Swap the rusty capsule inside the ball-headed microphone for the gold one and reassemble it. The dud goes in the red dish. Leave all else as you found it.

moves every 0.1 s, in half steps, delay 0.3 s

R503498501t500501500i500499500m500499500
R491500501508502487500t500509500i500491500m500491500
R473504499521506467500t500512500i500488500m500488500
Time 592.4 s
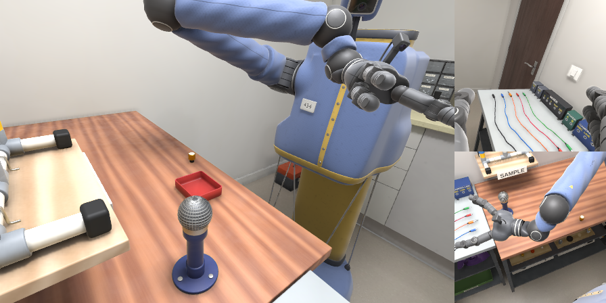C525 R570519330504512401404474493153t500408677i515590678m485590678e459481438

R457506500533512452500t500511499i500489499m500489499
R450510500538516446500t500508499i500490499m500490499
R448510501538522446500t500507500i500489500m500489500
R448510498539526447500t500506500i500488500m500488500e490486528
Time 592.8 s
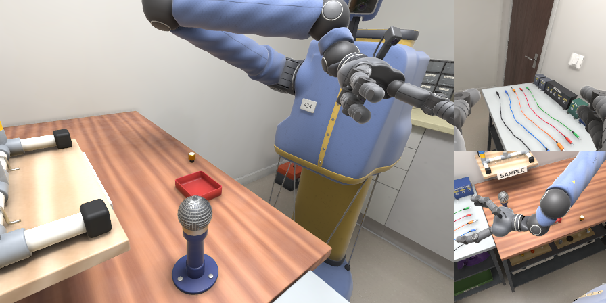C525 R564520330504525403400496495136t500420677i515578678m485578678e456480442

R447508497540532449500t500506500i500488500m500488500e494480523
R448508498538536453500t500507500i500488500m500488500e501476519
R448510498538540456500t500508500i500488500m500488500e511450524
R447510497538542460500t500508500i500488500m500488500e524424529
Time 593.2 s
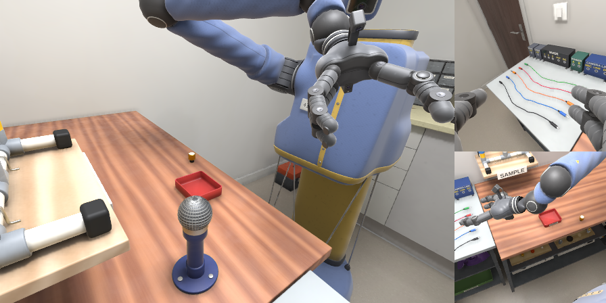C525 R552524330501551414409535519114t500428677i515564678m485564678e453477449

R447508497538546463500t500509500i500489500m500489500e534420523
R447510497537552466500t500509500i500495500m500495500e546416515
R447512497534556468500t500510500i500496500m500496500e553418510
R447512497529556471500t500510500e552430506
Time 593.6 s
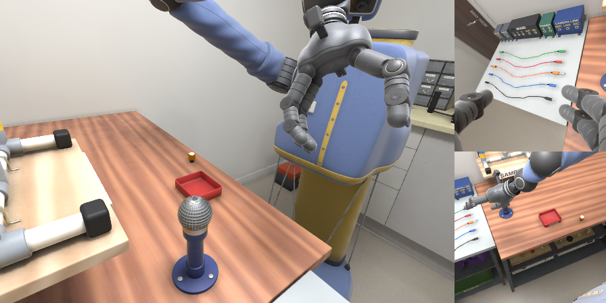C525 R539527330497573432436551558091t500438677i515550678m485550678e458463454

R443512497524558472500t500498500i500499500m500499500e537458497
R440510497522560471500t500506499i500492499m500492499e526474495
R440514497518562473500t500504500i500499500m500499500e521484491
R443514497517562474500t500508500i500495500m500495500e522484490
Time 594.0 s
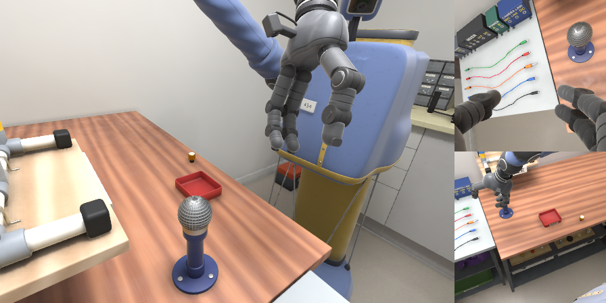C525 R526531329491588453481545587077t500447677i515547678m485547678e468448456

R446514498518562476500t500502500i500503500m500503500e520490487
R443514497517564479500i500503500m500503500e524488482
R442516496518566481500e529488476
R445514496518566481500e533486473
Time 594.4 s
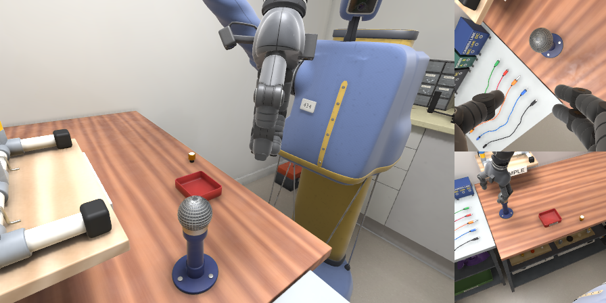C525 R512535329492595470532531590069t500452677i515543678m485543678e473445454

R443514497518566483500e539486469
R440514497520566487500e542492462
R447512497518560491500e542496458
R457510497516550494500e535500459
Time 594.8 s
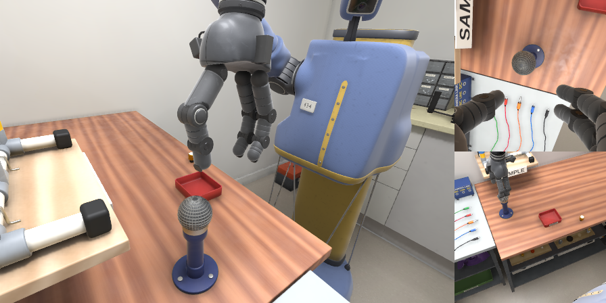C525 R499539329497599487576511564072t500452676i515546678m485546678e480441449

R476506499511532498500e528502469
R493502500504512499500e513502484
hold
R503496501
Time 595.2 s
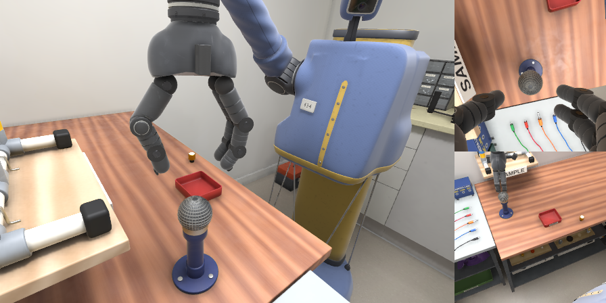C525 R489541329500600500595500532073t500452676i515546678m485546678e487440442

Rt500501500i500499500m500499500
R503504501500522500500t500503500i500498500m500498500
R504512499500558500500t500506500i500496500m500496500
R504516499500580500500t500502500i500498500m500498500
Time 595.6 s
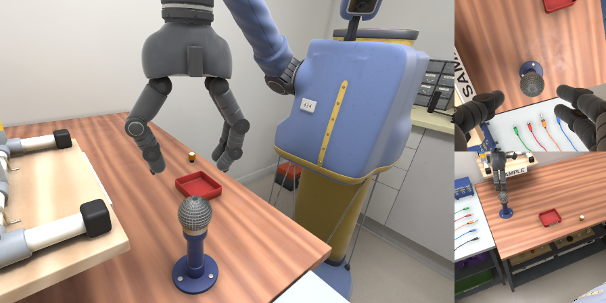C525 R489541329500600500595500531072t500452676i515546678m485546678e488440442

R504518499500584500500t500499500i500501500m500501500e476538485
R504516499502582499500i500501500m500501500e492518488
R507514500502582499500e496514491
R507514500500582500500e490518492
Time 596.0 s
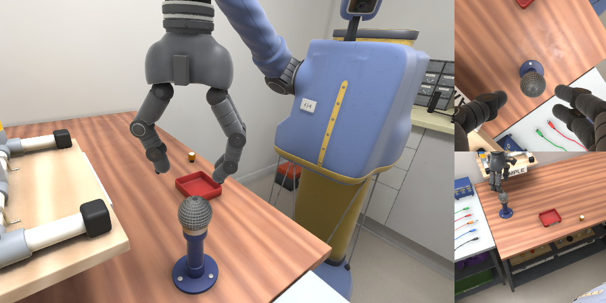C525 R489545329500600500598500479067t500455676i515544678m485544678e482446441

R504518499500582500500e493514493
R503516501500580500500e489518491
R504516499500580500500e494512492
R504516499500580500500e496512493
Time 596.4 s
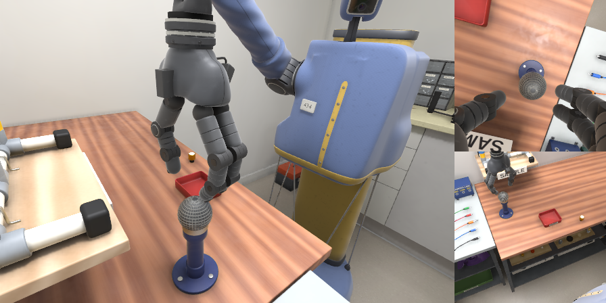C525 R489549329500600500567500425069t500454676i515545678m485545678e481448440

R504514499500582500500e490518492
R503514501500582500500e493514493
R503516501500582500500e490518492
R504518499500584500500e481532489
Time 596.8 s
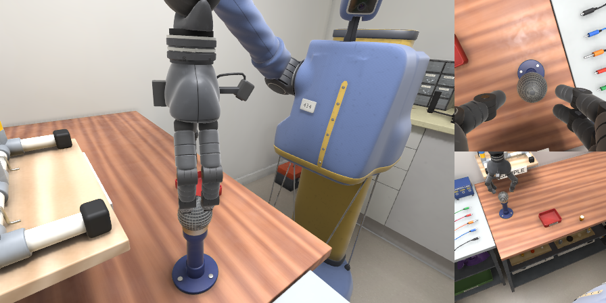C525 R490553329500600500510500401069t500454676i515545678m485545678e479451439

R503518501500582500500e484526491
R503514501500574500500e497510495
R504506499500542500500e501504494
hold
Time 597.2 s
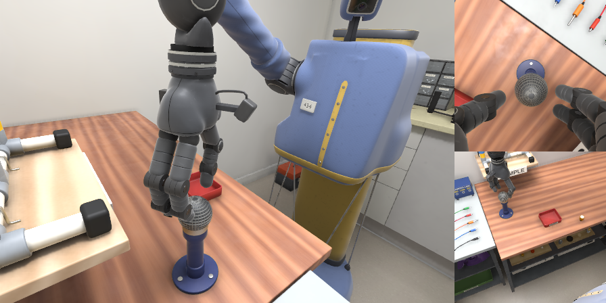C525 R490557329500600500449500414069t500454676i515545678m485545678e476455438

R503498501500502500500
hold
R503498501
hold
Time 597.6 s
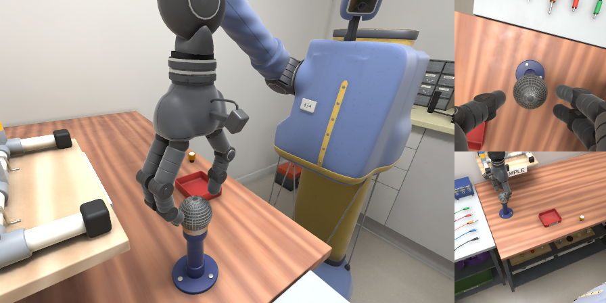C525 R490558329500600500434500425069t500454676i515545678m485545678e476455438

hold
R504496499
R507494500
hold
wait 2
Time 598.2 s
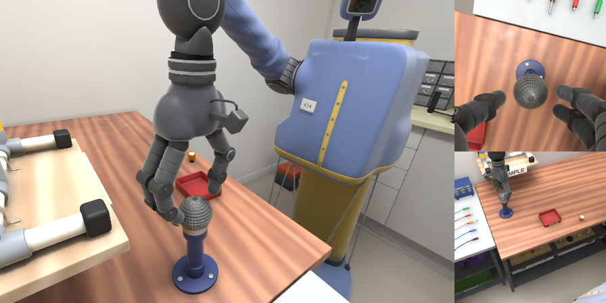C525 R490558329500600500434500425069t500454676i515545678m485545678e476455438

R503514498500504500500t500501500i500499500m500499500e506502494
R502528496500508500500t500507500i500495500m500495500e510498493
R502528496500508500500t500503500i500497500m500497500e503506491
R503518498500508500500t500505500i500495500m500495500e494514492
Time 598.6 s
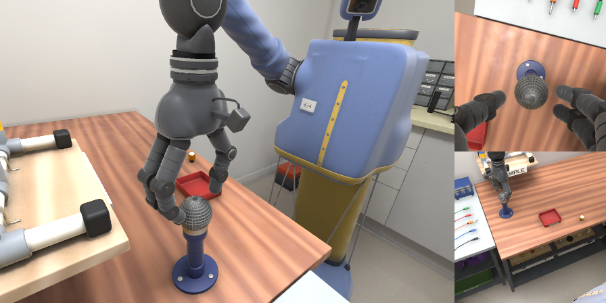C525 R490558329500600500433500425069t500454676i515545678m485545678e477454438

R503510501t500505500i500495500m500495500e494512494
hold
Rt500505500i500495500m500495500
Rt500499500i500495500m500495500
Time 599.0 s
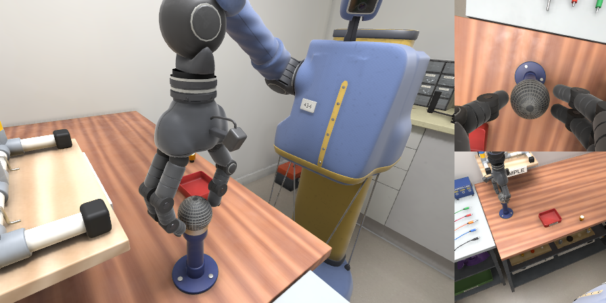C525 R490564328500600500429500430060t500459676i515541678m485541678e477455437

Rt500499500i500495500m500495500
Ri500495500m500495500
Ri500501500m500495500
Rt500501500i500499500m500499500
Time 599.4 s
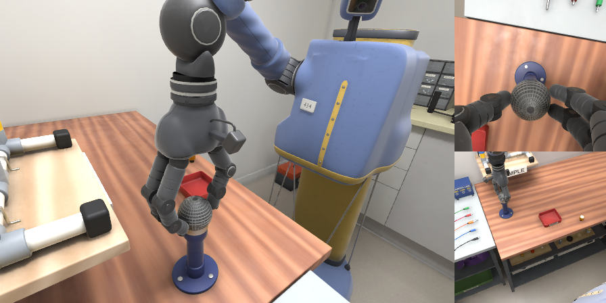C525 R490564328500600500429500430051t500461677i515535678m485535678e477455437

R504498499500498500500t500514497i500490498m500491498
R504498499500468500500t500525493i500480495m500482495
R503498501498426501500t500531489i500475492m500476492e519482499
R504498499498404501500
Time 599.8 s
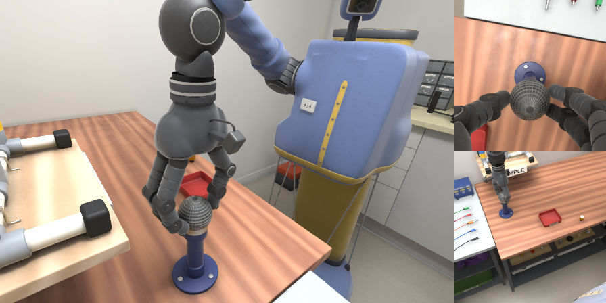C525 R490564328500600500429500429048t500462676i515533678m485532678e477455437

R504496499500396500500t500531489i500475492m500476492e532468498
R504496499500394500500
R504496499498396501500e535468498
R504496499498394501500
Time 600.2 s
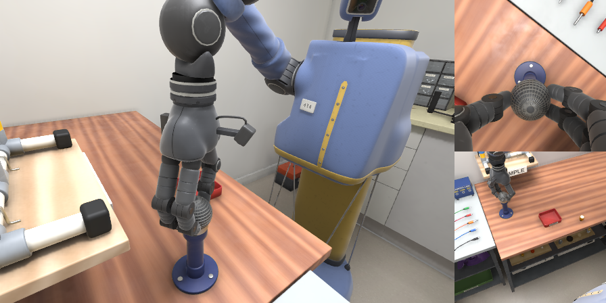C525 R490564328500600500487500401044t500465676i515532678m485530678e482449437

R506496501498392501500e539470498
R506496501498392501500
R506496501498392501500e543472496
R506496501500392500500
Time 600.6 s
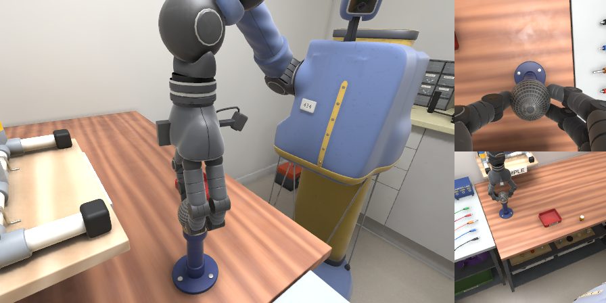C525 R490564328500600500562500422044t500465676i515532678m485530678e491441438

R504496502500392500500e545474492
R503496501498392501500
R503498501498392501500
R503496501500392500500e550482488
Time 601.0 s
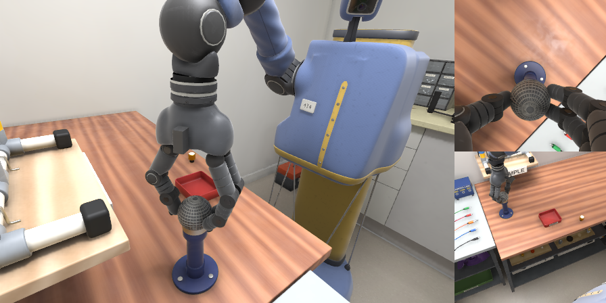C525 R490564328500600500600500493044t500465676i515532678m485530678e501434437

R503496501500394500500
R503498501500396500500
R501498502500400500500e516498492
R503496501498406501500e498504497
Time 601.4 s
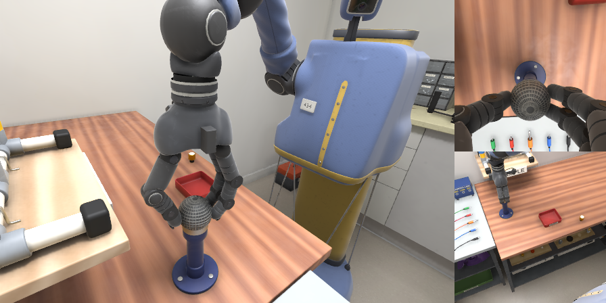C525 R491564328500600500573500569044t500465676i515532678m485530678e512429436

R500498500498408501500e493506497
R500496500500406500500e497506495
R502496499500406500500e496506493
R502498499500406500500e495506496
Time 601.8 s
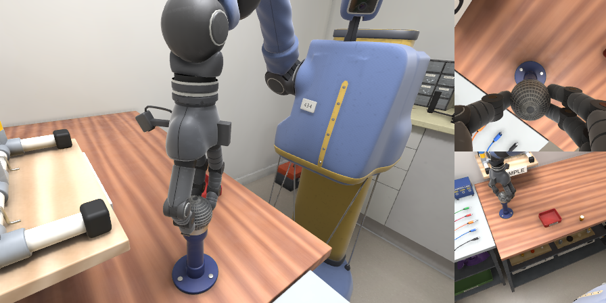C525 R491564328500600500507500600044t500465676i515532678m485530678e515428436

R502496499498406501500e497506495
R502496499498406501500e497506495
R502496499500406500500e496508493
R502496496500408500500e496508493
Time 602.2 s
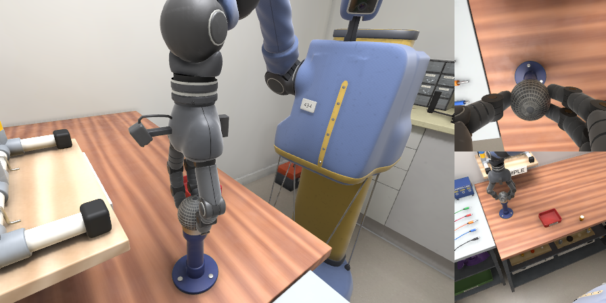C525 R491564328500600500440500580044t500465676i515532678m485530678e515428436

R503496498498406501500e496506493
R503496498498406501500e497506495
R503498498500408500500t500529491i500476493m500477493e497506492
R503496498500432500500t500514496i500488497m500489497e497506492
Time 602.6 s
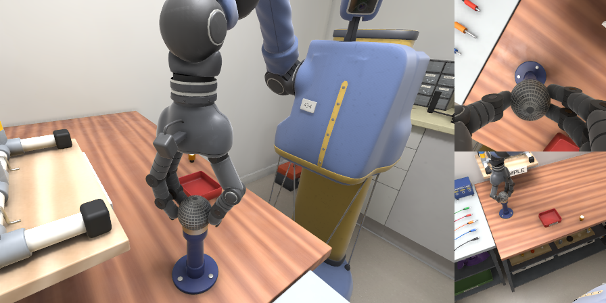C525 R490564329500600500402500520044t500465676i515532678m485530678e514428436

R505498497500468500500t500499500i500500501m500500501
R505498497t500499500i500502500m500502500
Rt500498500i500503500m500503500
Rt500497500i500504500m500503500
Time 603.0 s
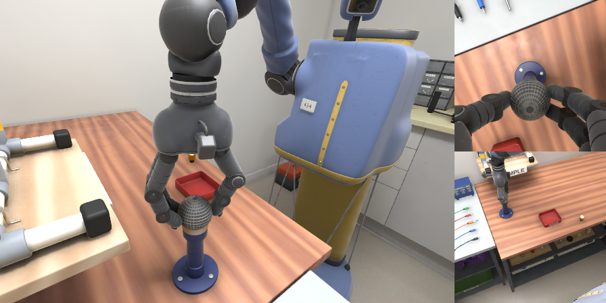C525 R490564329500600500404500471046t500463676i515532678m485531678e515428436

Rt500497500i500503500m500503500
hold
Rt500501500
Ri500502500m500502500
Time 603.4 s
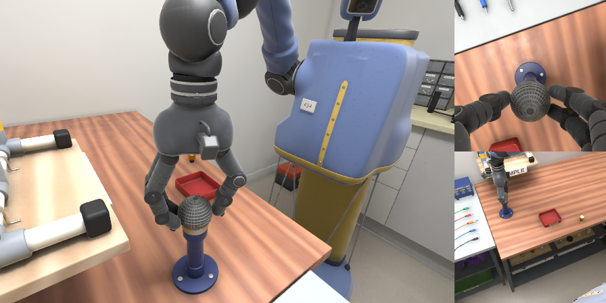C525 R490564328500600500404500471054t500460676i515537678m485535678e515428435

Rt500501500m500503500
Rt500499501
Ri500501500m500502500
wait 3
R501498502
hold
hold
R503496501500506500500
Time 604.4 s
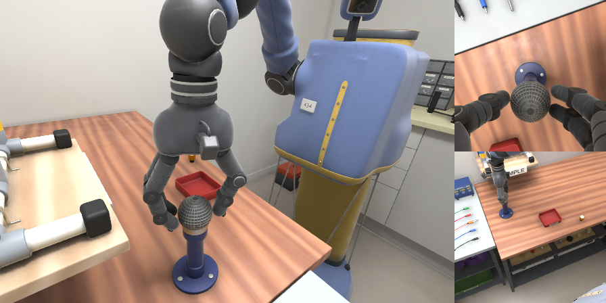C525 R490564328500600500404500471057t500459677i515539678m485539678e515428435

R503496501500546500500
R502498499500588500500
R502500499500604500500
R503500501500608500500
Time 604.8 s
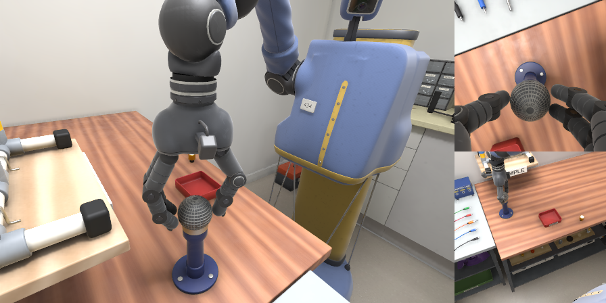C525 R490564328501600500401501486057t500459677i515539678m485539678e512428436

R503496501501608502500
R503496501501608502500
R504498499500606500500
R503498501502608499500
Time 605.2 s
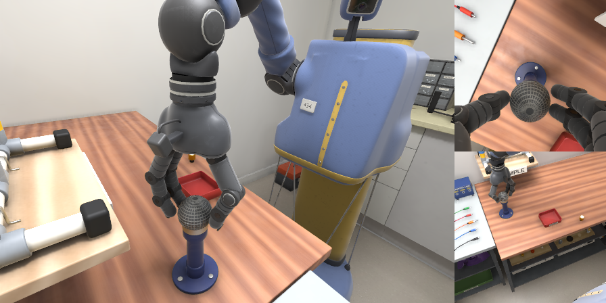C525 R490564328500600500422500563057t500459677i515539678m485539678e501434438

R503498501502608499500
R504500499500606500500
R503498501500606500500e464538493
R503498501502604499500
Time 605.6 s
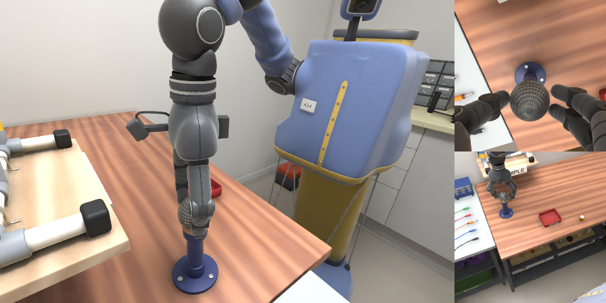C525 R490564328500600500492500600057t500459677i515539678m485539678e490441438

R504498499502604499500
R502500499502602499500
R500498500503602501500e476536489
R503498501501602502500
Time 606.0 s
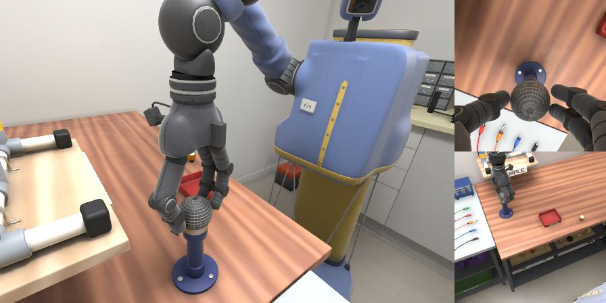C525 R490564328501600499567500574057t500459677i515539678m485539678e481449438

R504498499501600502500
R503498501502598499500e479536490
R503500501502596499500
R504498499500598500500
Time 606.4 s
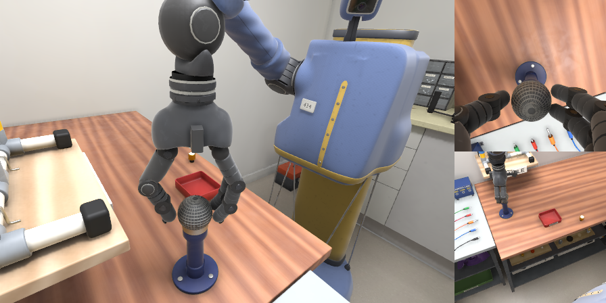C525 R490564328500600500600500505057t500459677i515539678m485539678e475457437

R504498499500598500500e484532491
R503498501500596500500
R503498501500596500500
R503498501502592499500e491528489
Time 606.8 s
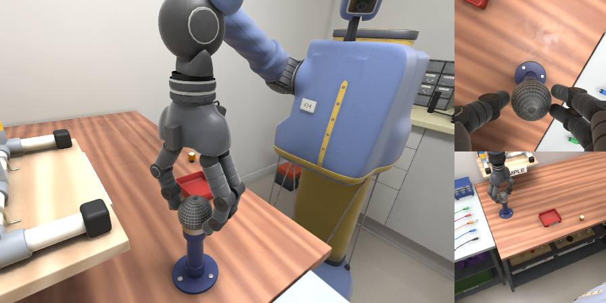C525 R490564328500600500576500436057t500459677i515539678m485539678e471463436

R503500501502588499500e503506493
R504498499500588500500e507496496
R504496499500594500500
R503496501500596500500t500505500i500495500m500495500e490524492
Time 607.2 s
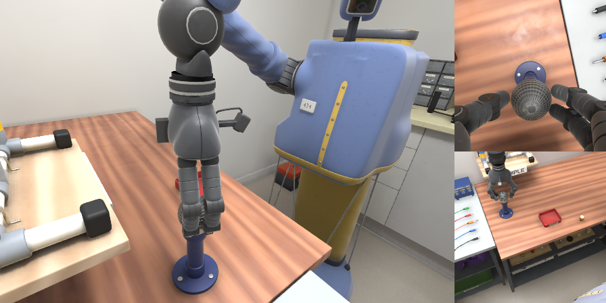C525 R490564328500600500516500401057t500459677i515539678m485539678e469467435

R500500500500596500500e493518493
R503498501500584500500t500506500i500495500m500495500e498510494
R503498501500550500500t500500499i500495500m500495500
R503498498500506500500i500499500m500495500e508492497
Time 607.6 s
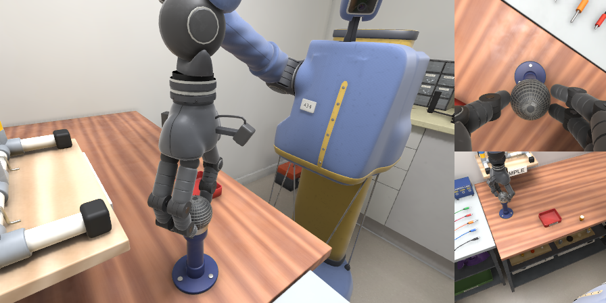C525 R490564328500600500446500416052t500461677i515536678m485536678e468470435

R503498498500456500500m500495500e516474499
R504496499500418500500m500495500
R503496501500404500500t500505499i500495499m500496499e516476502
R506498501500402500500t500511498i500491498m500492498
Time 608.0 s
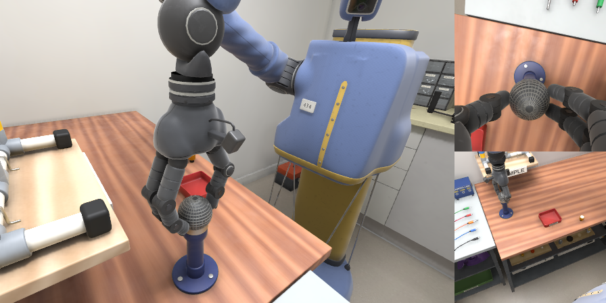C525 R490564328500600500440500420049t500461676i515534678m485531678e469467435

R506496501498402501500t500517496i500486496m500488496e518474502
R506496501498402501500m500487496
R506496501498402501500i500486497m500486496
R506496501500402500500e523472499
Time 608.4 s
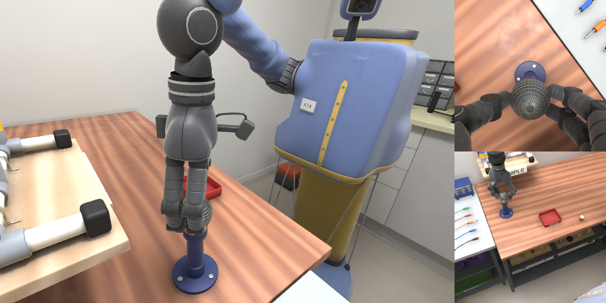C525 R490564328500600500510500401046t500463676i515533678m485531678e473460436

R504496502500400500500
R504496502498400501500e529470500
R505496504498396501500
R505496504498396501500
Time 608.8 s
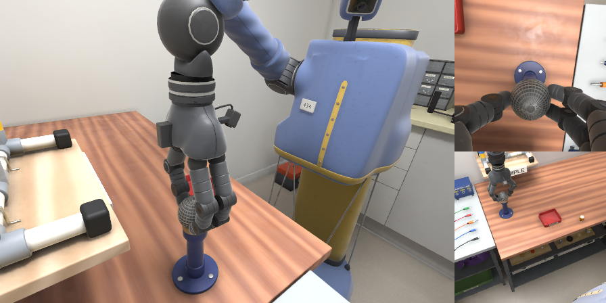C525 R490564328500600500576500435046t500464676i515533678m485531678e478454437

R502496503500396500500e534468497
R502496503501394502500
R502496503499392503500
R501496504498394501500e538470499
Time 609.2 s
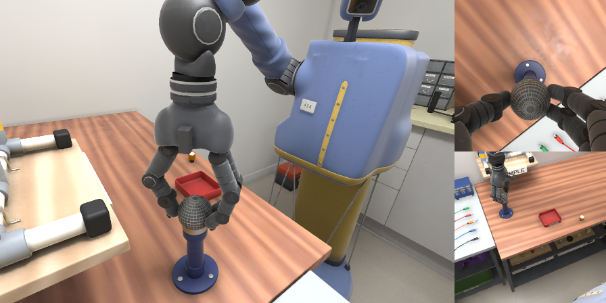C525 R490564328501600500600499508046t500464676i515532678m485530678e485446438

R499496503500392500500
R499496503500394500500
R498496501498394501500
R498498501498394501500e547474495
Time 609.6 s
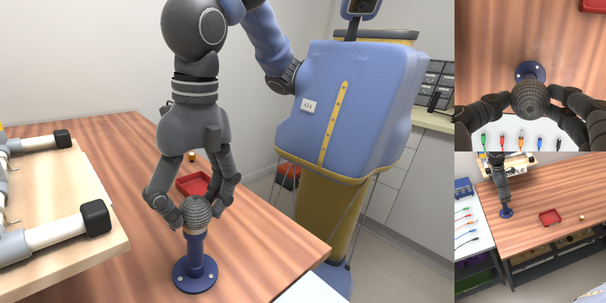C525 R491564328500600500562500579046t500463676i515532678m485530678e495438438

R498496501498390501500
R499496498498390501500
R499498498500394500500
R499496498500398500500
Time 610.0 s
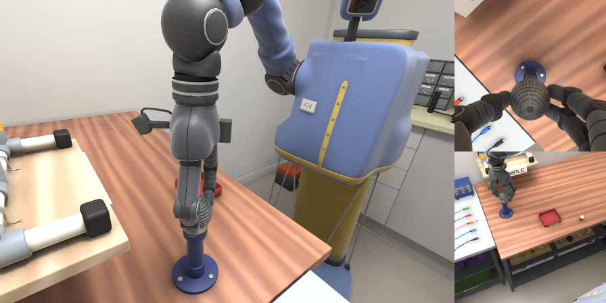C525 R491564328500600500484500599046t500463676i515532678m485530678e505432437

R499496498498404501500e529492490
R501498497498406501500e510500493
R499498496498406501500e499504496
R501496497500406500500e497506495
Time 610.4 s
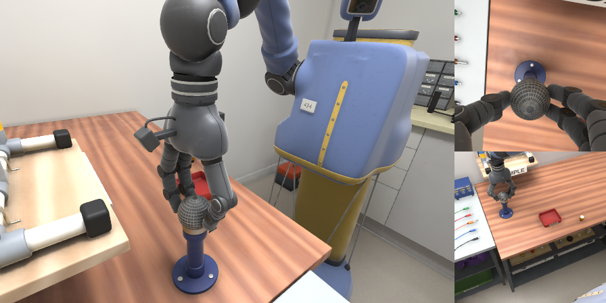C525 R491564329500600501419500559046t500463676i515532678m485530678e514428436

R502496496500408500500e497506495
R502498496498420501500t500510498i500492498m500491498e497506495
R502496496498454501500t500502500i500498500m500498500
R505496497500486500500t500499500i500501500m500501500
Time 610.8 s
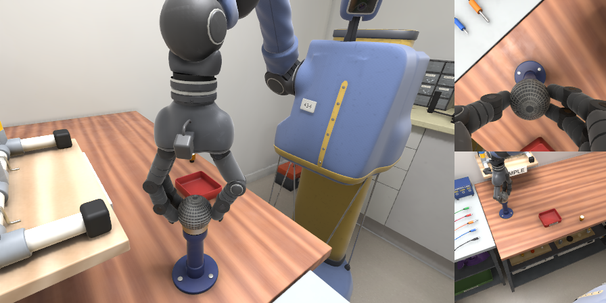C525 R490564329500600501400500491046t500463676i515532678m485530678e514428436

R505498497t500498500i500503500m500503500
Rt500497500i500503500m500504500
Rt500496500i500504500m500504500
Rt500497500
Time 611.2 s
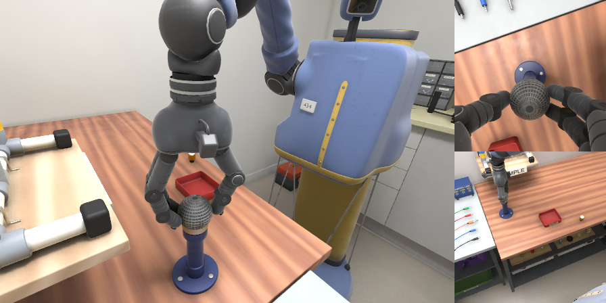C525 R490563329500600500404500471050t500461676i515534679m485532679e515428436

Rt500501500
Ri500503500m500504500
hold
hold
hold
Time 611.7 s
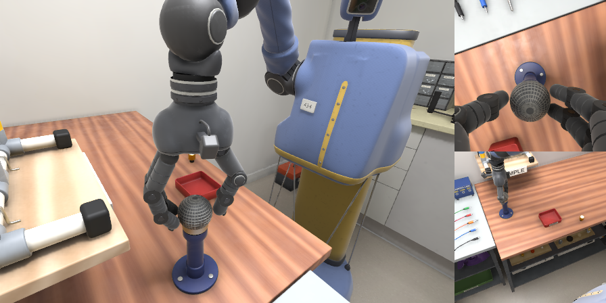C525 R490564328500600500404500471056t500459676i515538679m485536679e515428436

R503498501500546500500
R503498501500592500500
R500498500500606500500
R502498499500608500500
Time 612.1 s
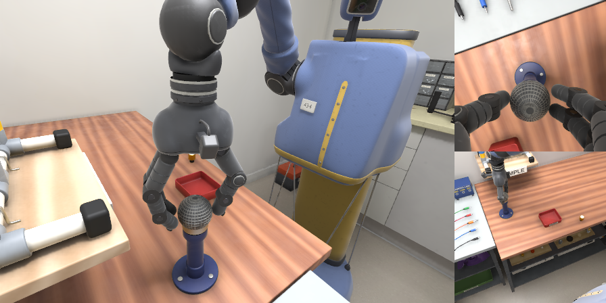C525 R490564328500600500401500485057t500460676i515539679m485539679e513428436

R504496499500606500500
R504498499500608500500
R503498501502608499500
R503498501502606499500
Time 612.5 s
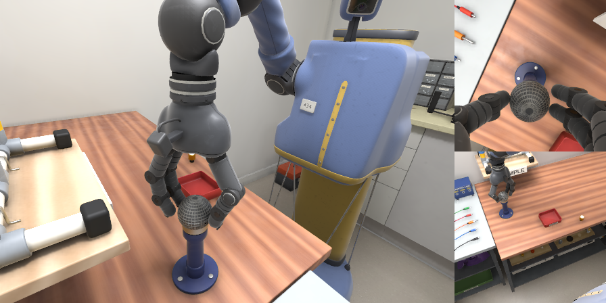C525 R490564328500600500422500562057t500460676i515539679m485539679e501434438

R503498501500606500500
R504498499501608502500e464536490
R503498501503606501500
R504498499502604499500
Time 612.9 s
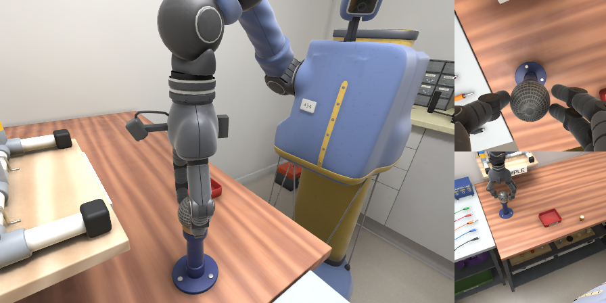C525 R490564328500600499492501600057t500460676i515539679m485539679e489441439

R503500501500602500500e468540492
R501500502500602500500
R503498501502602499500
R502498499502602499500e477536487
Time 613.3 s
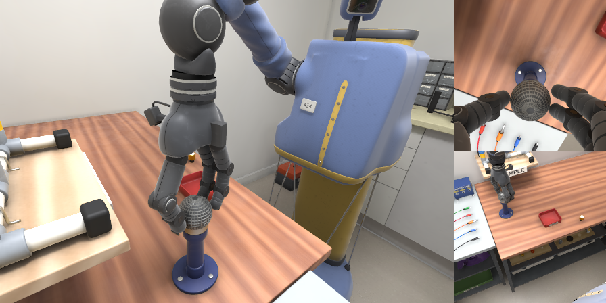C525 R490564328500600499567500574057t500460676i515539679m485539679e482449438

R503500498502600499500
R504498499500596500500
R503498501500596500500e482534491
R503498501502598499500
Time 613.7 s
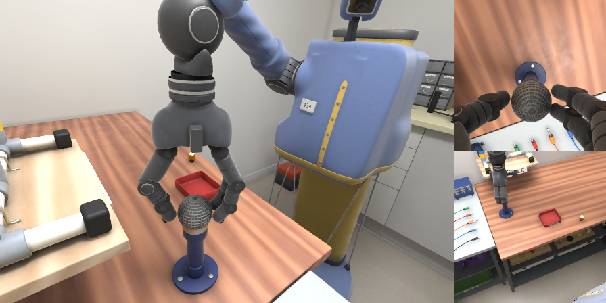C525 R490564328500600500600500505057t500460676i515539679m485539679e475456437

R504498499502600499500
R503498501502598499500e488530489
R503498501502596499500
R503496501501590502500
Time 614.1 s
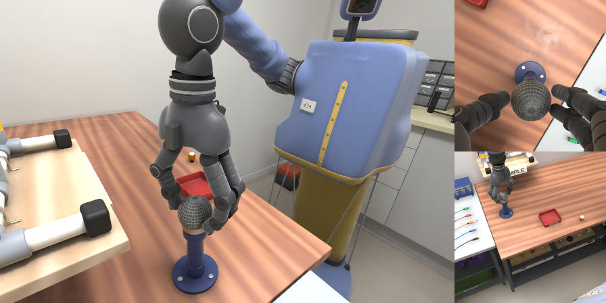C525 R490564328500600499577499436057t500460676i515539679m485539679e471464436

R503500501501590502500e498510494
R503498501500590500500e505496497
R503496501500594500500
R503498501500596500500t500505500i500494499m500494499e490524492
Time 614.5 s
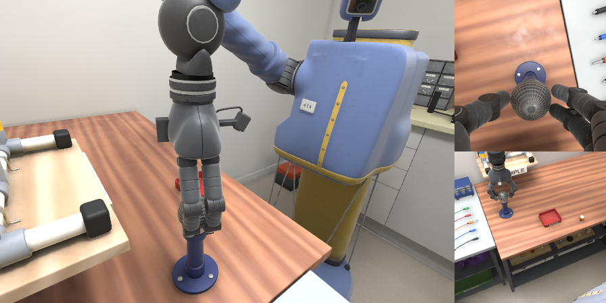C525 R490564328500600500516500401057t500460676i515539679m485539679e469467435

R502500499500596500500e493518493
R503498501500584500500t500505500m500494500e498510494
R504498499500548500500t500499500i500495500m500495500
R503498498500506500500t500499500i500501500m500495500e506494498
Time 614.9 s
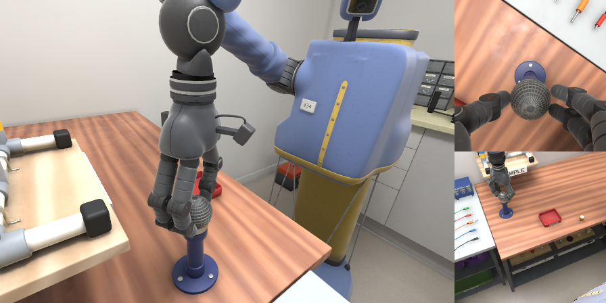C525 R490564328500600500446500416051t500462677i515536678m485535678e468469435

R503498498500456500500t500501500i500501500m500499500e516474502
R504496499500418500500t500509498i500497499m500497499
R503494501500404500500t500515497i500491498m500493498e516476502
R503496501498402501500t500518496i500488498m500489497
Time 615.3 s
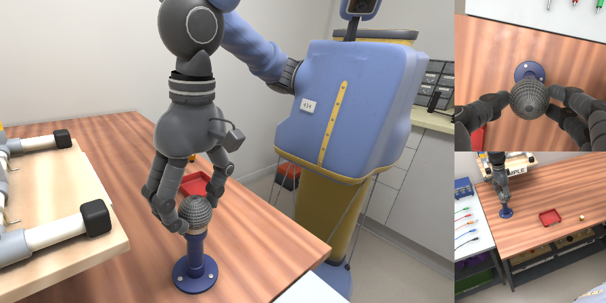C525 R490564328500600500441500419050t500461677i515535678m485531678e469467435

R504494499498404501500t500516496i500489498e518474502
R504494499500402500500t500516496i500488498m500487497
R504494499500402500500e524472501
R503494501498402501500
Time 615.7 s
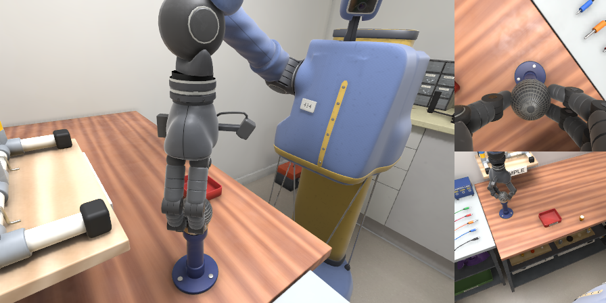C525 R490564328500600500511500401046t500464676i515533678m485532678e473460437

R504494502498402501500i500488497
R504494502498400501500e529468500
R504492502501398502500
R504492502499396503500
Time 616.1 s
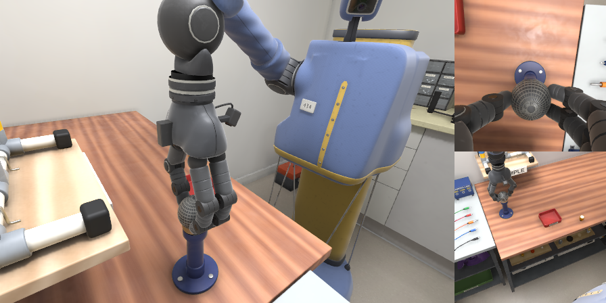C525 R490563328500600500576500435046t500465676i515533678m485532678e478454438

R504492502498396501500e532468501
R502492503500396500500e538466499
R502492503500402500500e537470497
R502492503498442501500
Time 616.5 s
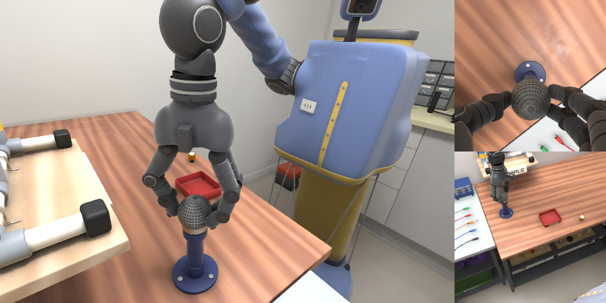C525 R490563328500600500600500508046t500464677i515533678m485531678e485446438

R501492502498482501500
hold
hold
R501492502500456500500
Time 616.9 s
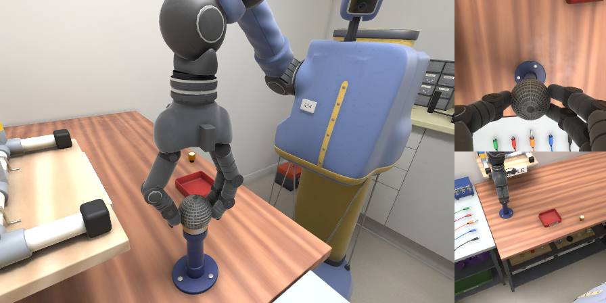C525 R491563328500600500585500552046t500464677i515533678m485531678e490441438

R501492502500410500500
R501492502499394503500
R501492502498392501500e552468494
R501492502498392501500e552470494
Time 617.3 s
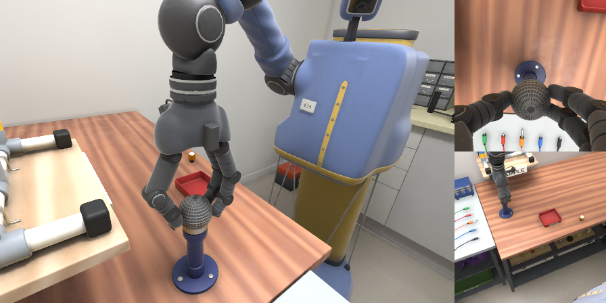C525 R491563328501600500563499577046t500464677i515533678m485531678e494438438

R500492500498392501500e548476492
R500492500498392501500
R500492500498396501500
R499492498498398501500
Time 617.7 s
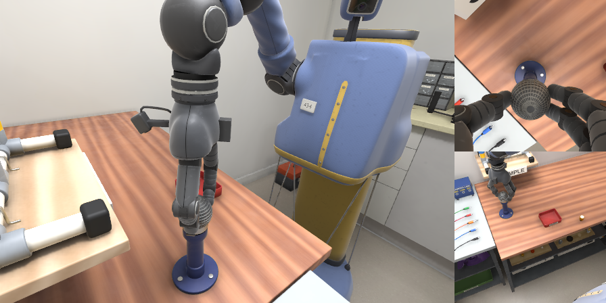C525 R491563328500600500485500599046t500464677i515533678m485531678e505431437

R499492498498404501500e529494490
R499492498498406501500e510500493
R499492498500408500500e498504497
R501492497500406500500e495506496
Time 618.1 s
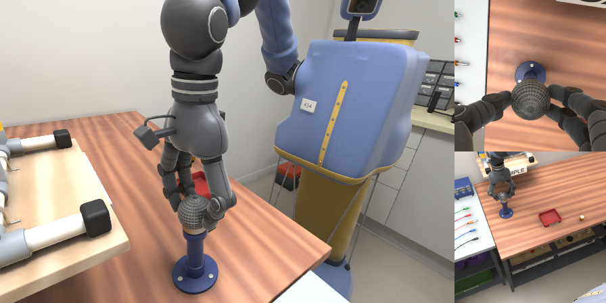C525 R491563329500600500420500560046t500464677i515533678m485531678e515428436

R501492497498406501500e496506498
R501492497498416501500e496504498
R502492496500452500500
R502492496500486500500
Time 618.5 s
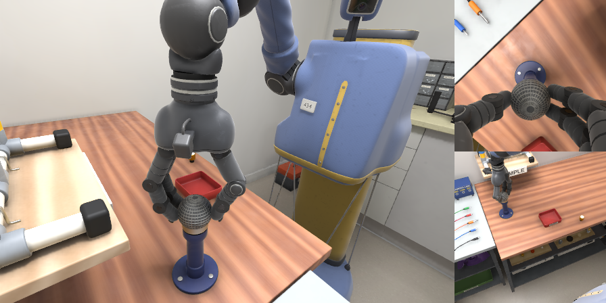C525 R490563329500600500400500492046t500464677i515533678m485531678e515428436

hold
hold
Rt500512497i500492498m500491497
Rt500503499i500498499m500497499
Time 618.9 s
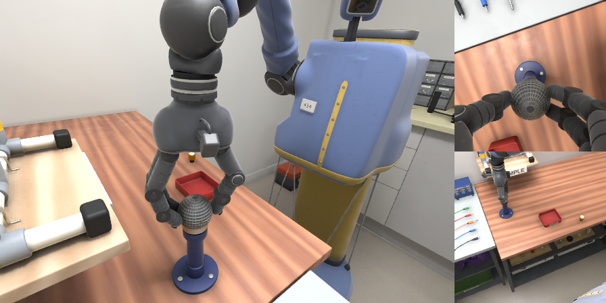C525 R490563329500600501404500471047t500463677i515533678m485531678e515427436

Rt500499500i500501500m500501500
Rt500498500i500502500m500502500
R503494498t500497500i500504500m500504500
Rt500496500i500505500m500505500
Rm500507500
Rt500499500m500504500
R503498501500510500500
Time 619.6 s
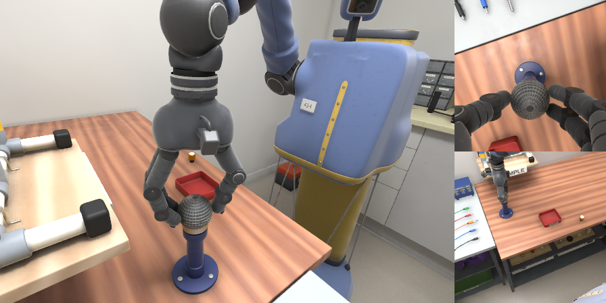C525 R490562328500600500404500471054t500460677i515536678m485535679e515427436

R503498501500550500500t500501500i500501500
R503498501500590500500
R503498501500606500500
R503498501500608500500
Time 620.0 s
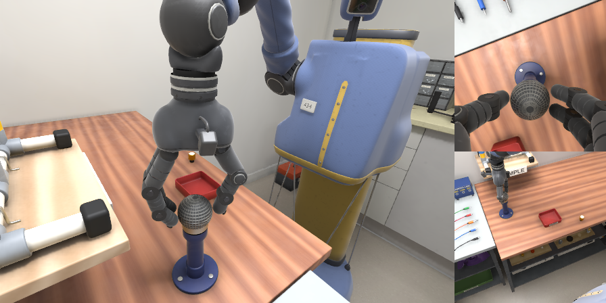C525 R490562328500600500401500487058t500459677i515539678m485539679e513428436

R503498501500608500500
R503498501500608500500
R502498499500608500500
R504498499502608499500
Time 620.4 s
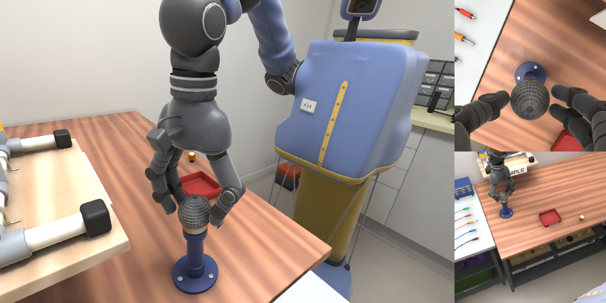C525 R490563328500600500423500564058t500459677i515539678m485539679e501434438

R504498499502608499500
R504498499500608500500e464536490
R503500501500604500500
R503500501502604499500
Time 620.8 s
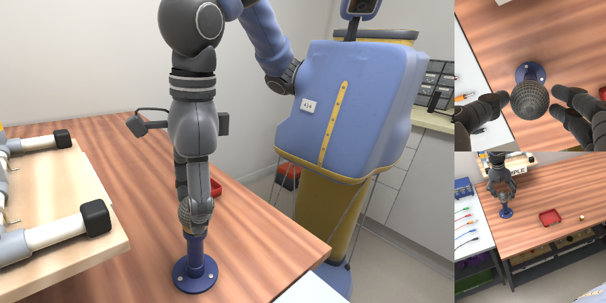C525 R490563328501600500496500600058t500459677i515539678m485539679e490441439

R502500499502604499500
R502500499503600501500e476536489
R503498501503602501500
R506496501500602500500
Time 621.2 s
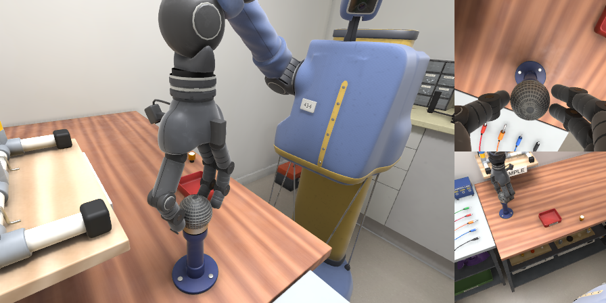C525 R490563328501600499568500573058t500459677i515539678m485539679e481449438

R503500501500602500500e474538491
R501500502502600499500
R504498499502596499500
R503498498500596500500e485532488
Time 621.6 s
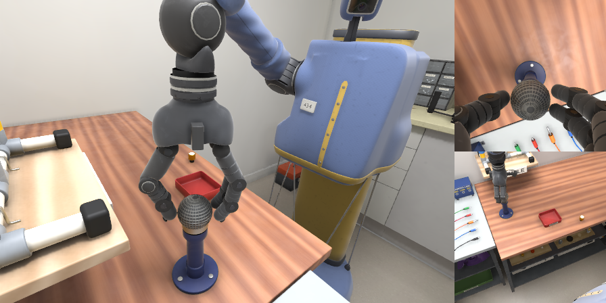C525 R490563328500600499600500503058t500459677i515539678m485539679e475456438

R504500499500598500500
R503498501502598499500
R501498502502596499500e488530489
R503498501500592500500
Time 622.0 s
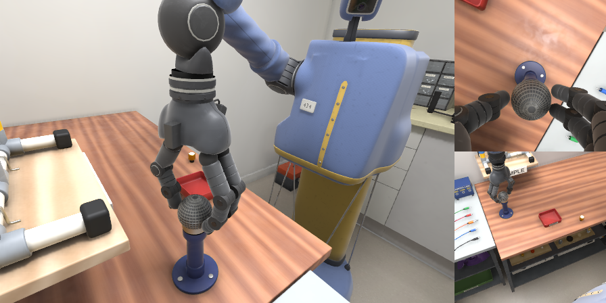C525 R490563328500600499576500435058t500459677i515539678m485539679e471463437

R504498499500588500500e500508493
R503498501502592499500e507498493
R503498501500594500500
R503500501500594500500t500505499i500495500m500494499e490524492
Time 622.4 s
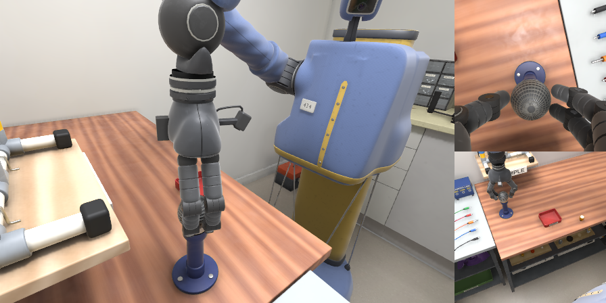C525 R490563328500600500514500401058t500459677i515539678m485539679e469467436

R500500500502594499500e496516491
R504498499500582500500t500505500e500508493
R504498499500548500500t500499500i500495500m500495500
R504496499500500500500i500495500e508492497
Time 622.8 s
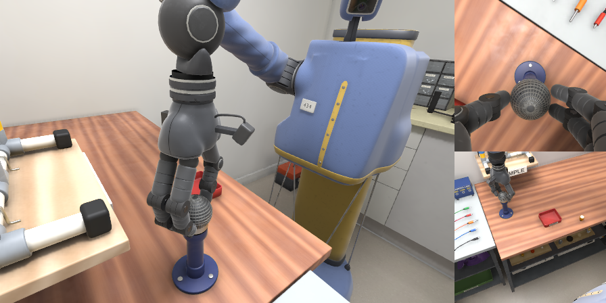C525 R490563328500600500445500416052t500461676i515536678m485535678e468469435

R503498498500450500500i500501500m500496500e517474501
R504496499498416501500t500506499i500498500m500499500
R506494501498402501500t500512498i500493498m500494498
R503496501500402500500t500517496i500488497m500490497e519474499
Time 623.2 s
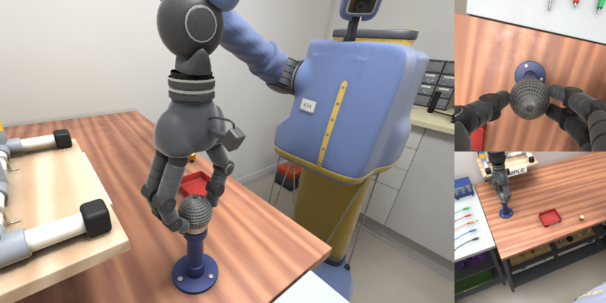C525 R490563328500600500442500419050t500460677i515534678m485532678e470466435

R503496501500402500500i500488497m500488497
R504494499498402501500t500516496i500487497m500487497
R504494499498400501500e524472501
R503494501499402503500
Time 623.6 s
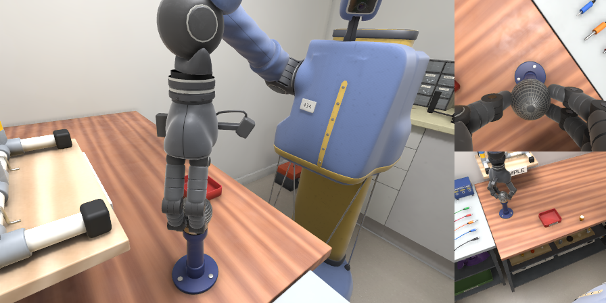C525 R490563328500600500512500401046t500464676i515533678m485532678e473460437

R504492502499400503500
R504494502500400500500e527470501
R504492502500400500500
R504492502498398501500
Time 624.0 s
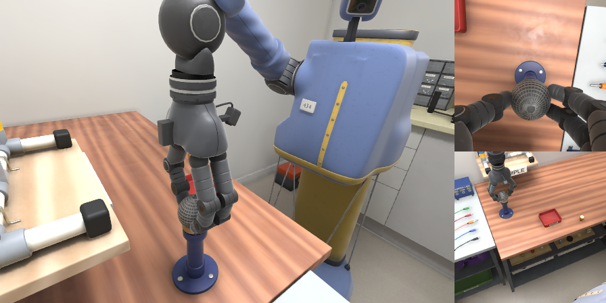C525 R490563328500600500578500437046t500465676i515533678m485532678e478453437

R504492502498396501500e535468498
R504492502500394500500e541464497
R501492502500408500500e535470496
R501492502498448501500e519486497
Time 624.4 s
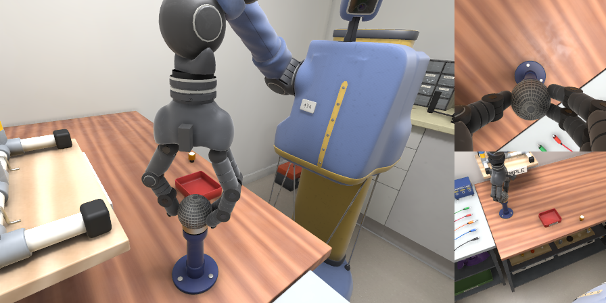C525 R490563328500600500599500510046t500464676i515533678m485532678e486445438

hold
hold
hold
R501492502500456500500
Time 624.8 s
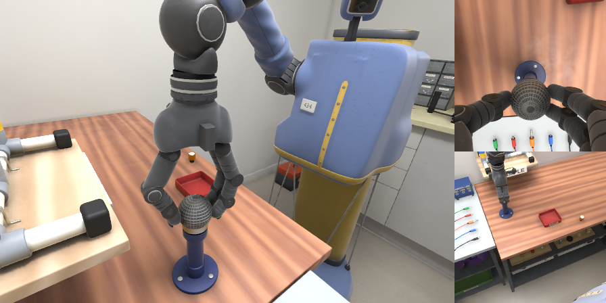C525 R491563328500600500586500552046t500464676i515532678m485531678e490441438

R501492502500410500500
R501492502499394503500
R501492502498392501500e550470493
R500492500498392501500
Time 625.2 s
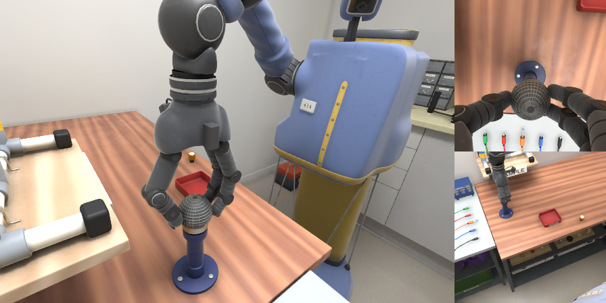C525 R491563328501600500564499577046t500464676i515533678m485531678e494438438

R500492500498392501500
R500492500498394501500
R500492500498394501500
R500492500498396501500
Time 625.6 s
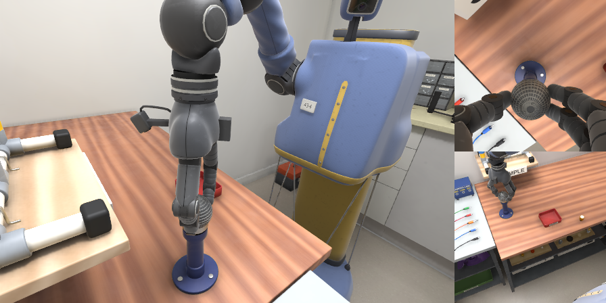C525 R491563328500600500486500599046t500464676i515533678m485531678e505431437

R499492498498404501500e531492489
R501492497500406500500e512500492
R501492497500408500500e499504496
R501492497498406501500e496506498
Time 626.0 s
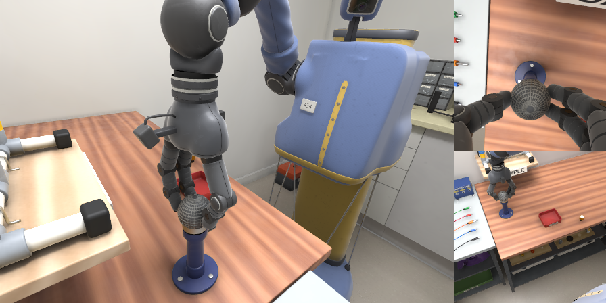C525 R490563329500600500420500560046t500464676i515532678m485531678e515427436

R501492497498406501500e496504498
R502492499500416500500e495506496
R503498501500450500500e494506494
R503500501500484500500
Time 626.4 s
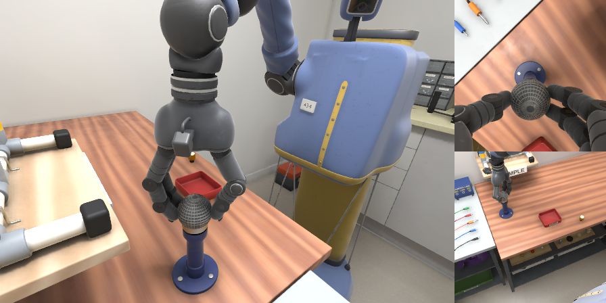C525 R490562328500600500400500493045t500464676i515532678m485531678e515427436

hold
R504498499
hold
hold
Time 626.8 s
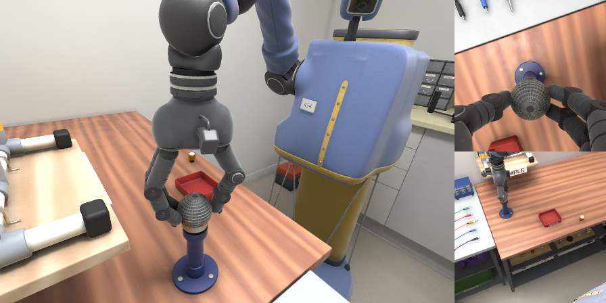C525 R490562328500600500404500471045t500464676i515532678m485531678e515427436

R503490501
R503476501e483504507
R506456501e473502513
R504440502e481498518
R520444516500508500500e488488525
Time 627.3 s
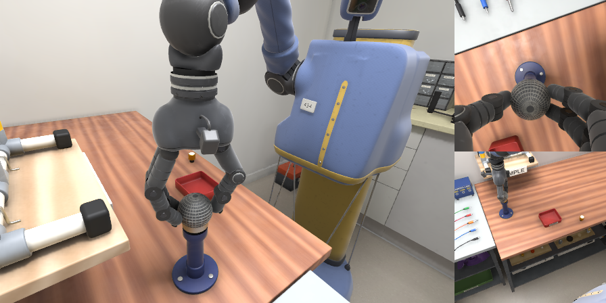C525 R490561328500600500404500471045t500464676i515532678m485531678e514427437

R548464540500518500500e475486538
R565488558500526500500e468488543
R568508563500528500500e471492536
R568530558502528499500
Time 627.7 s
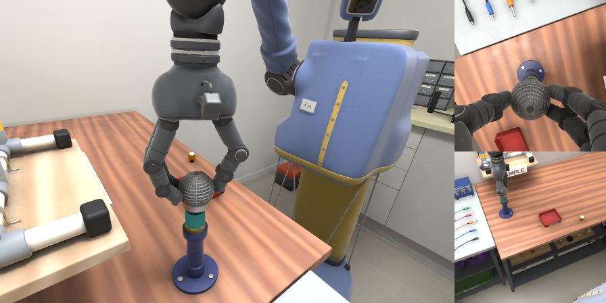C525 R493550331500600500403500476045t500464676i515532678m485531678e509424445

R559552549502528499500
R542572534502528499500
R525586519502528499500
R512594507502528499500
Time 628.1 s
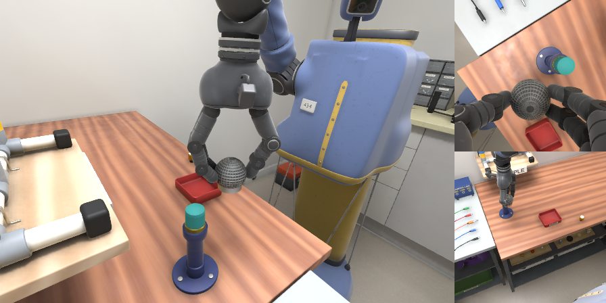C525 R508554344500600499400500496045t500464676i515532678m485531678e502423452

R506596501500528500500
R503584501500524500500e469550461
R504576502500522500500e474546465
R503558501500516500500
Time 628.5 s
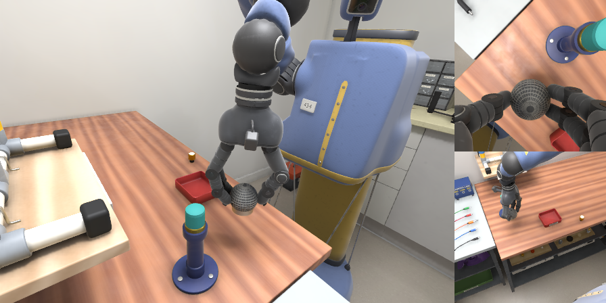C525 R512574348500600500402500518045t500464676i515532678m485531678e493433445

R503540501
R503526501
R503516501
R502508499
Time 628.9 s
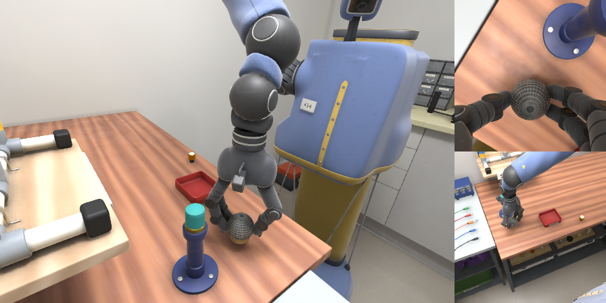C525 R512590348500600501405500532045t500464676i515532678m485531678e489441439

hold
hold
R503502501t500511497i500492498m500491497
Rt500503499i500498499m500497499
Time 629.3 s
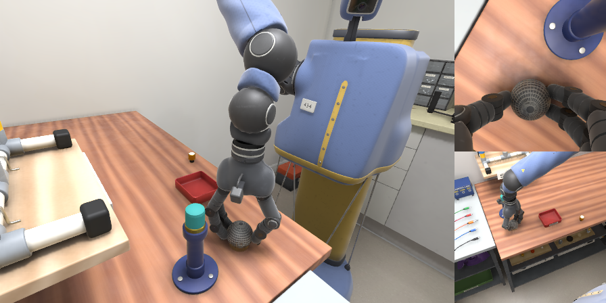C525 R512593348500600500405500532047t500463676i515533678m485532678e488442438

Rt500499500i500501500m500501500
Rt500498500i500502500m500502500
Rt500497500i500503500m500503500
Rt500496500i500505500m500505500
Rt500493500i500508500m500509500
Rt500496500i500506500
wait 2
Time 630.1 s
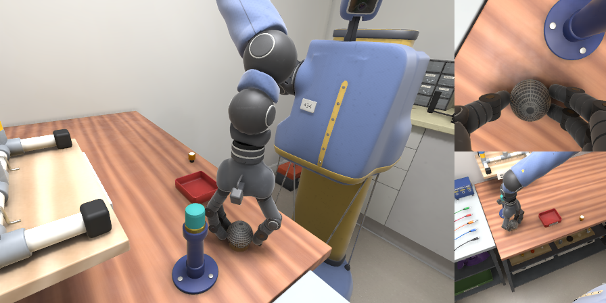C525 R512594348500600500405500532055t500459676i515537678m485536678e488443438

R503488501
R503456501
R503420501498502501500t500505500i500496500m500495500
R503400501500508500500e521454539
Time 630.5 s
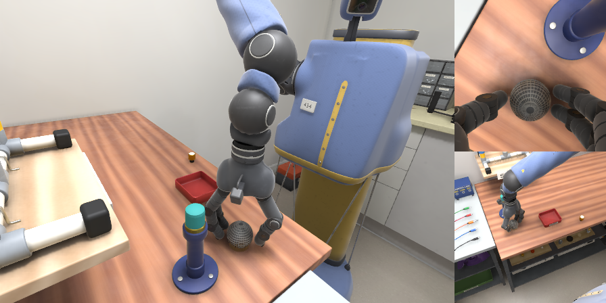C525 R512593348500600500405500532063t500456676i515542678m485542678e488442439

R502398499500514500500i500496500
R492400488500516500500t500505500i500496500m500495500
R480404477503518501500i500496500m500495500
R462426461503516501500t500500501i500500501m500500501
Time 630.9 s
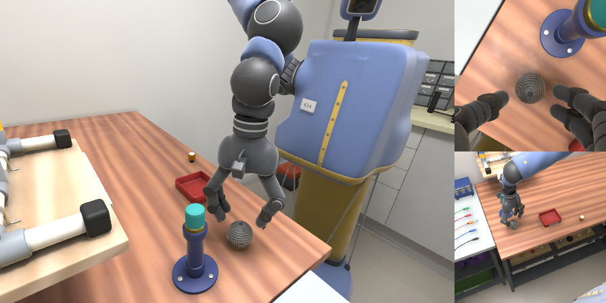C525 R512576348500600500407500536056t500460676i515539678m485538678e492432448

R447446446500516500500t500504500i500496500m500497500
R435464435500518500500t500502500i500498500m500499500
R433484436500516500500t500506499i500495499m500495499
R448514448501514502500t500501500i500499500m500499500
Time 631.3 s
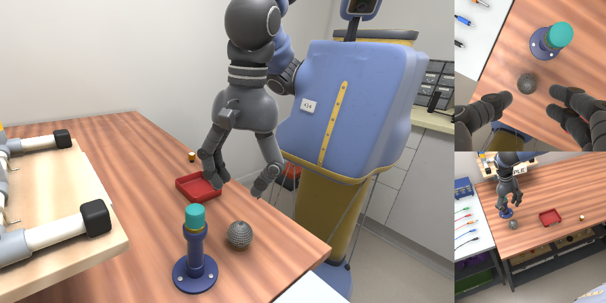C525 R505558342500600500412500547051t500463677i515536678m485535678e496429449

R465534466499512503500t500499500
R483536482
R498526497498502501500t500499500m500501500
R504520502
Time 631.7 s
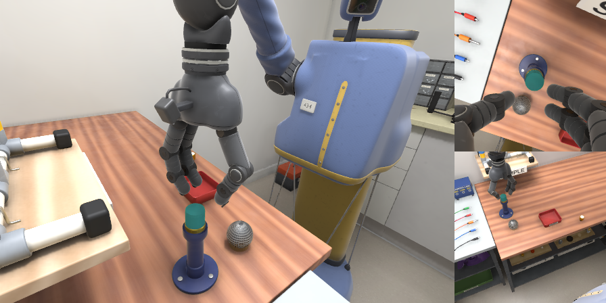C525 R492557329501600501418500558043t500467676i515533678m485532678e496436439

R503516501
hold
R504502499
hold
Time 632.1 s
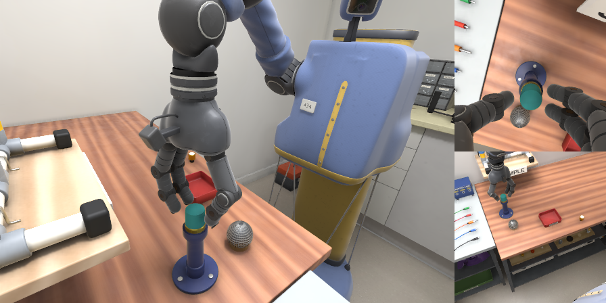C525 R491563328500600500419500559045t500465676i515533678m485533678e494439438

hold
Rt500505500i500495500m500495500
hold
R503498501t500501500i500499500m500499500
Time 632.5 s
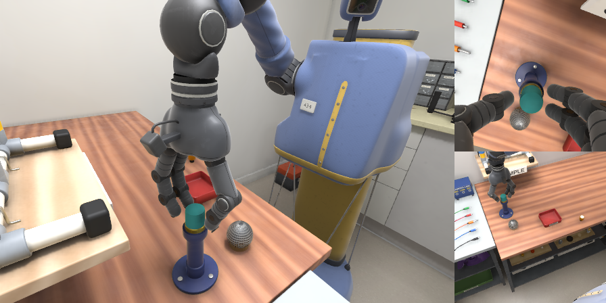C525 R491564328500600500419500559045t500465676i515533678m485533678e494439438

Rt500503499i500497499m500497499
Rt500504500i500496500m500496500
hold
Rt500503501i500496501m500496501
Rt500504500i500496500m500496500
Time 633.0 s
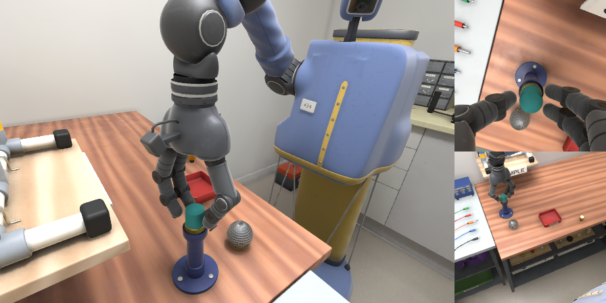C525 R491564328500600500419500559037t500470676i515529678m485529678e494439438

Rt500505500i500495500m500495500
Rt500502500i500495500m500495500
Rt500499500i500495500m500495500
Rt500503499i500498499m500498499
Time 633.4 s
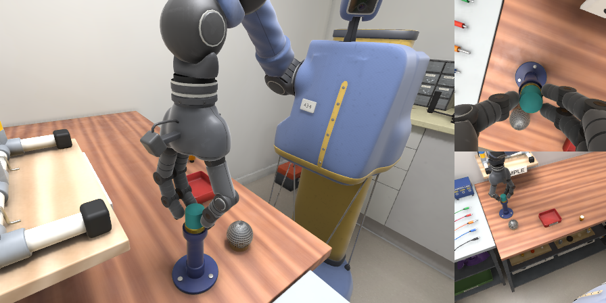C525 R491564328500600500419500559027t500474677i515524678m485524678e494439438

R503498501t500508497i500496498m500496498
Rt500513496i500493497m500493497
Rt500513495
Rt500512496i500492498m500492498
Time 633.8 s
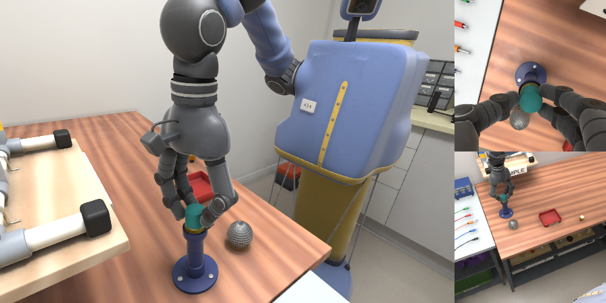C525 R491564328500600500419500559023t500475676i515521678m485521678e494439438

hold
Ri500492497
Rm500492497
R503494501
R503482501
R503466501
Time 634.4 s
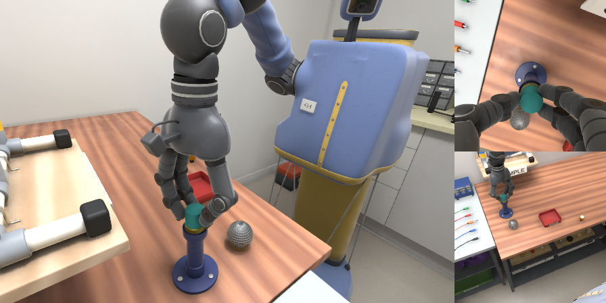C525 R491564328500600500419500559022t500477676i515521678m485521678e494439438

R503446501
R504434509
R501448540
R496478573e481470558
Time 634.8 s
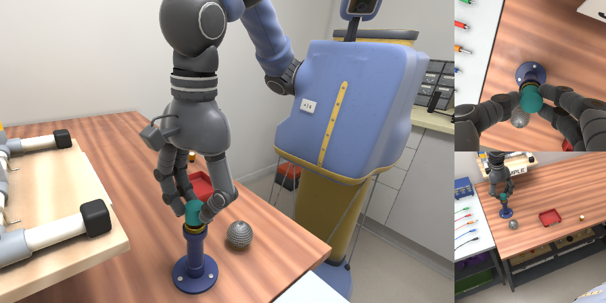C525 R491560328500600500419500559022t500477676i515521678m485521678e496436440

R493504591
R493522591
R494542581
R497560567e437528532
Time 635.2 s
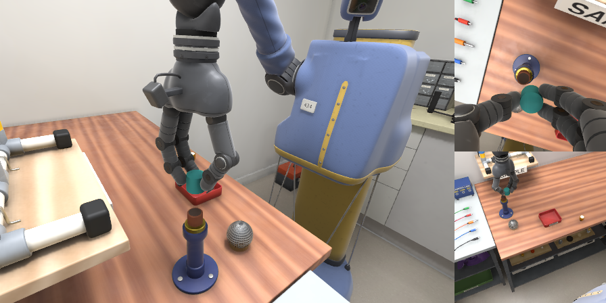C525 R490552339500600500419500559022t500477676i515521678m485521678e493428453

R500580543e431552508
R499590520e446556483
R502594506
R504592499
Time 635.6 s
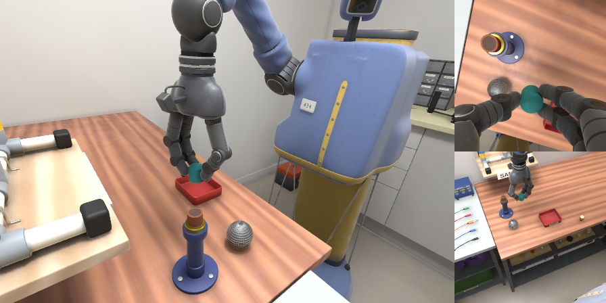C525 R488563356500600499419500559022t500477676i515521678m485521678e480433461

R504582499
R503566501e467554476
R501548502e461556485
R501532502e471542488
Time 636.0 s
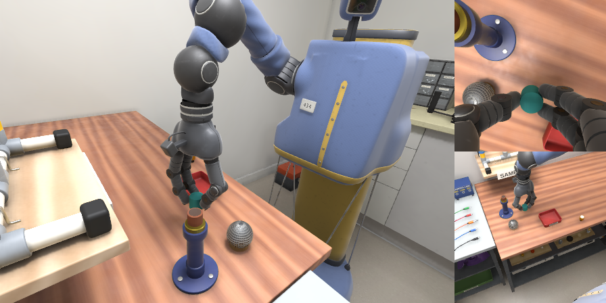C525 R488584357500600500419500559022t500477676i515521678m485521678e472444455

R503520501e486524490
R504512499
hold
hold
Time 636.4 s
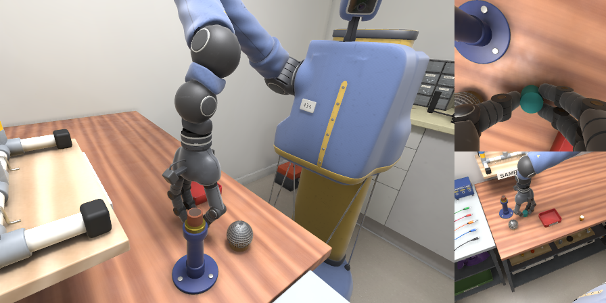C525 R488594358501600500419500559022t500477676i515521678m485521678e467452453

R503502501
R503504501
hold
hold
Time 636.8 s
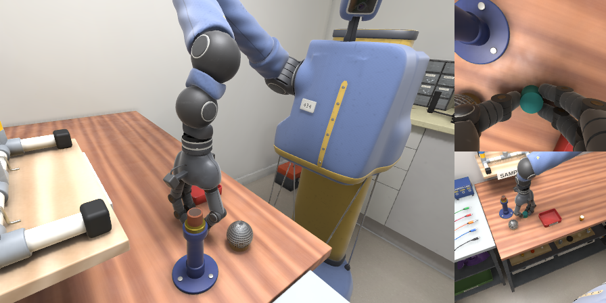C525 R488595358500600500419500559022t500477676i515521677m485521678e467453452

Rt500506498i500496499m500496499
Rt500499500i500499500m500499500
Rt500498500i500501500m500501500
Rt500497500i500503500m500503500
Rt500497500i500504500m500504500
R502500499t500493500i500508500m500509500
hold
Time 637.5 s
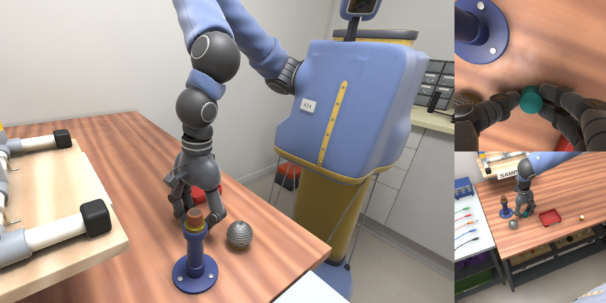C525 R488596358500600500419500559026t500474676i515522677m485522678e467453452

R503498501t500496500i500505500
hold
hold
R503476501i500501500
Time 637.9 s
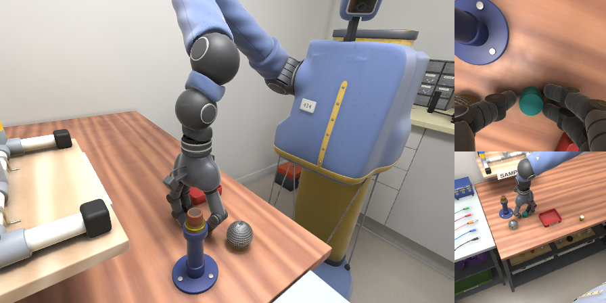C525 R488596358500600500419500559040t500468676i515530678m485530678e466453452

R503440501
R503410501t500501500i500499500
R506394501t500505499i500496500m500497500
R504392495t500501500i500499500m500499500e533448524
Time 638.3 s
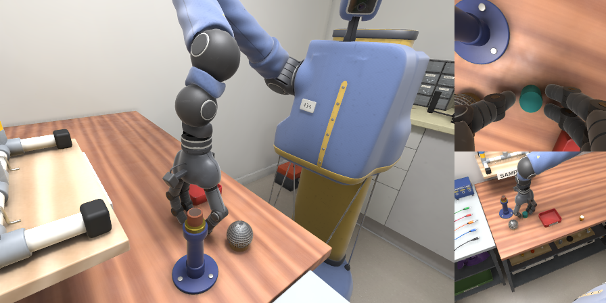C525 R488591358500600500419500559041t500468676i515531678m485531678e467450454

R505396482t500505499i500496499m500495499e541452511
R508408461t500499501i500501501m500500501
R510428436
R510448411i500502501
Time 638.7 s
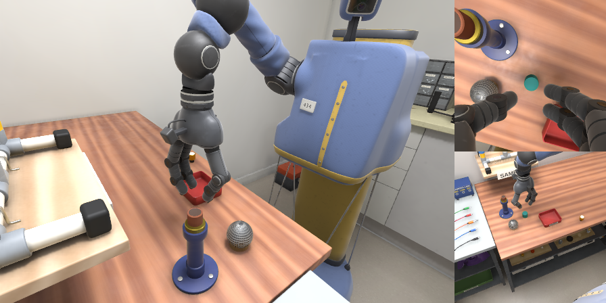C525 R488568356500600499419500559036t500470676i515528677m485529677e475438461

R511468401
R511494408t500499500
R510520428
R507534457
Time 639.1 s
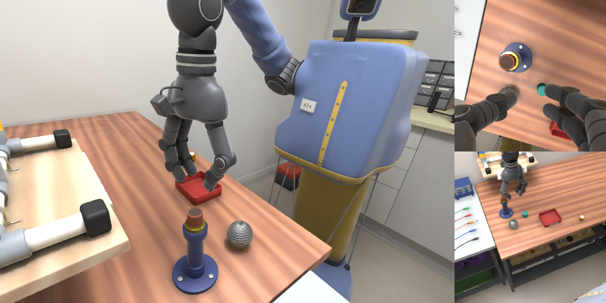C525 R490556339501600501419500559038t500470677i515529678m485530679e486437448

R503530483
R502524499
R502520503
R503514501
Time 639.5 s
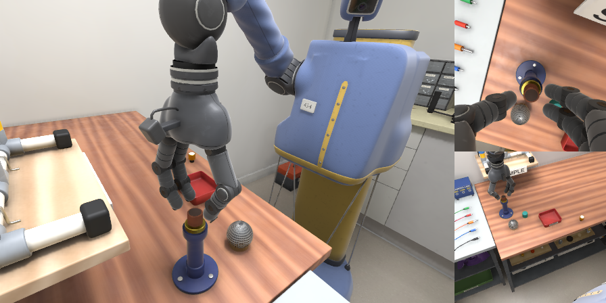C525 R491562328500600501419500559038t500469677i515529678m485530679e489442438

hold
hold
hold
hold
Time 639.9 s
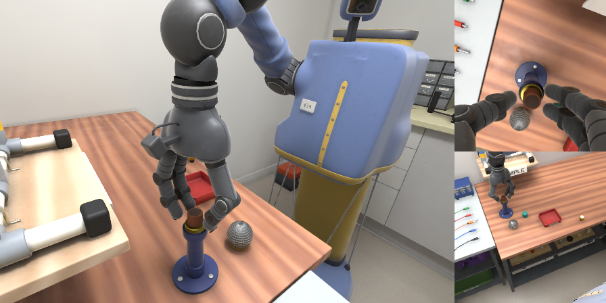C525 R491565328500600500419500559038t500469677i515529678m485530679e488444437

R503498501t500501500i500499500m500498500
Rt500508498i500494498m500493498
R504498502t500503500i500496500m500496500
Rt500506499i500495499m500494499
Rt500514496i500489497m500489497
Rt500503499i500498499m500498499
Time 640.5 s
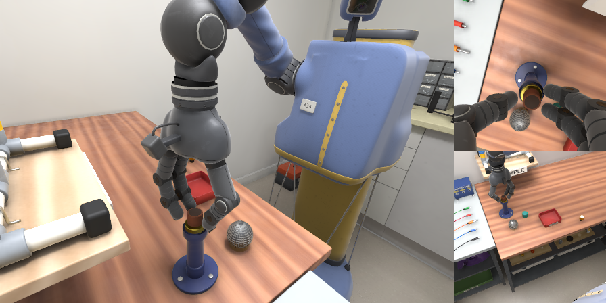C525 R491565328500600500419500559030t500474676i515526677m485525678e488444438

Rt500507498i500494499m500494499
Rt500513495i500490497m500490497
Rt500521491i500483494m500484494
hold
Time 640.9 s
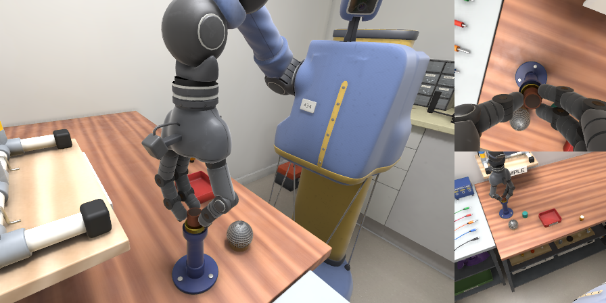C525 R491565328500600500419500559019t500479675i515521676m485520676e487444438

Rt500521490i500483494m500485494
Rt500521491m500485495
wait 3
R503488501
R503476501
R503466501
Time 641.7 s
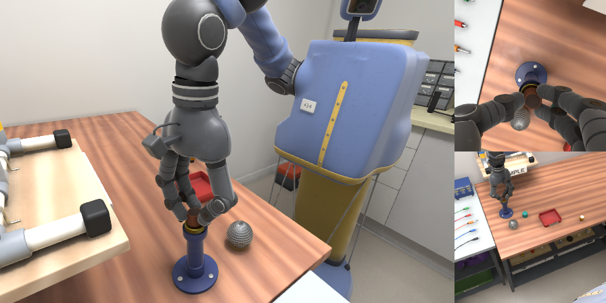C525 R491565328500600500419500559013t500482674i515518676m485516676e487444438

R503460505498500501500t500522490i500481493m500483493
R502464532487500506500
R501482562476500511500
R496506587470500513500e426480619
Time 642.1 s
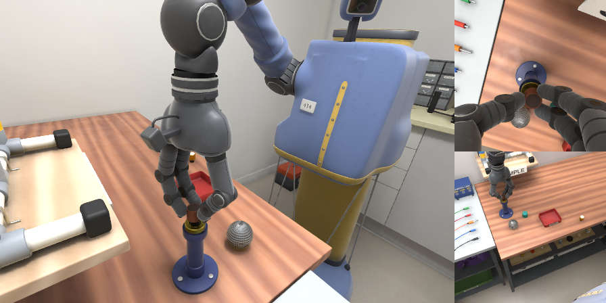C525 R491560328500600500419500559013t500482674i515518677m485517677e489441440

R498528598468500514500e425490622
R500540604468500514500e430500619
R501542603471500514500e441506607
R498542602490500507500e457508579
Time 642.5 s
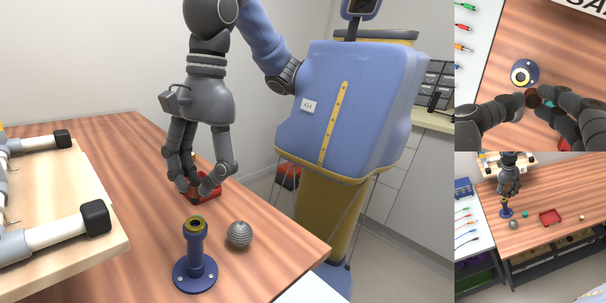C525 R490559343492598482419504559013t500482675i515518677m485516677e475436465

R497542603514500496500
R495542600528500488500
R493542598536500486500
R495538590535500484500e487514509
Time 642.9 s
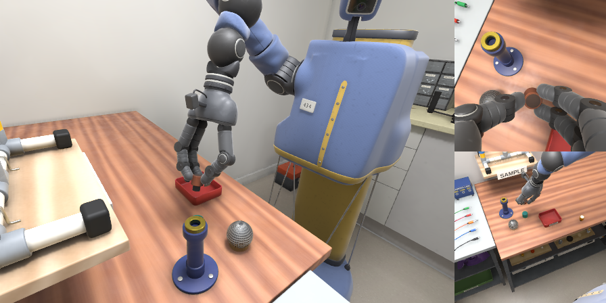C525 R489568365485594468419506558013t500482675i515518677m485516677e465436483

R496532580530500484500
R497522560524500489500
R498514540516500492500
R499506520509500496500
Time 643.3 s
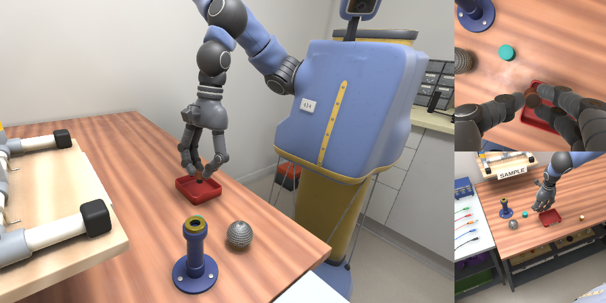C525 R488578387495599490419502559013t500482675i515518677m485516677e461439488

hold
R503498501
hold
hold
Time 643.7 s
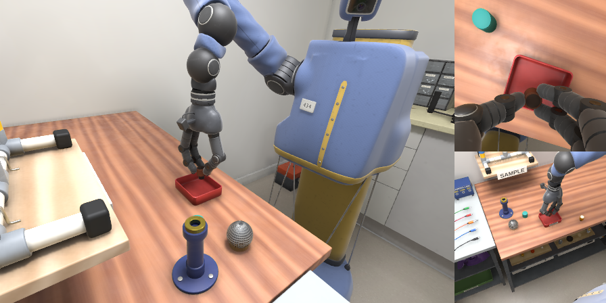C525 R487581395500600499419500559013t500482675i515518677m485516677e460441489

R493506500e481520501
R482516502e462544504
R482532502e461548499
R488540501
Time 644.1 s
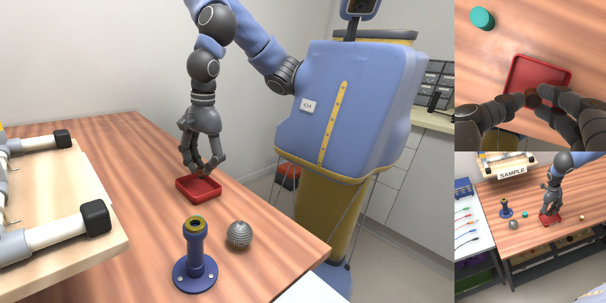C525 R487581395500600500419500559013t500482675i515518677m485516677e459442489

R496536501
R503524501
R503514501
R502508499
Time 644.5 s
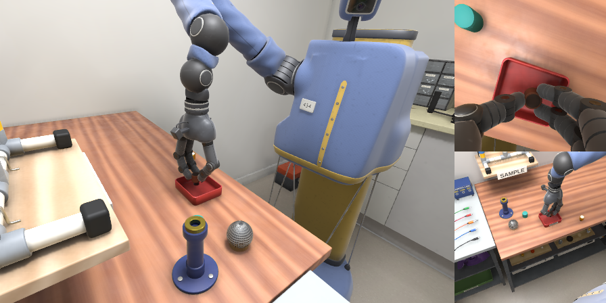C525 R483589395500600500419500559013t500482675i515518677m485516677e453450487

R503504501
R503504501
hold
hold
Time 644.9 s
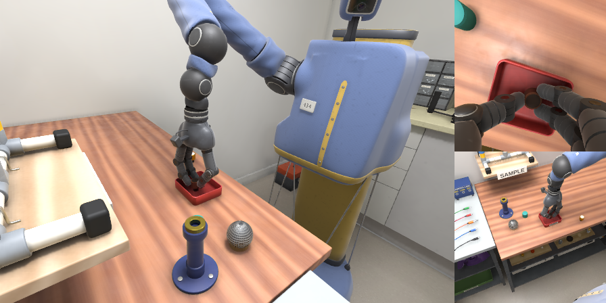C525 R483592395500600500419500559013t500482675i515518677m485516676e452451486

Rt500518493i500484494m500486495
Rt500508497i500493498m500494498
Rt500499500i500501500m500501500
Rt500499500i500502500m500502500
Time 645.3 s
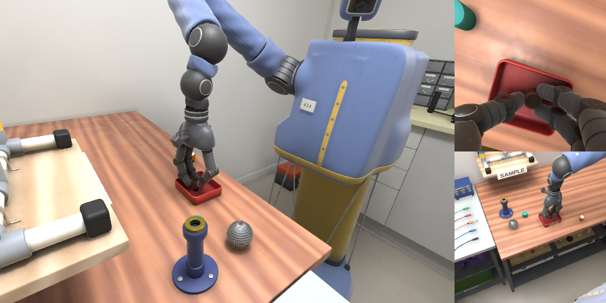C525 R483592395500600500419500559013t500482675i515518677m485516676e452451486

Rt500498500i500503500m500503500
Rt500497500i500504500m500504500
hold
hold
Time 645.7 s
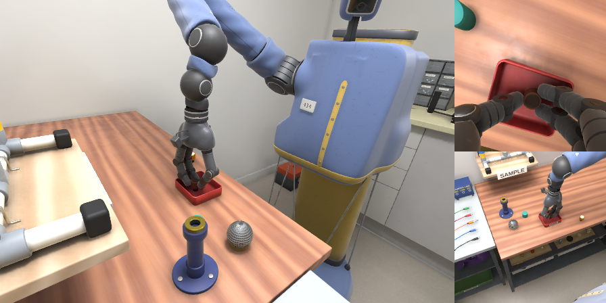C525 R483593395500600500419500559018t500479675i515521677m485519677e452451486

Rt500497501i500502501m500504501
R503478501t500497501i500502501m500504501
R503452501t500495501i500504501m500505501
R501432516493502504500t500494501i500505501m500506501e513466552
R497428538487502509500i500504500e511462584
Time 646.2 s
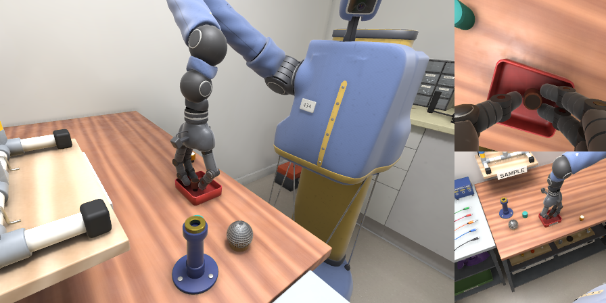C525 R483592395500600500419500559025t500476676i515524677m485523677e453451487

R491444566488502511500i500503500
R484472588491502508500
R481494594498502504500e466536607
R481504597504502499500e462550598
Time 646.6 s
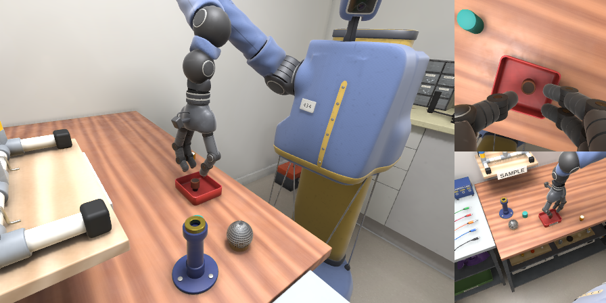C525 R482578401496600493420500560036t500470677i515528678m485528678e455443504

R480510595510502493500e475542584
R482510592513502491500e476544579
R485516582512502492500e467562570
R488524565508500494500e472556555
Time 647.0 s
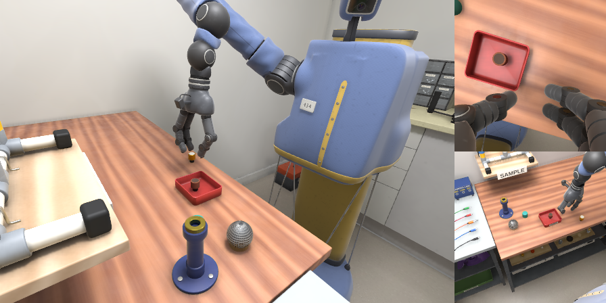C525 R478578422494600492421500561037t500470677i515529678m485529678e449450526

R493528543507500496500e482538531
R498526523
R500516507
hold
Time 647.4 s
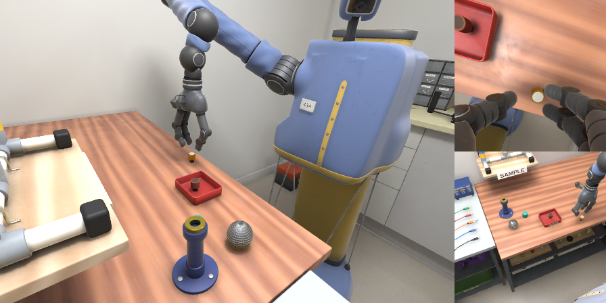C525 R474582439500600498421501561037t500470677i515529678m485529678e444461539

R503498501
hold
Rt500501500i500498500m500499500
R504512499t500503499i500497499m500498499
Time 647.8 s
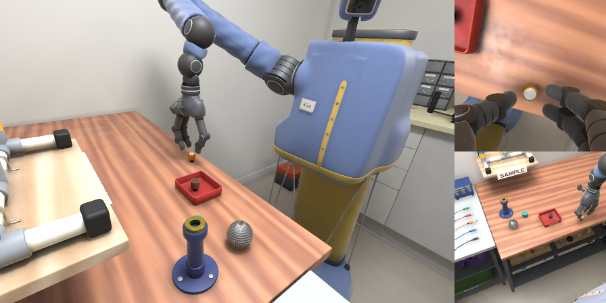C525 R474585441500600500421500562037t500470677i515529678m485529678e443462539

R507532500t500501500i500499500m500499500
R507536500
R504528499
R503516501
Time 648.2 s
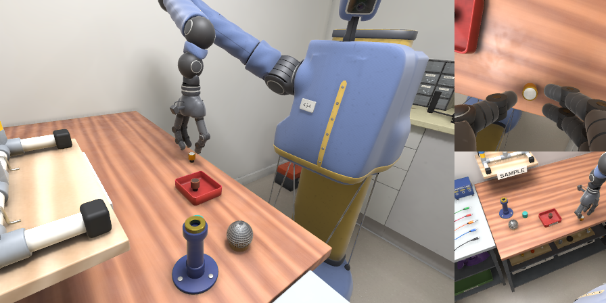C525 R474588441500600500421500562034t500471676i515528678m485528678e442464537

hold
hold
Rt500505500i500495500m500495500
hold
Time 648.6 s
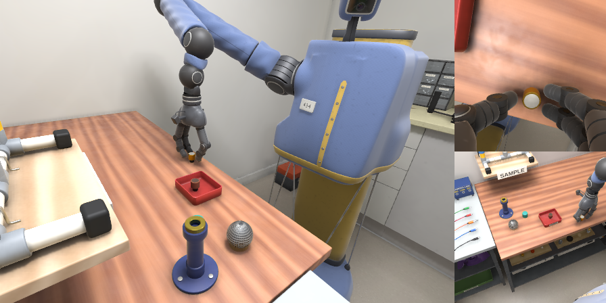C525 R474593441500600500421500562035t500471677i515528678m485528678e440467536

Rt500505500i500495500m500495500
Rt500505500i500495500m500495500
Rt500505500i500495500m500495500
Rt500505500i500495500m500495500
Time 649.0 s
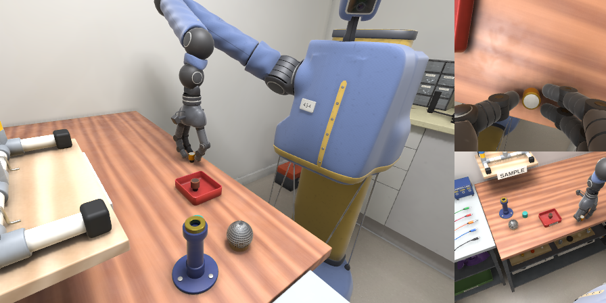C525 R474593441500600500421500562027t500475677i515524678m485524678e440467536

Rt500505500i500495500m500495500
Rt500499500i500500499m500495500
Rt500499500m500495500
Rt500510496i500492497m500494497
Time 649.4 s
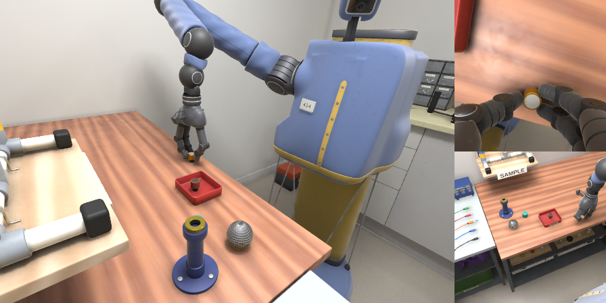C525 R474593441500600500421500562018t500479677i515520679m485519678e440467536

Rt500522491i500484495m500488495
hold
Rt500522490i500483494m500485494
hold
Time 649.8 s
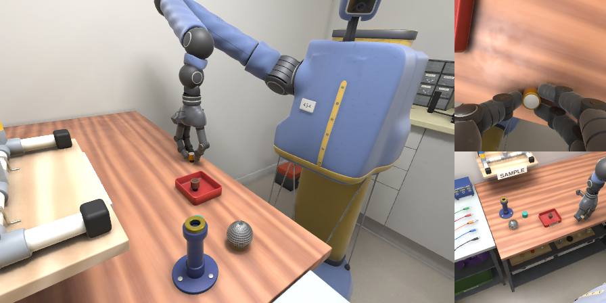C525 R474593441500600500421500562015t500480677i515519677m485516678e440467536

hold
R504486499
R504470499e509484511
R504440495499500503500e518470517
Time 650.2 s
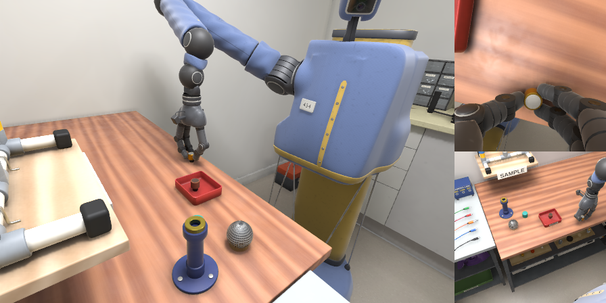C525 R474593441500600500421500562013t500482676i515519678m485516678e440467536

R506416487498500504500e526462517
R510408462496500505500t500522490i500481493m500484493e528454498
R514410435493500507500t500525488i500479491m500481491e528450474
R518432411486498512500t500527486i500476490m500479490e523456456
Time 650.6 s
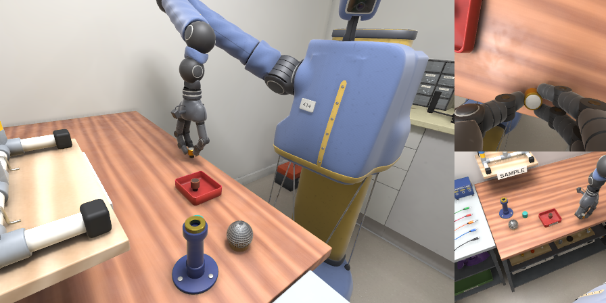C525 R475584440499600499421500562013t500482676i515519678m485516678e444460539

R521454395479498516500t500529485m500478490
R522472389475500519500i500476490
R523480386472500519500t500528486e506486433
R521482387471498514500e507492438
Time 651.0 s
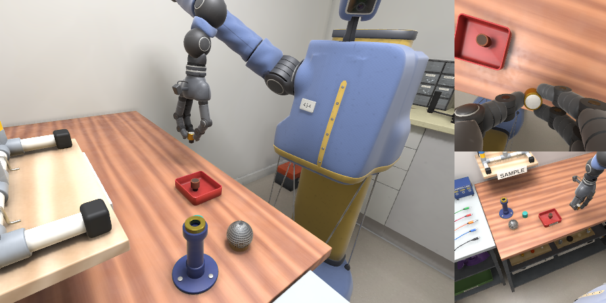C525 R477568424492599491421499561013t500482676i515518678m485516677e450449528

R521480385472496512500e504496437
R520482386475498509500e502502434
R521484385477498506500e503506428
R520482383484498501500e506506426
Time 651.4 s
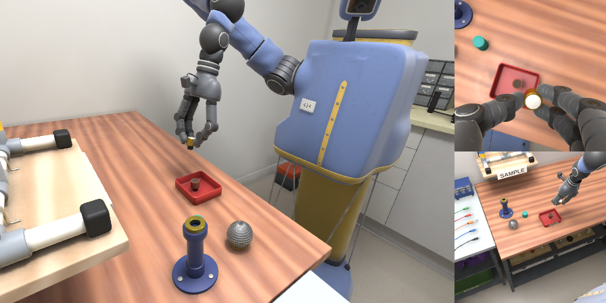C525 R481563399480594472420501561012t500482676i515518678m485516677e453445512

R520480383493498497500e509506417
R519480381508498490500e520506400
R518480380521498484500e532504382
R518482382529498483500t500526487i500477490m500480491e539512368
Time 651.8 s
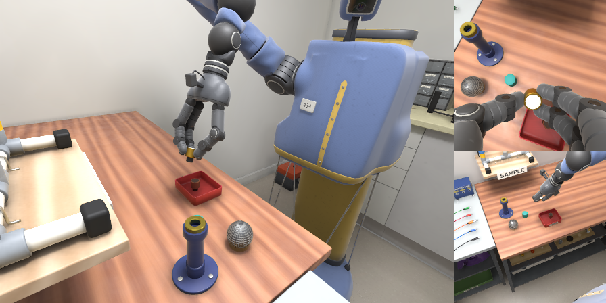C525 R485559373478589461420506559012t500482676i515518678m485516677e456444493

R516482391530498484500t500521491i500481493m500485494e544522365
R515490401529498486500e554522368
R514498409527500487500t500520492i500482493e565526367
R513510429522500490500t500523490i500479492m500483493
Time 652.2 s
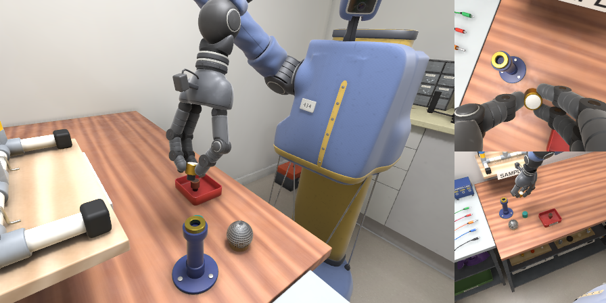C525 R488556347490597477419505559013t500482676i515518678m485516677e465446464

R512522456517500493500t500526487i500477490m500481491
R506518479511500498500t500525488i500478491m500482492
R503508493t500522490i500480492m500484493
Rt500520491i500482492m500486494
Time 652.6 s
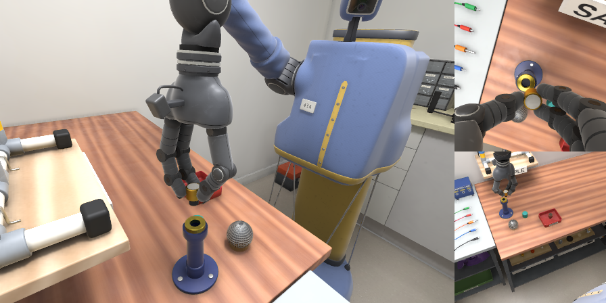C525 R491558330500600497419501559013t500482676i515518678m485516678e478451440

hold
hold
R505504497
R505510497
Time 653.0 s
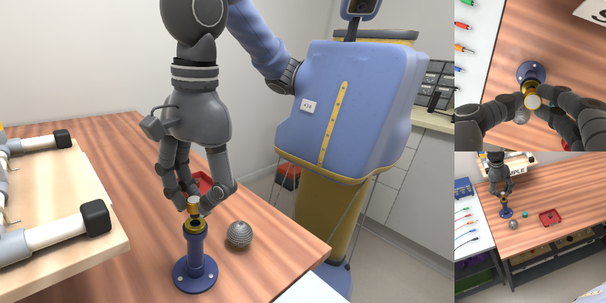C525 R491559328500600500419500559013t500482676i515518678m485516677e479452438

R503512498
R504512499
R504512499
R503514501
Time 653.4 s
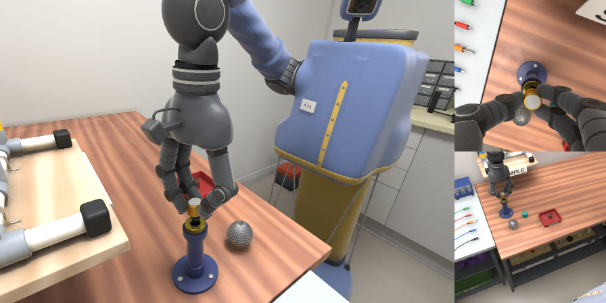C525 R491561328500600500419500559013t500482676i515518678m485516678e479453437

R503518501
R504522499t500522490i500479492m500483493
R503514498t500525488i500477490m500481492
Rt500529485m500478491
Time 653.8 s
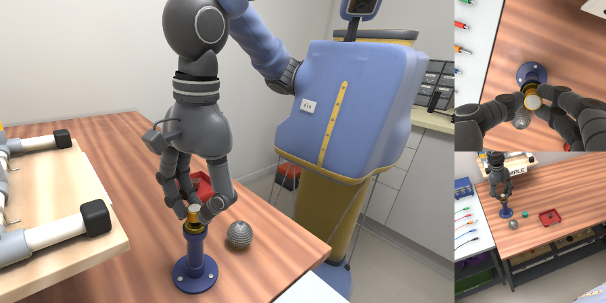C525 R491564328500600500419500559013t500482676i515518677m485516677e478455436

Ri500477491
hold
R502506499
R502510499
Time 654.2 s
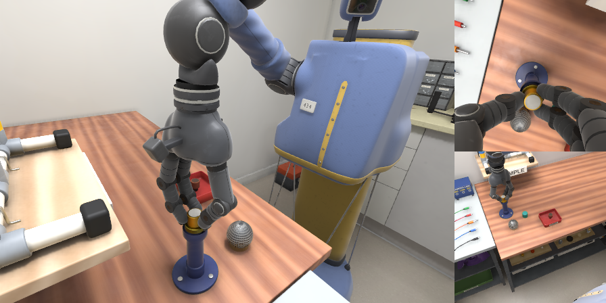C525 R491566328500600500420500559012t500482676i515518677m485516677e478455436

R502514499
hold
hold
R502508499
R502502499t500522490i500482494m500484494
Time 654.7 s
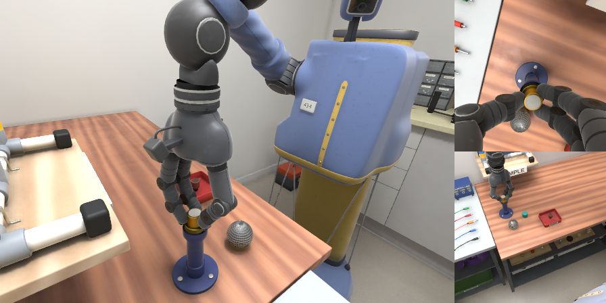C525 R491566328499600500420499559012t500482676i515518677m485516677e478455436

R503500501t500508497i500494498m500494498
Rt500499500i500501500m500501500
Rt500498500i500502500m500502500
Rt500497500i500503500m500503500
Rt500496500i500504500m500504500
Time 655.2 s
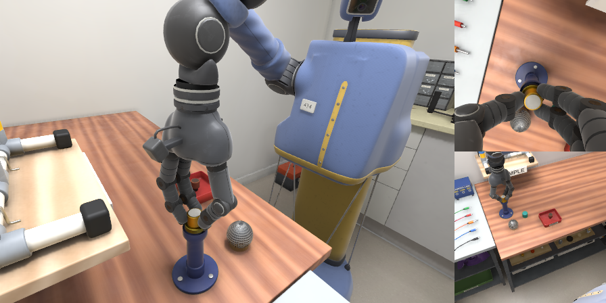C525 R491566328500600500419500559015t500481676i515519678m485517677e478455436

Rt500492500i500508500m500510501
Ri500508500m500511501
Rt500496500i500503500m500510501
Rm500503500
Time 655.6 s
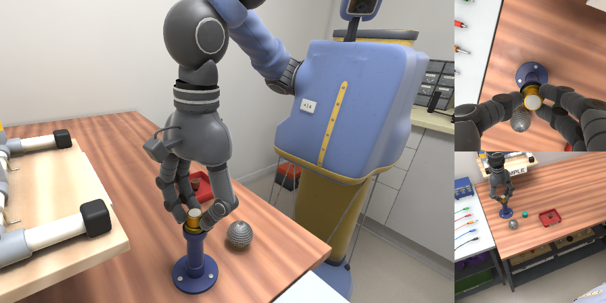C525 R491566328500600500419500559024t500476676i515524678m485520677e478455436

R504494499t500495500i500503500m500504500
R504472499t500492500i500507500m500506500e513486498
R503452505
R501452533
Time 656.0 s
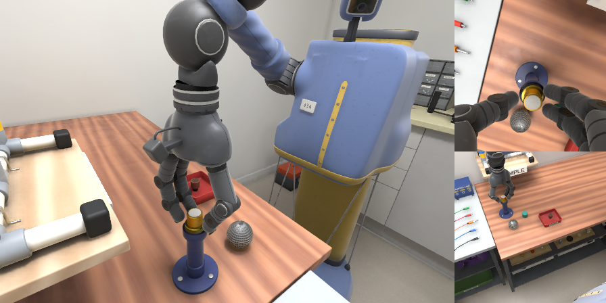C525 R491566328500600500419500559035t500471676i515528678m485529678e477455436

R496468563
R490492582
R491516588
R492536582
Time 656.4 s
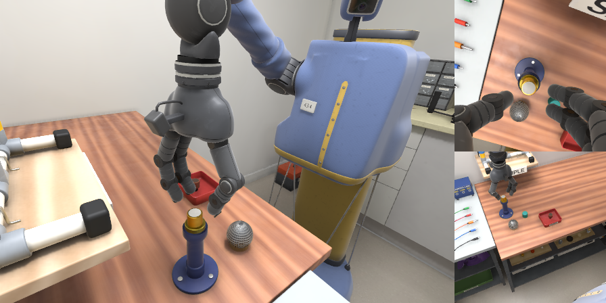C525 R491558335500600500419500559048t500464676i515534678m485534678e476449444

R494550574
R498568554
R501580533e466540506
R500580514e476540489
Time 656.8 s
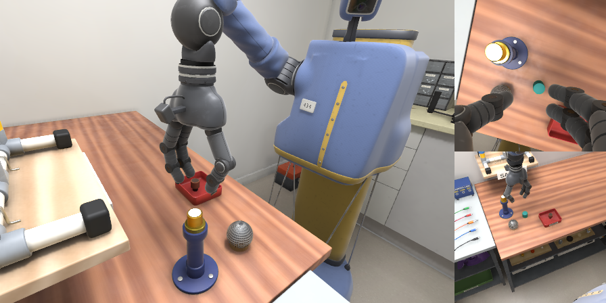C525 R489565353500600499419500559048t500464676i515535678m485535678e465451458

R501572504
R503554501
R503536501
R504516502
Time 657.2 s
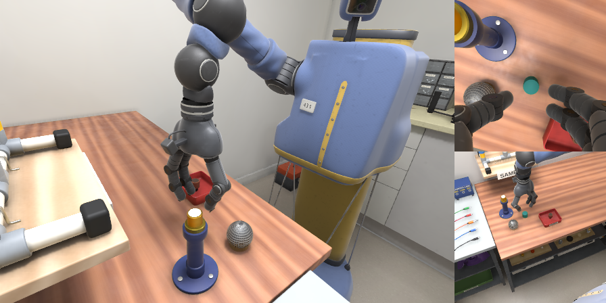C525 R488582357500600500419500559048t500464676i515535678m485535678e459459458

R503504501
hold
hold
hold
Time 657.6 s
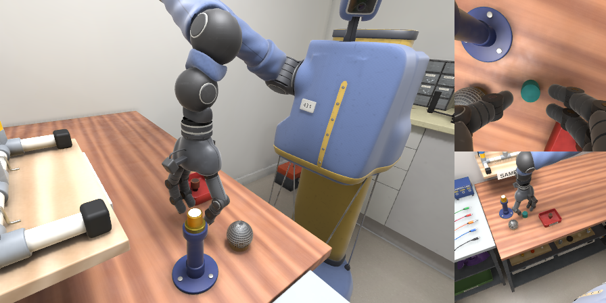C525 R488588358500600500419500559048t500464676i515535678m485535678e457462457

hold
R503516501t500501500m500499500
R504534502t500505499i500497499m500496499
R504536502t500501500i500500501m500499500
R503526501t500505499i500496500m500496499
R503512501t500500501i500498501m500499501
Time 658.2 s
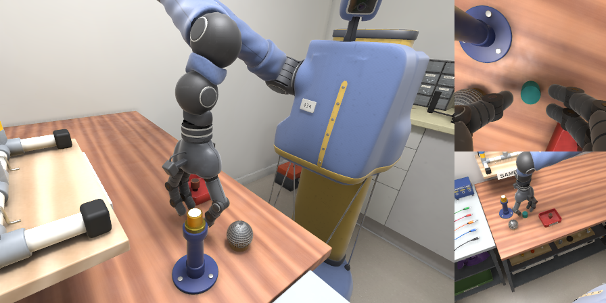C525 R488592358500600500419500559046t500465676i515534677m485534678e456465456

Rt500502500i500498500m500498500
Rt500507499i500495499m500495499
Rt500503500i500496500m500497500
Rt500504500i500496500m500496500
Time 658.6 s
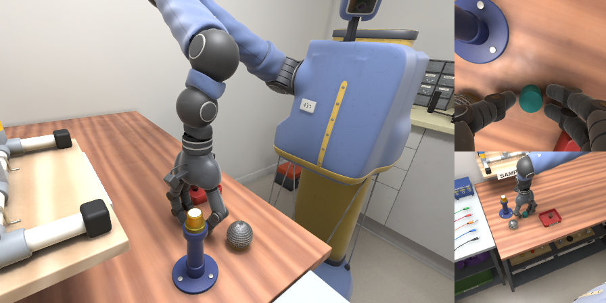C525 R488595358500600500419500559041t500468676i515532678m485531678e455467455

Rt500503501i500496501m500497501
Ri500496501m500496501
Rt500504500i500495500m500496500
Rt500505500i500494500m500495500
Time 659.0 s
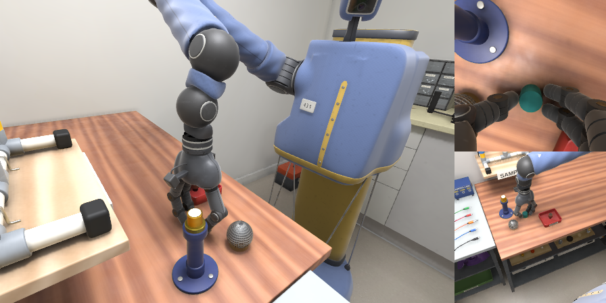C525 R488595358500600500419500559032t500473676i515527678m485527678e455467455

Ri500494500m500495500
Rt500499500i500499499m500495500
Rt500503499i500497498m500499499
Rt500508497i500494497m500497498
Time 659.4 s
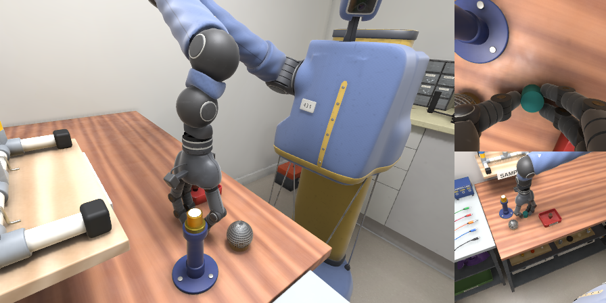C525 R488595358500600500419500559024t500476677i515523679m485522678e455467455

Rt500513496i500491498m500494498
Rt500509497i500493498m500495498
Ri500492498
Rm500494498
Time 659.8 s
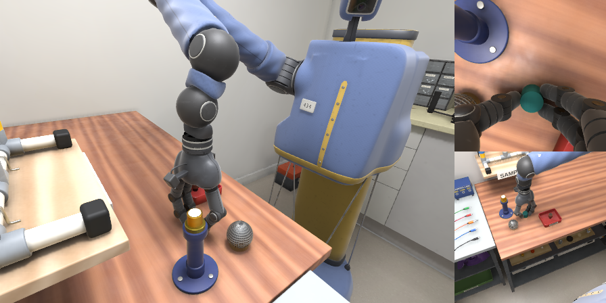C525 R488595358500600500419500559023t500477676i515523678m485522678e455467455

hold
hold
R502484499
R503466501
R504442499
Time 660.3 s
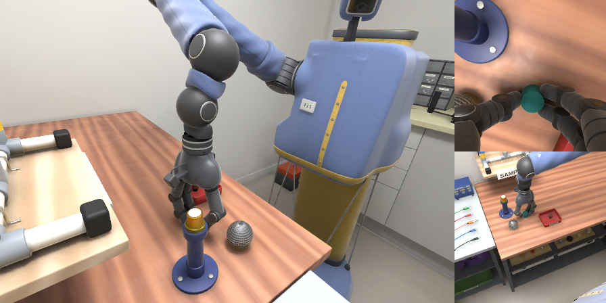C525 R488595358500600500419500559022t500478676i515523678m485522678e455467455

R504422499e517458515
R504408499e522450519
R503402498e525452519
R503404493t500508497e528456513
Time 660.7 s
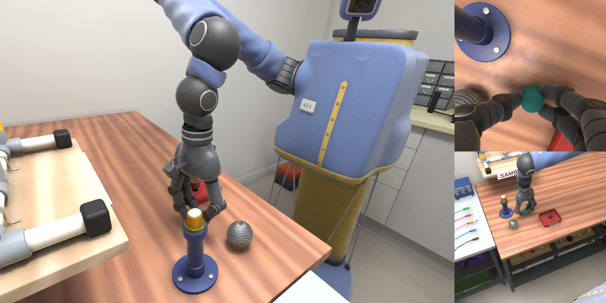C525 R488586358500600500419500559022t500478676i515523678m485522678e458460458

R505408482t500510497i500491497m500493498e532458501
R507420459t500511496i500490497m500492498
R510434436t500509497m500493498
R510456418t500510496m500492498
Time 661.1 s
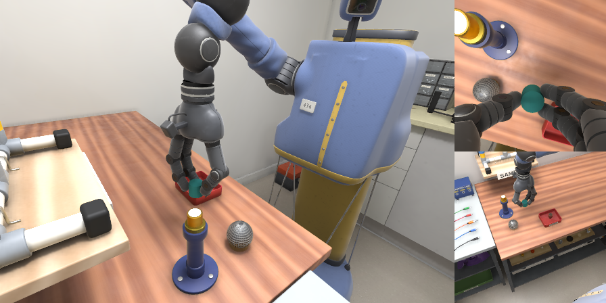C525 R488566357500600499420500559022t500478676i515523678m485522678e464449461

R510474411t500509497m500493498
R511490416t500511496
R510502428i500489497m500492497
R508514454
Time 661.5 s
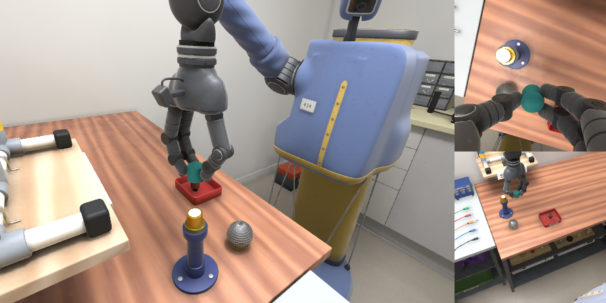C525 R490553342500600500419500559022t500478676i515523678m485521678e475446448

R504522478
R502514492t500509497i500491497m500494498
Rt500508498i500492498m500495499
hold
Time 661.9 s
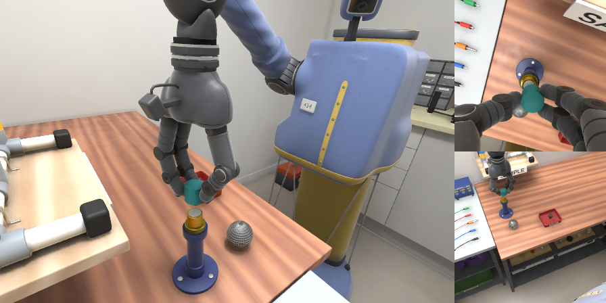C525 R491555329500600501419500559022t500478676i515523678m485521678e481450438

Rt500508497
R503500501
R504504499
R504508499
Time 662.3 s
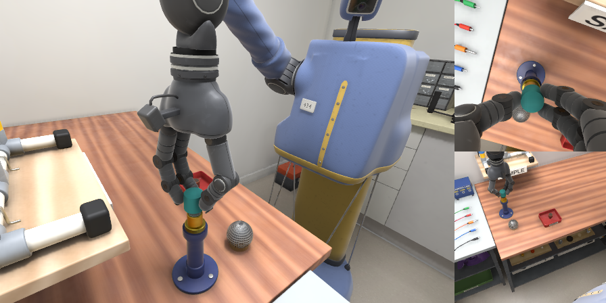C525 R491556328500600500419500559022t500478677i515523679m485522678e481450438

R504510499
R503514501
R503518501
R503520501
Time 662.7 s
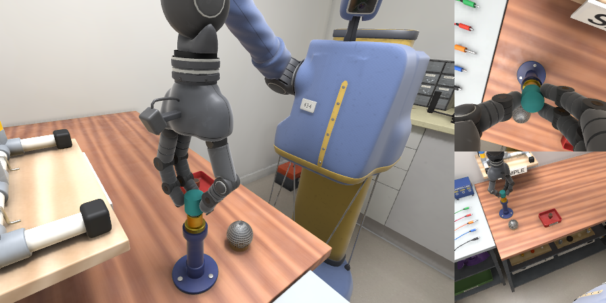C525 R491558328500600500419500559022t500478676i515523679m485522678e480451438

R504518499
R504520499t500509497i500491497m500493498
R503518501t500510497i500490497
R503516501t500511496i500489496m500492497
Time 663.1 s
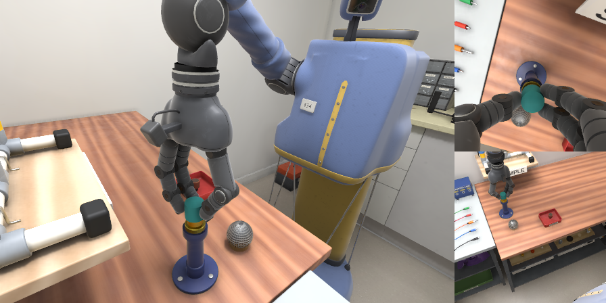C525 R491562328500600500419500559022t500478676i515523679m485522678e478453437

R503510501m500492497
Ri500490497
hold
hold
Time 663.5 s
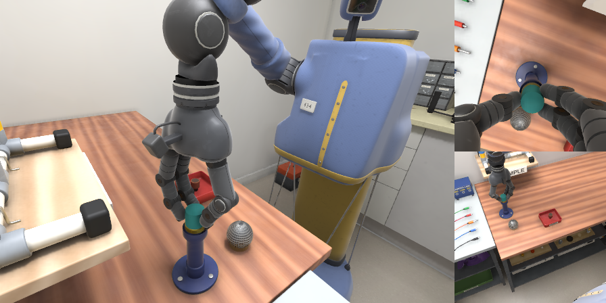C525 R491565328500600500419500559021t500478676i515522678m485521677e478454437

R503510501
R503512501
hold
R502512499
hold
R503512501
hold
R503506501
R503502501t500508498i500492498m500494499
R503502501t500503499i500497499m500498499
R503502501t500499500i500501500m500501500
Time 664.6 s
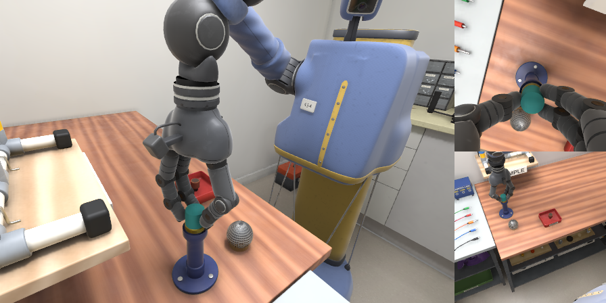C525 R491565328500600500420500559021t500478676i515522678m485521677e478455436

Rt500498500i500502500m500502500
Rt500497500i500503500m500503500
R503500501t500496500i500504500m500504500
Rt500494500i500506500m500507500
Ri500504500m500505500
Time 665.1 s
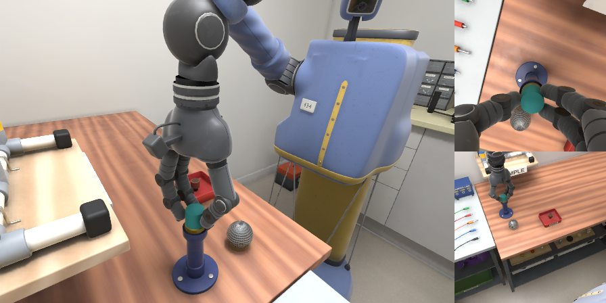C525 R491565328500600500419500559026t500476676i515524678m485523677e478455437

Rm500503501
Rt500498500m500501501
R503494501t500495500i500504500m500505500
R503474501t500487500i500513500m500513500
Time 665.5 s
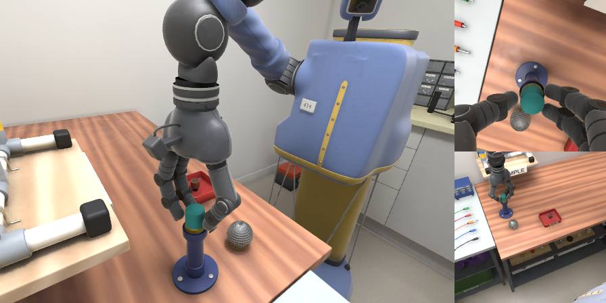C525 R491565328500600500419500559037t500470676i515530678m485529677e477455437

R507452503500498500500t500483500i500517500m500517500
R530452523500488500500
R554468548500476500500e505464533
R566496562500472500500e493474536
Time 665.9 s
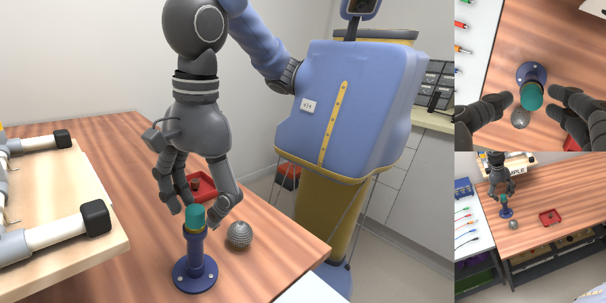C525 R491560328500600500419500559059t500458676i515540678m485540678e479452438

R571520566500472500500e481492529
R563548559502472499500
R551568548502472499500
R535578527502472499500
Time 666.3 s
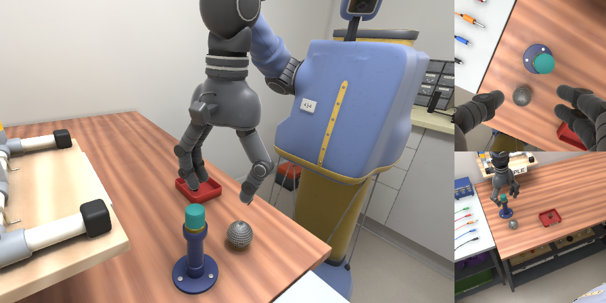C525 R505559341500600499409500542073t500451676i515547678m485547678e477446446

R519580514502476499500
R508564504500482500500
R504542502500488500500
R504518502
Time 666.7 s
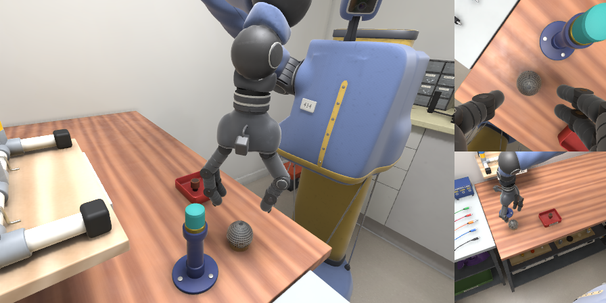C525 R512575348500600500403500522073t500451676i515547678m485547678e473452445

R503504501
hold
hold
R502514499t500502500i500499500m500499500
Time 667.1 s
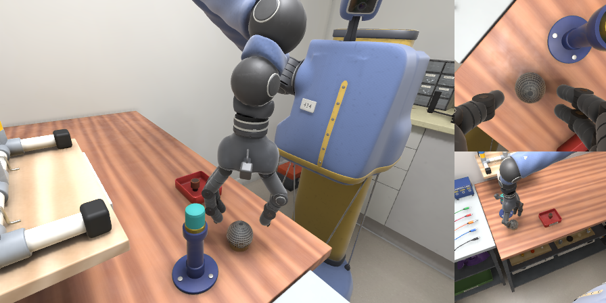C525 R512581348500600500401500517073t500451676i515547678m485547678e472454443

R502532499t500507500i500495500m500495500
R503542498t500502500i500499500m500499500
R503540498t500507499i500494499m500494499
R503532501t500500501i500499500m500499500
R503520501
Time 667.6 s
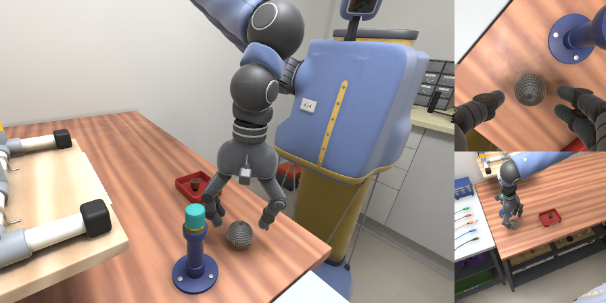C525 R512586348500600500402500517067t500455676i515545678m485545678e471458441

R502508499t500498501
Rt500499500
hold
Rt500505500i500496500m500496500
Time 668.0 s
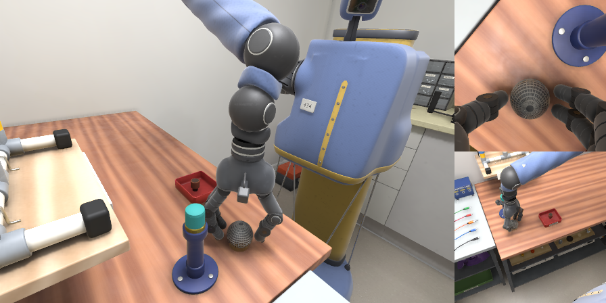C525 R512593348500600500402500517065t500456677i515543678m485543678e470461439

Ri500495500m500495500
Rt500505500i500495500m500495500
Rt500506500i500495500m500495500
Rt500506500i500495500m500495500
Rt500506500i500495500m500495500
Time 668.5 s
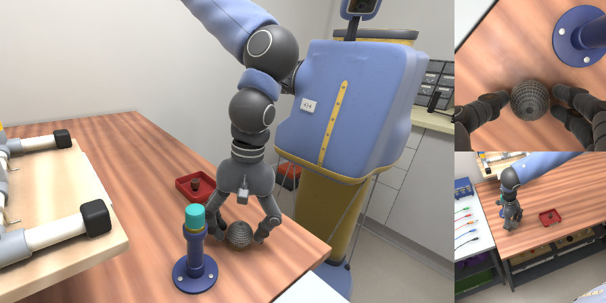C525 R512593348500600500401500517057t500460677i515539678m485539678e470461439

Rt500501500i500495500m500499500
Rt500505498i500498499m500497499
Rt500511497i500494498m500493498
Rt500517495i500490497m500488497
Rt500517495i500488497m500487497
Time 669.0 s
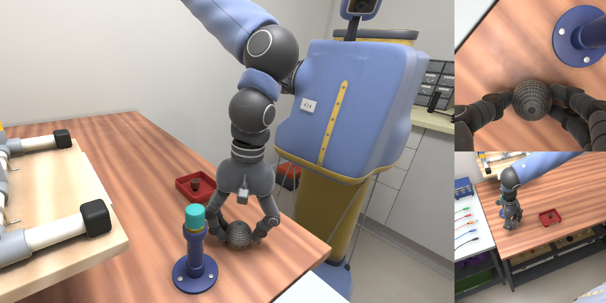C525 R512593348500600500402500517050t500464677i515535678m485536678e470461439

hold
hold
R503482501i500488498
R503464501500498500500e510480508
R503442501500492500500e516464516
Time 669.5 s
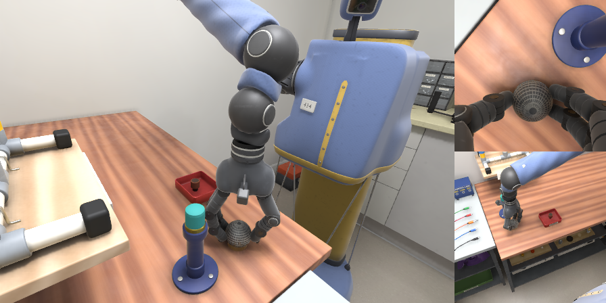C525 R512593348500600500402500517047t500466676i515535678m485535678e469461439

R504422499500486500500
R504408499500482500500
R503402501500480500500
R498402497500480500500
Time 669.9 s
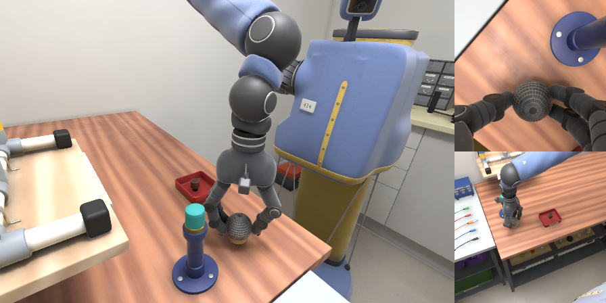C525 R512584348500600500401500513047t500466676i515535678m485535678e473454443

R492404491500480500500
R477416477501480502500
R461430459501480502500
R446450445500480500500
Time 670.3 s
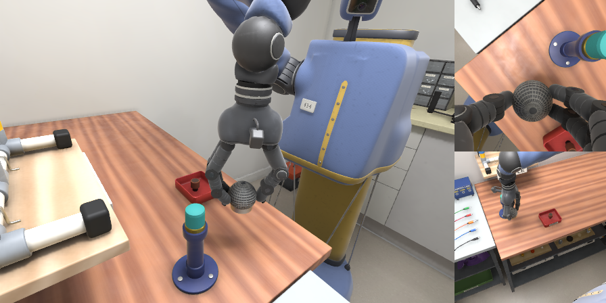C525 R511563347500600499400500498047t500466676i515535678m485535678e478442450

R438470440500480500500
R439488445501482502500
R449502452499486503500
R468514466498488501500
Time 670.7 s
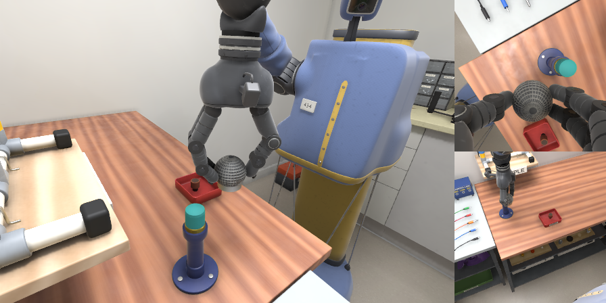C525 R501549337501600500402501482047t500466676i515535678m485535678e486438446

R484520484498492501500
R497514495
R502504499
hold
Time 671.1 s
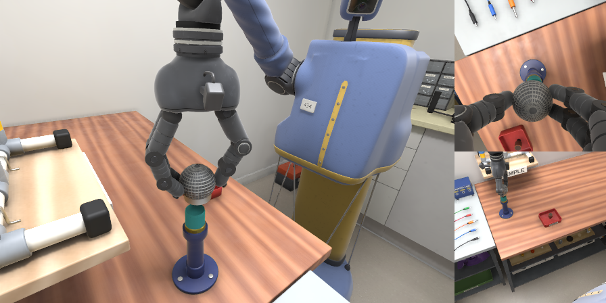C525 R491551328501600501404501472047t500466676i515535678m485535678e489441440

hold
hold
R506506501
R506516501
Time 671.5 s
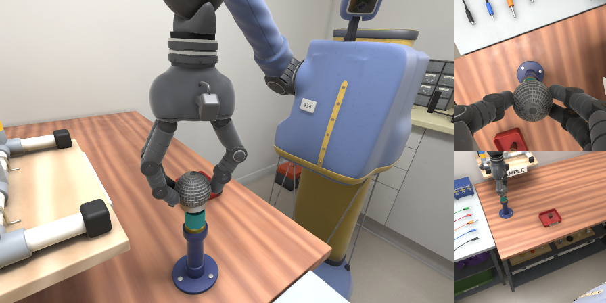C525 R490552328500600500404500471047t500466676i515535678m485535678e488441440

R506522501
R503522501
R503522501
R503522501
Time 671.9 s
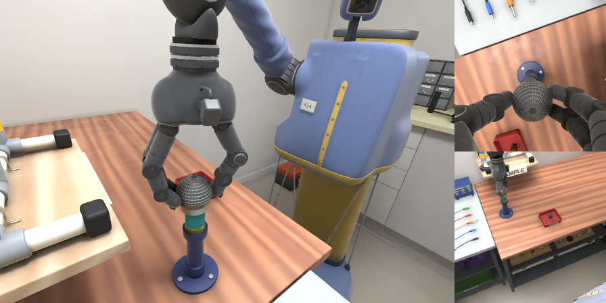C525 R491555328500600500404500471047t500466676i515535678m485535678e487443439

R503518501
R503514501
R503512501
R504510499
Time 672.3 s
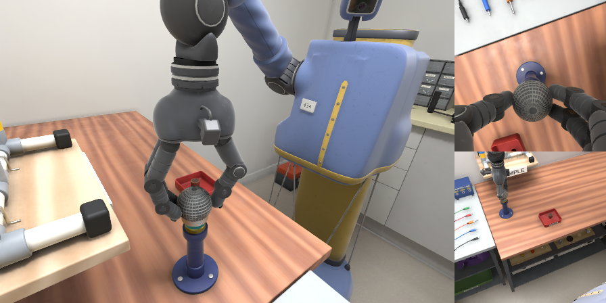C525 R491561328500600500404500471047t500466676i515535678m485535678e485445439

R503506498
R502500499
hold
hold
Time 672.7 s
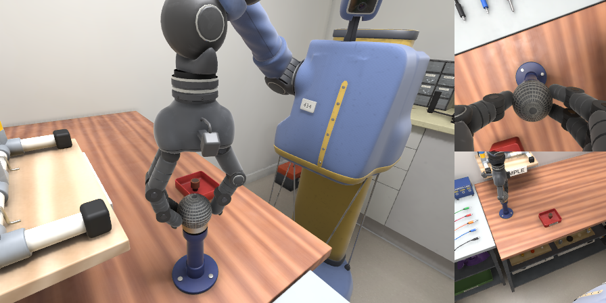C525 R491563328500600500404500471047t500466676i515534678m485535678e484446438

R502500499500542500500t500515496
R502500499500586500500
R501500497502602499500
R501500497502604499500t500514497i500490498m500489498
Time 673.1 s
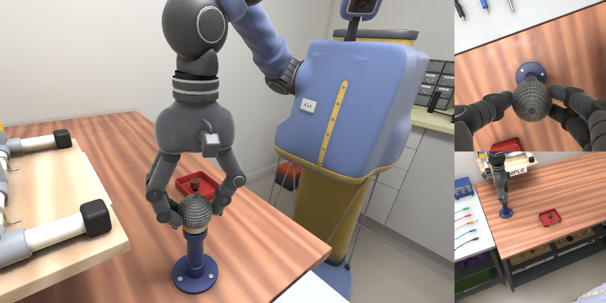C525 R491563328500600500401500483047t500466676i515534678m485535678e483447438

R502500499500602500500e476536489
R502500499500602500500
R500500500500604500500m500490498
R500500500502602499500
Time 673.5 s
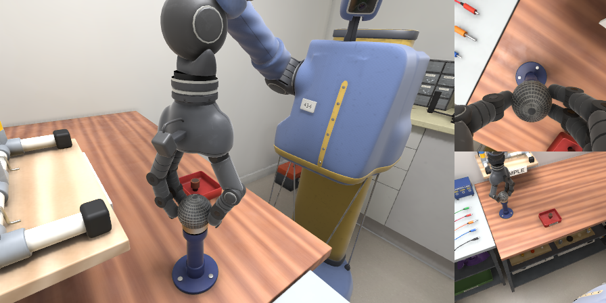C525 R491563328500600500418500557047t500465677i515534678m485535678e477455437

R500502500502602499500
R500500500500598500500
R500500500500596500500e487528492
R500500500502598499500
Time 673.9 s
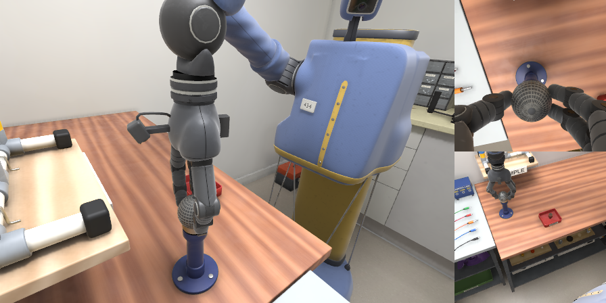C525 R491563328500600500482500598047t500465677i515534678m485535678e472463436

R501500502502598499500
R501500502500590500500e499504496
R501500502501588502500e505496497
R501500502501586502500
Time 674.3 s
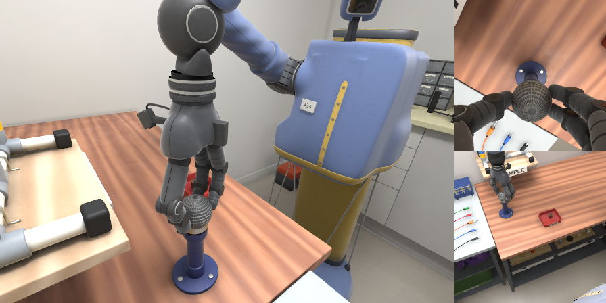C525 R490563328501600500553500585047t500465677i515534678m485535678e469468435

R501500502502584499500e498508497
R501500502501584497500e503496501
R502500503500586500500
R502500503500586500500e495514496
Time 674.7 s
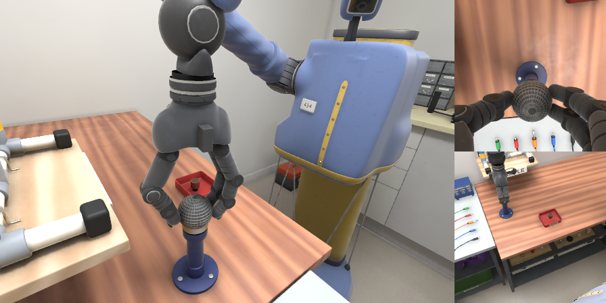C525 R490563328500600500594500535047t500466677i515534678m485535678e469468435

R503500501500586500500e503498498
R504500502500584500500
R504500502502584499500e499508496
R503500501502586499500e507496496
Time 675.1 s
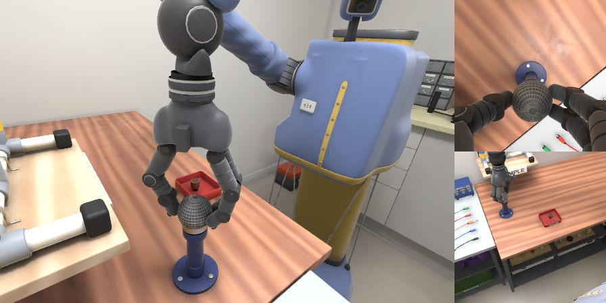C525 R490564328500600500595500470047t500466677i515534678m485535678e469467436

R504500499500584500500e502502496
R504500499500586500500
R504500499500584500500e502502496
R503500498500584500500e503496498
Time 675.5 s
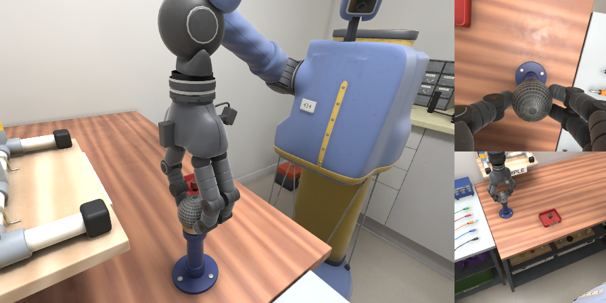C525 R490564329500600500557500418047t500466677i515534678m485535678e469467436

R503500498500584500500
R502500496499586498500e499506496
R501500497499590498500e504496499
R502500499500594500500
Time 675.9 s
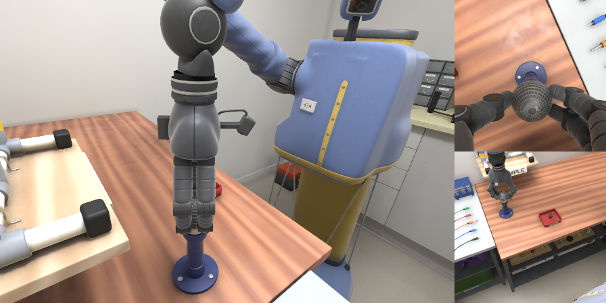C525 R491564329500600500496500400047t500466677i515534678m485535678e468468435

R501500497500574500500t500507498i500495499m500495499
R501500497500534500500t500499500i500499500m500499500
Rt500499500i500502500m500502500
Rt500498500i500504500m500504500
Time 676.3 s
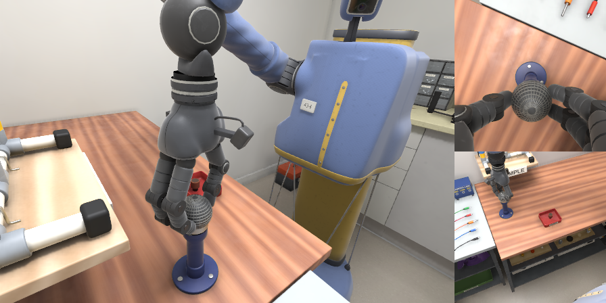C525 R491564328500600500437500422047t500464677i515533678m485534677e468470435

Rt500498500i500505500m500505500
Rt500498500m500503500
Rm500501500
hold
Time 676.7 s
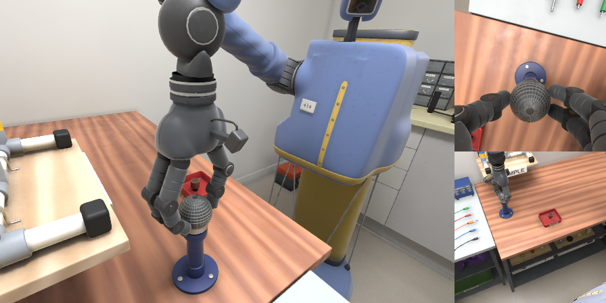C525 R491564328500600500434501425054t500461677i515536678m485537678e468470435

Rt500499500
R503498501
Ri500501500m500501500
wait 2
R503498501498460501500e514474500
R503498501498418501500
R504494499498404501500e520468501
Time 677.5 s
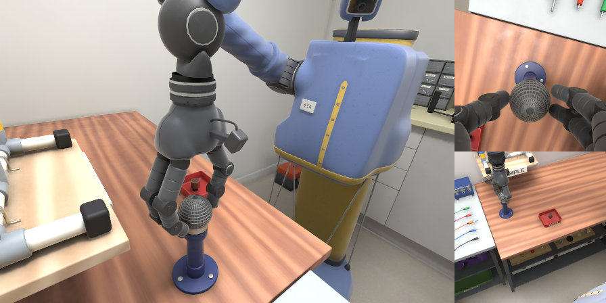C525 R490564328500600500435500424057t500459677i515539678m485539678e468470435

R504498499500404500500
R503496501500404500500
R503498501500404500500e522474500
R503498501498404501500
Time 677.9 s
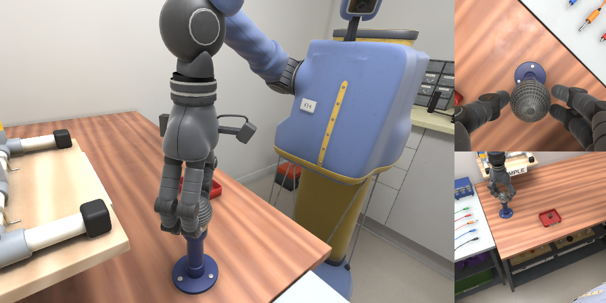C525 R490564328500600500497500400058t500459677i515539678m485539678e472462436

R504494499498400501500
R503496501498398501500e528468498
R502498499498398501500
R504496499500400500500
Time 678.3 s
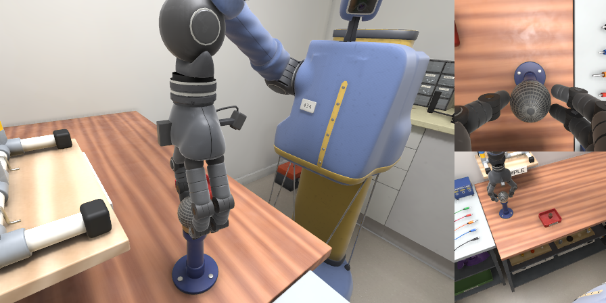C525 R490564328500600500565500424058t500459677i515539678m485539678e476455437

R504496499501400502500
R502496499498398501500e537468497
R503498501498398501500
R503496501498396501500
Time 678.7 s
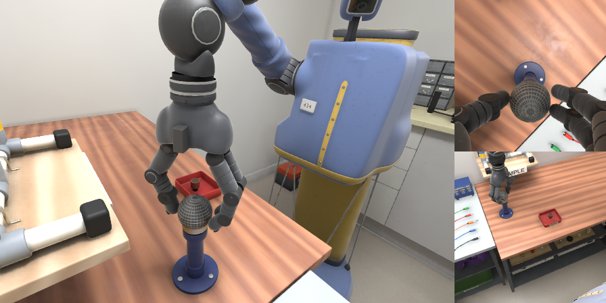C525 R491564328500600500600500493058t500459677i515539678m485539678e484448437

R504498499498394501500
R503498501500396500500e543470496
R503496501500394500500
R504496499498394501500
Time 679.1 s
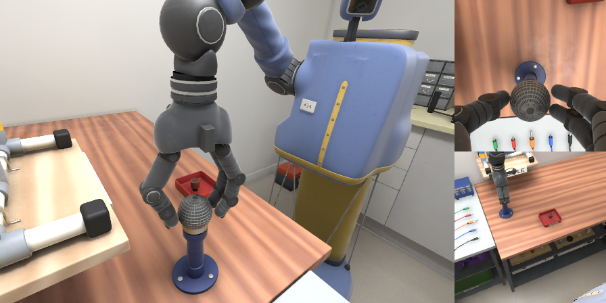C525 R490564328500600500575500567058t500459677i515539678m485539678e492440438

R503498501498394501500
R503496501498394501500
R502496499498396501500e550480488
R502498499500396500500
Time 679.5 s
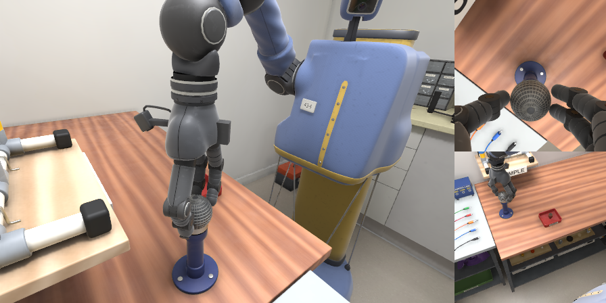C525 R491564328500600500501500600058t500459677i515539678m485539678e502433437

R504498499500400500500
R503498501500406500500e523496492
R503496501500408500500e506502494
R501498502498410501500e495504496
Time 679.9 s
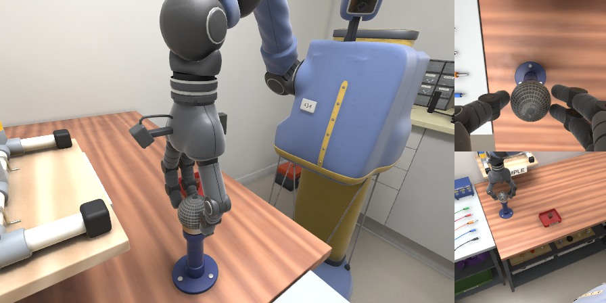C525 R490563328500600500430500572058t500459677i515539678m485539678e514428436

R501498502498408501500t500505500i500496501m500496501e493504497
R503496501500408500500e495506496
R503496501500420500500t500506500i500495500m500496500e497508495
R503498501500456500500t500500499i500494500m500495500
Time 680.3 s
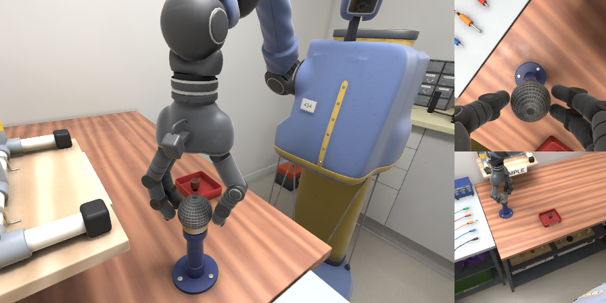C525 R490563328500600500400500508056t500460677i515539678m485539678e515428436

R503498501500500500500i500494500m500495500
R502498499500552500500t500499500i500499500m500499500
R503498501500592500500t500506499i500497499m500497499
R504498502500606500500t500512498i500494498m500494498
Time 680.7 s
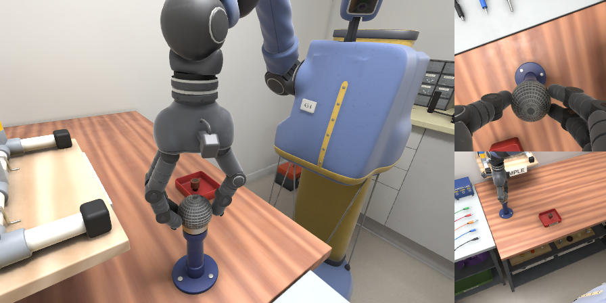C525 R491563328500600500403500475050t500462676i515533679m485535678e514428436

R503498501500606500500t500516496i500489497m500489497
R503498501502606499500
R503498501502608499500i500488497m500489498
R504496502500608500500
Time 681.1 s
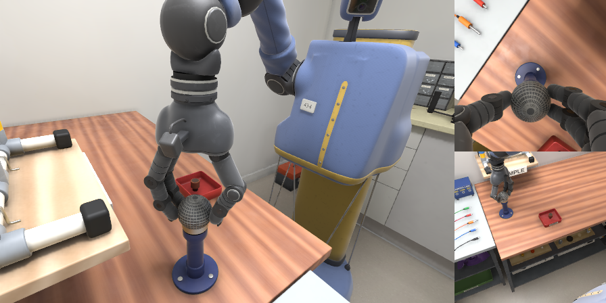C525 R490563328500600500412500547046t500464676i515532678m485534678e504432438

R504496502500606500500i500489497
R506496501502606499500
R506496501502608499500e463538488
R504496499502606499500
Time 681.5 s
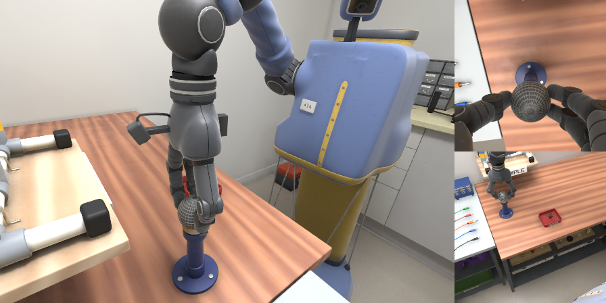C525 R490563328500600499474501597046t500464676i515532678m485533678e492439439

R504496499501604502500
R504498499503604501500
R504496499502602499500e473538489
R504496499500602500500
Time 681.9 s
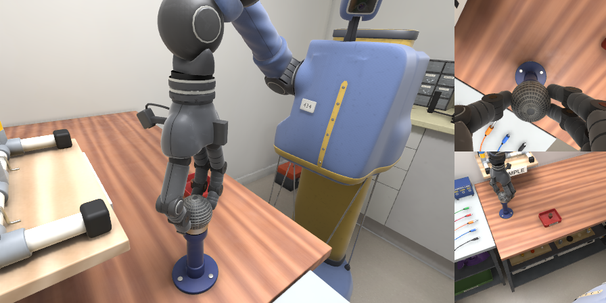C525 R490563328500600500553500585046t500464676i515532678m485533678e483447438

R504498499500602500500
R503498498502600499500e478538488
R503498498502600499500
R503496498502600499500e483532489
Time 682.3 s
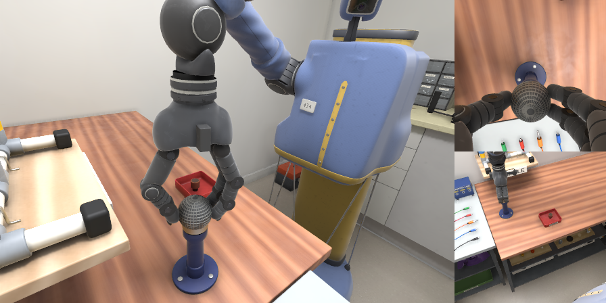C525 R490563328500600499597500523046t500464676i515532678m485533678e476455438

R503498498500598500500
R503498498500598500500
R502496499500596500500e484532491
R501498497500594500500
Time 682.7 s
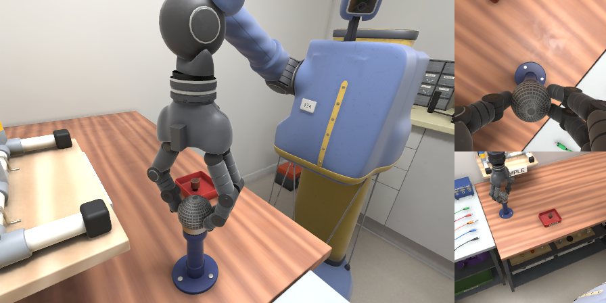C525 R491564328500600500586500449046t500465676i515532678m485533678e472462436

R502498499500590500500
R501496497499586498500e498508497
R501498497499584498500e507492500
R500496500500586500500
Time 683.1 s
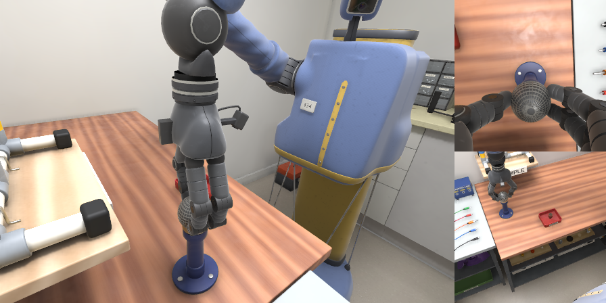C525 R491564328500600500531500405046t500465676i515532678m485533678e469468435

R499496498500588500500
R499498498500590500500e491520494
R500498500500580500500t500510498i500493498m500494498e498506497
R500496500500544500500t500503500i500499500m500499500
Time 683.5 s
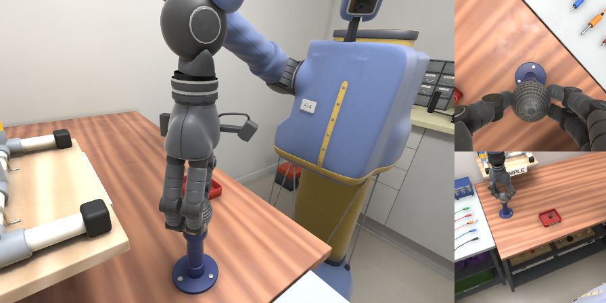C525 R491564328500600500467500406046t500464676i515532678m485533678e468469435

R500496500498514501500t500499500i500501500m500501500
Rt500498500i500503500m500503500
Rt500497500i500504500m500504500
Rt500497500i500504500m500504500
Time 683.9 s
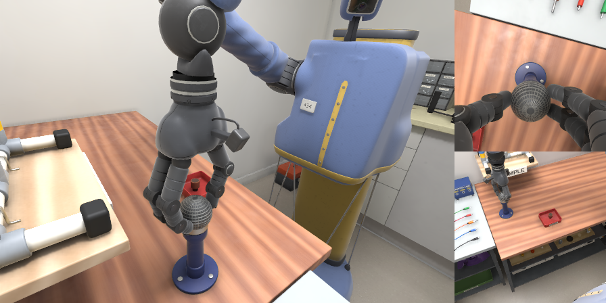C525 R491563328500600500434500425048t500463677i515533678m485534678e468470435

hold
Ri500503500m500503500
R503498501m500502500
hold
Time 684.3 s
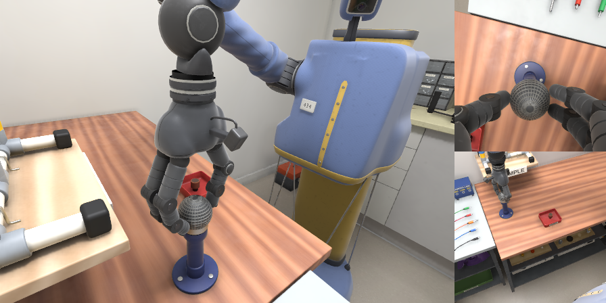C525 R490563328500600500434500425056t500460677i515537678m485538678e468470435

hold
R504498499500458500500e517478496
R504498499501416502500
R504496499500404500500e520472501
R503498501500402500500
R503498501498404501500
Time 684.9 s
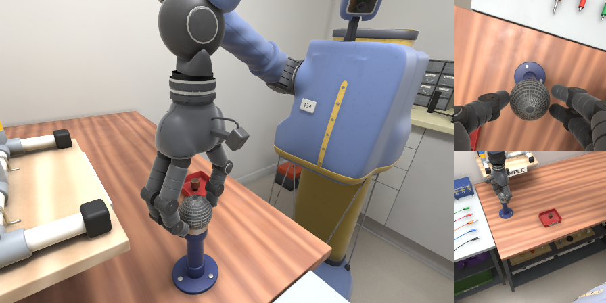C525 R490564328500600500452500412057t500459677i515539678m485539678e470465435

R504498499498406501500e517476501
R503498501500402500500
R504496499500402500500
R503498498498398501500e526470499
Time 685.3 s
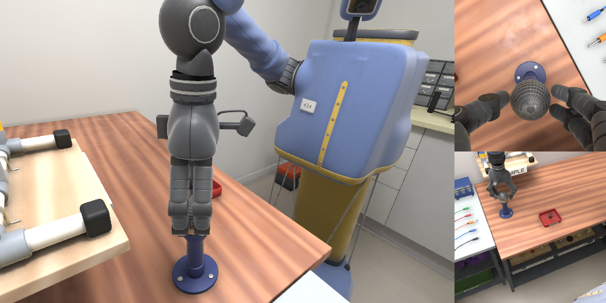C525 R490564328500600500524500403057t500459677i515539678m485539678e474459437

R502496499498400501500
R504496502500400500500
R503498501500398500500e532470498
R502498499498398501500
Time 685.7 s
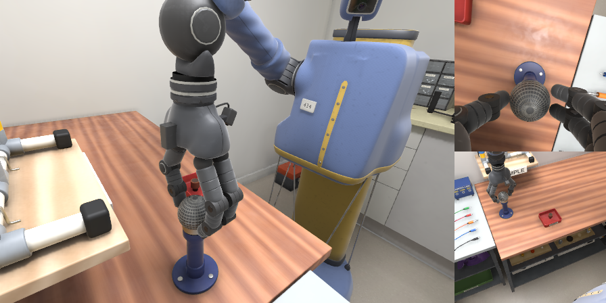C525 R490564328500600500584500446058t500459677i515539678m485539678e479452437

R503496501498398501500
R503496501498394501500e539470498
R503498501498394501500
R504496499498396501500
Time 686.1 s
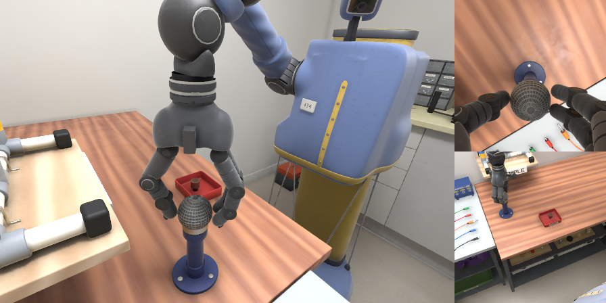C525 R490564328500600500598500522058t500459677i515539678m485539678e487444438

R504496499498396501500
R503498501500394500500e547472491
R503498501500394500500
R504498499498394501500
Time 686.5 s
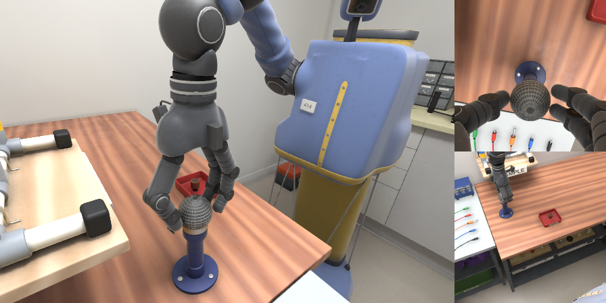C525 R491563328500600500551500586058t500459677i515539678m485539678e496437438

R502498499498394501500
R502496499498396501500
R503498501498400501500
R503498501500404500500
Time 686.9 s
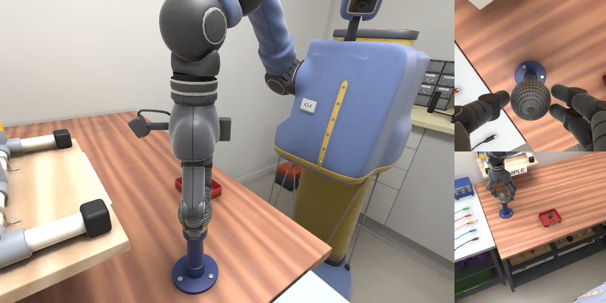C525 R491564328500600500472500596058t500459677i515539678m485539678e507431437

R503498501500408500500e516500492
R503498501500408500500e498506497
R501498502500408500500t500505500i500495500m500495500e492506498
R503496501500408500500e495506496
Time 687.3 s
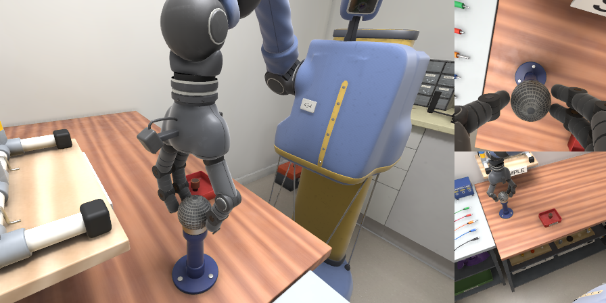C525 R490564328500600501414500550058t500459677i515539678m485539678e515428435

R503496501500420500500t500505500i500495500m500495500e495506496
R503498501500454500500t500499500i500495500m500495500
R503498501500500500500t500499500i500499500m500495500
R503498501500554500500t500504499i500498499m500498499
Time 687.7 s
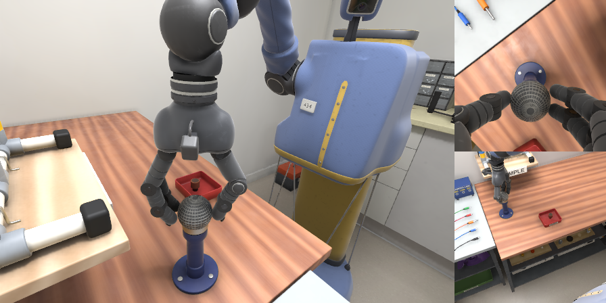C525 R491563328500600500401500483051t500462677i515535678m485536678e515428436

R503498501500592500500t500510498i500494498m500494498
R503498501500604500500t500515496i500490497m500490497
R503498501500606500500t500514497i500489498m500489498
R503498501500608500500t500514497m500489498
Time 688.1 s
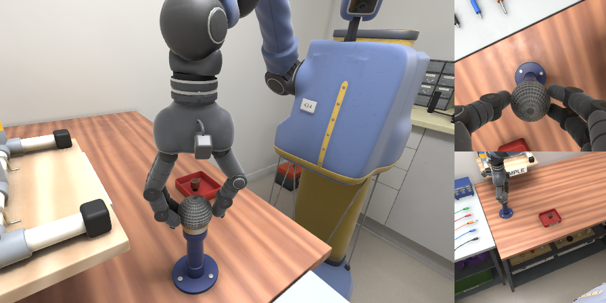C525 R490563328500600500400500499049t500463676i515534678m485534678e509430437

R503498501500606500500
R504498502502606499500
R504498502502604499500
R504498499502604499500
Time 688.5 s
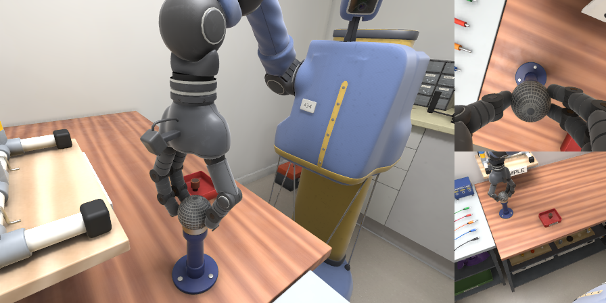C525 R490564328500600499431501572046t500464676i515533678m485533678e497436438

R504498499503606501500e466536489
R504498499503606501500
R504498499500604500500
R504498499500602500500e468540492
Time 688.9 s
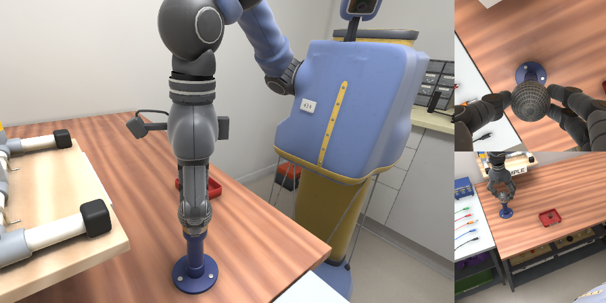C525 R490564328501600500505500600046t500464677i515532678m485533678e488443438

R504498499502604499500
R504498499502602499500
R504498499502600499500e476536489
R504498499502600499500
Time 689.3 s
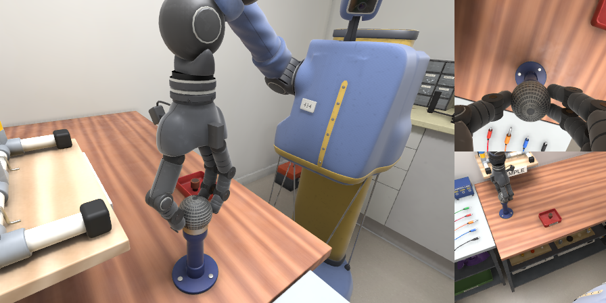C525 R490564328500600500576500565046t500464676i515533678m485533678e480451438

R503498498500602500500
R503498498500600500500e480536492
R503498498502598499500
R503498498502596499500
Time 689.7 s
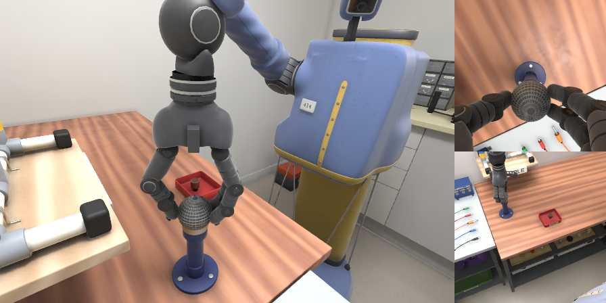C525 R490564328500600500600500494046t500464676i515533678m485533678e474459437

R502498499500596500500e483532492
R502498499500594500500
R502498499500590500500
R501498497500586500500e498508497
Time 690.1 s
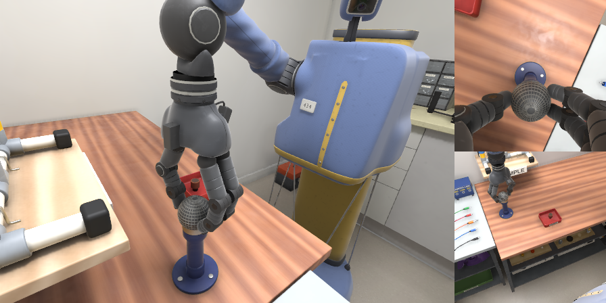C525 R491564328500600500569500427046t500464676i515533678m485533678e470465436

R502498499500584500500e506492501
R502498499500584500500
R499498498500588500500e491520497
R500498500500592500500
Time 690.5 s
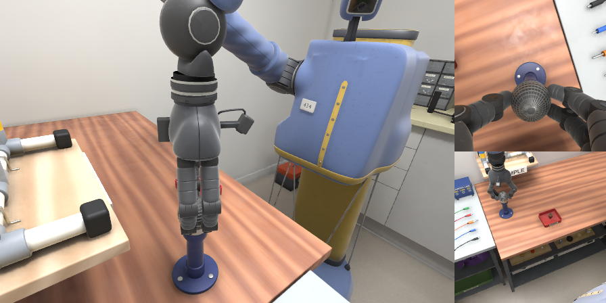C525 R491564328500600500508500400046t500464676i515533678m485533678e469467435

R500498500500582500500t500509498i500493498m500493498e495512496
R500498500500546500500t500502500i500498500m500498500
Rt500499500i500501500m500501500
Rt500498500i500503500m500503500
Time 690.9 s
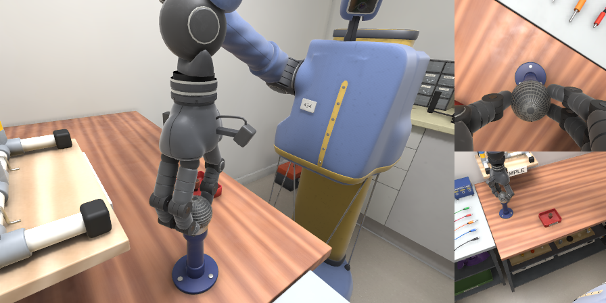C525 R491564328501600500444501417046t500464677i515533678m485533678e468470435

Rt500497500i500504500m500504500
Rt500497500i500504500m500505500
Ri500503500
Rt500499500i500503500
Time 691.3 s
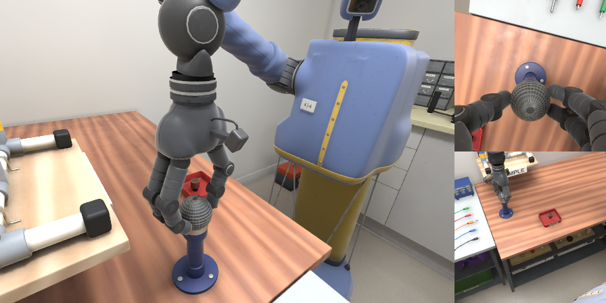C525 R491564328501600500434501425051t500461677i515535678m485535678e468470435

hold
hold
R503498501498460501500e514478503
R503498501498418501500
R504496499498404501500e519472499
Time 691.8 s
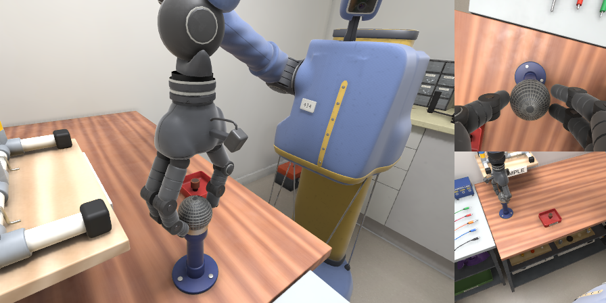C525 R490564328500600500434500425057t500459677i515539678m485539678e468470435

R504498499500402500500
R503498501500402500500
R503498501498402501500e520474501
R502498499498402501500
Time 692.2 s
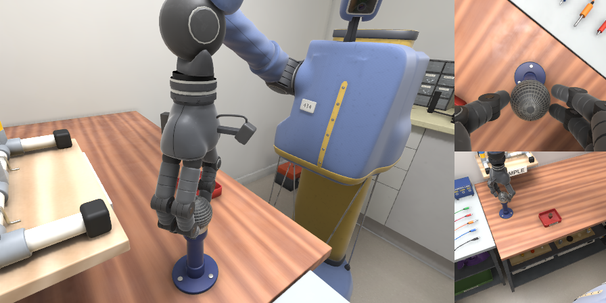C525 R491564328500600500487500401057t500459677i515539678m485539678e472462436

R504494499498400501500
R504496499500400500500e525472498
R503498501501400502500
R503498501499398503500
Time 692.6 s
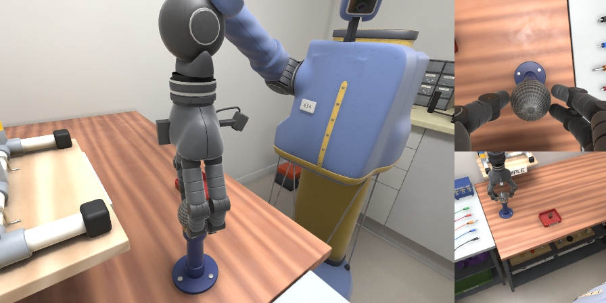C525 R490564328500600500559500419057t500459677i515539678m485539678e476456437

R504498499498400501500e529470500
R503496501500400500500
R503496501500398500500
R502498499498394501500e538470499
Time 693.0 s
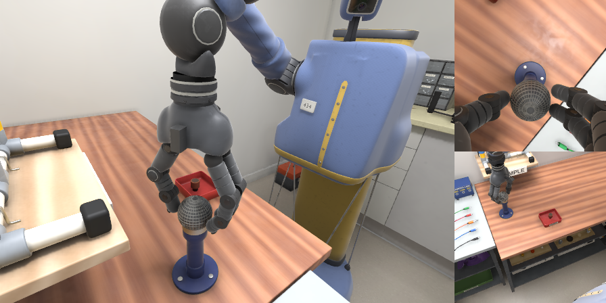C525 R491564328500600500599500484057t500459677i515539678m485539678e483448438

R503498501498396501500
R503496501498394501500
R503496501500394500500e543472493
R503498498500396500500
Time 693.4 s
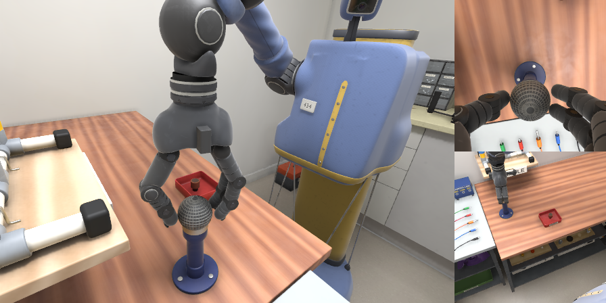C525 R490564328500600500581500559057t500459677i515539678m485539678e491440438

R503498498498394501500
R503498501498394501500
R503496501500394500500e549478491
R504498499500394500500
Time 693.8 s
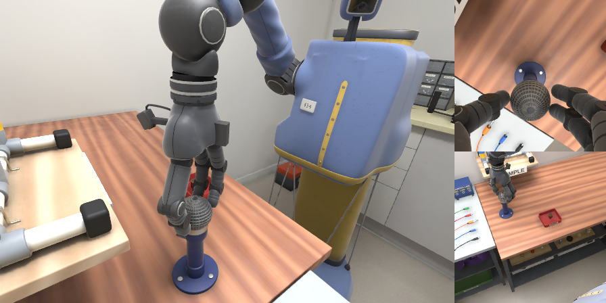C525 R491564328500600500513500599057t500459677i515539678m485539678e502434437

R503498501500400500500
R503498501498406501500e529494493
R503498501498408501500e511500495
R503498501500408500500e497504495
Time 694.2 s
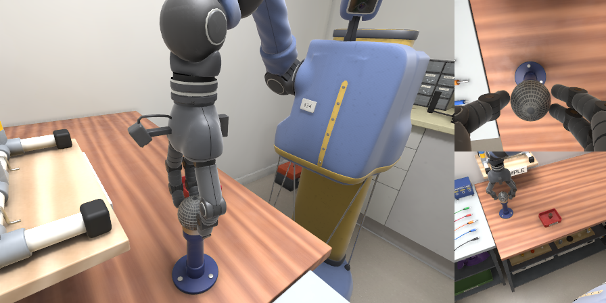C525 R491564328500600501437499578057t500459677i515539678m485539678e513429436

R500496500500408500500t500505500i500495500m500495500e494506494
R501498502500408500500e495506496
R503498501500420500500t500506500i500495500m500495500e497506495
R503496501500454500500t500502500i500499500m500499500
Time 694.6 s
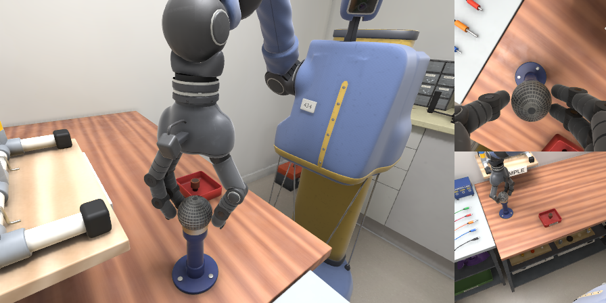C525 R491564328500600500401500517057t500459677i515539678m485539678e515428435

R503498501500498500500t500504499i500498499m500498499
R503498501500550500500t500507498i500496499m500495499
R500498500500586500500
R500498500500600500500t500507498i500495499m500493499
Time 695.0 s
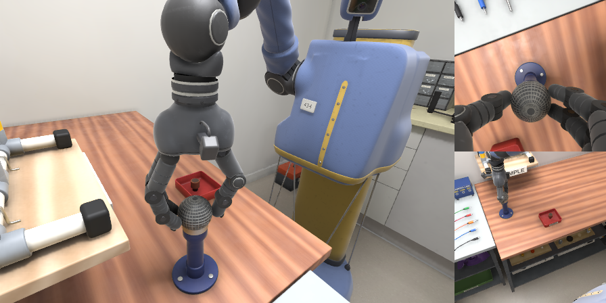C525 R491564328500600500404500472050t500463677i515535678m485535678e514428436

R503496501500602500500i500496499m500494499
R503496501500600500500
R503496501500600500500
R503496501500600500500
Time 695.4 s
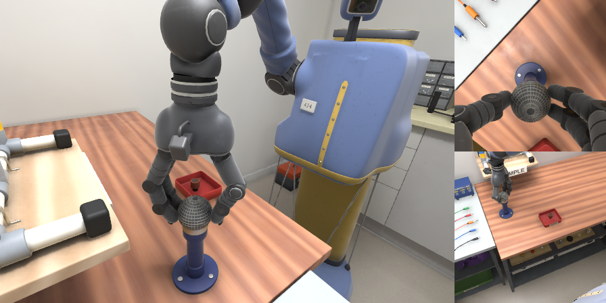C525 R490564328500600500406500534048t500463677i515533678m485534678e504432437

R503496501502600499500
R504496502502600499500
R504496499500600500500
R504496499500600500500e467534493
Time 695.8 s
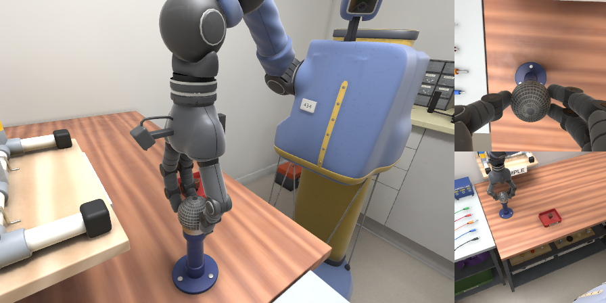C525 R490564328500600500456500590048t500463677i515533678m485534678e494439438

R504496499502598499500
R504496499502598499500
R504498499500598500500
R504496499500600500500e473536492
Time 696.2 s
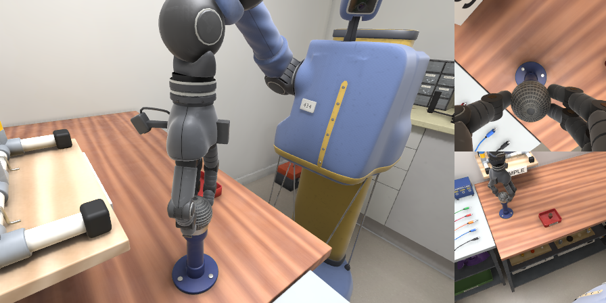C525 R490564328500600500531500595048t500463677i515533678m485534678e485446438

R504496499502602499500
R504496499502600499500
R504496499500600500500
R504498499500600500500e482532491
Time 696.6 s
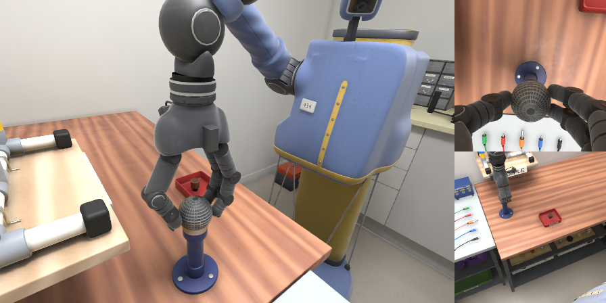C525 R490564328500600500588500548048t500463676i515533678m485534678e478453438

R503496498502598499500
R503496498502598499500
R502498499500600500500
R502498499500596500500e486528490
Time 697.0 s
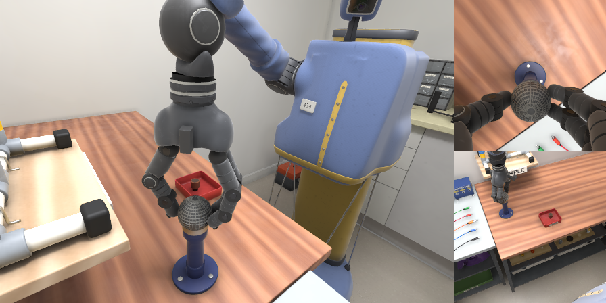C525 R490564328500600499596500474048t500464676i515533678m485534678e473460437

R502496499500586500500
R504498499500552500500
hold
hold
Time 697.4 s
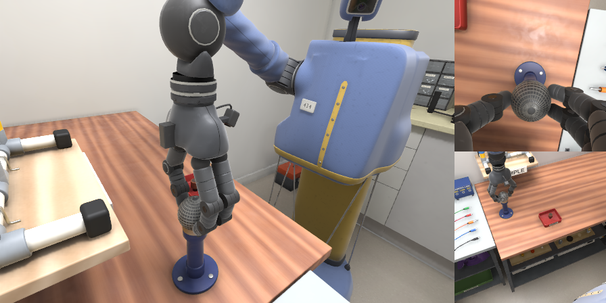C525 R490564328500600499553500415047t500464676i515533678m485533678e469466436

hold
R502498499500506500500t500514497i500492499m500491498e507498493
R502498499500510500500t500523493i500485496m500484495e511490495
R503498501500514500500t500528491i500480495m500480494e509490496
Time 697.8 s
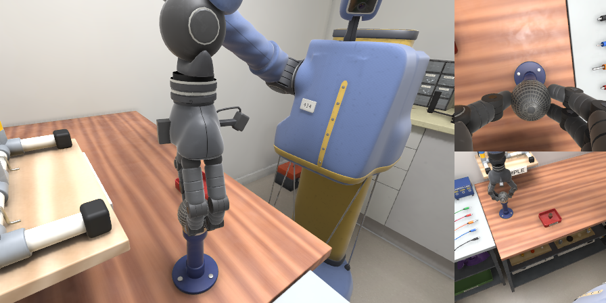C525 R490564328500600499541499409047t500464676i515533678m485533678e469467436

R503498501500518500500e509490496
R503498498500522500500i500480495m500479494e512486497
R503498498500522500500e513484498
R504498499500514500500t500528491m500480494
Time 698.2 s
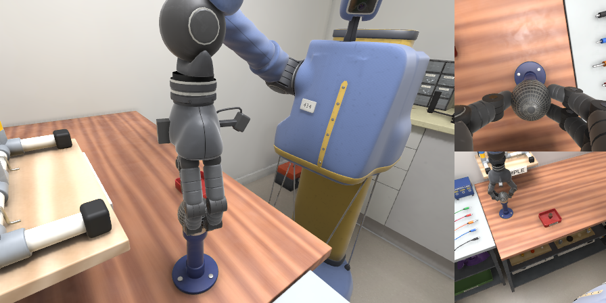C525 R490564328500600500534500406045t500466676i515533678m485532678e471464436

hold
hold
R503498498500538500500t500525492i500482495m500482495e521478498
R503498498500572500500t500520495i500487497m500486497e536456500
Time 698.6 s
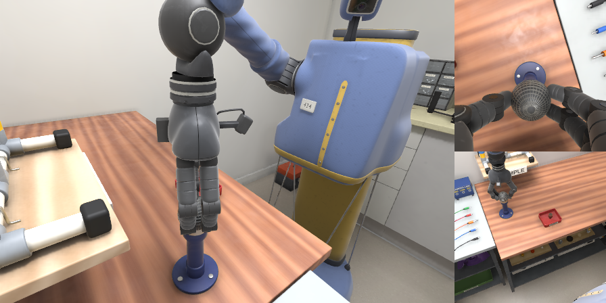C525 R490564328500600500523500403044t500465676i515532678m485532678e473461436

R504498499501584502500t500516496i500490498m500489497e523474499
R499498498501590502500t500514497i500493499m500489498
R490500499500590500500t500511497i500498499m500489497e481526496
R489500502499584498500t500510498i500500499m500489498e494506502
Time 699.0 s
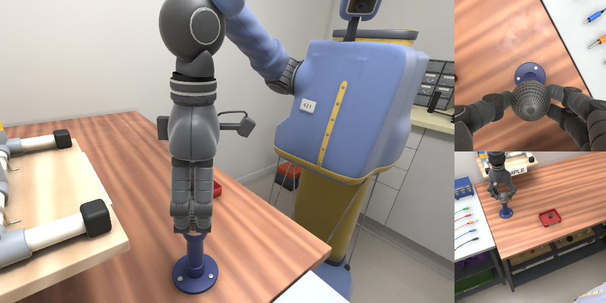C525 R492564328500600500492500400045t500465676i515530678m485534678e478454436

R498500501498554501500t500510498e504496499
Rt500510498i500495499m500493499
R503500498m500494499
R502500499500504500500t500509498i500495499
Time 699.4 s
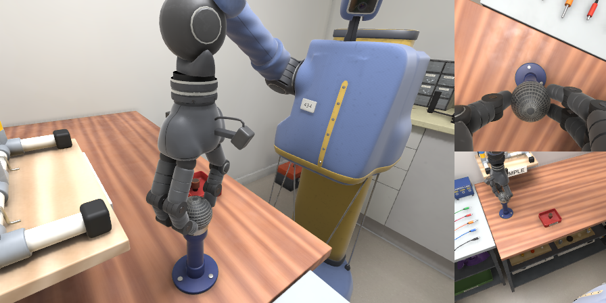C525 R490564328501600500438501422047t500464677i515533678m485533678e477455437

Rt500512497i500494499m500492498
R502500499500506500500t500520494i500487497m500486496
R502500499500510500500t500529490i500480495m500479494
R502500499500514500500t500529490m500479494
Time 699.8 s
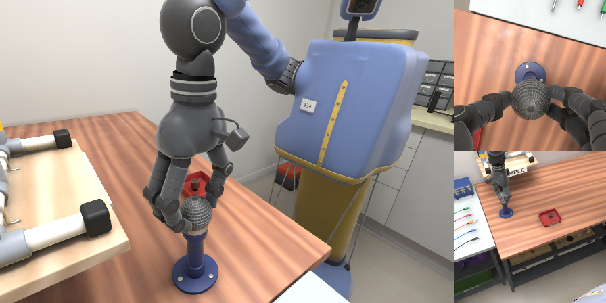C525 R490564328500600500435500424047t500464677i515533678m485533678e477455437

R503500498500520500500
R503500498500524500500
R502500499500524500500
R500500500500518500500
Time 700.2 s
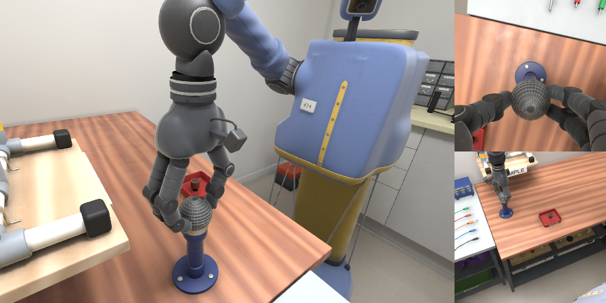C525 R491564328500600500430500429045t500465676i515532678m485532678e476457437

hold
hold
Rt500522494i500487497m500484496
R501500502501508502500t500507498i500496499m500494499
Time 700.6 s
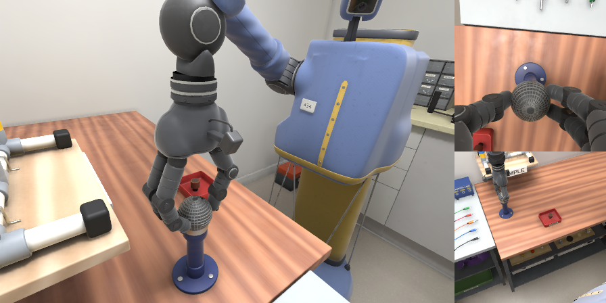C525 R491564328501600500423500436044t500465676i515530678m485532678e475458437

Rt500499500i500501500m500501500
Rt500498500i500502500m500502500
Rt500497500i500503500m500503500
Rt500496500i500504500m500504500
Rt500493500i500509500m500507500
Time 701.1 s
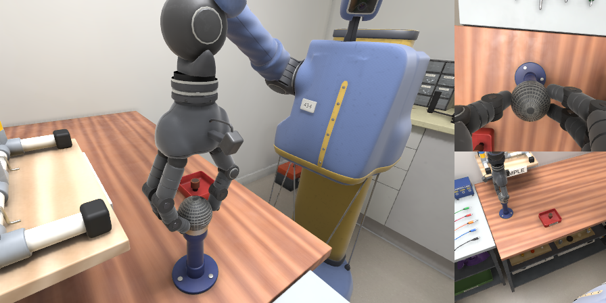C525 R491564328500600500422500437048t500463676i515533678m485534678e475458437

Ri500510500
Rt500497500i500506500
Ri500502500
R502494499t500496500i500504500m500505500
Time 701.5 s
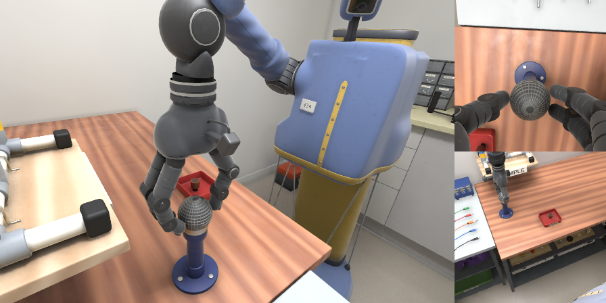C525 R490564328500600500421500438061t500457676i515540678m485540678e475458437

R502484499t500494500i500506500m500507500e507492500
R504470499
R506458501
R504454502498498501500
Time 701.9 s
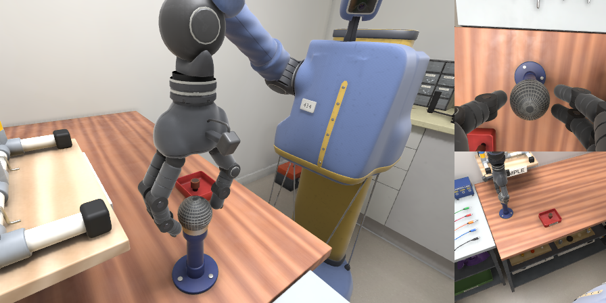C525 R490563328500600500421500439070t500453676i515545678m485545678e476457437

R504456507491488504500
R507456514484478508500
R510458522481474511500e476470564
R513464530479472512500e473472568
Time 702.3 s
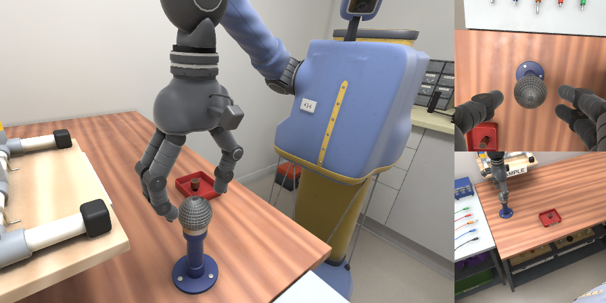C525 R491554329499600497423497436075t500450676i515548678m485548678e476452441

R516470535480472513500e471476572
R518476538482474512500e472482569
R518480538483474514500
R518482538483474514500
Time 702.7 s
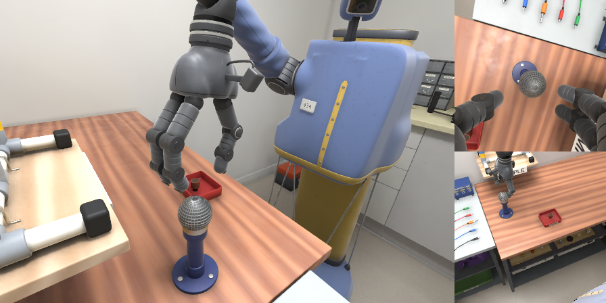C525 R493546334492598481440480423076t500450676i515548678m485548678e471445456

R520484537483476514500
R516488535487480513500
R511492519493490507500
hold
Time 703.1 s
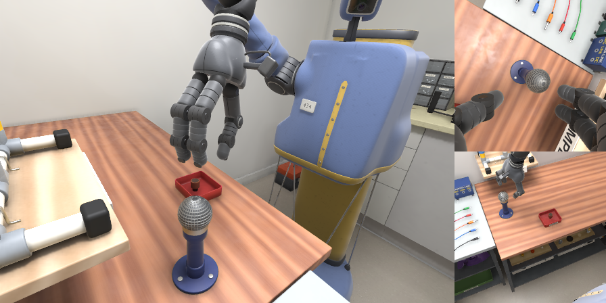C525 R496542342486593466459463417076t500450676i515548678m485548678e466441471

hold
hold
R503498501
hold
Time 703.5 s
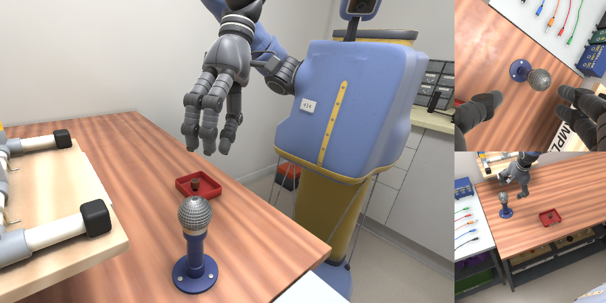C525 R497541345485591462464459416076t500450676i515548678m485548678e465440475

hold
hold
hold
hold
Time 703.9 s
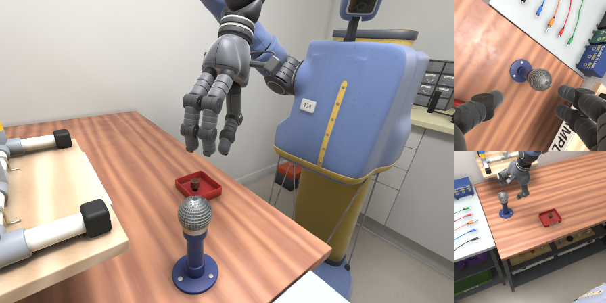C525 R497541345485591462463459416076t500450676i515548678m485548678e465440475

hold
hold
hold
hold
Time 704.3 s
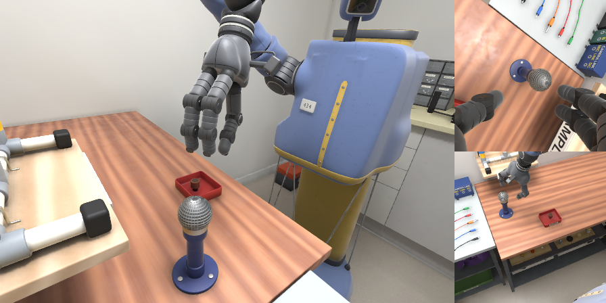C525 R497542345485591462463459416076t500450676i515548678m485548678e465440475

hold
hold
hold
hold
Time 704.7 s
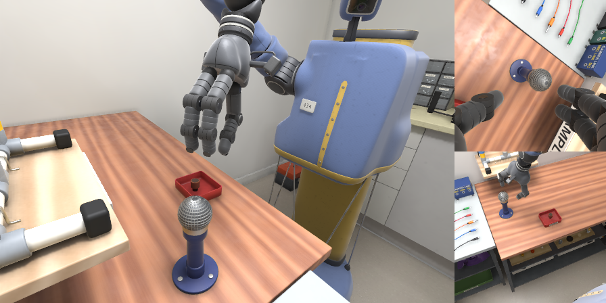C525 R497541345485591462463459416076t500450676i515548678m485548678e465440475

done
